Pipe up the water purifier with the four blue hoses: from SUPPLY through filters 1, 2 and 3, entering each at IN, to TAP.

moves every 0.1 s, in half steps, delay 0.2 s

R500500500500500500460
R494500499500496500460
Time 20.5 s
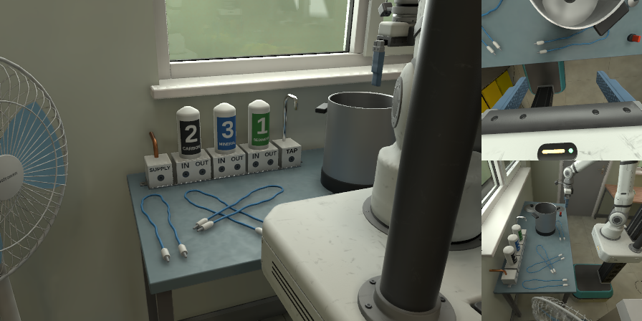C522 R589545474500600500594501534110e572434399

R484500498502492500460
R467500495504484501460
R450500493505474503460
R432500492507462505460
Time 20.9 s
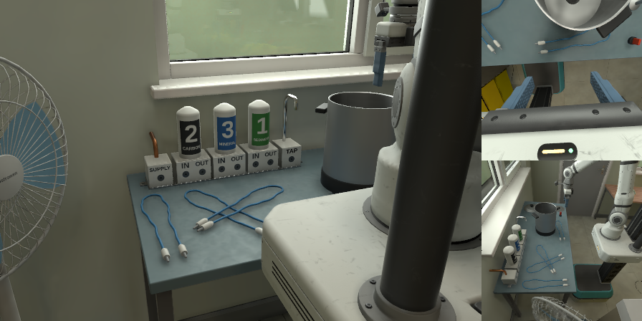C522 R584545473499600502591500542077e571434397

R411502489509452505460
R395502485509446507500
R388502484507442509500
R385502487508438511500
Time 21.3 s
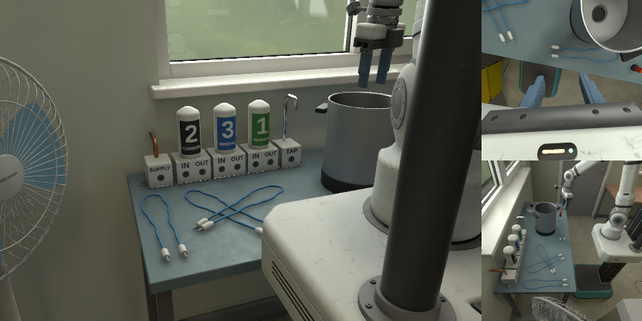C522 R568546471495600506574500568045e567432392

R385502487508438511500
R384502485506438513500
R384502485504438514500
R384502485502438514500
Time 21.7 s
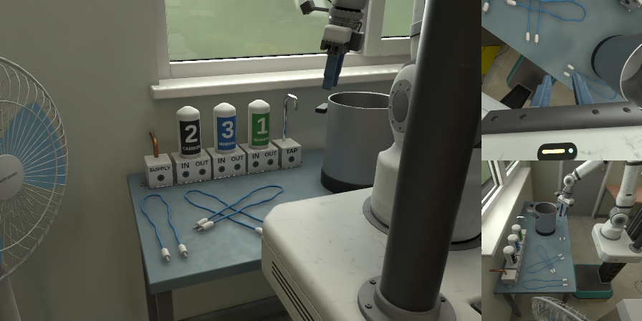C522 R543546468484599506536500593032e563432390

R383502485500438514500
R383502485500438514500
R383502487498440514500
R384502485496440515500
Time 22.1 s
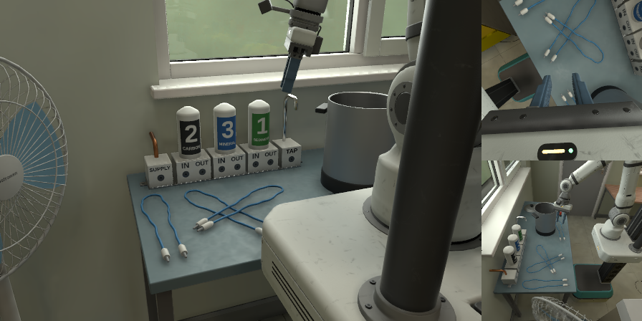C522 R516547464474596496486500599032e558433396

R384502485494438515500
R386502485494440513500
R391502486494442511500
R405502488493450509500
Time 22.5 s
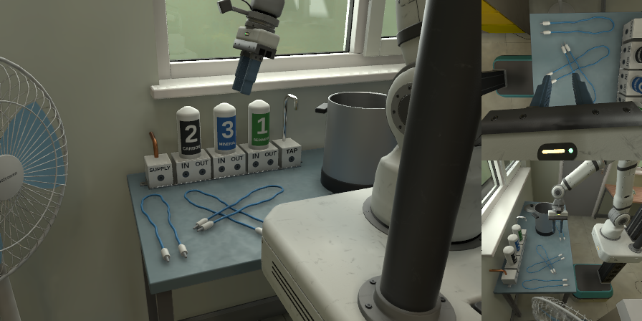C522 R494547461470594482449500586032e548438405

R426502491493460509500
R448500494495472507500
R465498497497482505500
R479498497498490502500
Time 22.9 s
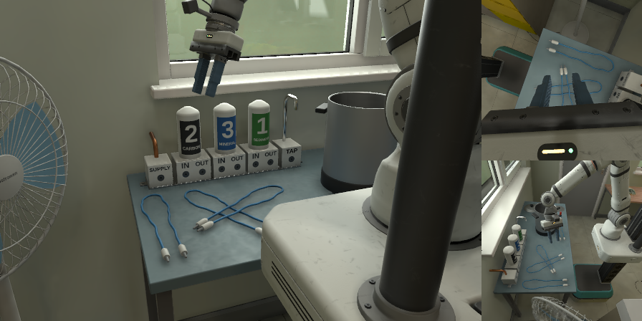C522 R478548459473591469425500566032e538443413

hold
R500500500
hold
hold
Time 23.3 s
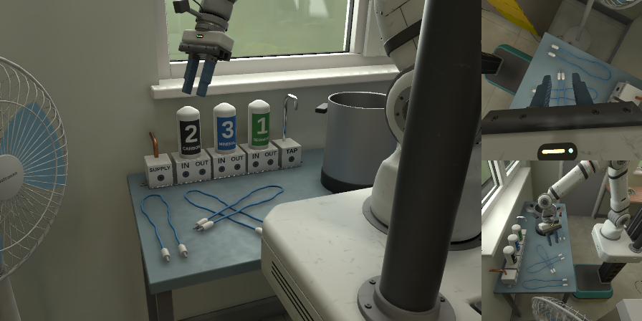C522 R475548458473591467422500563032e536444414

R500502500
R500510500e500510500
R500520500e500520500
R500528500e500530500
R500536500e500536500
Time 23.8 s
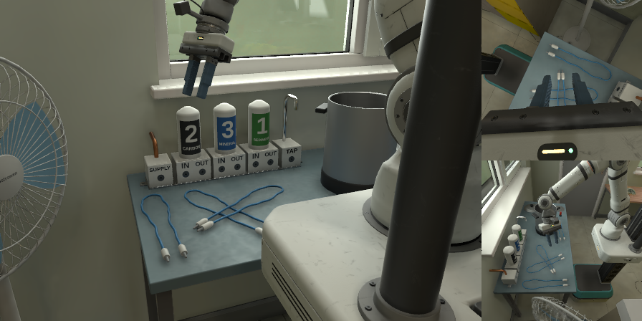C522 R475551458473591467422500563032e536446414

R500544500e498542502
R500552500e497544505
R500548500e498542502
R500540500e500540500
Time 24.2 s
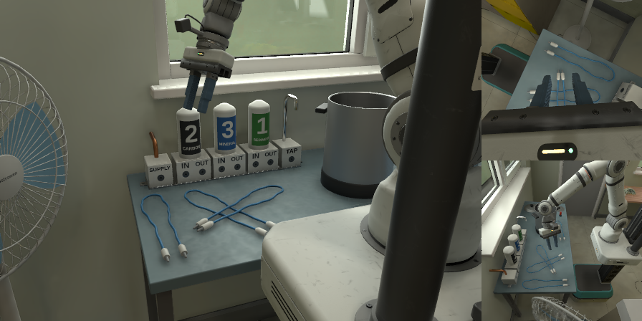C522 R475560458473591467422500563032e536455414

R500538500e502540498
R500540500e500542498
R500542500e500542500
R502540500e500540500
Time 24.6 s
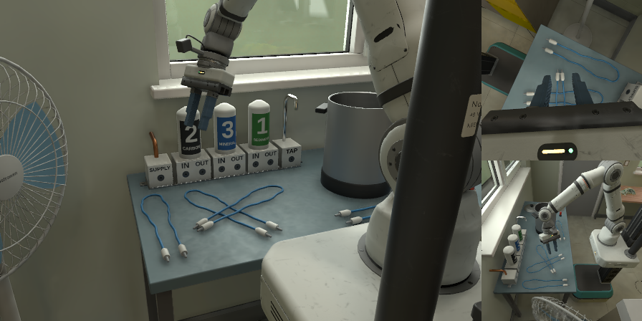C522 R475570459473591467422500563032e536464414

R502538500e502540498
R500540500e500542498
R500542500e500542500
R500542500e500542500
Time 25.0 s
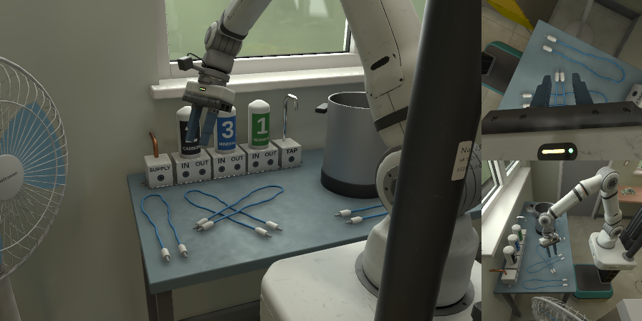C522 R475579458473591467422500563032e536473414

R500542500e500542500
R500540500e500542498
R500540500e500542498
R500540500e500542498
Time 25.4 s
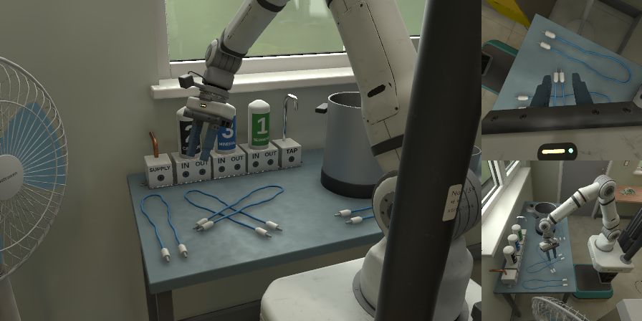C522 R475587459473591467422500563032e536482414

R500542500e500542500
R500542500e500542500
R500540498e500542498
R500542498e500542498
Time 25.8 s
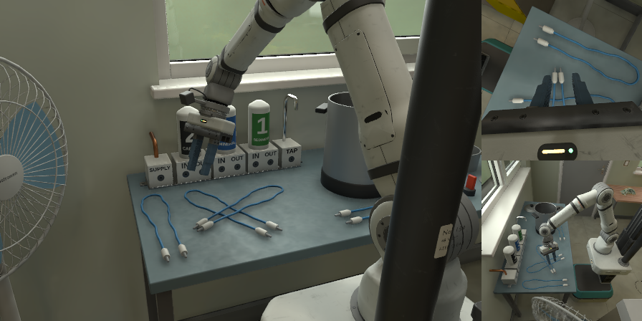C522 R475596459473591467422500563032e536491414

R500542500e500542500
R500542500e500542500
R500538500e502540498
R500532500e503538495
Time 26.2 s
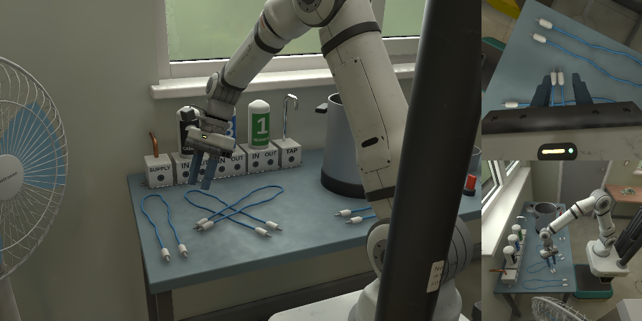C522 R475606458473591467422500563032e536500414

R500524500e503532495
R500514500e502520498
hold
hold
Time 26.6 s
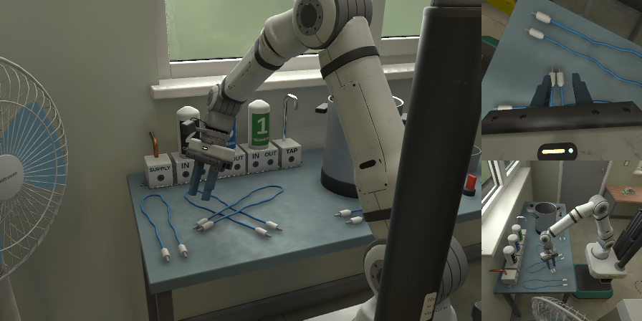C522 R475610458473591467422500563032e536507414

R505508503500500500491
R507518507
R514532514500498500500
R519542521
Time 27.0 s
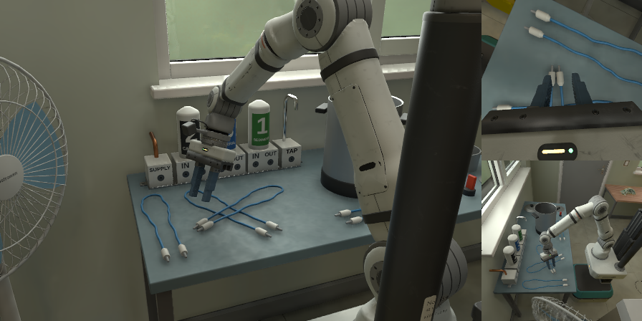C522 R476612460473591467422500563023e536507415

R520548523500498500500
R517546520
R512540514502498500500
R507532507
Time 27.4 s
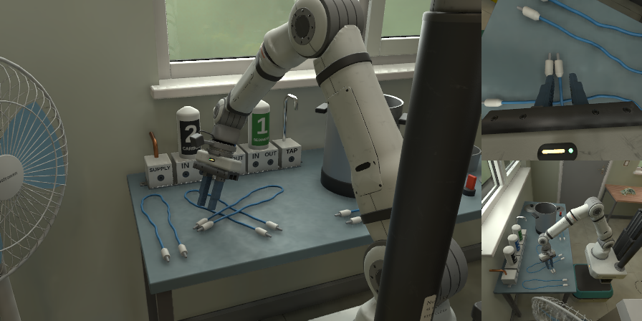C522 R480622464474590467421500562023e535511421

R502526500
R501520494
R498512486
R495506479
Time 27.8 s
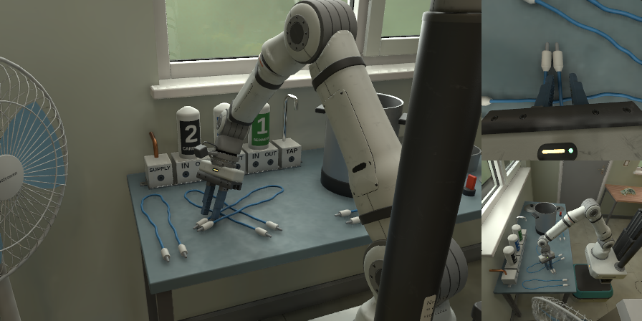C522 R481627464474591467421500561023e534513423

R488502475
R481502479
R481502483
R484502486
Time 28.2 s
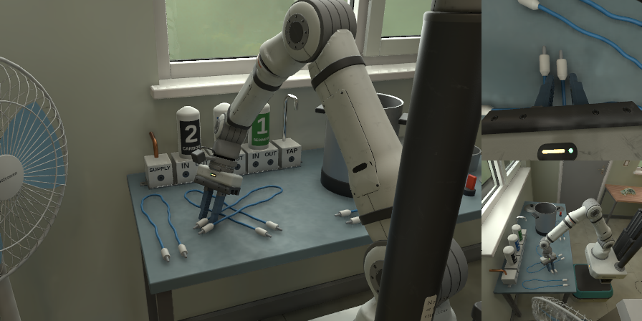C522 R479628460474591467421500561024e533512421

R491502491
hold
hold
R500500500500500500500
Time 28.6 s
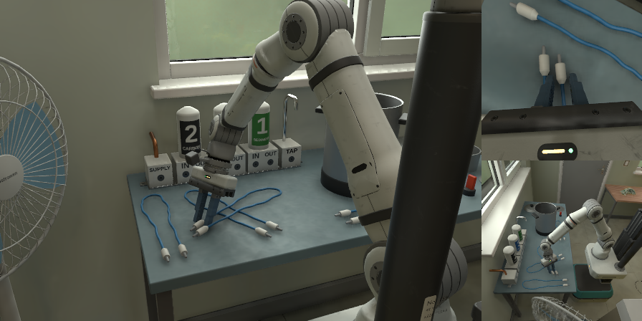C522 R477628458474591467421500561023e532512421

hold
hold
hold
R500500500500500500522
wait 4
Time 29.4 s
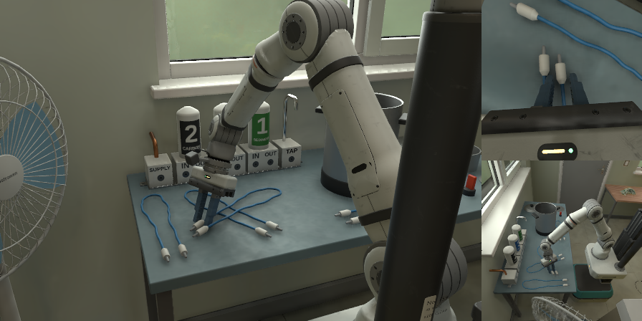C522 R477628458475591467421500561033e532512420

hold
R500500500500500500478
hold
hold
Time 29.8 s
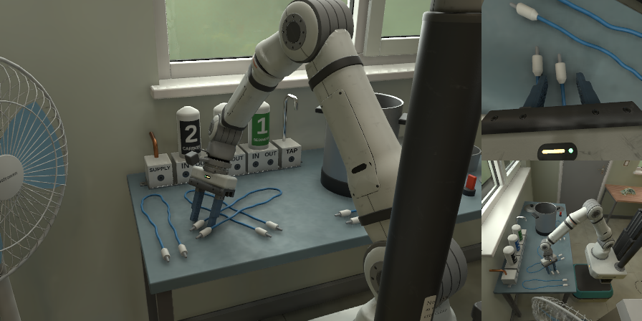C522 R477628458475591467421500561041e532512421

hold
hold
hold
hold
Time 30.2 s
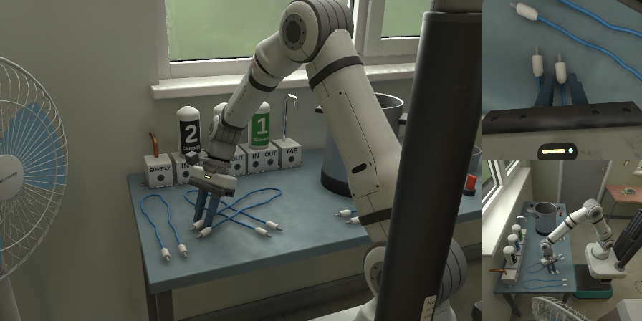C522 R477628458475591467421500561023e532512421

hold
R497500494
R492502489498498500500
R490502487
R490502489500498500500
R493502491
hold
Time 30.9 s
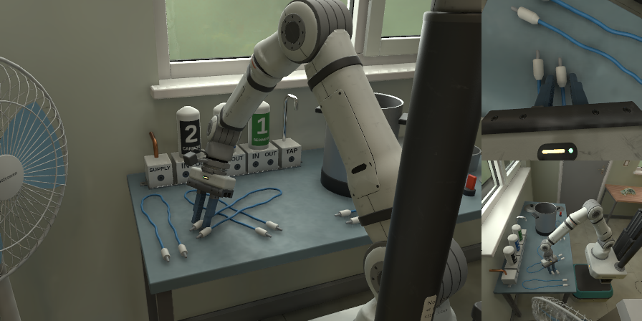C522 R475628456475591467420500560023e531512420

R500502498
hold
R500502498500500502477
hold
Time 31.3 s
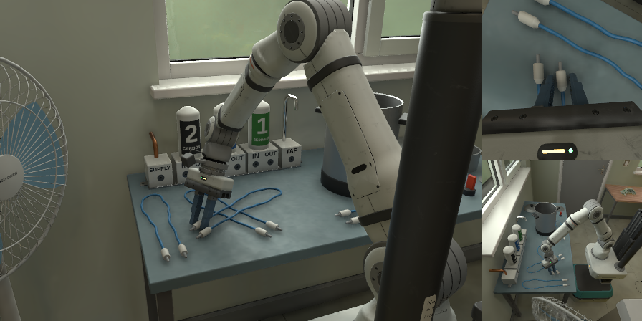C522 R475628456475591467420500560023e531512420

hold
hold
hold
hold
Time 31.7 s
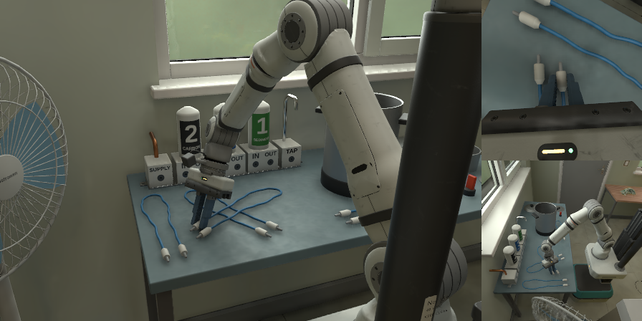C522 R475628455475591467420500560014e531512419

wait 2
R500492502500500500500
R500480502
R501458504500504500500
R503444508500510500500
R509438521500528500500
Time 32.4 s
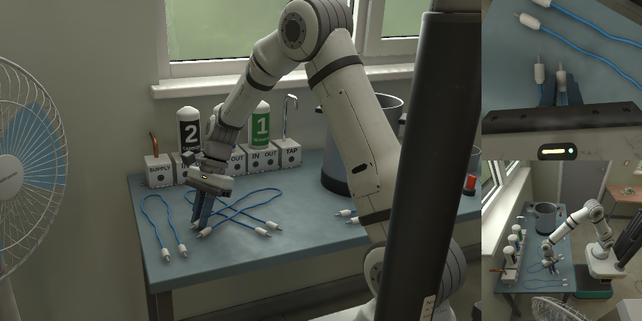C522 R475625456475591467420500560014e532510418

R514446536498546500500
R517466548498558500500
R518488554500564502500
R518498554500566502500
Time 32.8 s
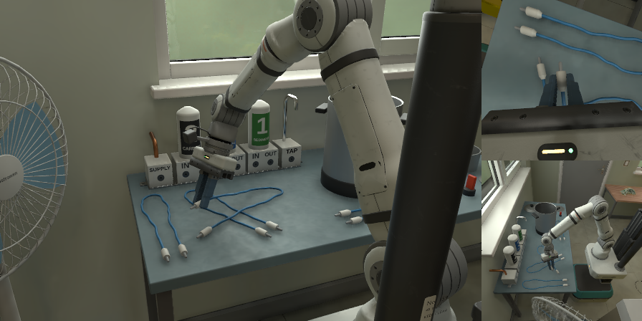C522 R477613463465590475442500582014e539506413

R518498554500566500500
R518500554500564500500
R518500554502564500500
R520500552502566500500
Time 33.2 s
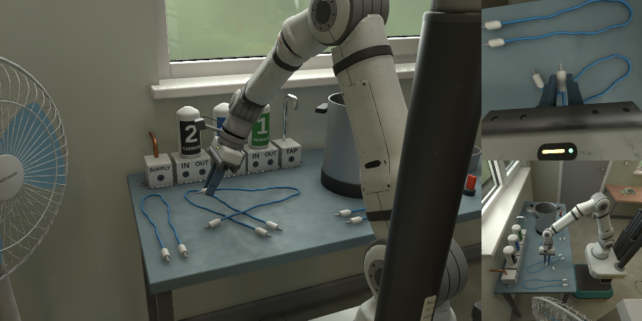C522 R481612475457590494487500599014e543504412

R520498552500566502500
R518498554500566502500
R518500554500566500500
R518500552500566500500
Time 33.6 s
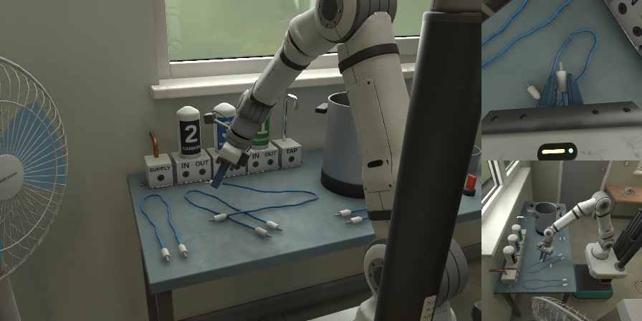C522 R485612485458590513530500595014e545503411

R520500552502566500500
R520500554502566500500
R518500552500564500500
R514508553500556502500
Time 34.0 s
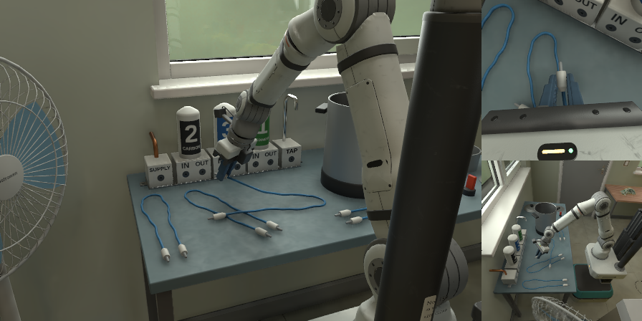C522 R489612497471590533575500566014e543504413

R510518553502548502500
R501530548502534500500
R496536541500518500500
R494532529500508500500
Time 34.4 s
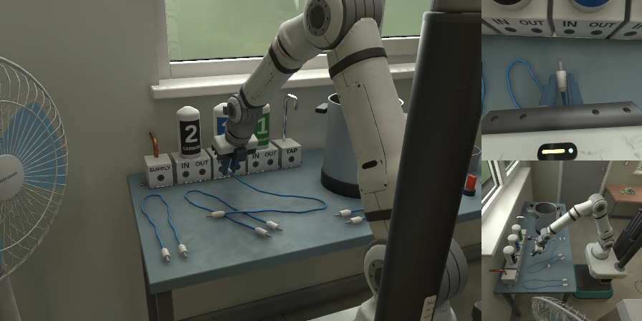C522 R491615507483590541592500539014e539509419

R496522517
R497510507
hold
hold
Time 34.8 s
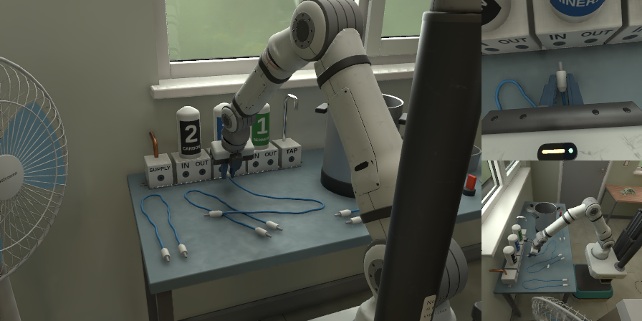C522 R490621513485590542594500534014e536512424

hold
hold
R496500515
R490500530498500500500
R491502532
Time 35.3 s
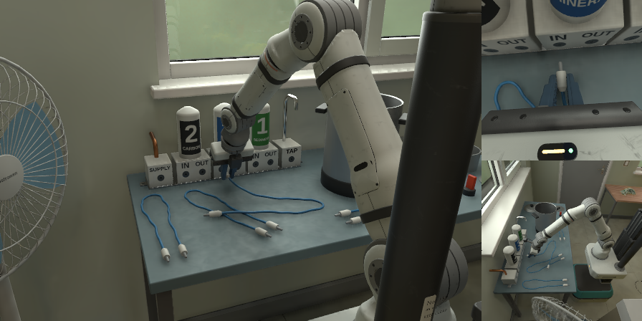C522 R490621514485590542594500534014e536513424

R493500523
R494498517
R494500517
R495500519
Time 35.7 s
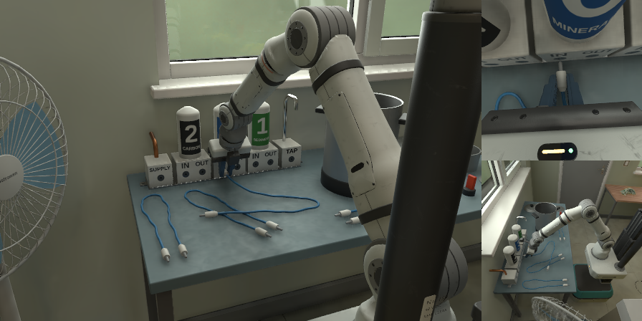C522 R488621519485590541594500534014e534516428

R493498521502500502500
R492498526506500501500
R490498528509500503500
R490496530
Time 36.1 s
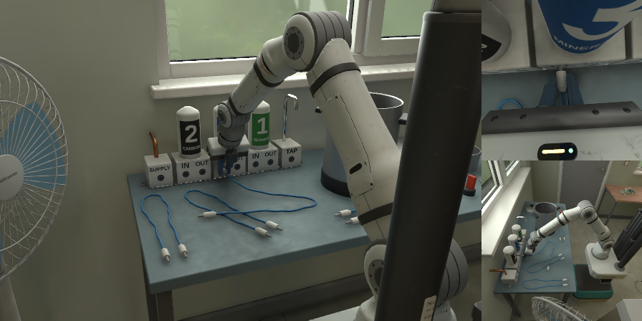C522 R487622522485590541594500534014e533518430

R492496526507500503500
R493496521
R493496521509500503500
hold
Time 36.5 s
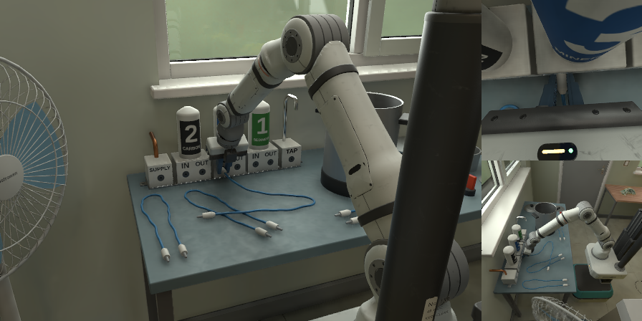C522 R486622524485590542594500534014e533519431

hold
R496498513504500501500
R499498506502500502500
R500498500
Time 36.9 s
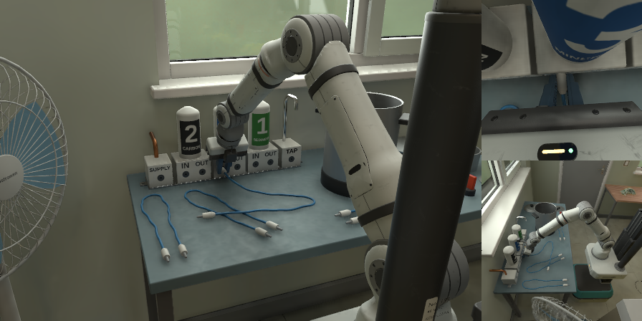C522 R486622524485589542594500534014e533519431

R502498498
R502498498500500500500
hold
hold
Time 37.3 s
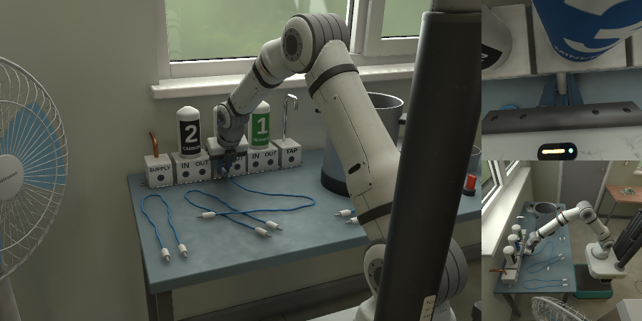C522 R486622524484589543594500534014e533518431

R502498498500500500518
hold
hold
hold
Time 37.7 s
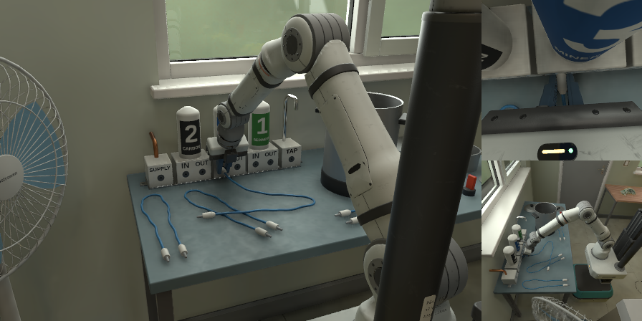C522 R487622523484589542594500534025e533518430

hold
hold
R500498498
R501490496
R503480491
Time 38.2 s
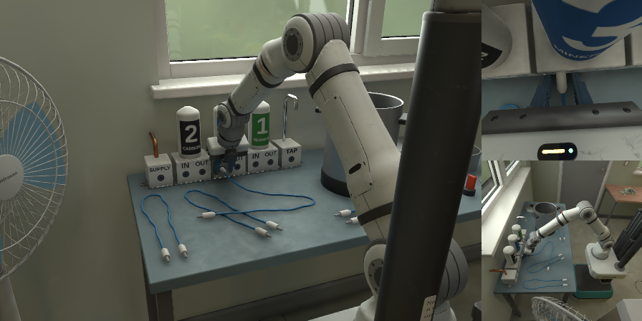C522 R487621523484589542594500534032e534518430

R503464479500494500500
R502454461500484500500
R496462434500460498500
R491480412498438498500
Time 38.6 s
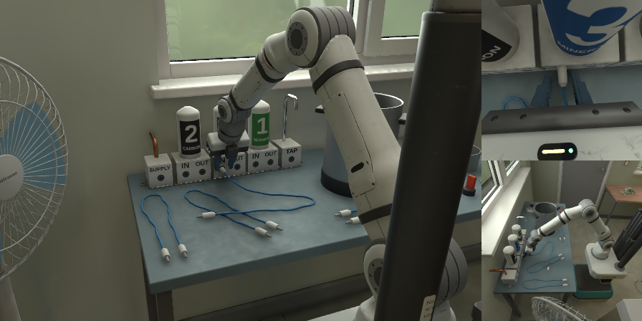C522 R487615519482589541592500539032e536513425

R487496403498428498500
R485502401498426498500
R483504399498424498500
R483504399498422498500
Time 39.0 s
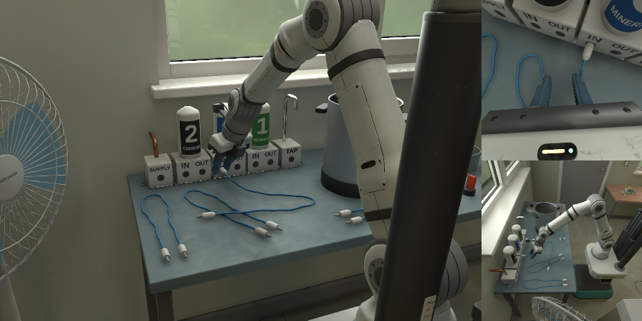C522 R484613497465590526557499582032e541506416

R485504399498422498500
R485504403498426498500
R488504417498436500500
R492504432498448500500
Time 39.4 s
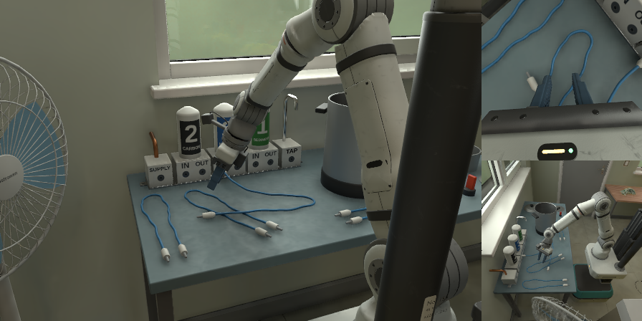C522 R481613478458591506512499599032e543503411

R493502453500464498500
R496500470500478498500
R500500486
R501502496500496500500
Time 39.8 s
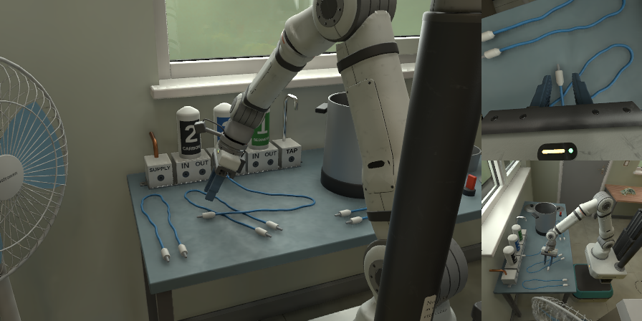C522 R480614467459591493483500598032e543503409

R500500500
hold
hold
hold
R500508500
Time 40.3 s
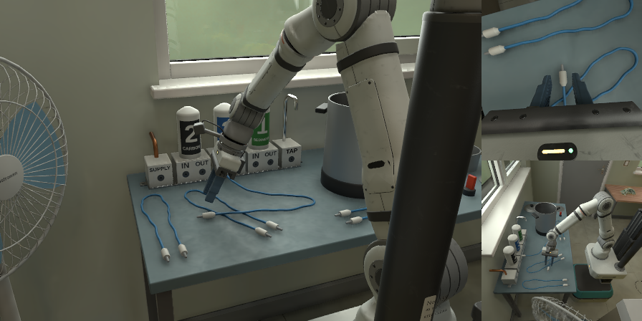C522 R480614467459591493482500598032e543503409

R500518500
R500534502
R500546502
R500548502498498500500
R500540500
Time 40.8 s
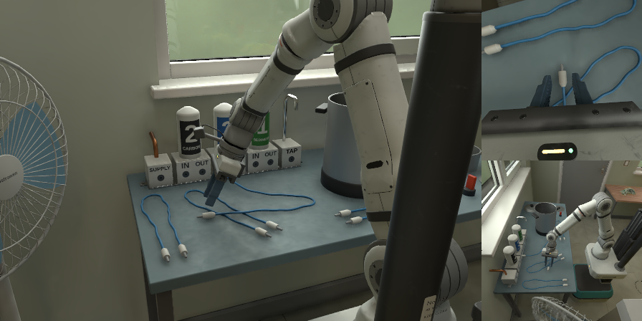C522 R480619467459591493482500598032e541505412

R500528500
R502520500
hold
R500502500
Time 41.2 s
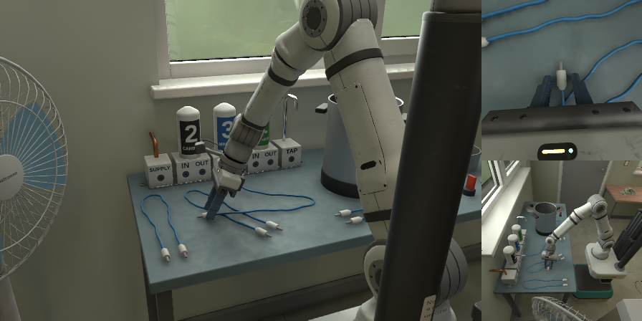C522 R480627467459591491481501598032e538507416

hold
hold
R500500500500500500468
hold
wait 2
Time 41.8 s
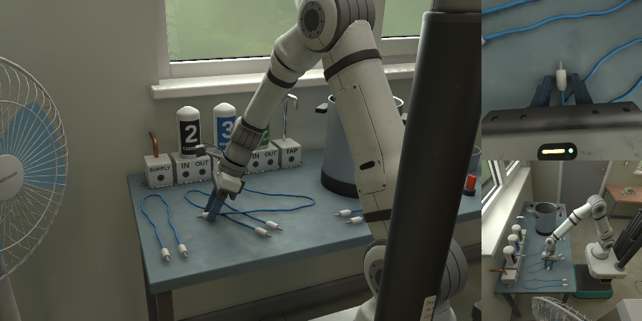C522 R480628467459591492481501598032e538507417

hold
hold
hold
hold
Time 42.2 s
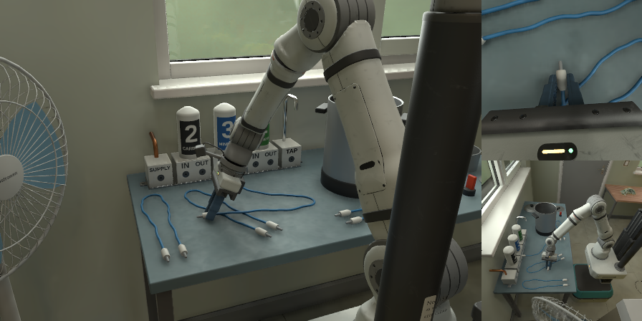C522 R480628467459591492481501598014e538507417

R500490500
R500478500
R500458502500504500500
R501442508500510500500
R500438524500528502500
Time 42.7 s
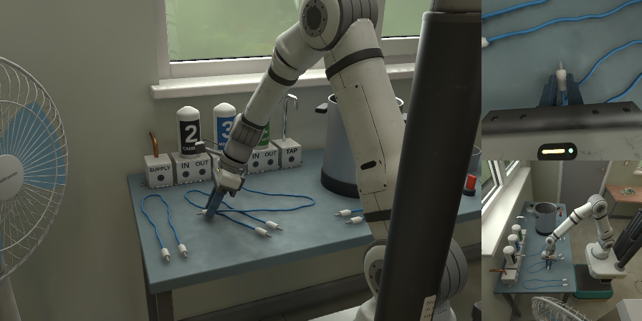C522 R480623467459591492482501598014e540506414

R496446543500546502500
R496468553500560502500
R496488557500564502500
R495498559502566502500
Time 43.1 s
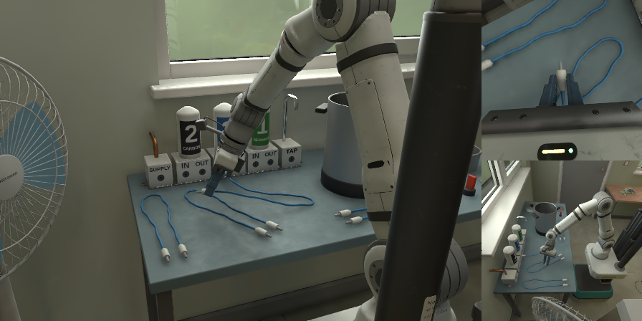C522 R480612475457590505513501599014e543503409

R495500559502566502500
R495500559502566502500
R497500559502566502500
R496500557503566504500
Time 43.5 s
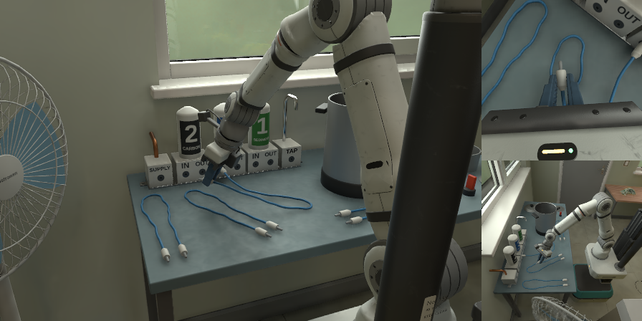C522 R479612488464590525557500582014e541504410

R496502555503562504500
R494508555502556502500
R494518555500548500500
R491530550500534502500
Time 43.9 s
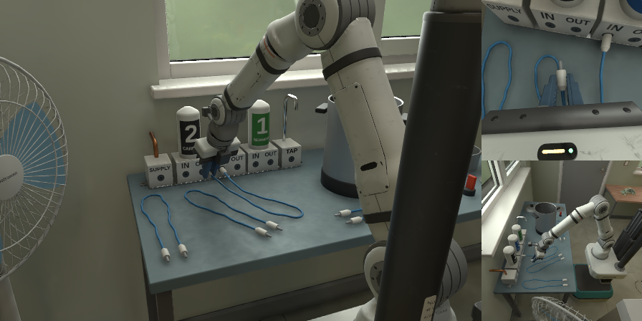C522 R478613500477589540587500549014e535507414

R490536542502520502500
R492532529
R495522519500502500500
R497510509
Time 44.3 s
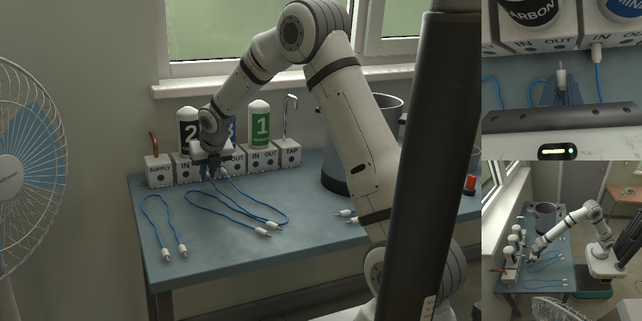C522 R476620509484588544594500534014e530514422

R498502502
hold
hold
R499500504
R497500509
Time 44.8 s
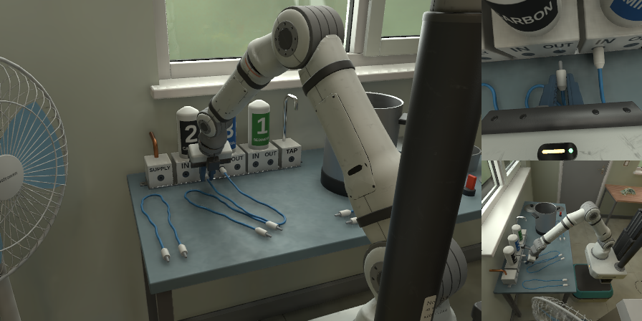C522 R475622510484589544594500534014e529515423

R496500515
R494500517
R492498517
R492498517
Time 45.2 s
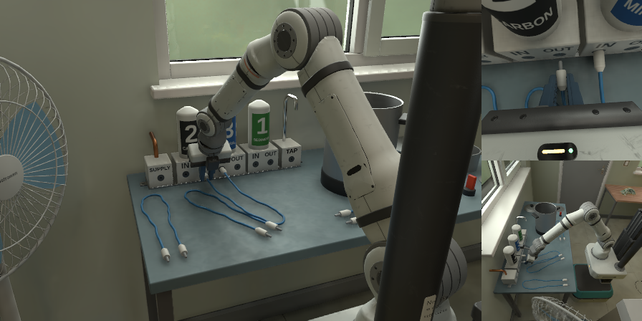C522 R474622513484589543594500534014e528516425

R495498519
R493500519502500500500
R493498521504500501500
R491498524507500503500
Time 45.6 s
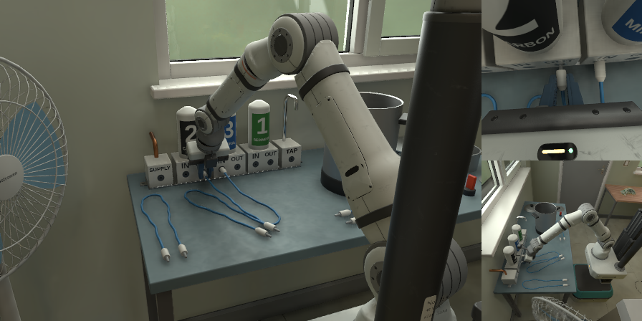C522 R473622516485589543594500534014e527518427

R492498526507500503500
R493496521507500503500
R493496521
hold
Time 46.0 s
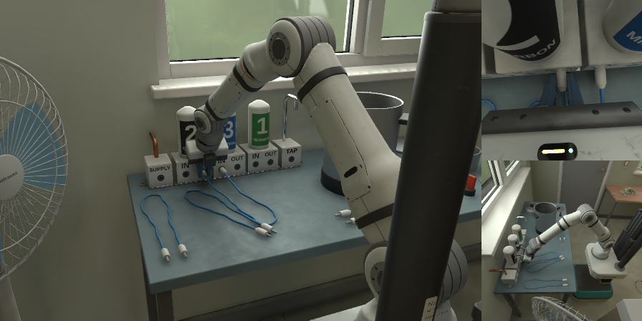C522 R472622518484588544594500534015e526520428

hold
hold
R497498509502500502500
R499498504
R500498502502500500500
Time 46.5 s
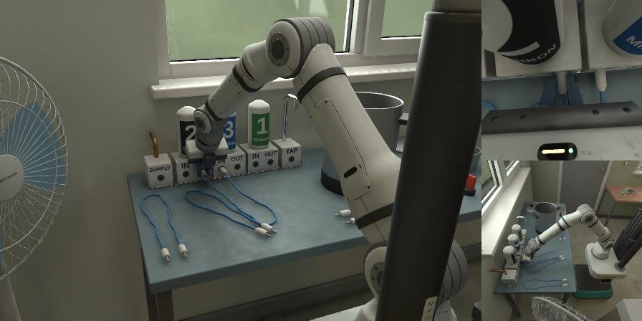C522 R472622519484588545594500534014e526520428

R502498498
hold
hold
R502498498500500500518
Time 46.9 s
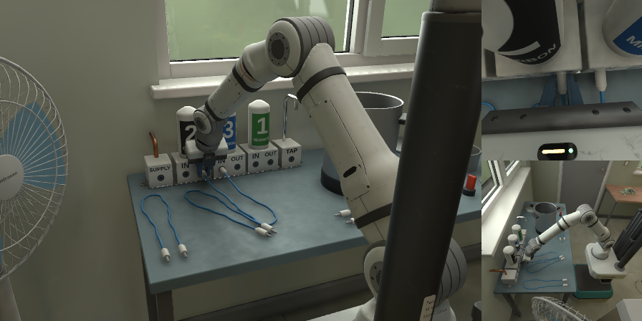C522 R472622519484588545594500534014e527519428

hold
hold
hold
hold
hold
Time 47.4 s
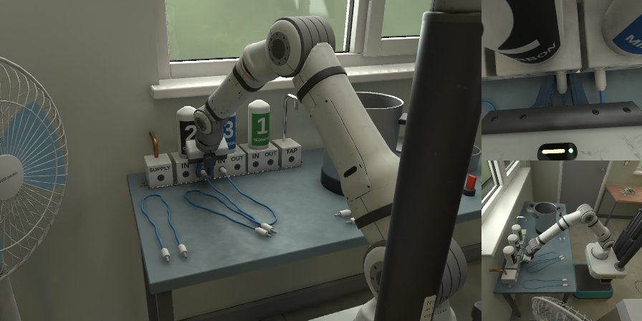C522 R472622518484588545594500534032e527519428

hold
R501492496
R503480491
R508462483500506500500
R516452471500516500500
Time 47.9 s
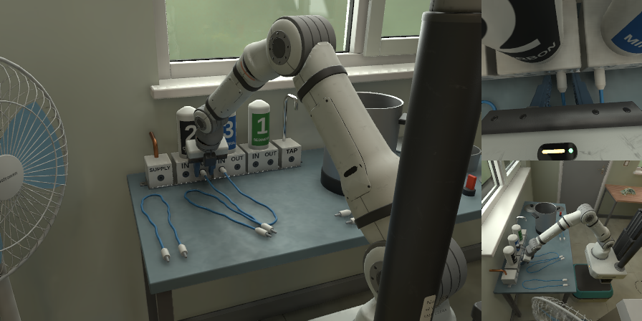C522 R473619517484588545594500533032e527518427

R530462455498536500500
R540478443498558500500
R545490439498570500500
R547496438498576500500
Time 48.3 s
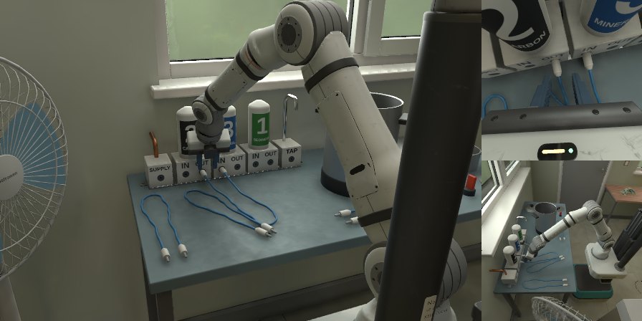C522 R478612509496588547600500509032e530512418

R551500438498578500500
R549502436498576500500
R549500436498576500500
R549500436498578502500
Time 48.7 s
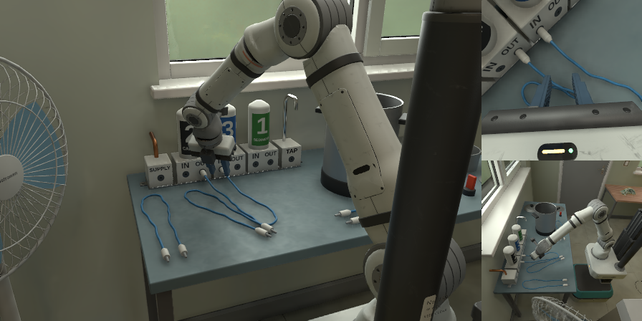C522 R490612494523589540586500449032e529509413

R549502436498578502500
R549502436498576502500
R549502436498576502500
R549500436498576502500
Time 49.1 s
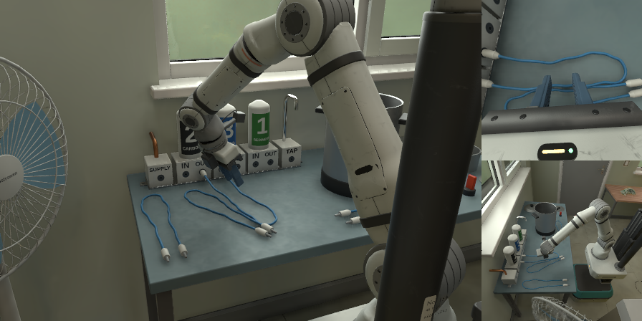C522 R501612480539590521545501411032e530508411

R549500436498576502500
R547500436498576502500
R545500439498574502500
R544500441498570502500
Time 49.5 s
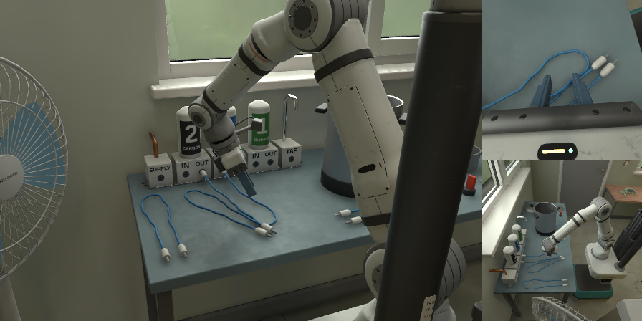C522 R511612466543590496490500401032e534506410

R537500450500558502500
R531500461500546500500
R520500475500532500500
R512500484500520500500
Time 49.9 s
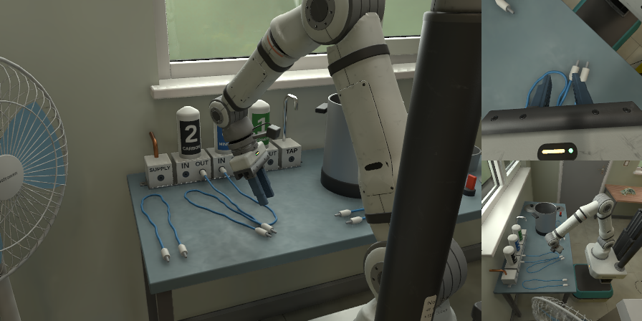C522 R518612457537591480451500413032e540503408

hold
hold
hold
hold
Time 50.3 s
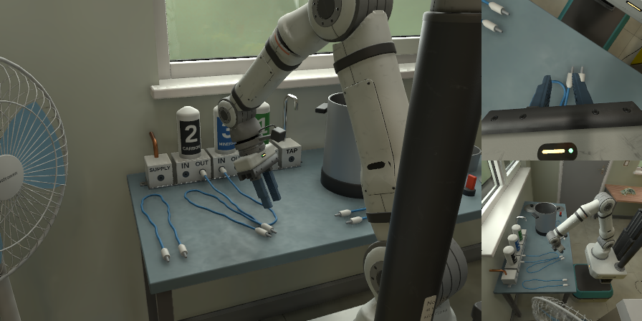C522 R519612455536591478447500416032e541502407

R499506494500500500488
R500512486
R498524472498502500500
R494534458498504500500
R491540453500504502500
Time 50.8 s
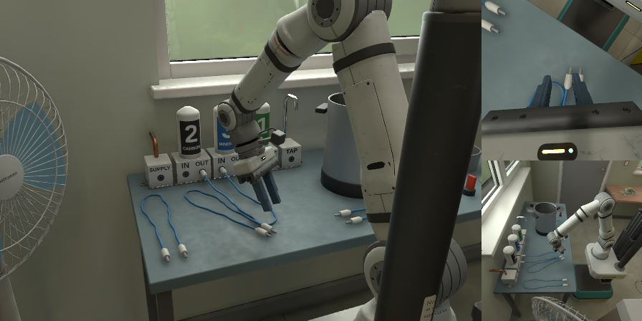C522 R519615452536591477446500416032e540502407

R493542453500504502500
R495538466
R497532482
R499524492
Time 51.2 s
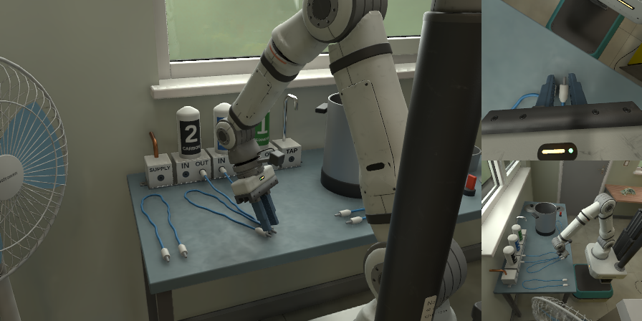C522 R518624443535591476444500417020e538503407

R499518496
R500510498
hold
hold
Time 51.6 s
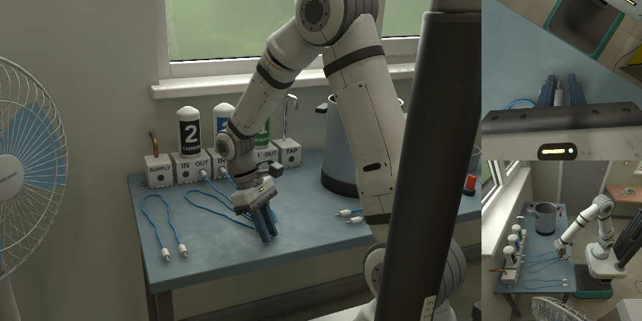C522 R518628442535591476444499417020e536504408

R500500500500500500480
hold
hold
hold
hold
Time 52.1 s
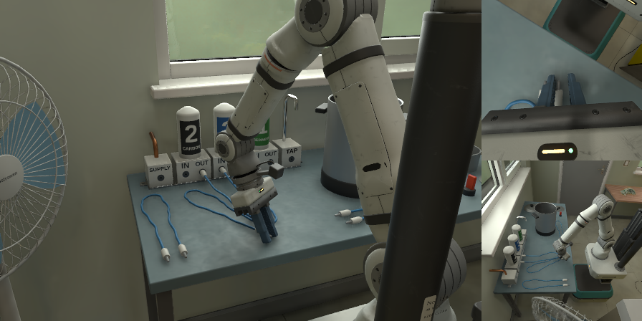C522 R518628442534591476444499417010e536504408

hold
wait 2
R500492500
R497486496
R490488485500494500500
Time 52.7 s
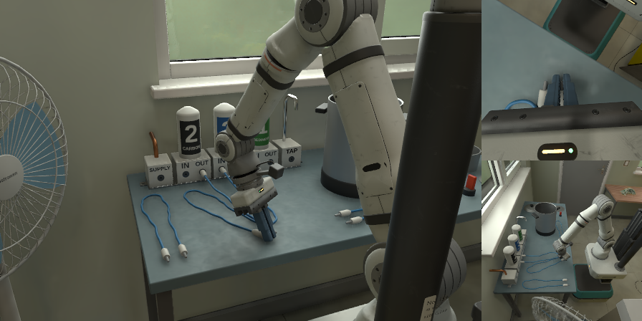C522 R518628442534591476444499417004e537504408

R482494476500490500500
R485504480
R495512491500498500527
R500510498
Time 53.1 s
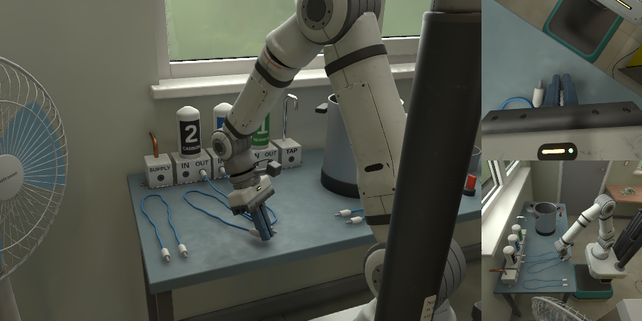C522 R515626438536591478448500415004e536503405

hold
hold
R500500500
hold
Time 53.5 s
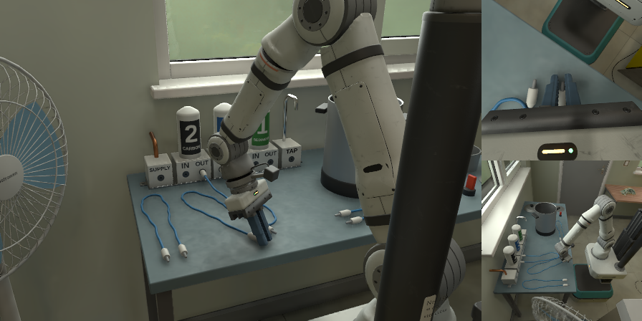C522 R515627438536591478448500415018e535504406

hold
hold
R500500502500496500500
R501500506500494500500
R496498511500492500500
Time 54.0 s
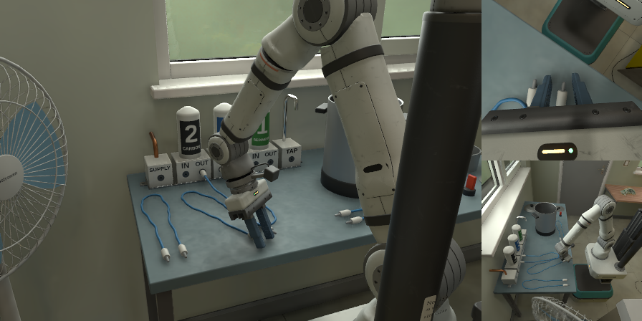C522 R515627438536591478448500415031e535504406

R488498514500492500500
R478500515500494500500
R470502517
R474502514
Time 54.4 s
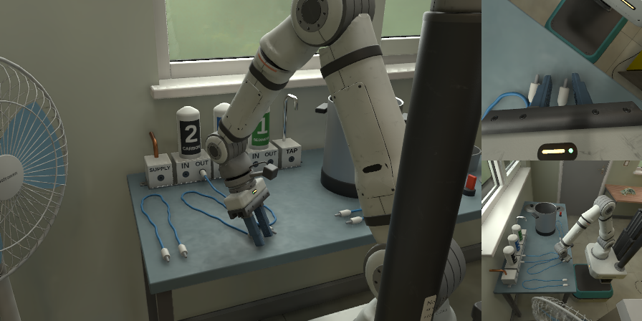C522 R512627441537591480453500412031e533505407

R479502511
hold
R496500503
hold
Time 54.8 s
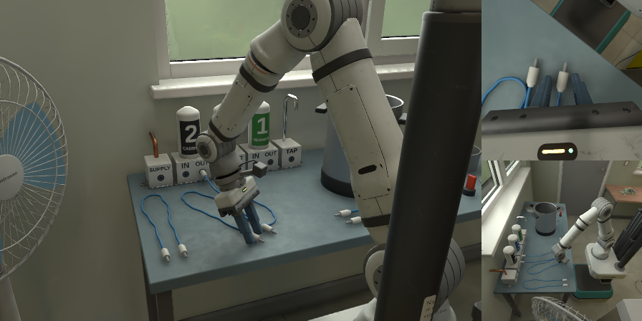C522 R508628443537591480453500412031e531506409

hold
R500500500500500500468
hold
hold
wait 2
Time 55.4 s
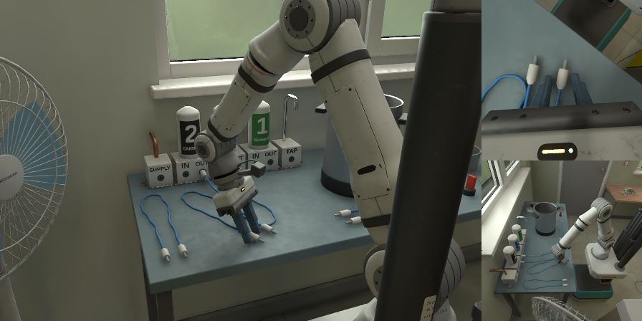C522 R508628443537591480453500412024e531506409

hold
hold
hold
R500490500
R502478500
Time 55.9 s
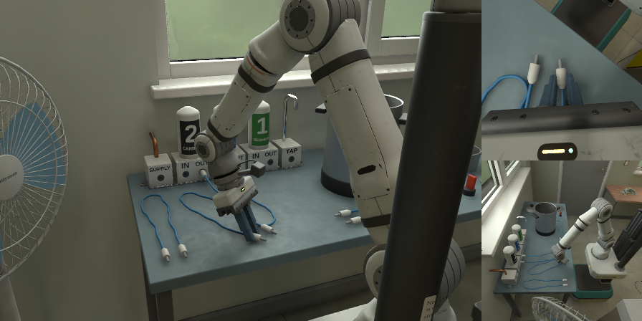C522 R508628443537591480453500412014e531506409

R504456501500498500500
R509440509500492500500
R531432532500476500500
R553438555500458498500
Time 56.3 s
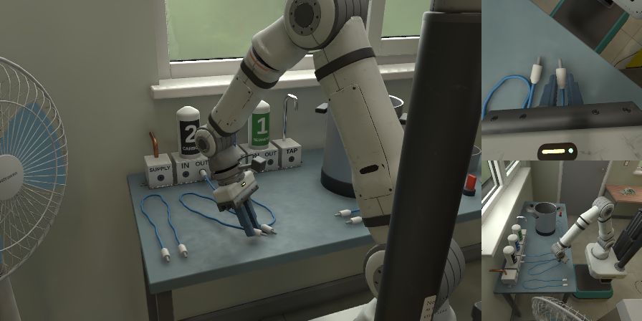C522 R509619444537591481456500410014e535503405

R565456571500444498500
R568476579500436498500
R561490582502432498500
R551494581502432500500
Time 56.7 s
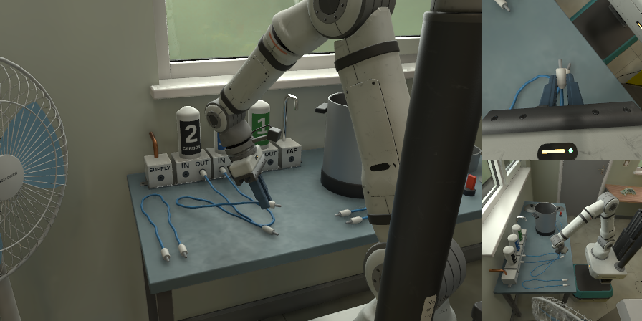C522 R519610456541591493486499401014e543500402

R536496580502432500500
R528498577500432500500
R521500576500430498500
R517500574502430500500
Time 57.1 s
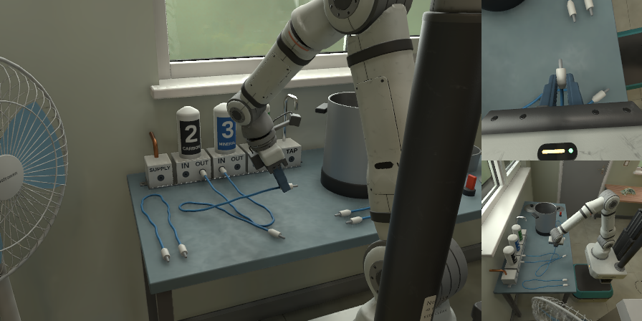C522 R530609475538591516540499409014e547499402

R509502571502432500500
R496502569500432500500
R480504568500432500500
R465506562502432500500
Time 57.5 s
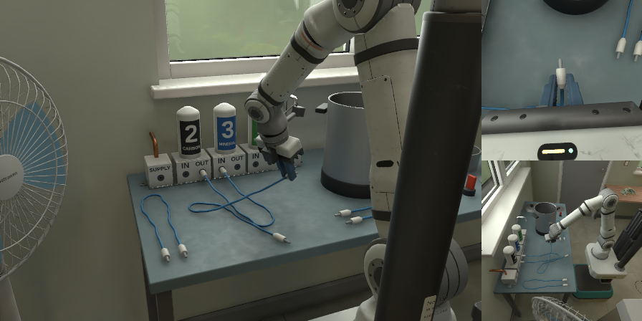C522 R532609488528591531576499435014e550499404

R446508557502432500500
R431508553500432500500
R421510550500432500500
R420512546500434500500
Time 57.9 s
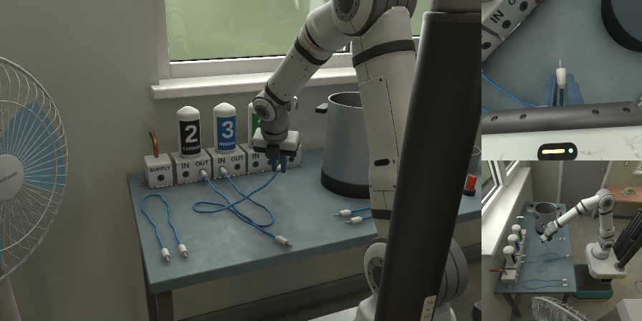C522 R523610501509591541598499479014e548502410

R428518545500444500500
R440526545500456500500
R454534543500470502500
R469538537500482502500
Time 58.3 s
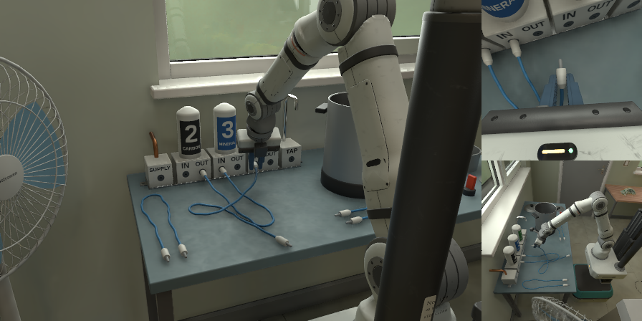C522 R506614513490591541597499526014e544507420

R484532527
R492522517
R499510508
hold
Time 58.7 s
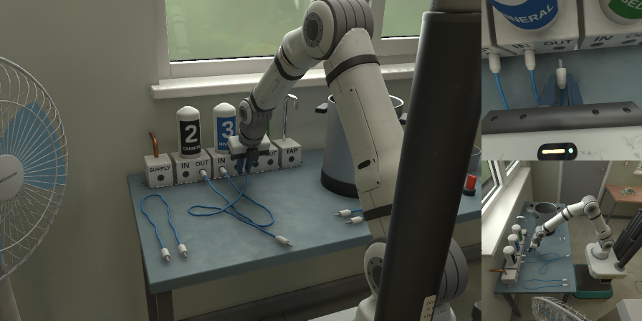C522 R501621519486591540594500534014e541513427

R500500500
hold
hold
R498498502
R497498507
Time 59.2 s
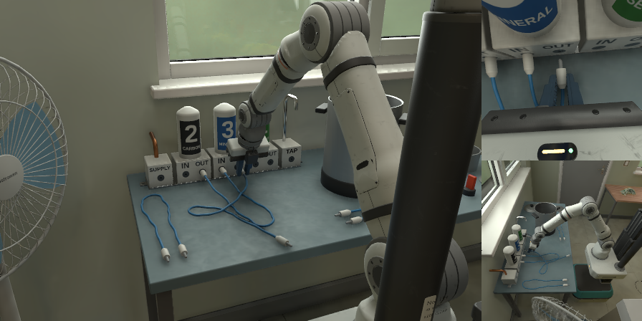C522 R501622520486591540594500534014e541513428

R494500513
R494500517
R494500517
R494500517
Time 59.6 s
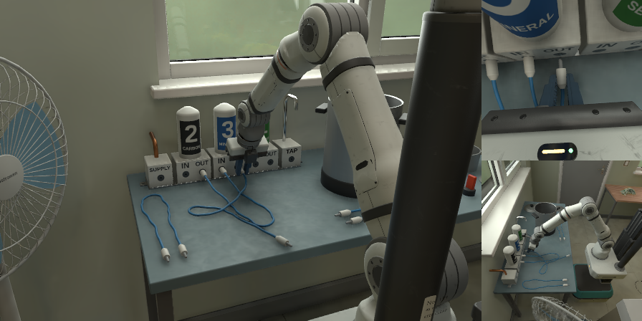C522 R500622522486591540594500534014e540515429

R493500519
R493498521502500500500
R493498519
R491498524506500501500
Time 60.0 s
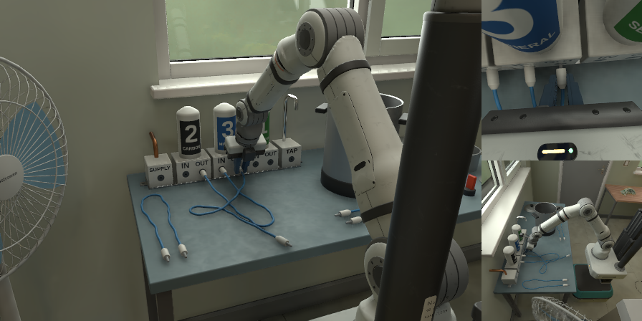C522 R499622525486591539594500533014e539517431

R493498521
R491498522507500503500
hold
R492498517
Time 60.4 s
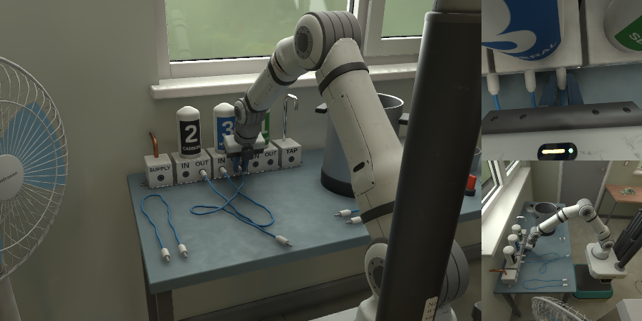C522 R499622527486591540594499533015e539518432

hold
hold
R496500511
R497500505502498502500
R498500500
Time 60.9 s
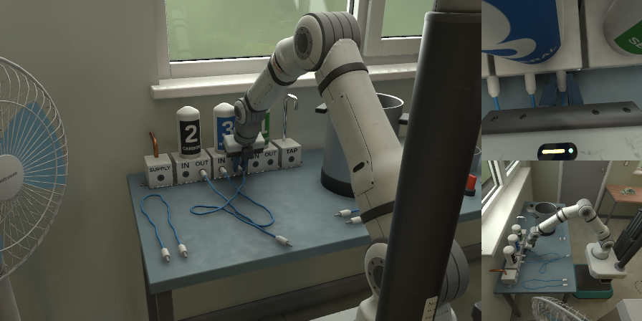C522 R499622527486590540594499534014e539518432

R500500498
R499500496500500500500
hold
hold
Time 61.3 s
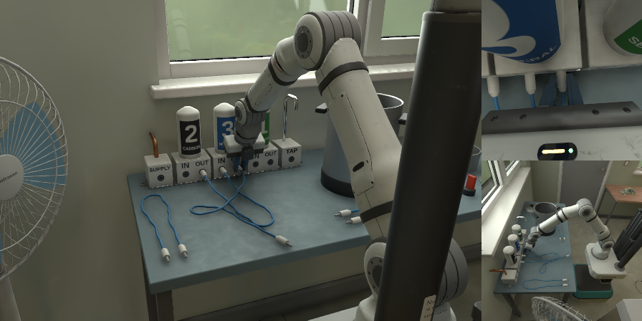C522 R499622527486590541594499534014e539517432

R499500496500500500518
hold
hold
hold
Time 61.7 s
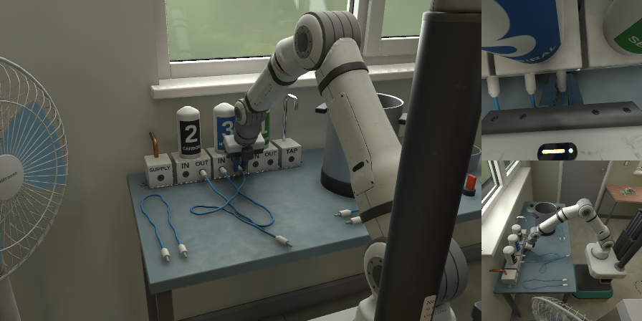C522 R498622527486590541594499533027e539517432

R502498500
R504490497
R503480491
R507464479500506500500
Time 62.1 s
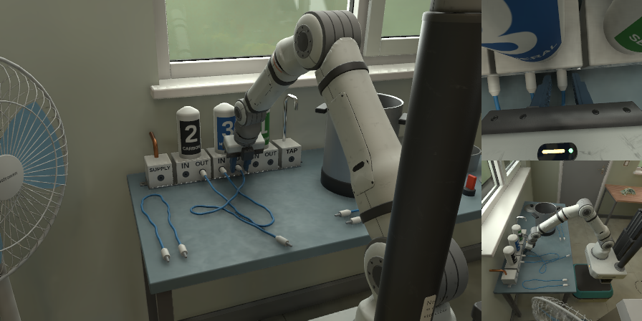C522 R499621526486590541594499534032e539517431

R511452466500516500500
R516460445500536500500
R520480428500554500500
R522494420500568500500
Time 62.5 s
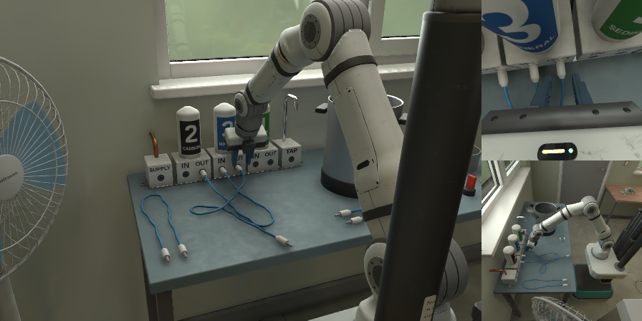C522 R502613517494590543599500515032e541510423

R524498416498576500500
R525502411498578500500
R525502411500580502500
R525502411500580502500
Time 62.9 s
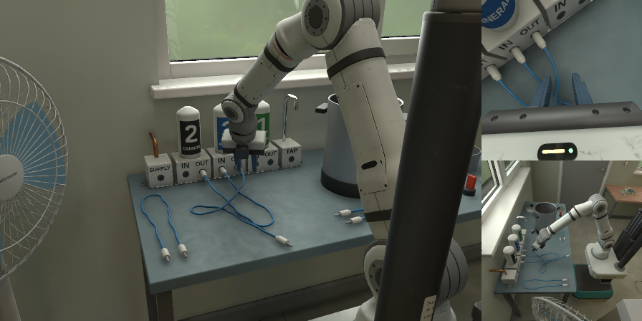C522 R507612499517590539593499462032e539505413

R525502411498580500500
R525504411498578500500
R525504409498578500500
R523502410498580500500
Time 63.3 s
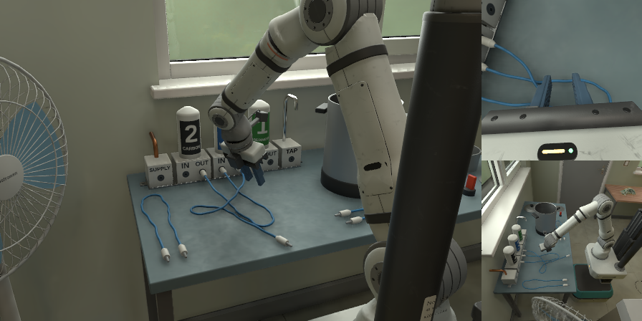C522 R512613480535590524557500418032e538504408

R523504410498580502500
R523504410500580502500
R525502409500578500500
R523502412498576500500
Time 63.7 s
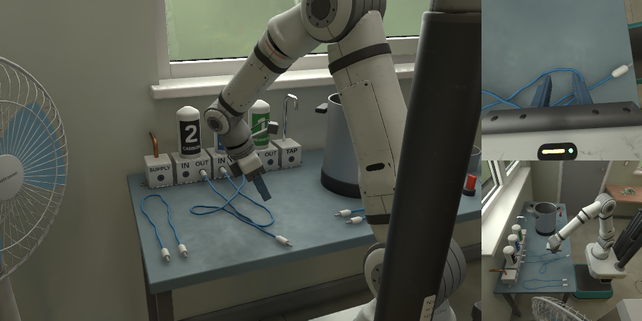C522 R517613463542591504509500400032e539502404

R522504416498574502500
R517502427498566502500
R515502441498552502500
R510500460498536500500
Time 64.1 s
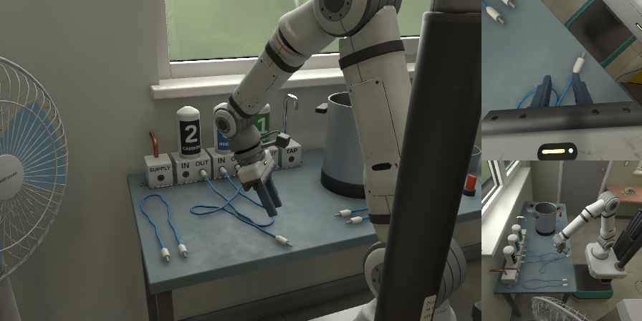C522 R522614445538591482458500409032e543500400

R506500473500524500500
R502500486500512500500
R501500496
hold
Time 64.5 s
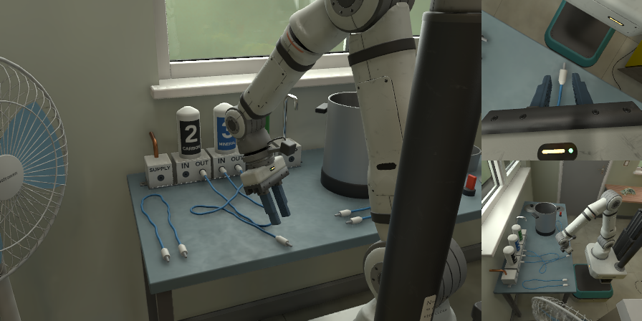C522 R523614439534591475440500420032e546498398

hold
R500508500
R502518500
R502534500
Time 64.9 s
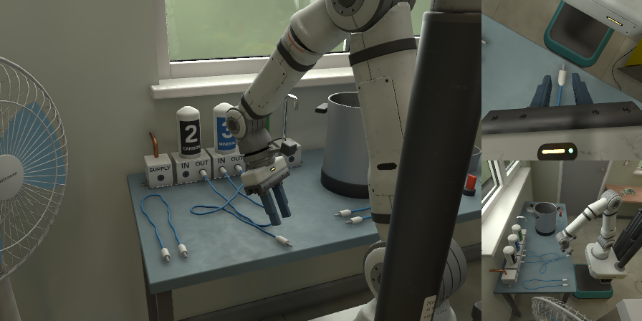C522 R523614439534591475441500420032e545499399

R502546502
R502548500
R502540500
R500530500
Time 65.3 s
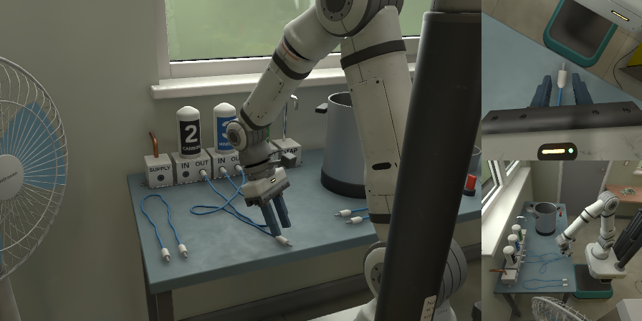C522 R524624439534591475441500420032e542501404

R500520500
R500510500
hold
hold
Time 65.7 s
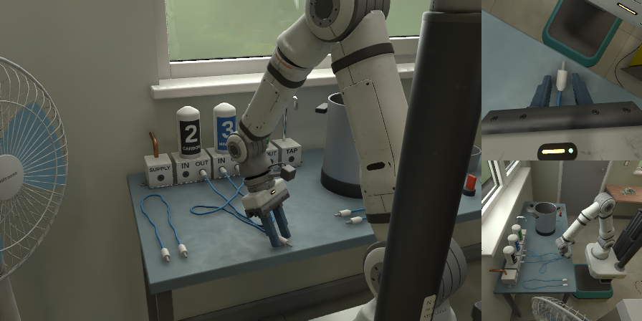C522 R524628439534591475441500420032e540502406

R500502500500500500468
hold
hold
hold
hold
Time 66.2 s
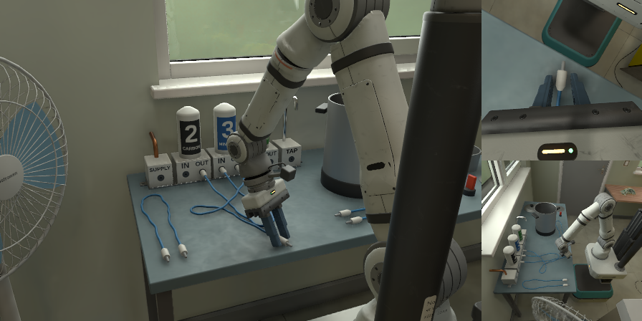C522 R524628439534591474441499420018e540502407

hold
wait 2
R502492500
R502478502500498500500
R503454506500496500500
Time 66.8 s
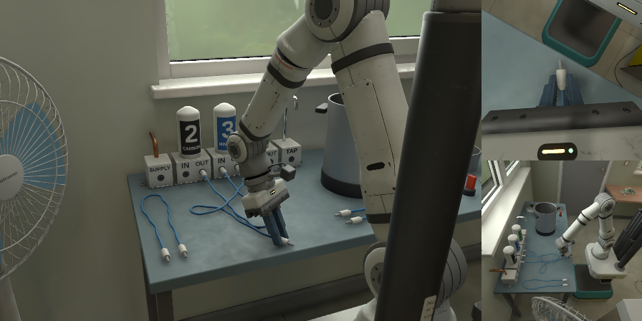C522 R524627439534591475441500420014e540502406

R506438513500490500500
R516436536498470500500
R527444559496450501500
R534464576494438501500
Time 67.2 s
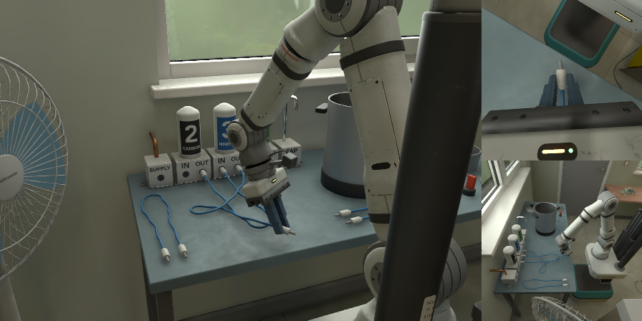C522 R525617441535591477446499416014e545499400

R536482580494432501500
R535494582496430499500
R533496584496432499500
R529496583494432499500
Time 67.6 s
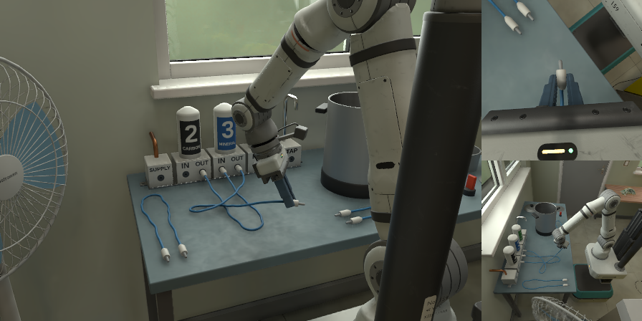C522 R533611459542591493496494400014e547499402

R523498584491432497500
R517498584489432496500
R515500585489432494500
R511500583489432492500
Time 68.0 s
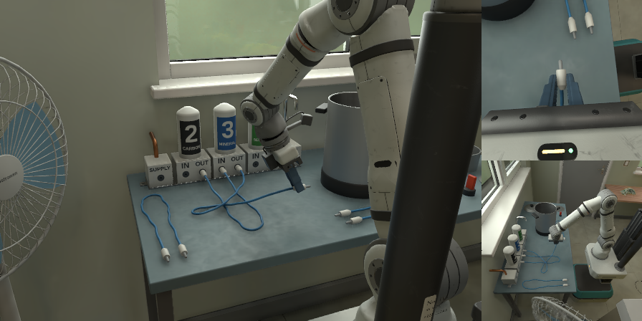C522 R538610477543590509544488411014e547501407

R507500584488432490500
R507502586490432485500
R507502586492434485500
R507500586494434485500
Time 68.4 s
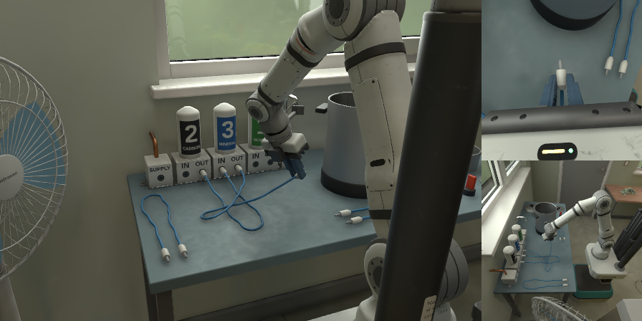C522 R540610496542588522580476445014e547504414

R509502590494432485500
R512504593496432484500
R515506597498434486500
R514510593498438486500
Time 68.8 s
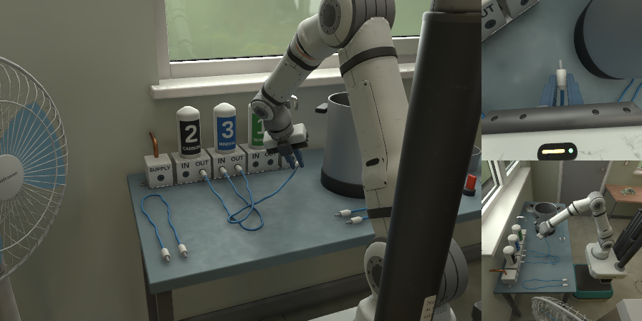C522 R541611512538586535593466484014e547508421

R515516585500444488500
R510532565501460492500
R505542544501476494500
R499540522502488498500
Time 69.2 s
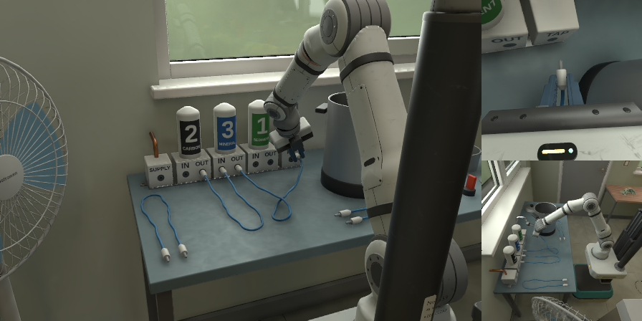C522 R545615533527583549586457526014e550513430

R499528508
R500514500
hold
hold
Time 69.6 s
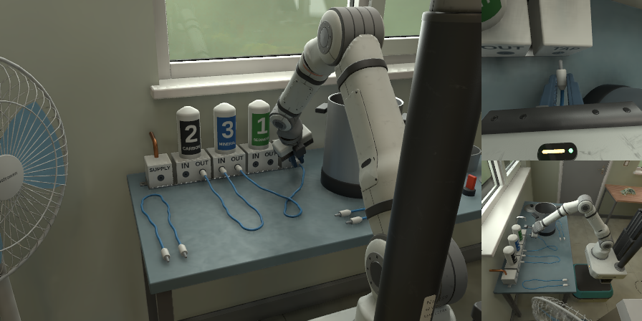C522 R545621536525582551585456530014e549516434

hold
hold
R499500504500498500500
R497500507502498500500
R496500511
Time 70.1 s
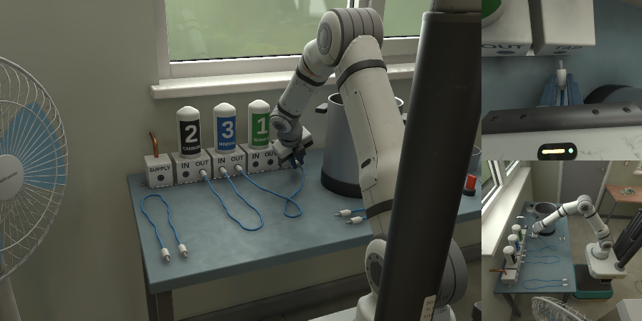C522 R544622536524582551584456531014e549516434

R494500515
R494500517
R494500517
R495498519
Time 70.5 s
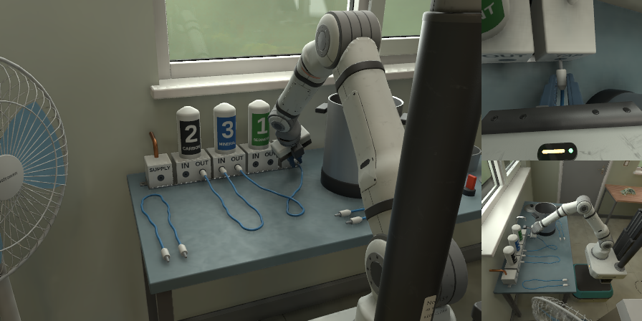C522 R543622539524582552584456530014e548518436

R493498521502498502500
R493498519
R491498522504498501500
R491498522506498501500
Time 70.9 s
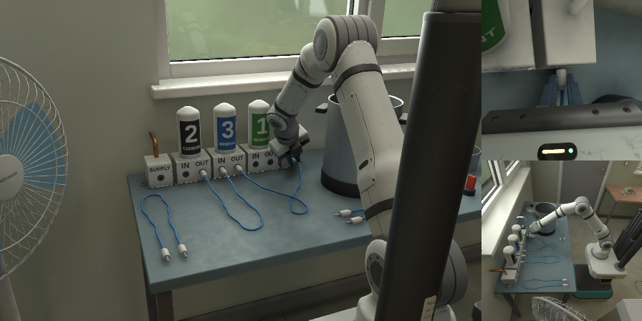C522 R543622542524582552584456531014e548520438

R491498522
hold
hold
hold
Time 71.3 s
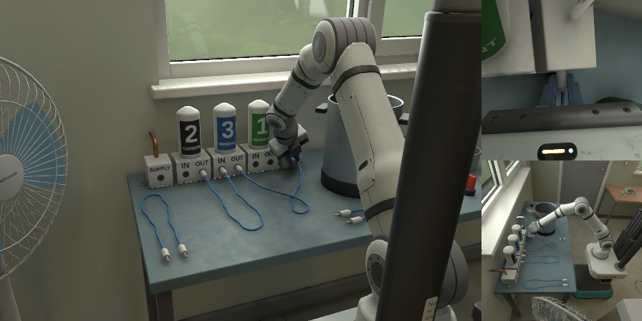C522 R542622543525582552584455530015e548520439

R496498511
R497498507502498502500
R498500502
R500500498
hold
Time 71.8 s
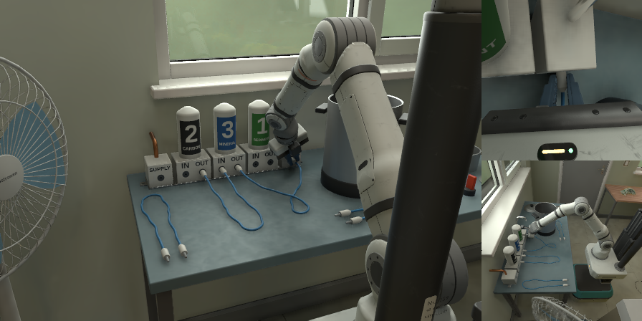C522 R542622543524582553584456530014e548520439

hold
R500498498498500500517
hold
R500498498500500500500
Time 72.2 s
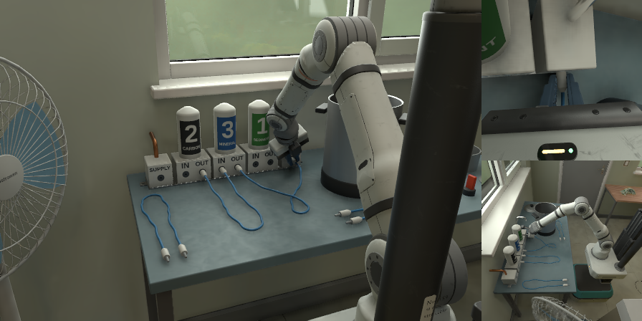C522 R542622543524582553584456530014e548520438

hold
R500500500
hold
R500498500
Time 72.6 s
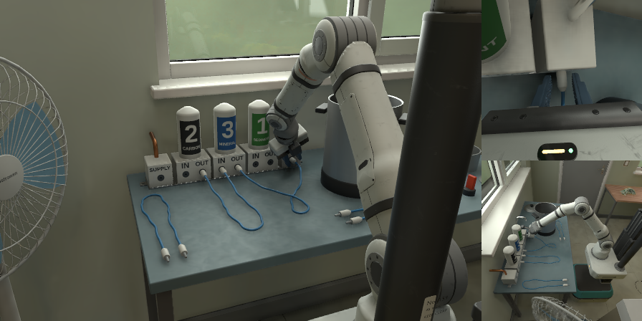C522 R542622543524582553584456530031e548520438

R497492496
R494482489
R486468476498496500500
R476458461496490503500
R461462439493476505500
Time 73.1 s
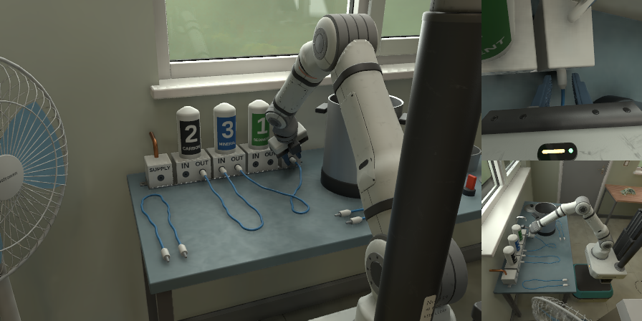C522 R540617539522582553584456533031e548517435

R447474419487460508500
R439484406481448509500
R436492400477442509500
R432496399477436508500
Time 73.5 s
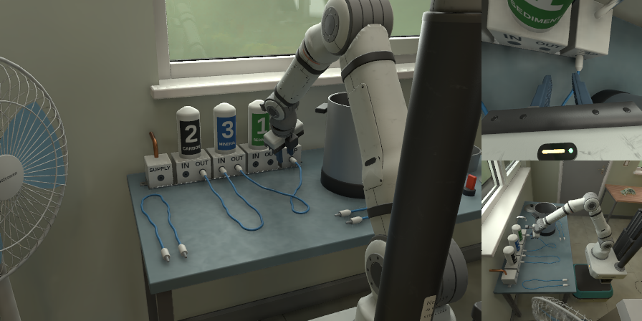C522 R531612524506587549574464556031e550508422

R432496399479432505500
R433498401482428503500
R435500405484426502500
R438502412488424504500
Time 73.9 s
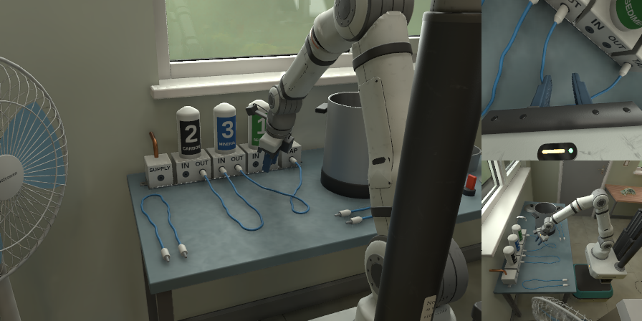C522 R515611501480593530533477591031e552502412

R443502416491422505500
R445502417490422503500
R445504419490422503500
R446506421490422503500
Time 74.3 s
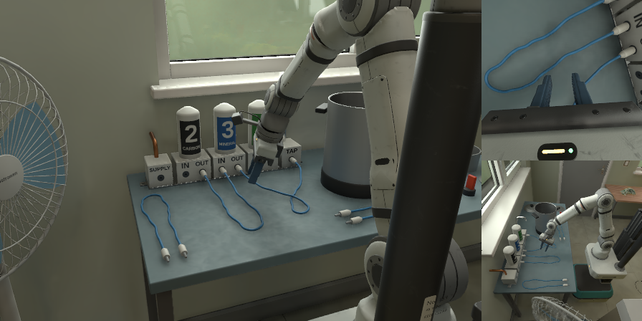C522 R503611483467594509479484597031e551501408

R448504421490422501500
R445504419490422500500
R445504419490422500500
R448504421490424500500
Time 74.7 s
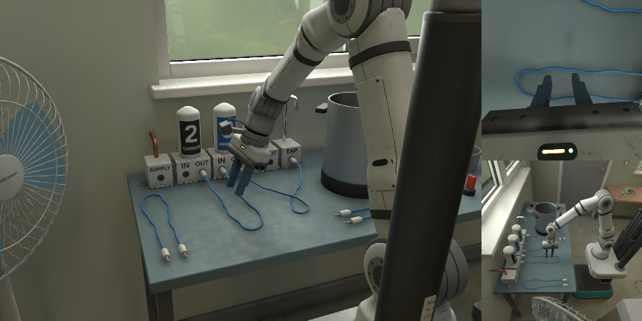C522 R492612465469593483430489571031e547502409

R448504421491424497500
R448504421491424495500
R448504421493424495500
R450502425493428495500
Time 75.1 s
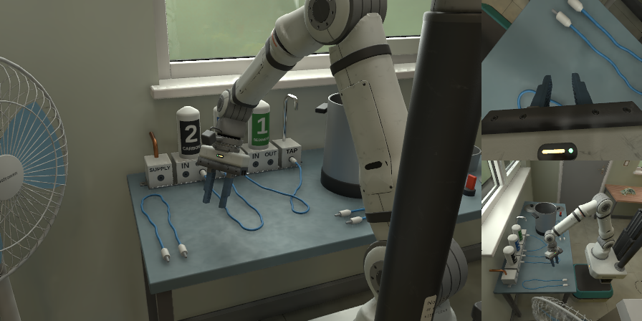C522 R482613451484593466404494529031e537505410

R453502428495432495500
R461502439495442495500
R468502450497454494500
R479502467497468496500
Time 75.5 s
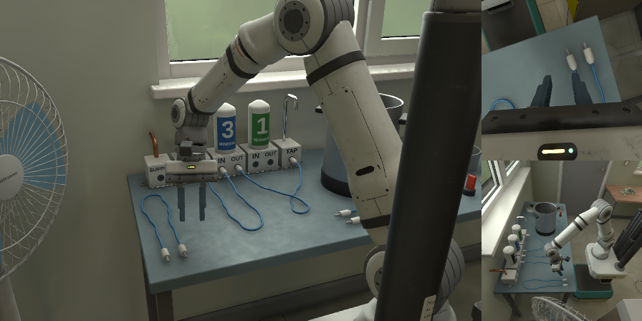C522 R472614435507591460402498479031e526508408

R487500480498480498500
R495500493500492500500
hold
hold
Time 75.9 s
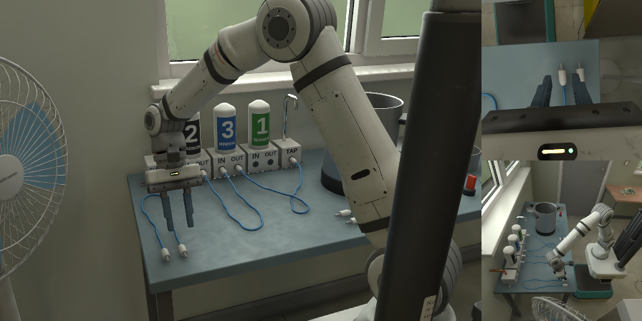C522 R469614430515591461407500463031e522509406

hold
R500506500
R502518498
R502534498500498500500
R502546498
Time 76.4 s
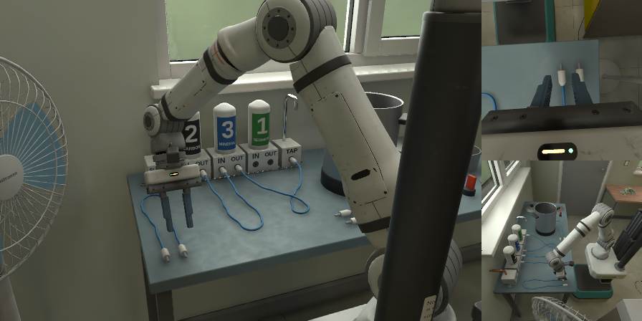C522 R469615430515591461407500463031e521510406

R502548500
R502542500
R500530500
R500518500
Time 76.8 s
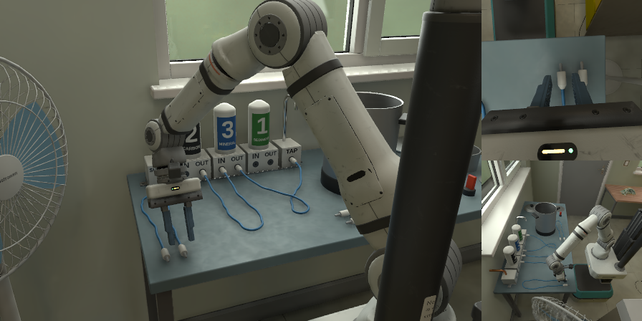C522 R469624430516591461407500462031e518513409

R500508500
hold
hold
R500500500500500500468
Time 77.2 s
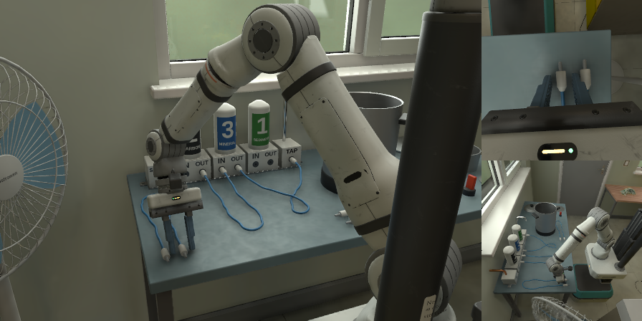C522 R469628430516591461407500462031e517514410

hold
hold
hold
hold
hold
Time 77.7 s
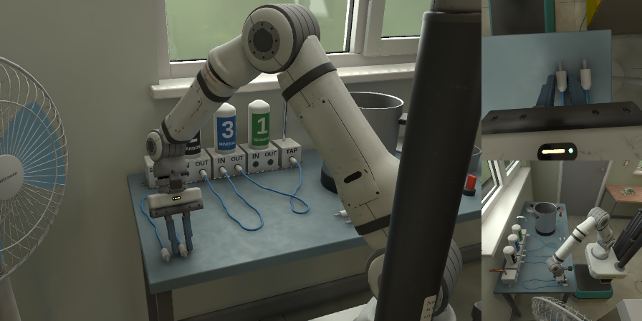C522 R469628430516591461407500462015e517514410

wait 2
R500490500
R500478500
R500458502500504500500
R501442508500510500500
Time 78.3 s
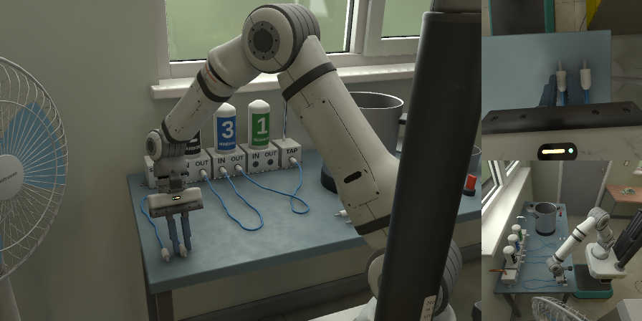C522 R469626430516591461407500462014e517513409

R501438522498528500500
R499448536498548500500
R497470545500562500500
R497488547500566500500
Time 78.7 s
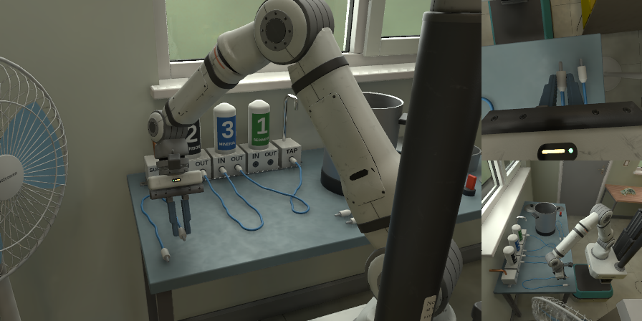C522 R469615433509591459403499477014e524509408

R497498549500566500500
R498500551500566500500
R497500549500566500500
R497500549502566502500
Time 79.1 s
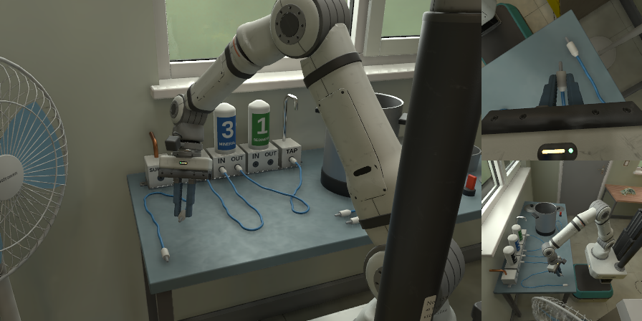C522 R468612444489590459403500525014e529508412

R498500551502566502500
R498500551500566500500
R496500551500566500500
R497500549500566500500
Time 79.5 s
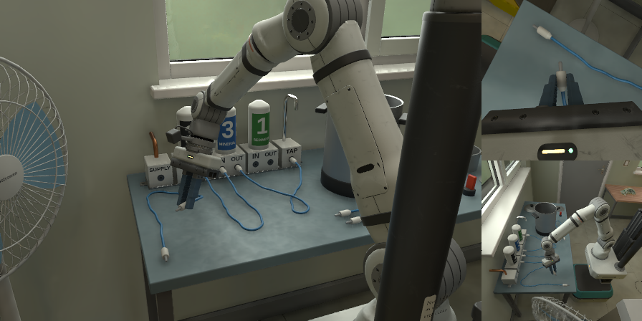C522 R468612455471591469426499568014e534507413

R497498549500566500500
R498498551502566500500
R498500551502566500500
R497500549500566500500
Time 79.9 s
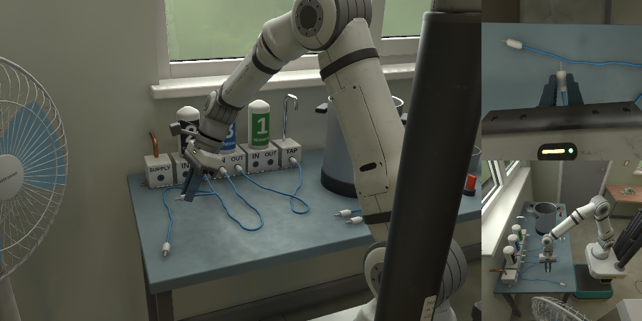C522 R467612467459591489473500596014e536506412

R498500551500566500500
R498498551502566500500
R498498551502566500500
R500500551500566502500
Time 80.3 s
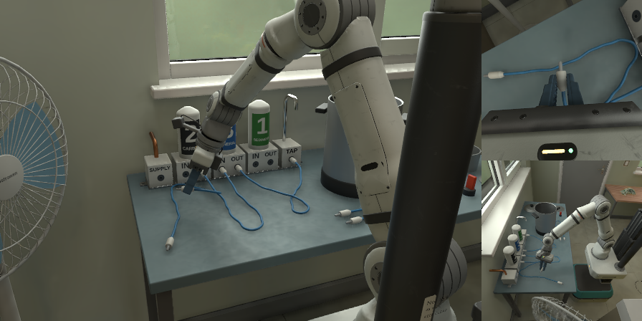C522 R466613476459591507516500599014e536505411

R500500551500568502500
R497500549500568500500
R497500549500566500500
R500502551500566500500
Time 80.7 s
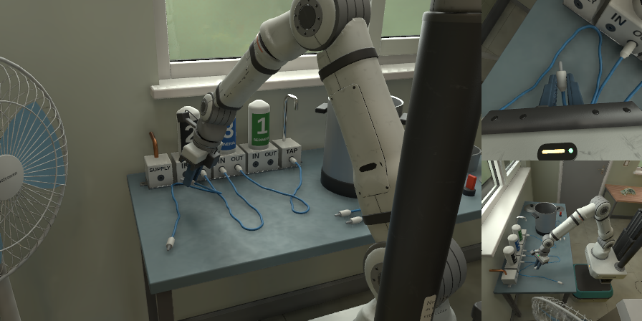C522 R466612488468591528565500576014e533507412

R498508551500560500500
R493518550502550500500
R493532548502534500500
R490538540500518500500
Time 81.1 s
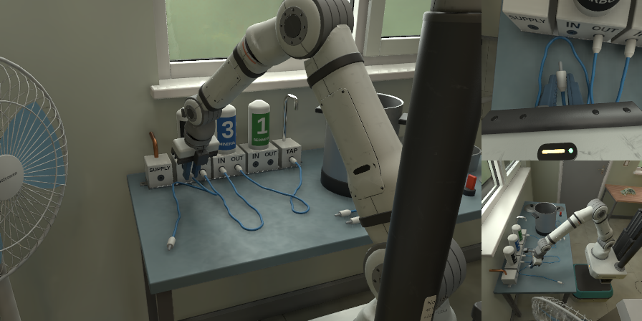C522 R465615499483591539591499542014e527512417

R492532529500508502500
R494522517
R499508508
R500502502
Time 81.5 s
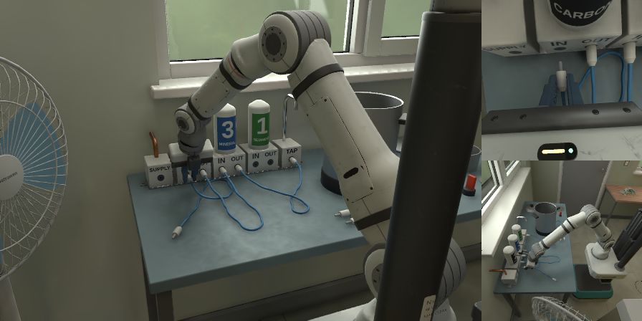C522 R463621506486590540594500534014e523518423

hold
hold
hold
hold
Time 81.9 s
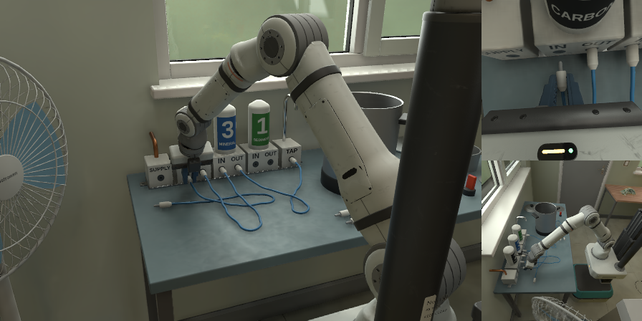C522 R463622506486590540594500534014e523518423

R497500507498500498500
R496500511496500499500
R494500515
R494498517
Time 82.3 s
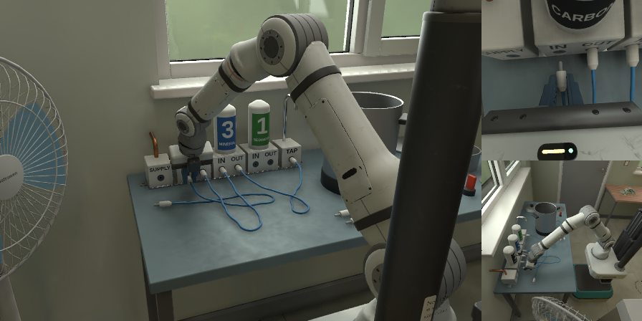C522 R463622507486591539594500534014e522519424

R492500517
R494500517
R495498519
R493498521502500500500
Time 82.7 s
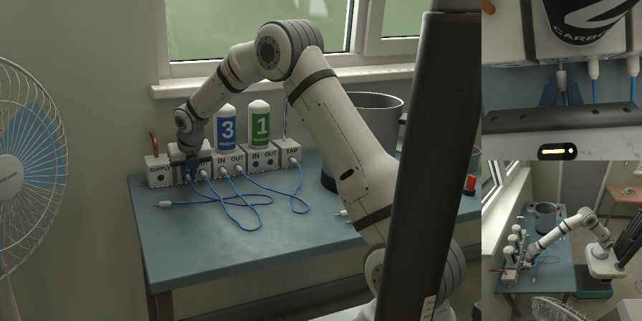C522 R462622511486591538594500534014e521521426

R493498521504500501500
R493498521507500503500
R493498519
R493498521507500503500
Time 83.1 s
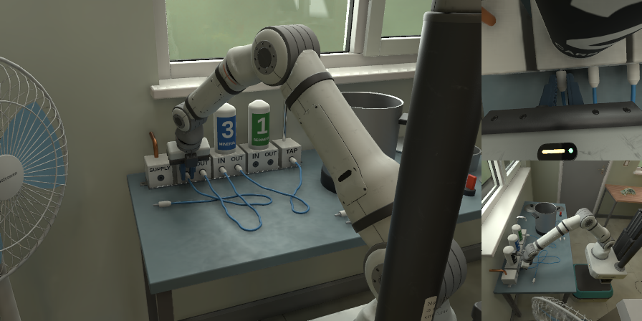C522 R461622513486591539594500534014e520523428

hold
R494496517
hold
hold
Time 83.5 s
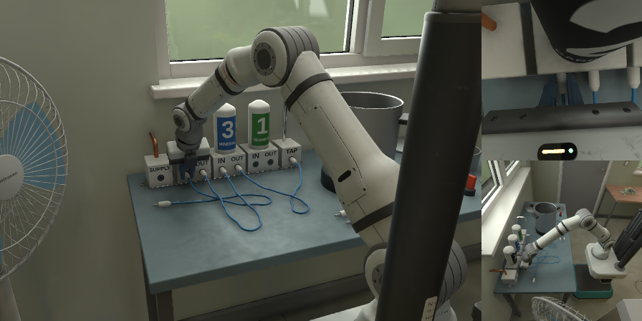C522 R460622514486591539594500534014e520523428

R496498511504500501500
R497498507502500500500
R498498502
R500498498
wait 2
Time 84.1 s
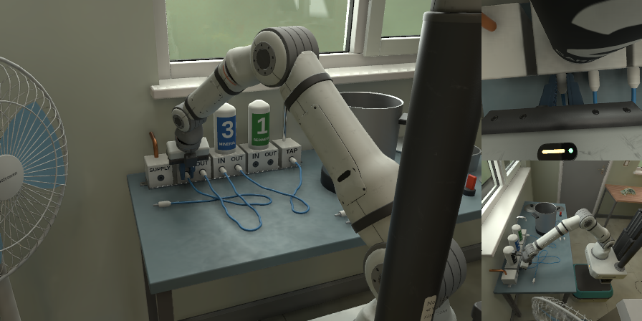C522 R460622514487591539594499534014e520523428

hold
R500498498500500500518
hold
hold
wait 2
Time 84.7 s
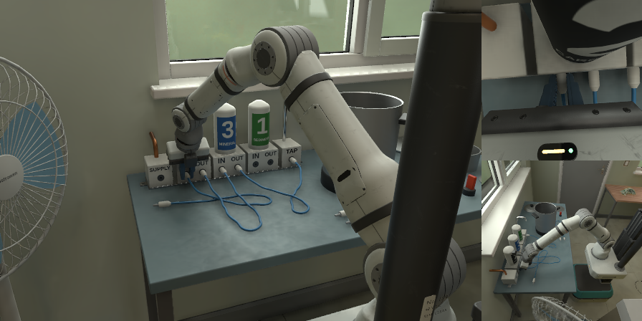C522 R460622514487591540594499534024e520523428

hold
R502496498
R503488495
R502474488500496500500
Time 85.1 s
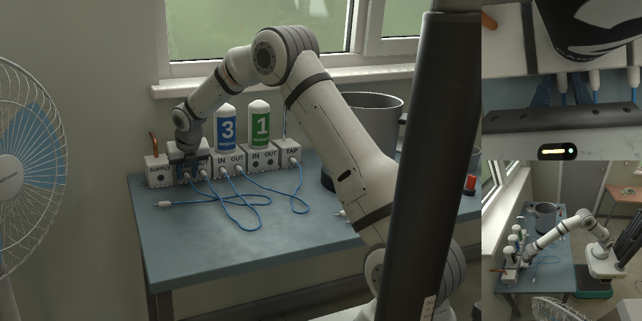C522 R460621514487591540594499534032e520523427

R502456475500488500500
R499452464500472500500
R489468455500450500500
R480490450498432500500
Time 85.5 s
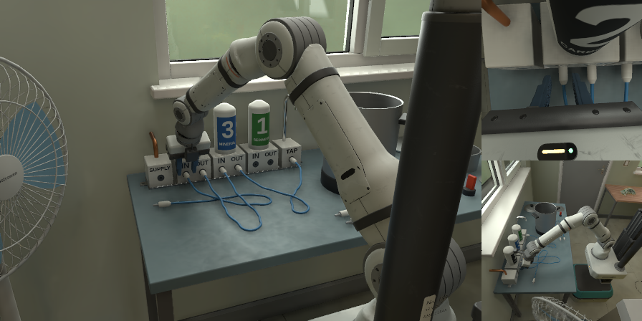C522 R461614509482591538590499543032e524517423

R478500447498422500500
R478502447500420500500
R478502447500418500500
R476504447500420500500
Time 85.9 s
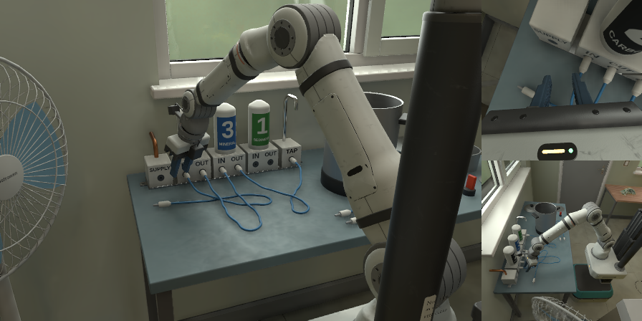C522 R456613498465591524556500583032e527514420

R476504449500422500500
R478504451500426500500
R484502458500438500500
R487502470500452500500
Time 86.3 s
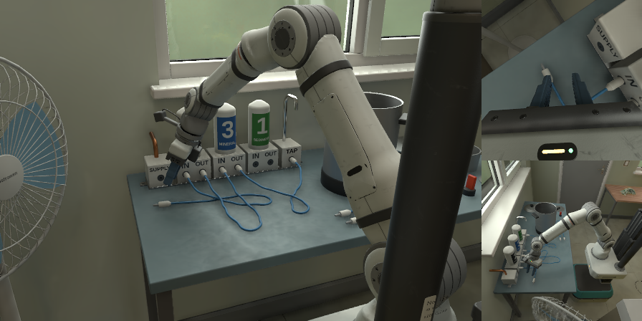C522 R451614486458591499496500600032e527515422

R493502479500468500500
R496500488500482500500
hold
hold
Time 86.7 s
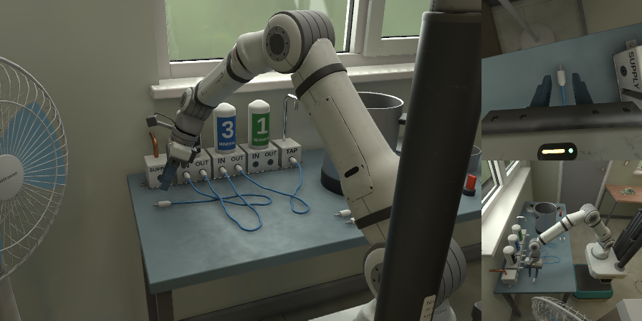C522 R449614482459591490476499597032e525517423

hold
R500508500
R500518500
R500534500
R502546500
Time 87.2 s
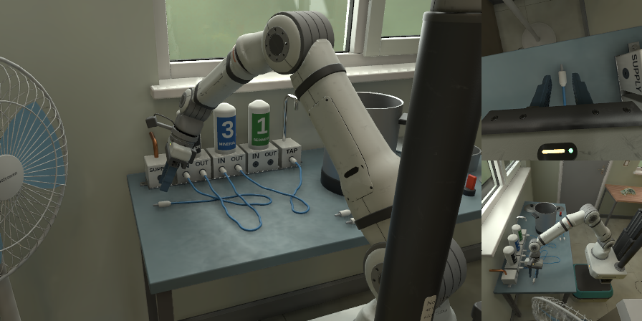C522 R449616482459591490476500597032e524517424

R502548500
R500542502
R500530502
R500520500
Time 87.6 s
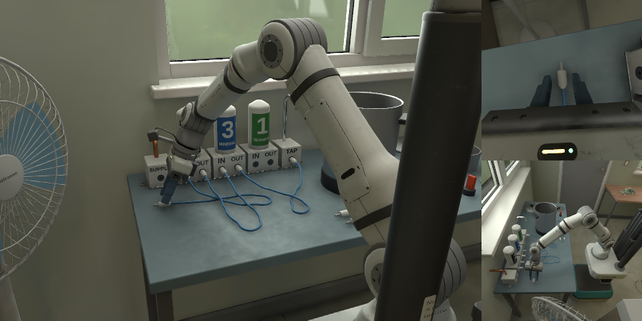C522 R449626482459591490476500597032e522521427

hold
hold
hold
R500500500500500500468
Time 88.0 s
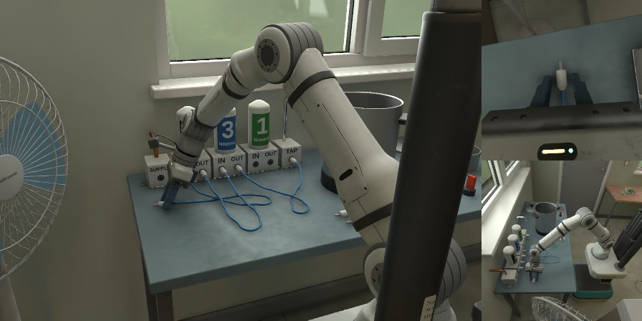C522 R450628482459591490476500597032e522522427

hold
hold
hold
hold
hold
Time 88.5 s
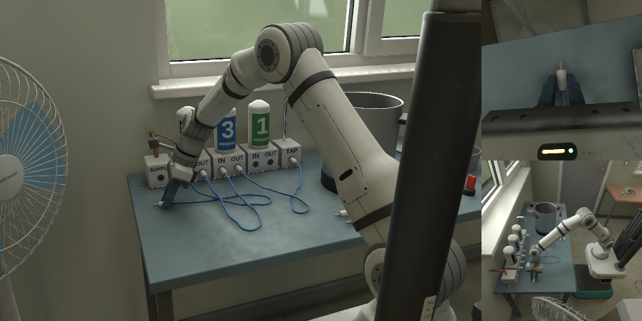C522 R450628482459591490476500597014e522522428

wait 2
R500490500
R502476500
R506452501500502500500
R515436506500508500500
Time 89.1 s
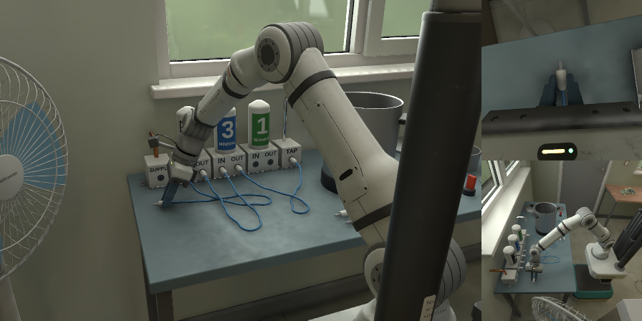C522 R450624482459591490476500597014e522521427

R543430520500524500500
R574436533500540500500
R598452544500550500500
R608472548500558500500
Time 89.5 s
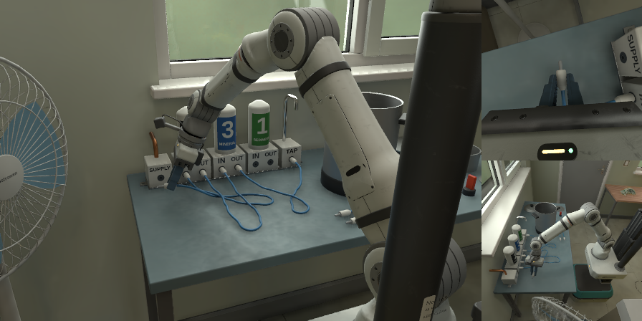C522 R461610487458591499497499600014e530513421

R613486552500560498500
R615490553500560498500
R614498556500560500500
R614506558500558500500
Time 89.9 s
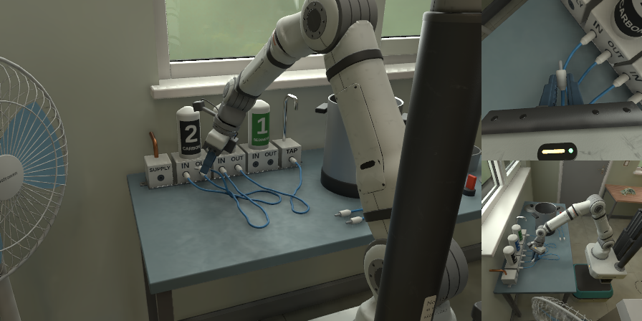C522 R482608497461591515535500594014e542507417

R612512558500558498500
R610514558500558498500
R610514558502556498500
R608516559502554498500
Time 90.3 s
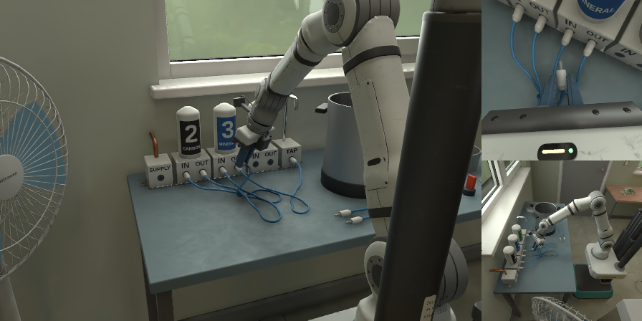C522 R506610510470591530572501570014e549505418

R593520557500548500500
R575526553500540500500
R544536548500528498500
R518542542502516498500
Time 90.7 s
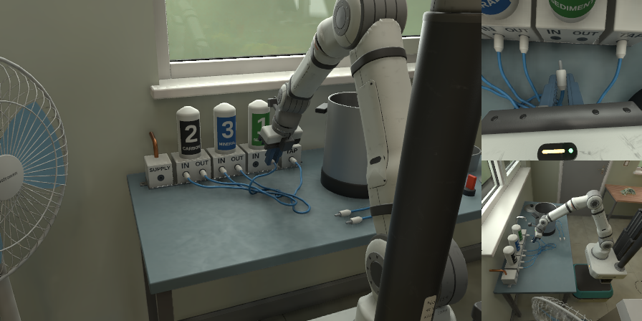C522 R527615523484591539593501538014e554508424

R501536532
R497524519
R497510509
R498504502
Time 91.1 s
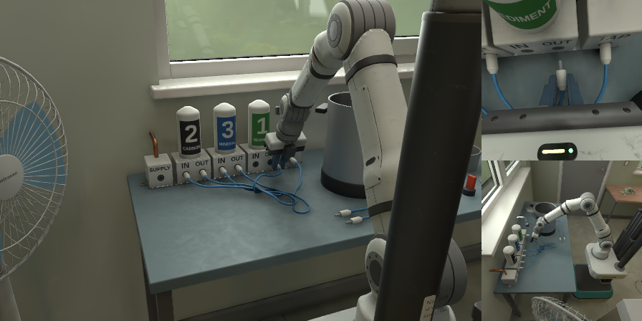C522 R528622529486591540594500534014e552513431

hold
hold
R497498507
R494498513498500500500
R492498517
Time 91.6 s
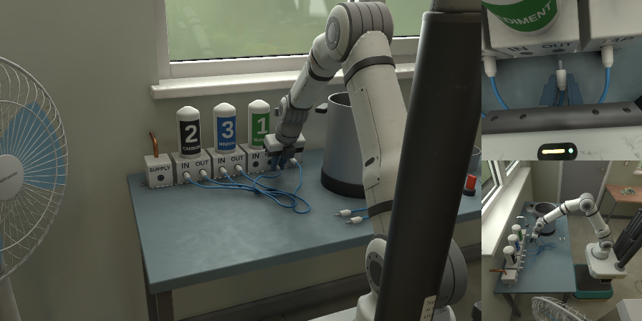C522 R528622529486591540594500534014e552514432

R492498517
R494500517
R495500519
R495500519
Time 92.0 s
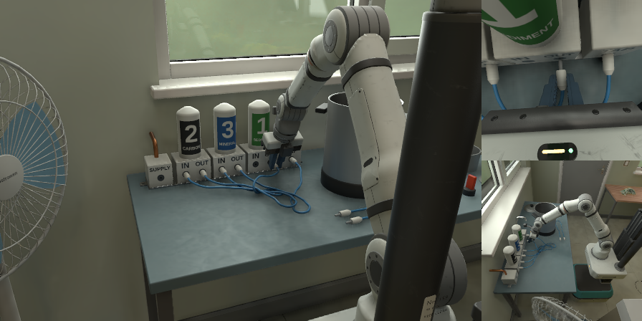C522 R526622533486591539594500534014e551516435

R493498521502500500500
R493498521504500501500
R491498524507500503500
R493498519
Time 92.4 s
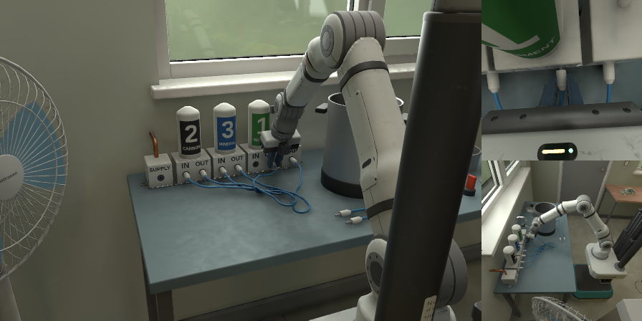C522 R525622536486591538594500534014e551518437

R491498522508498501500
hold
hold
hold
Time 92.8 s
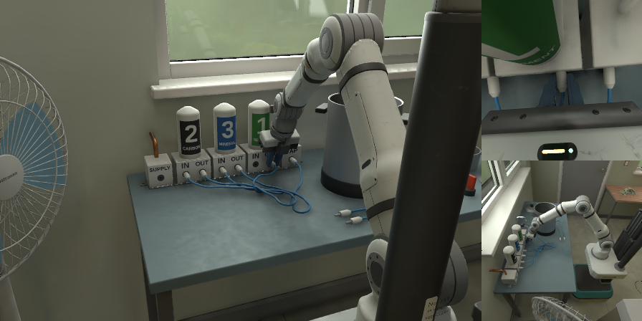C522 R524622537486591540594500534015e550519438

R496498511502500502500
R497498507
R498498502
R500498498
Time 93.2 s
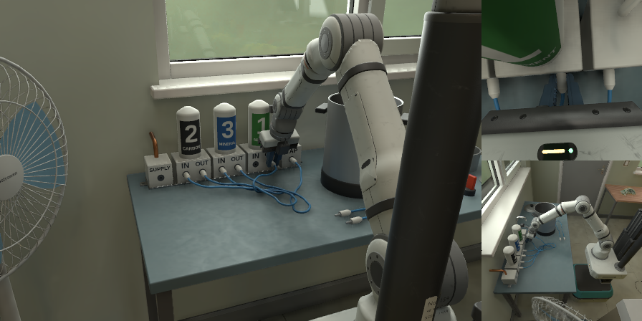C522 R524622537486591540594500534014e550518437

hold
R500498498500500500500
hold
hold
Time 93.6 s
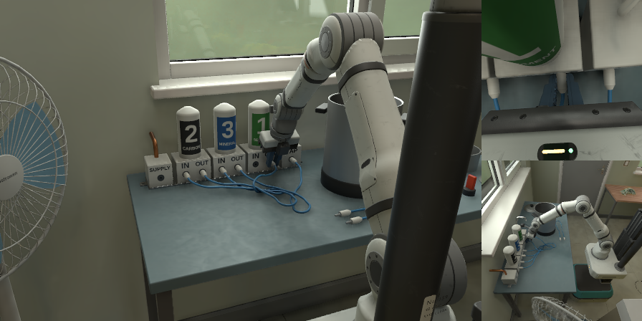C522 R524622537486591540594500533014e550518437

R502498498500498500518
hold
hold
hold
R500500500
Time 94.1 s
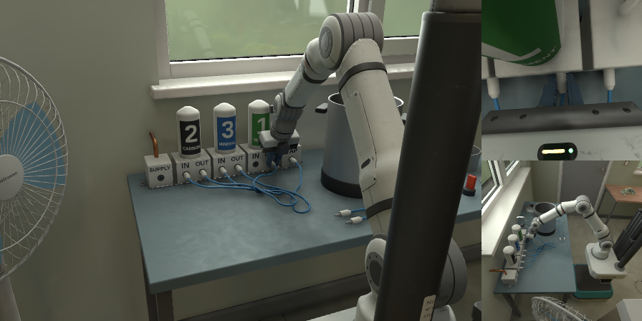C522 R525622537486591540594500534027e551518437

hold
R500498500
R501490496
R503480491
R505462481500498500500
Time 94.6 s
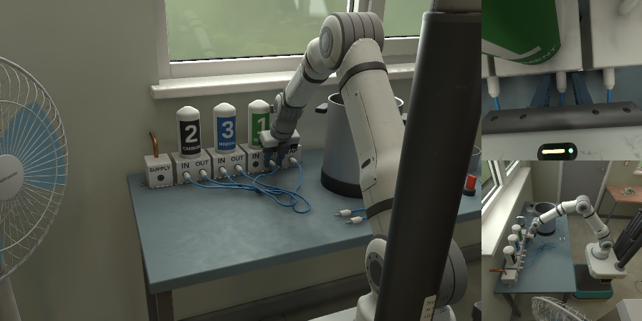C522 R525621537486591540594500534032e551517436

R507448469498494500500
R509440440498482498500
R511444413496470499500
R517452396493460497500
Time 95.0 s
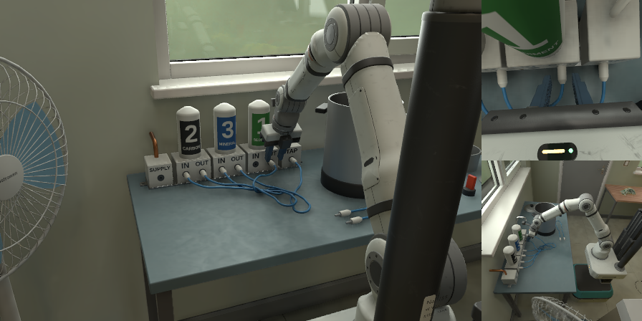C522 R526613531484591539593500537032e553511428

R522462390493454497500
R529474386495448497500
R537486385495444497500
R546498388498440498500
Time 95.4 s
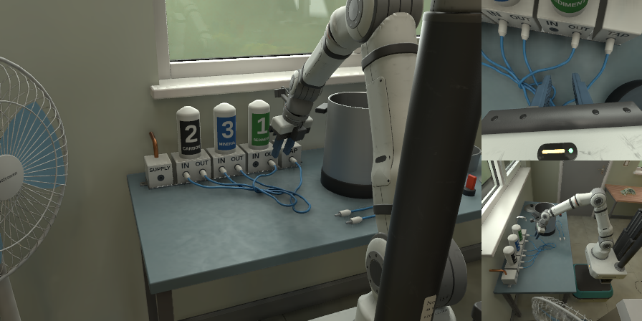C522 R530603509476592530577500563032e559501410

R552506391498438500500
R564514399498436500500
R576524412498434502500
R587534430499436504500
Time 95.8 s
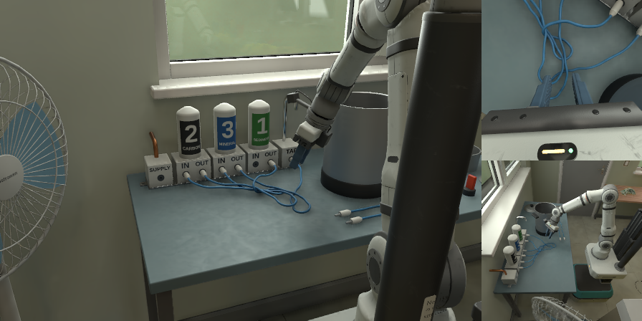C522 R542603483465593515537500593032e565496398

R591538448499440504500
R582538465499450504500
R567532478498460502500
R549524487500474500500
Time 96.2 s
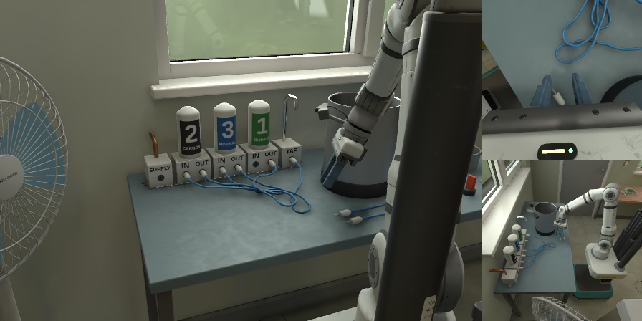C522 R558609472459591500499500600032e571498402

R529514492500484500500
R514506496
hold
R500500500500500500500
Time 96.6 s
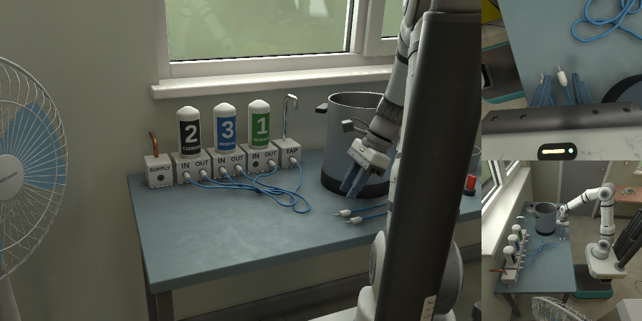C522 R567614470459591492482500598032e574499406

hold
hold
R500508500
R498518502
R498534502500502500500
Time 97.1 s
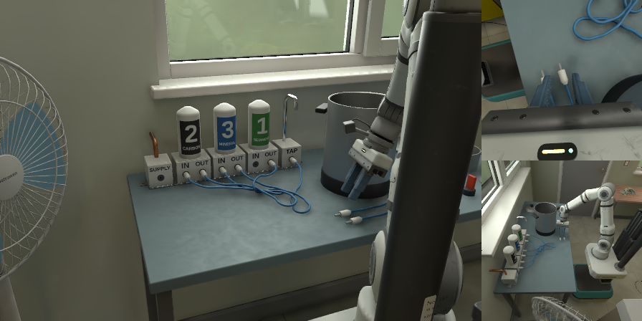C522 R567614470459591493481500598032e574499406

R498546502500504500500
R498546502
R498540500
R498530500
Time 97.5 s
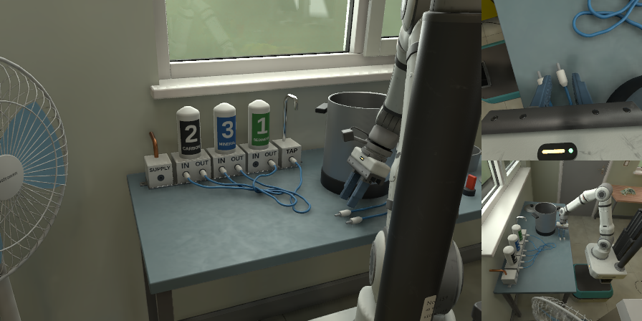C522 R566622470458591493483500599032e575502412

R500520500
hold
R500502500
hold
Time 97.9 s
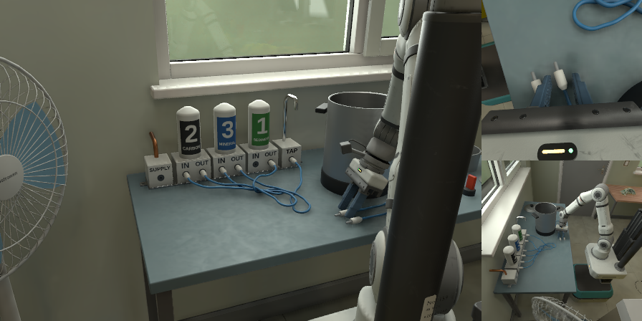C522 R566628470459591493483500599032e576503415

hold
R502500500
R504500499500500500468
hold
R502500502
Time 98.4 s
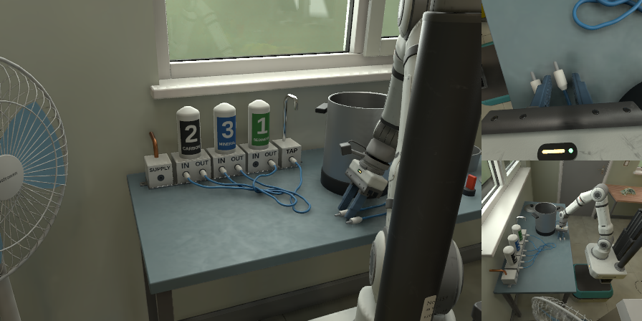C522 R566628470459591493483500599032e576503415

hold
hold
hold
hold
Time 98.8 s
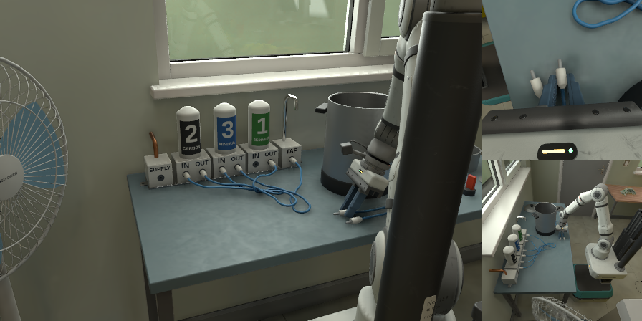C522 R567628470459591493483500599015e576503416

hold
R500490500
R498476498
R496454499500502500500
R486434502500506500500
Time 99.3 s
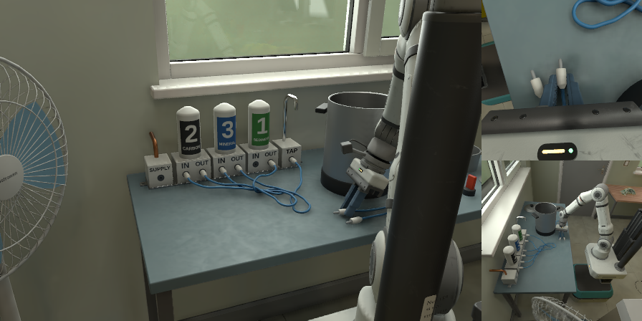C522 R566624470459591493483500599014e576503414

R461424508500514500500
R431424512500524500500
R404436522500534502500
R394452532500540502500
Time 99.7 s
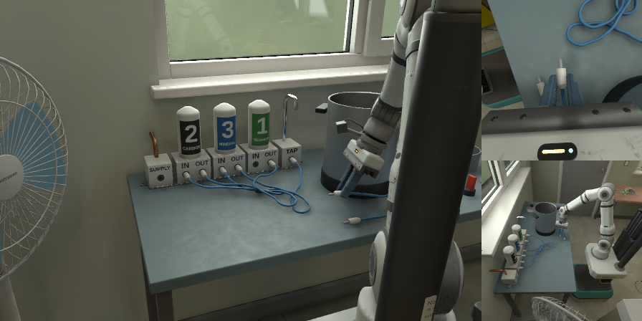C522 R556609472459591499497500600014e571498402

R397468554500548502500
R406476575500554502500
R417484593500558502500
R426492602500560502500
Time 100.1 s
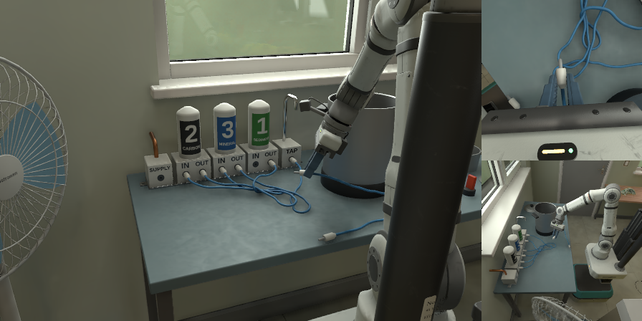C522 R537602483460591511527500596014e564497399

R435498607500562502500
R443508604502564502500
R457526591502566500500
R471546579502566500500
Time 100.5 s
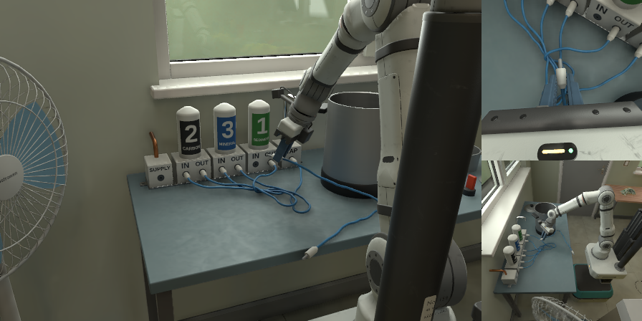C522 R521602506470591529571501570014e558500410

R482558567502558502500
R486562557502546500500
R489558548502530500500
R488552540502516500500
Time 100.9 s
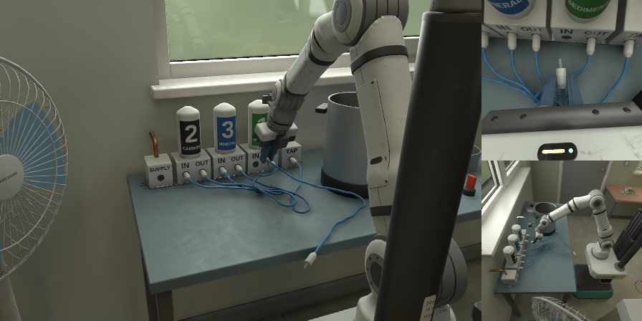C522 R517614520484591539592500539014e550507422

R492540529500506500500
R495524519500502500500
R499510508
R500504502
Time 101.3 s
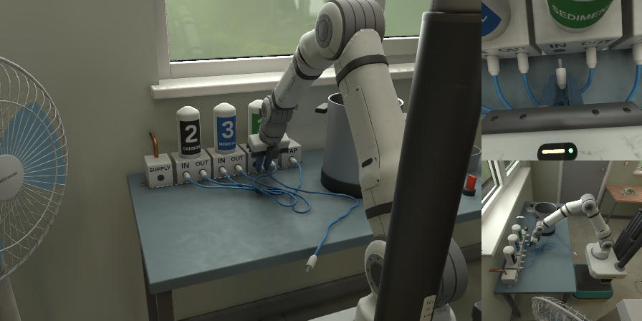C522 R516622525486591540594500534014e547513430

hold
hold
R495500509
R491500518
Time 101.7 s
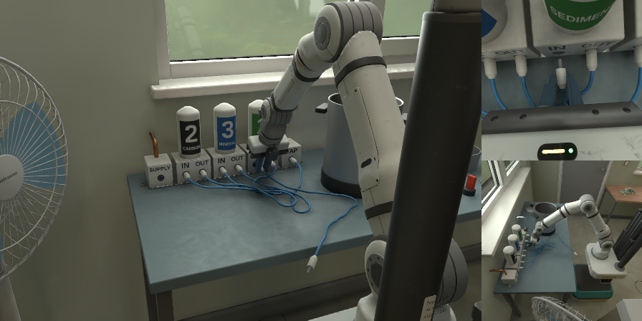C522 R516622526486591540594500534014e547514430

R491500522
R493498519500500500500
R493500519
R491500522
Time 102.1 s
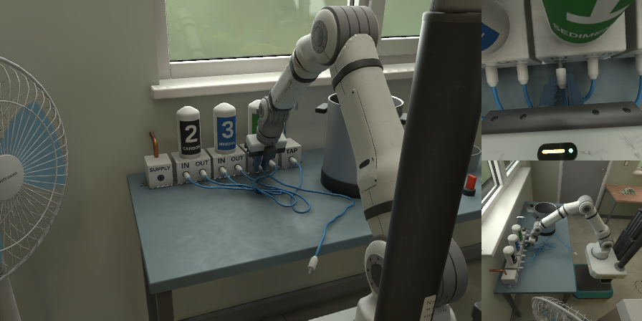C522 R514622530486591539594500534014e546516433

R493500521504500501500
R491500524
R493498521507500503500
R491500524
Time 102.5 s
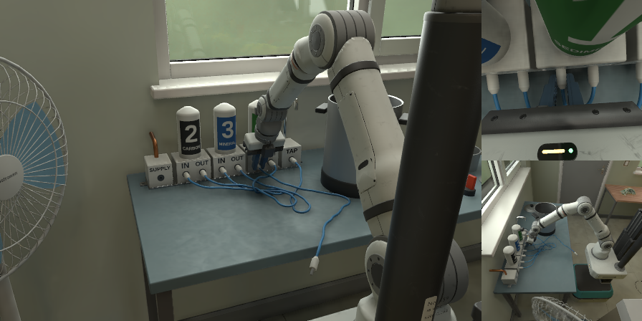C522 R513622531486591539594500534015e545517435

R493500521
hold
hold
hold
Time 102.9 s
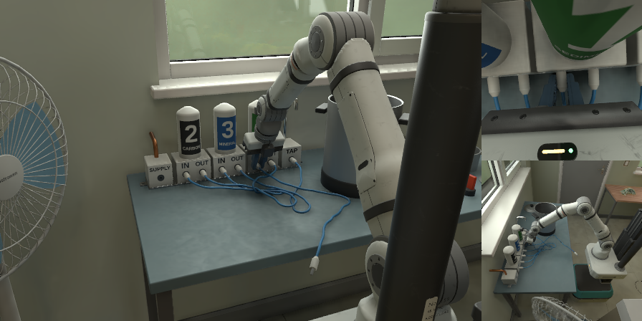C522 R513622532485591540594500534014e545518435

R496500511504500501500
R499500506502500500500
R500500502
R500500498
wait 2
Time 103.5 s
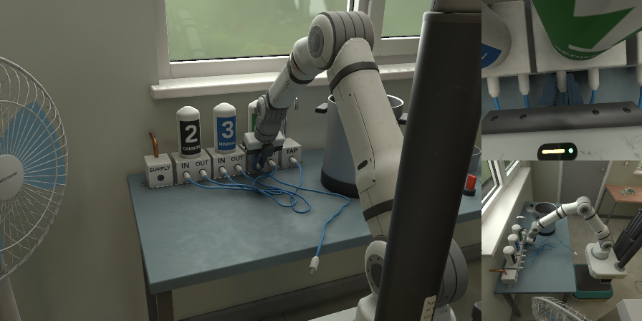C522 R513622532486591540594500534014e545517435

R500500498500500500517
hold
hold
hold
hold
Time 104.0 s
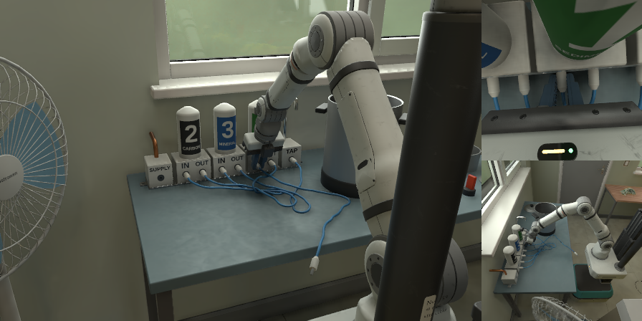C522 R513622532486590540594500534018e545517435

hold
R502498500
R503488495
R503478491
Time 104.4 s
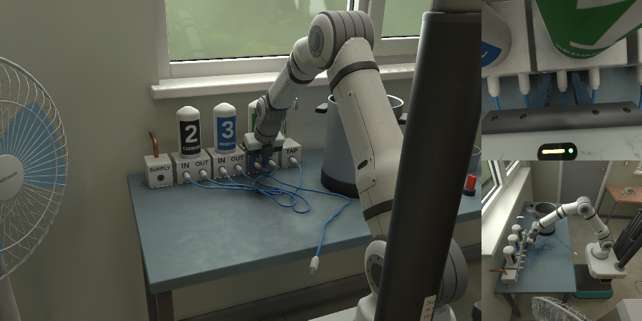C522 R513622532486590540594500534031e545517434

R505458479500496500500
R511444464498492500500
R516438435496480499500
R521444410493468497500
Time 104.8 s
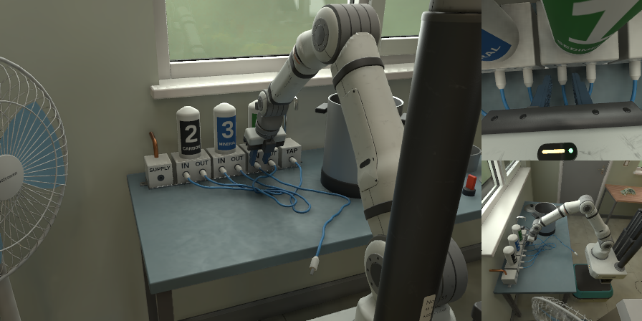C522 R514614528484591540593500536031e548512429

R522452392493456497500
R525464383495446497500
R522480379497434496500
R520496380498424498500
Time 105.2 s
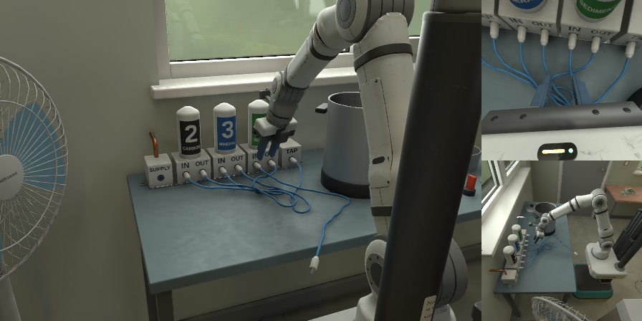C522 R519604506476592530578500563031e555501411

R521506384498420500500
R519512386498418500500
R520516388498418500500
R522518388498418500500
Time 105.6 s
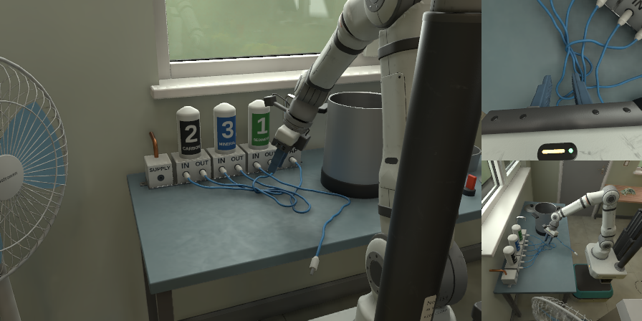C522 R524604478463592510524500597031e560497399

R524520389498418500500
R528522389500418500500
R532526392500418500500
R536528391498418498500
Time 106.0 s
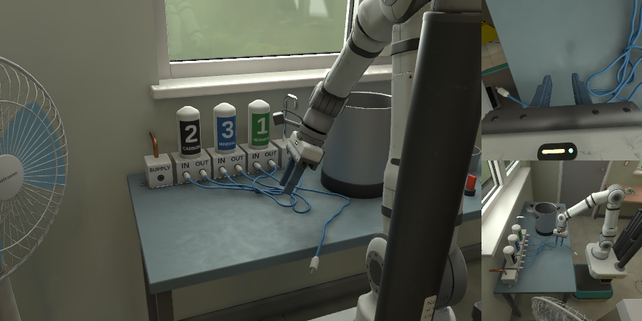C522 R529608455463592488466499594031e562495392

R537530393498420498500
R535528398498422498500
R531524412498432498500
R524520432500446500500
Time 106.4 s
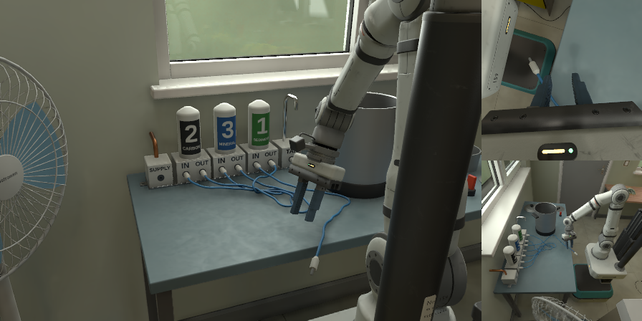C522 R536614435475592471424500565031e563494387

R517514453500464500500
R512508472500480500500
R504502489500490498500
R501500496
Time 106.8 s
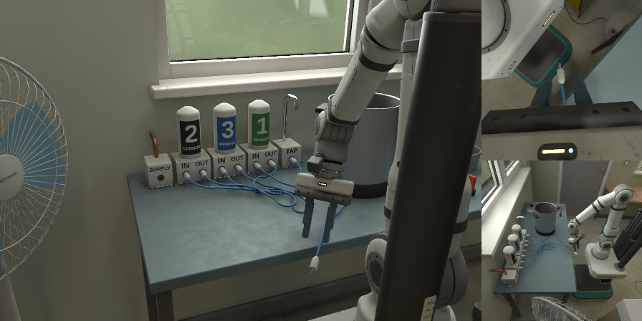C522 R540617424484592465408500540031e563494384

R500500500
hold
hold
hold
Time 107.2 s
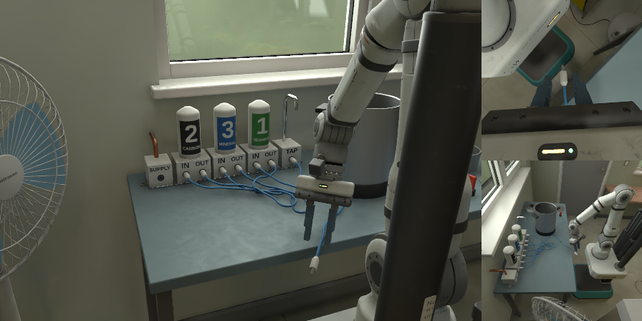C522 R540617424485592464408500539031e563494384

R500508500
R500520500
R498536502500498502500
R498548502
R498550502500498500500
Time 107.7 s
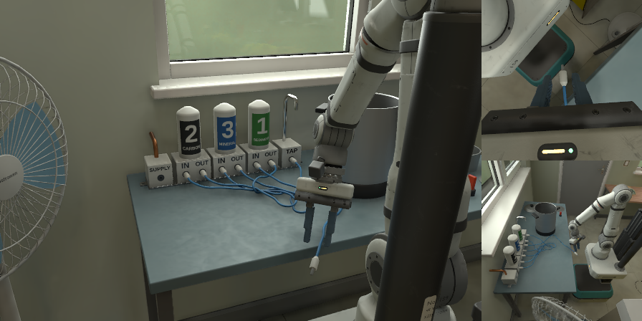C522 R540621424485592464408500538031e562494388

R500544502
R500534502
R500522500
hold
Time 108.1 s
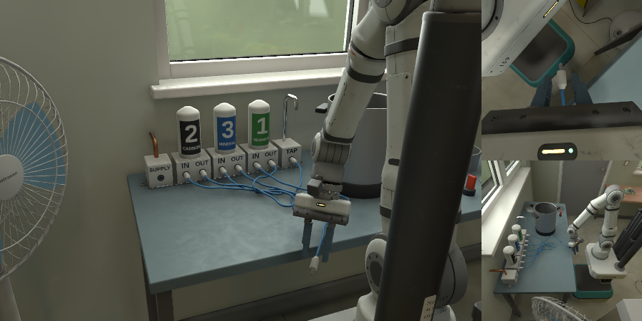C522 R540631424486592464407500537031e559497398

R500502500
hold
hold
R497498496
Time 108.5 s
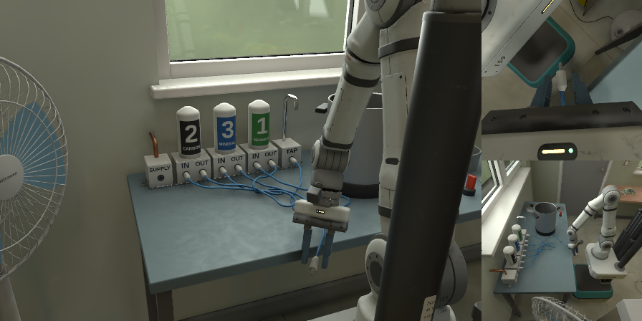C522 R540632424486592464407500537031e559497400

R497498494500500500468
hold
hold
hold
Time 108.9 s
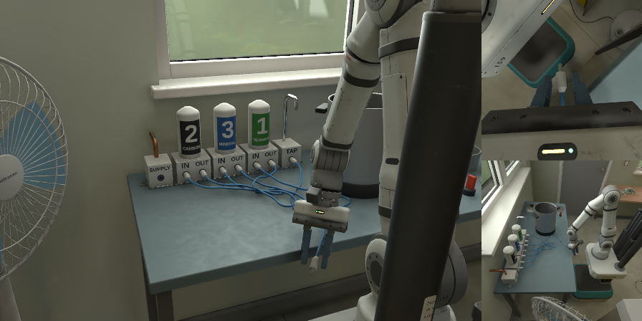C522 R539632423486592464407500537021e559497399

R500500500
hold
hold
hold
R500490500
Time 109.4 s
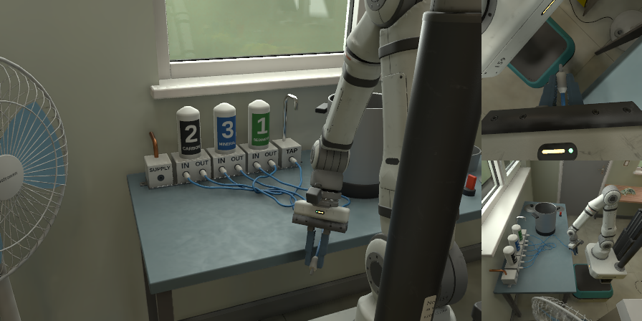C522 R539632423486592464407500537014e559497399

R500476500
R496456501500502500500
R489440506500508500500
R465430519498526500500
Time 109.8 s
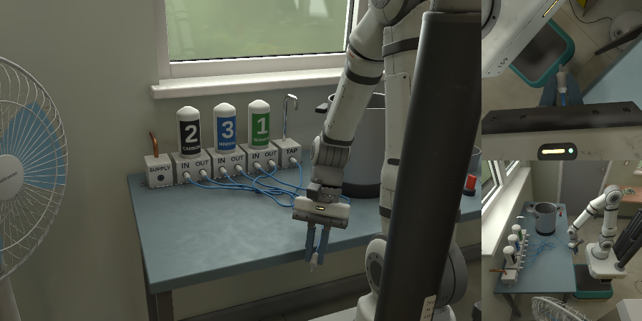C522 R539625424485592464408500539014e560495394

R437434536496544503500
R416452549497558505500
R405468555497564505500
R401476557497568505500
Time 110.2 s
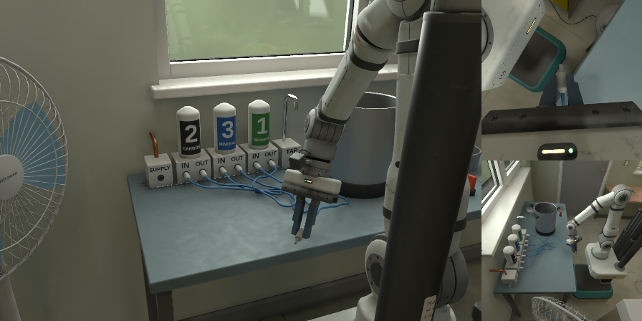C522 R527614430475592469422500563014e561494386

R402480559497570507500
R404482559497570509500
R406486563499568508500
R407492569499568506500
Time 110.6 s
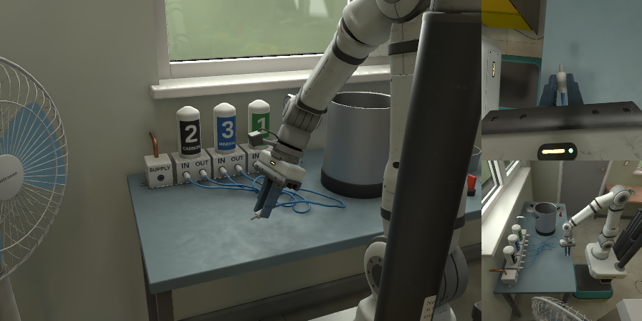C522 R506609443459590483462500592014e558495389

R410498572501570506500
R414504574501570506500
R416506575501570508500
R420508575503566506500
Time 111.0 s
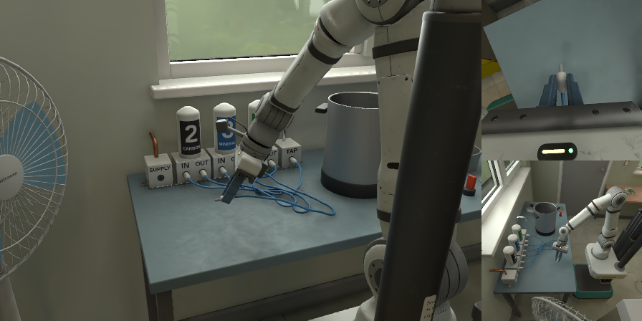C522 R487608457453588505511500599014e552496394

R424508572503564504500
R435506562505556503500
R447506552505546503500
R454506545505538503500
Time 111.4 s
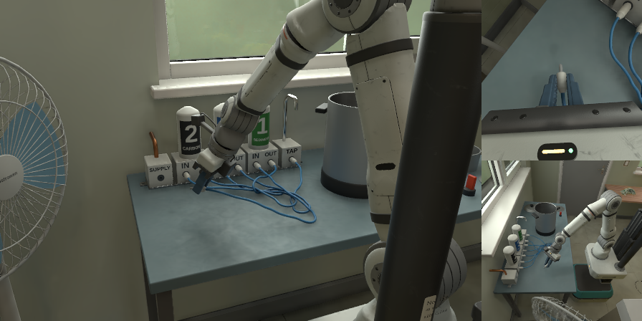C522 R471610472458587527554500584014e542500400

R456504543503536504500
R456504541503538504500
R456504541503538504500
R456504543503538504500
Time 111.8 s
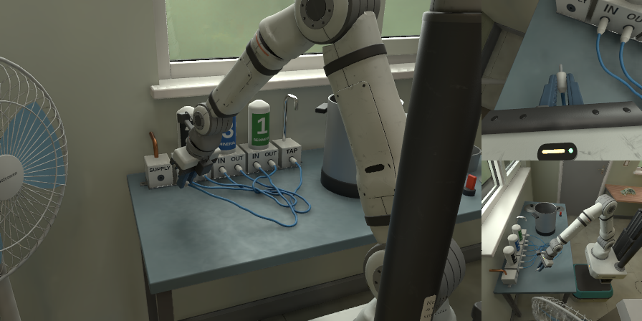C522 R460611482467585541577500564014e533504405

R455508547502538502500
R451516552504540501500
R455528553504532501500
R467536547502520502500
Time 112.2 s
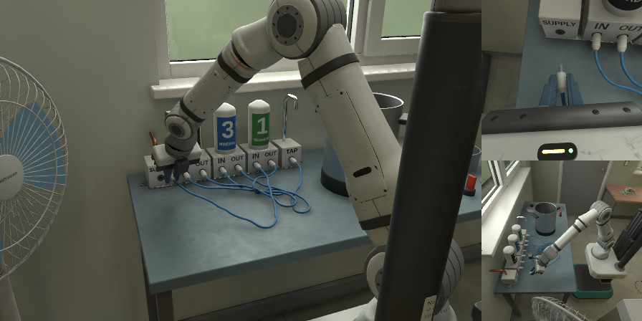C522 R450614492479584550592499540014e522511411

R481534537500510502500
R489526524
R496516513
hold
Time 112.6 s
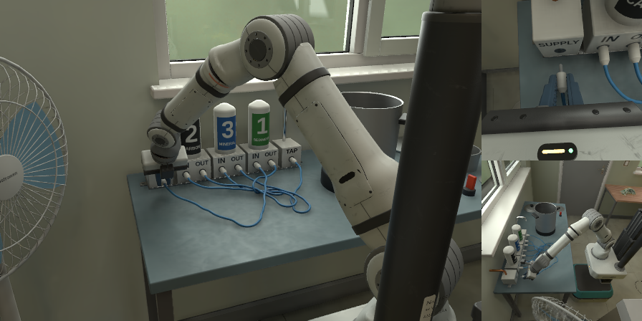C522 R446620499481584552594500534014e515519417

hold
hold
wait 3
R500500502502502500500
R497500509506502501500
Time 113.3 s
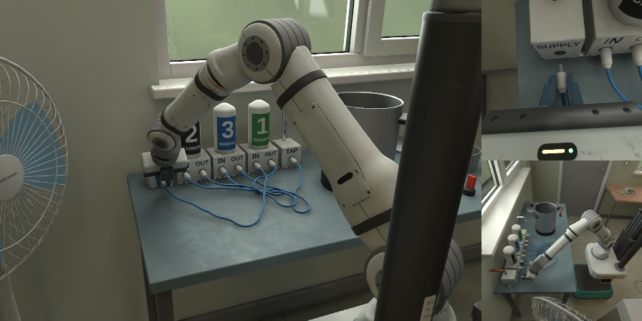C522 R446621500481583552594500534014e515520418

R492502515509500503500
R493500519507500503500
R493500519
R494498517
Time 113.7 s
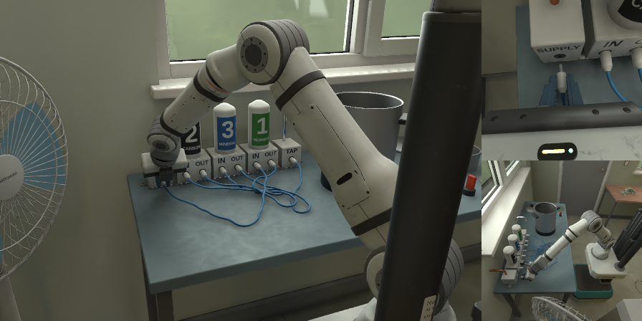C522 R445621503481581556594500534014e514521419

R494500517
R495500519
R493498521
R493498521504500501500
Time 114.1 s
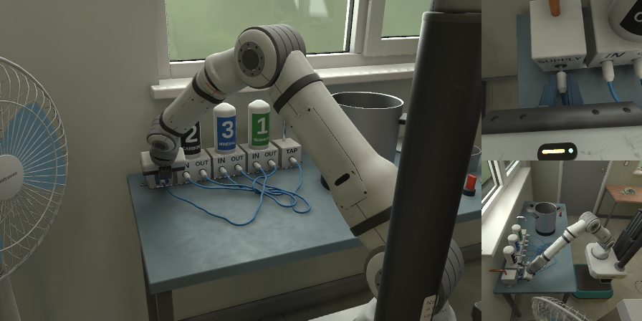C522 R444621506480581556594500533014e513523421

R493498521
R493498519505500503500
R493496519505500503500
hold
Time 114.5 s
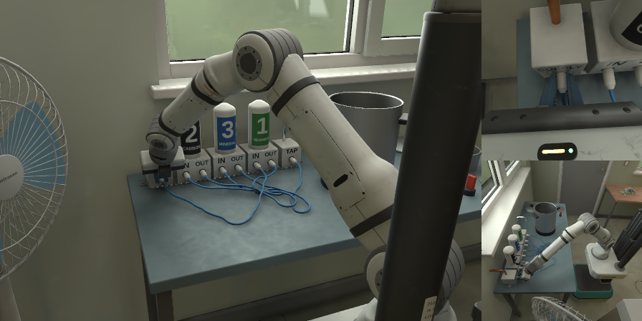C522 R443622508480580556594500534014e512524422

hold
R496498511502500502500
R497498505500500500500
R498498500
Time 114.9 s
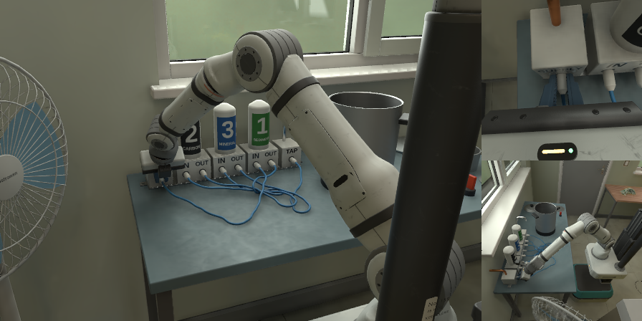C522 R443621508480580556594500534014e512524422

R500498498
hold
hold
R500498498500500500518
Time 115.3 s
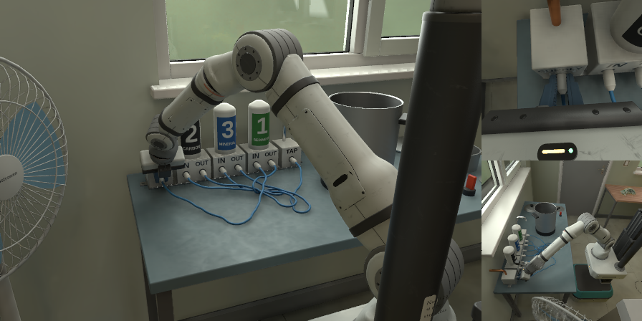C522 R443621508480580556594499534014e512524422

hold
hold
R502500500
hold
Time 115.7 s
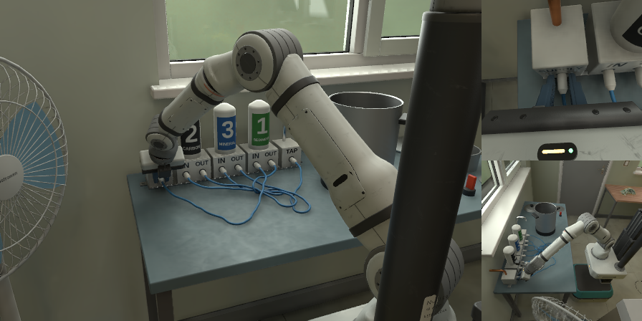C522 R443621508480580556594499534032e512524422

R501492496
R503480491
R508462485500502500500
R515446476500506500500
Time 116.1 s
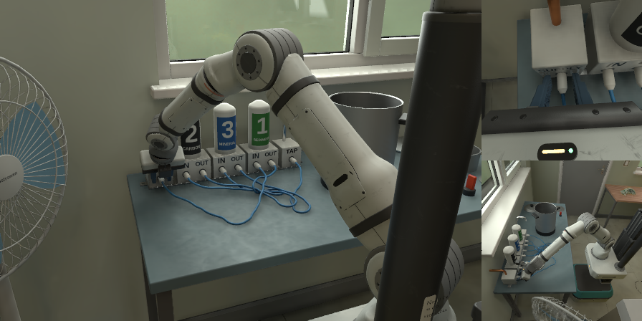C522 R443620507480580556594499534032e513523421

R524436458500512500500
R536434442498520500500
R542436431498528500500
R548438428500532500500
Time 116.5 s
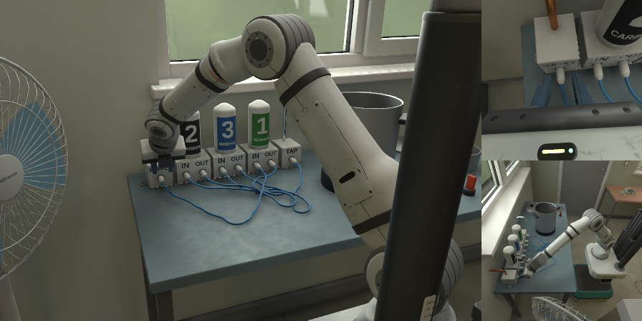C522 R447609501484580558596500528032e519514412

R548440428500532500500
R546442430498530500500
R539452439498526500500
R533460451498522498500
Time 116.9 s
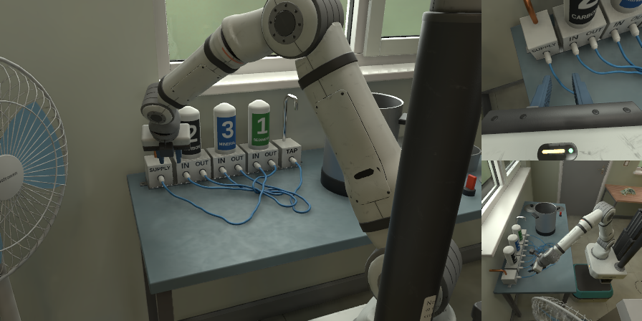C522 R457595486496580560600500506032e527505400

R524472468500516498500
R513484480500510500500
R507494491
hold
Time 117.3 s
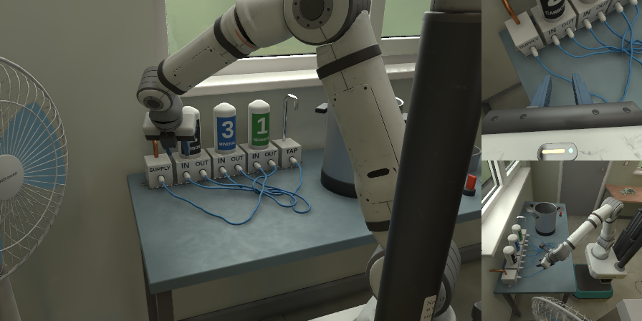C522 R463588476505581559600500492032e531502395

hold
hold
hold
hold
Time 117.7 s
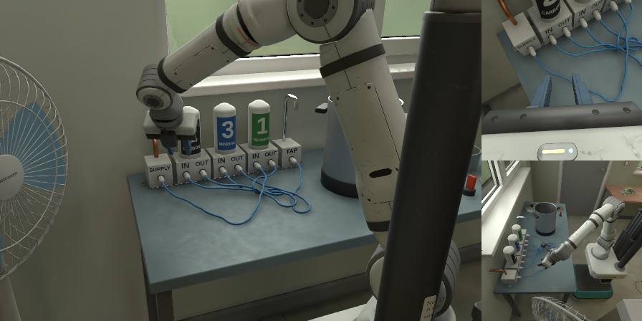C522 R464587476505581559600500491032e532501395

hold
hold
hold
hold
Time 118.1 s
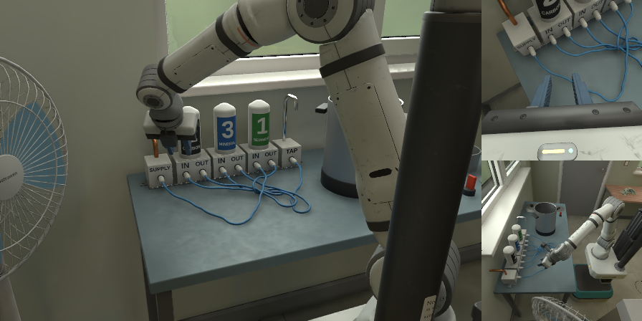C522 R464587476505581559600500491032e532501395

hold
hold
hold
hold
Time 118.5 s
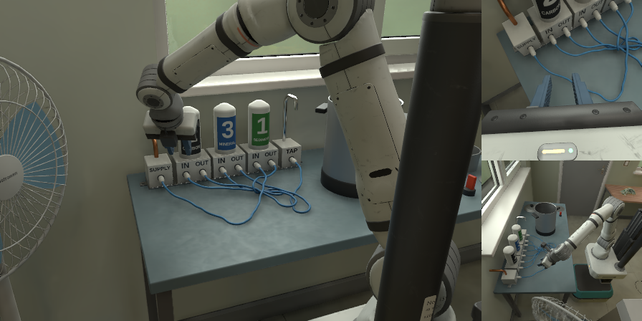C522 R464587476505581559600500491032e532501395

done
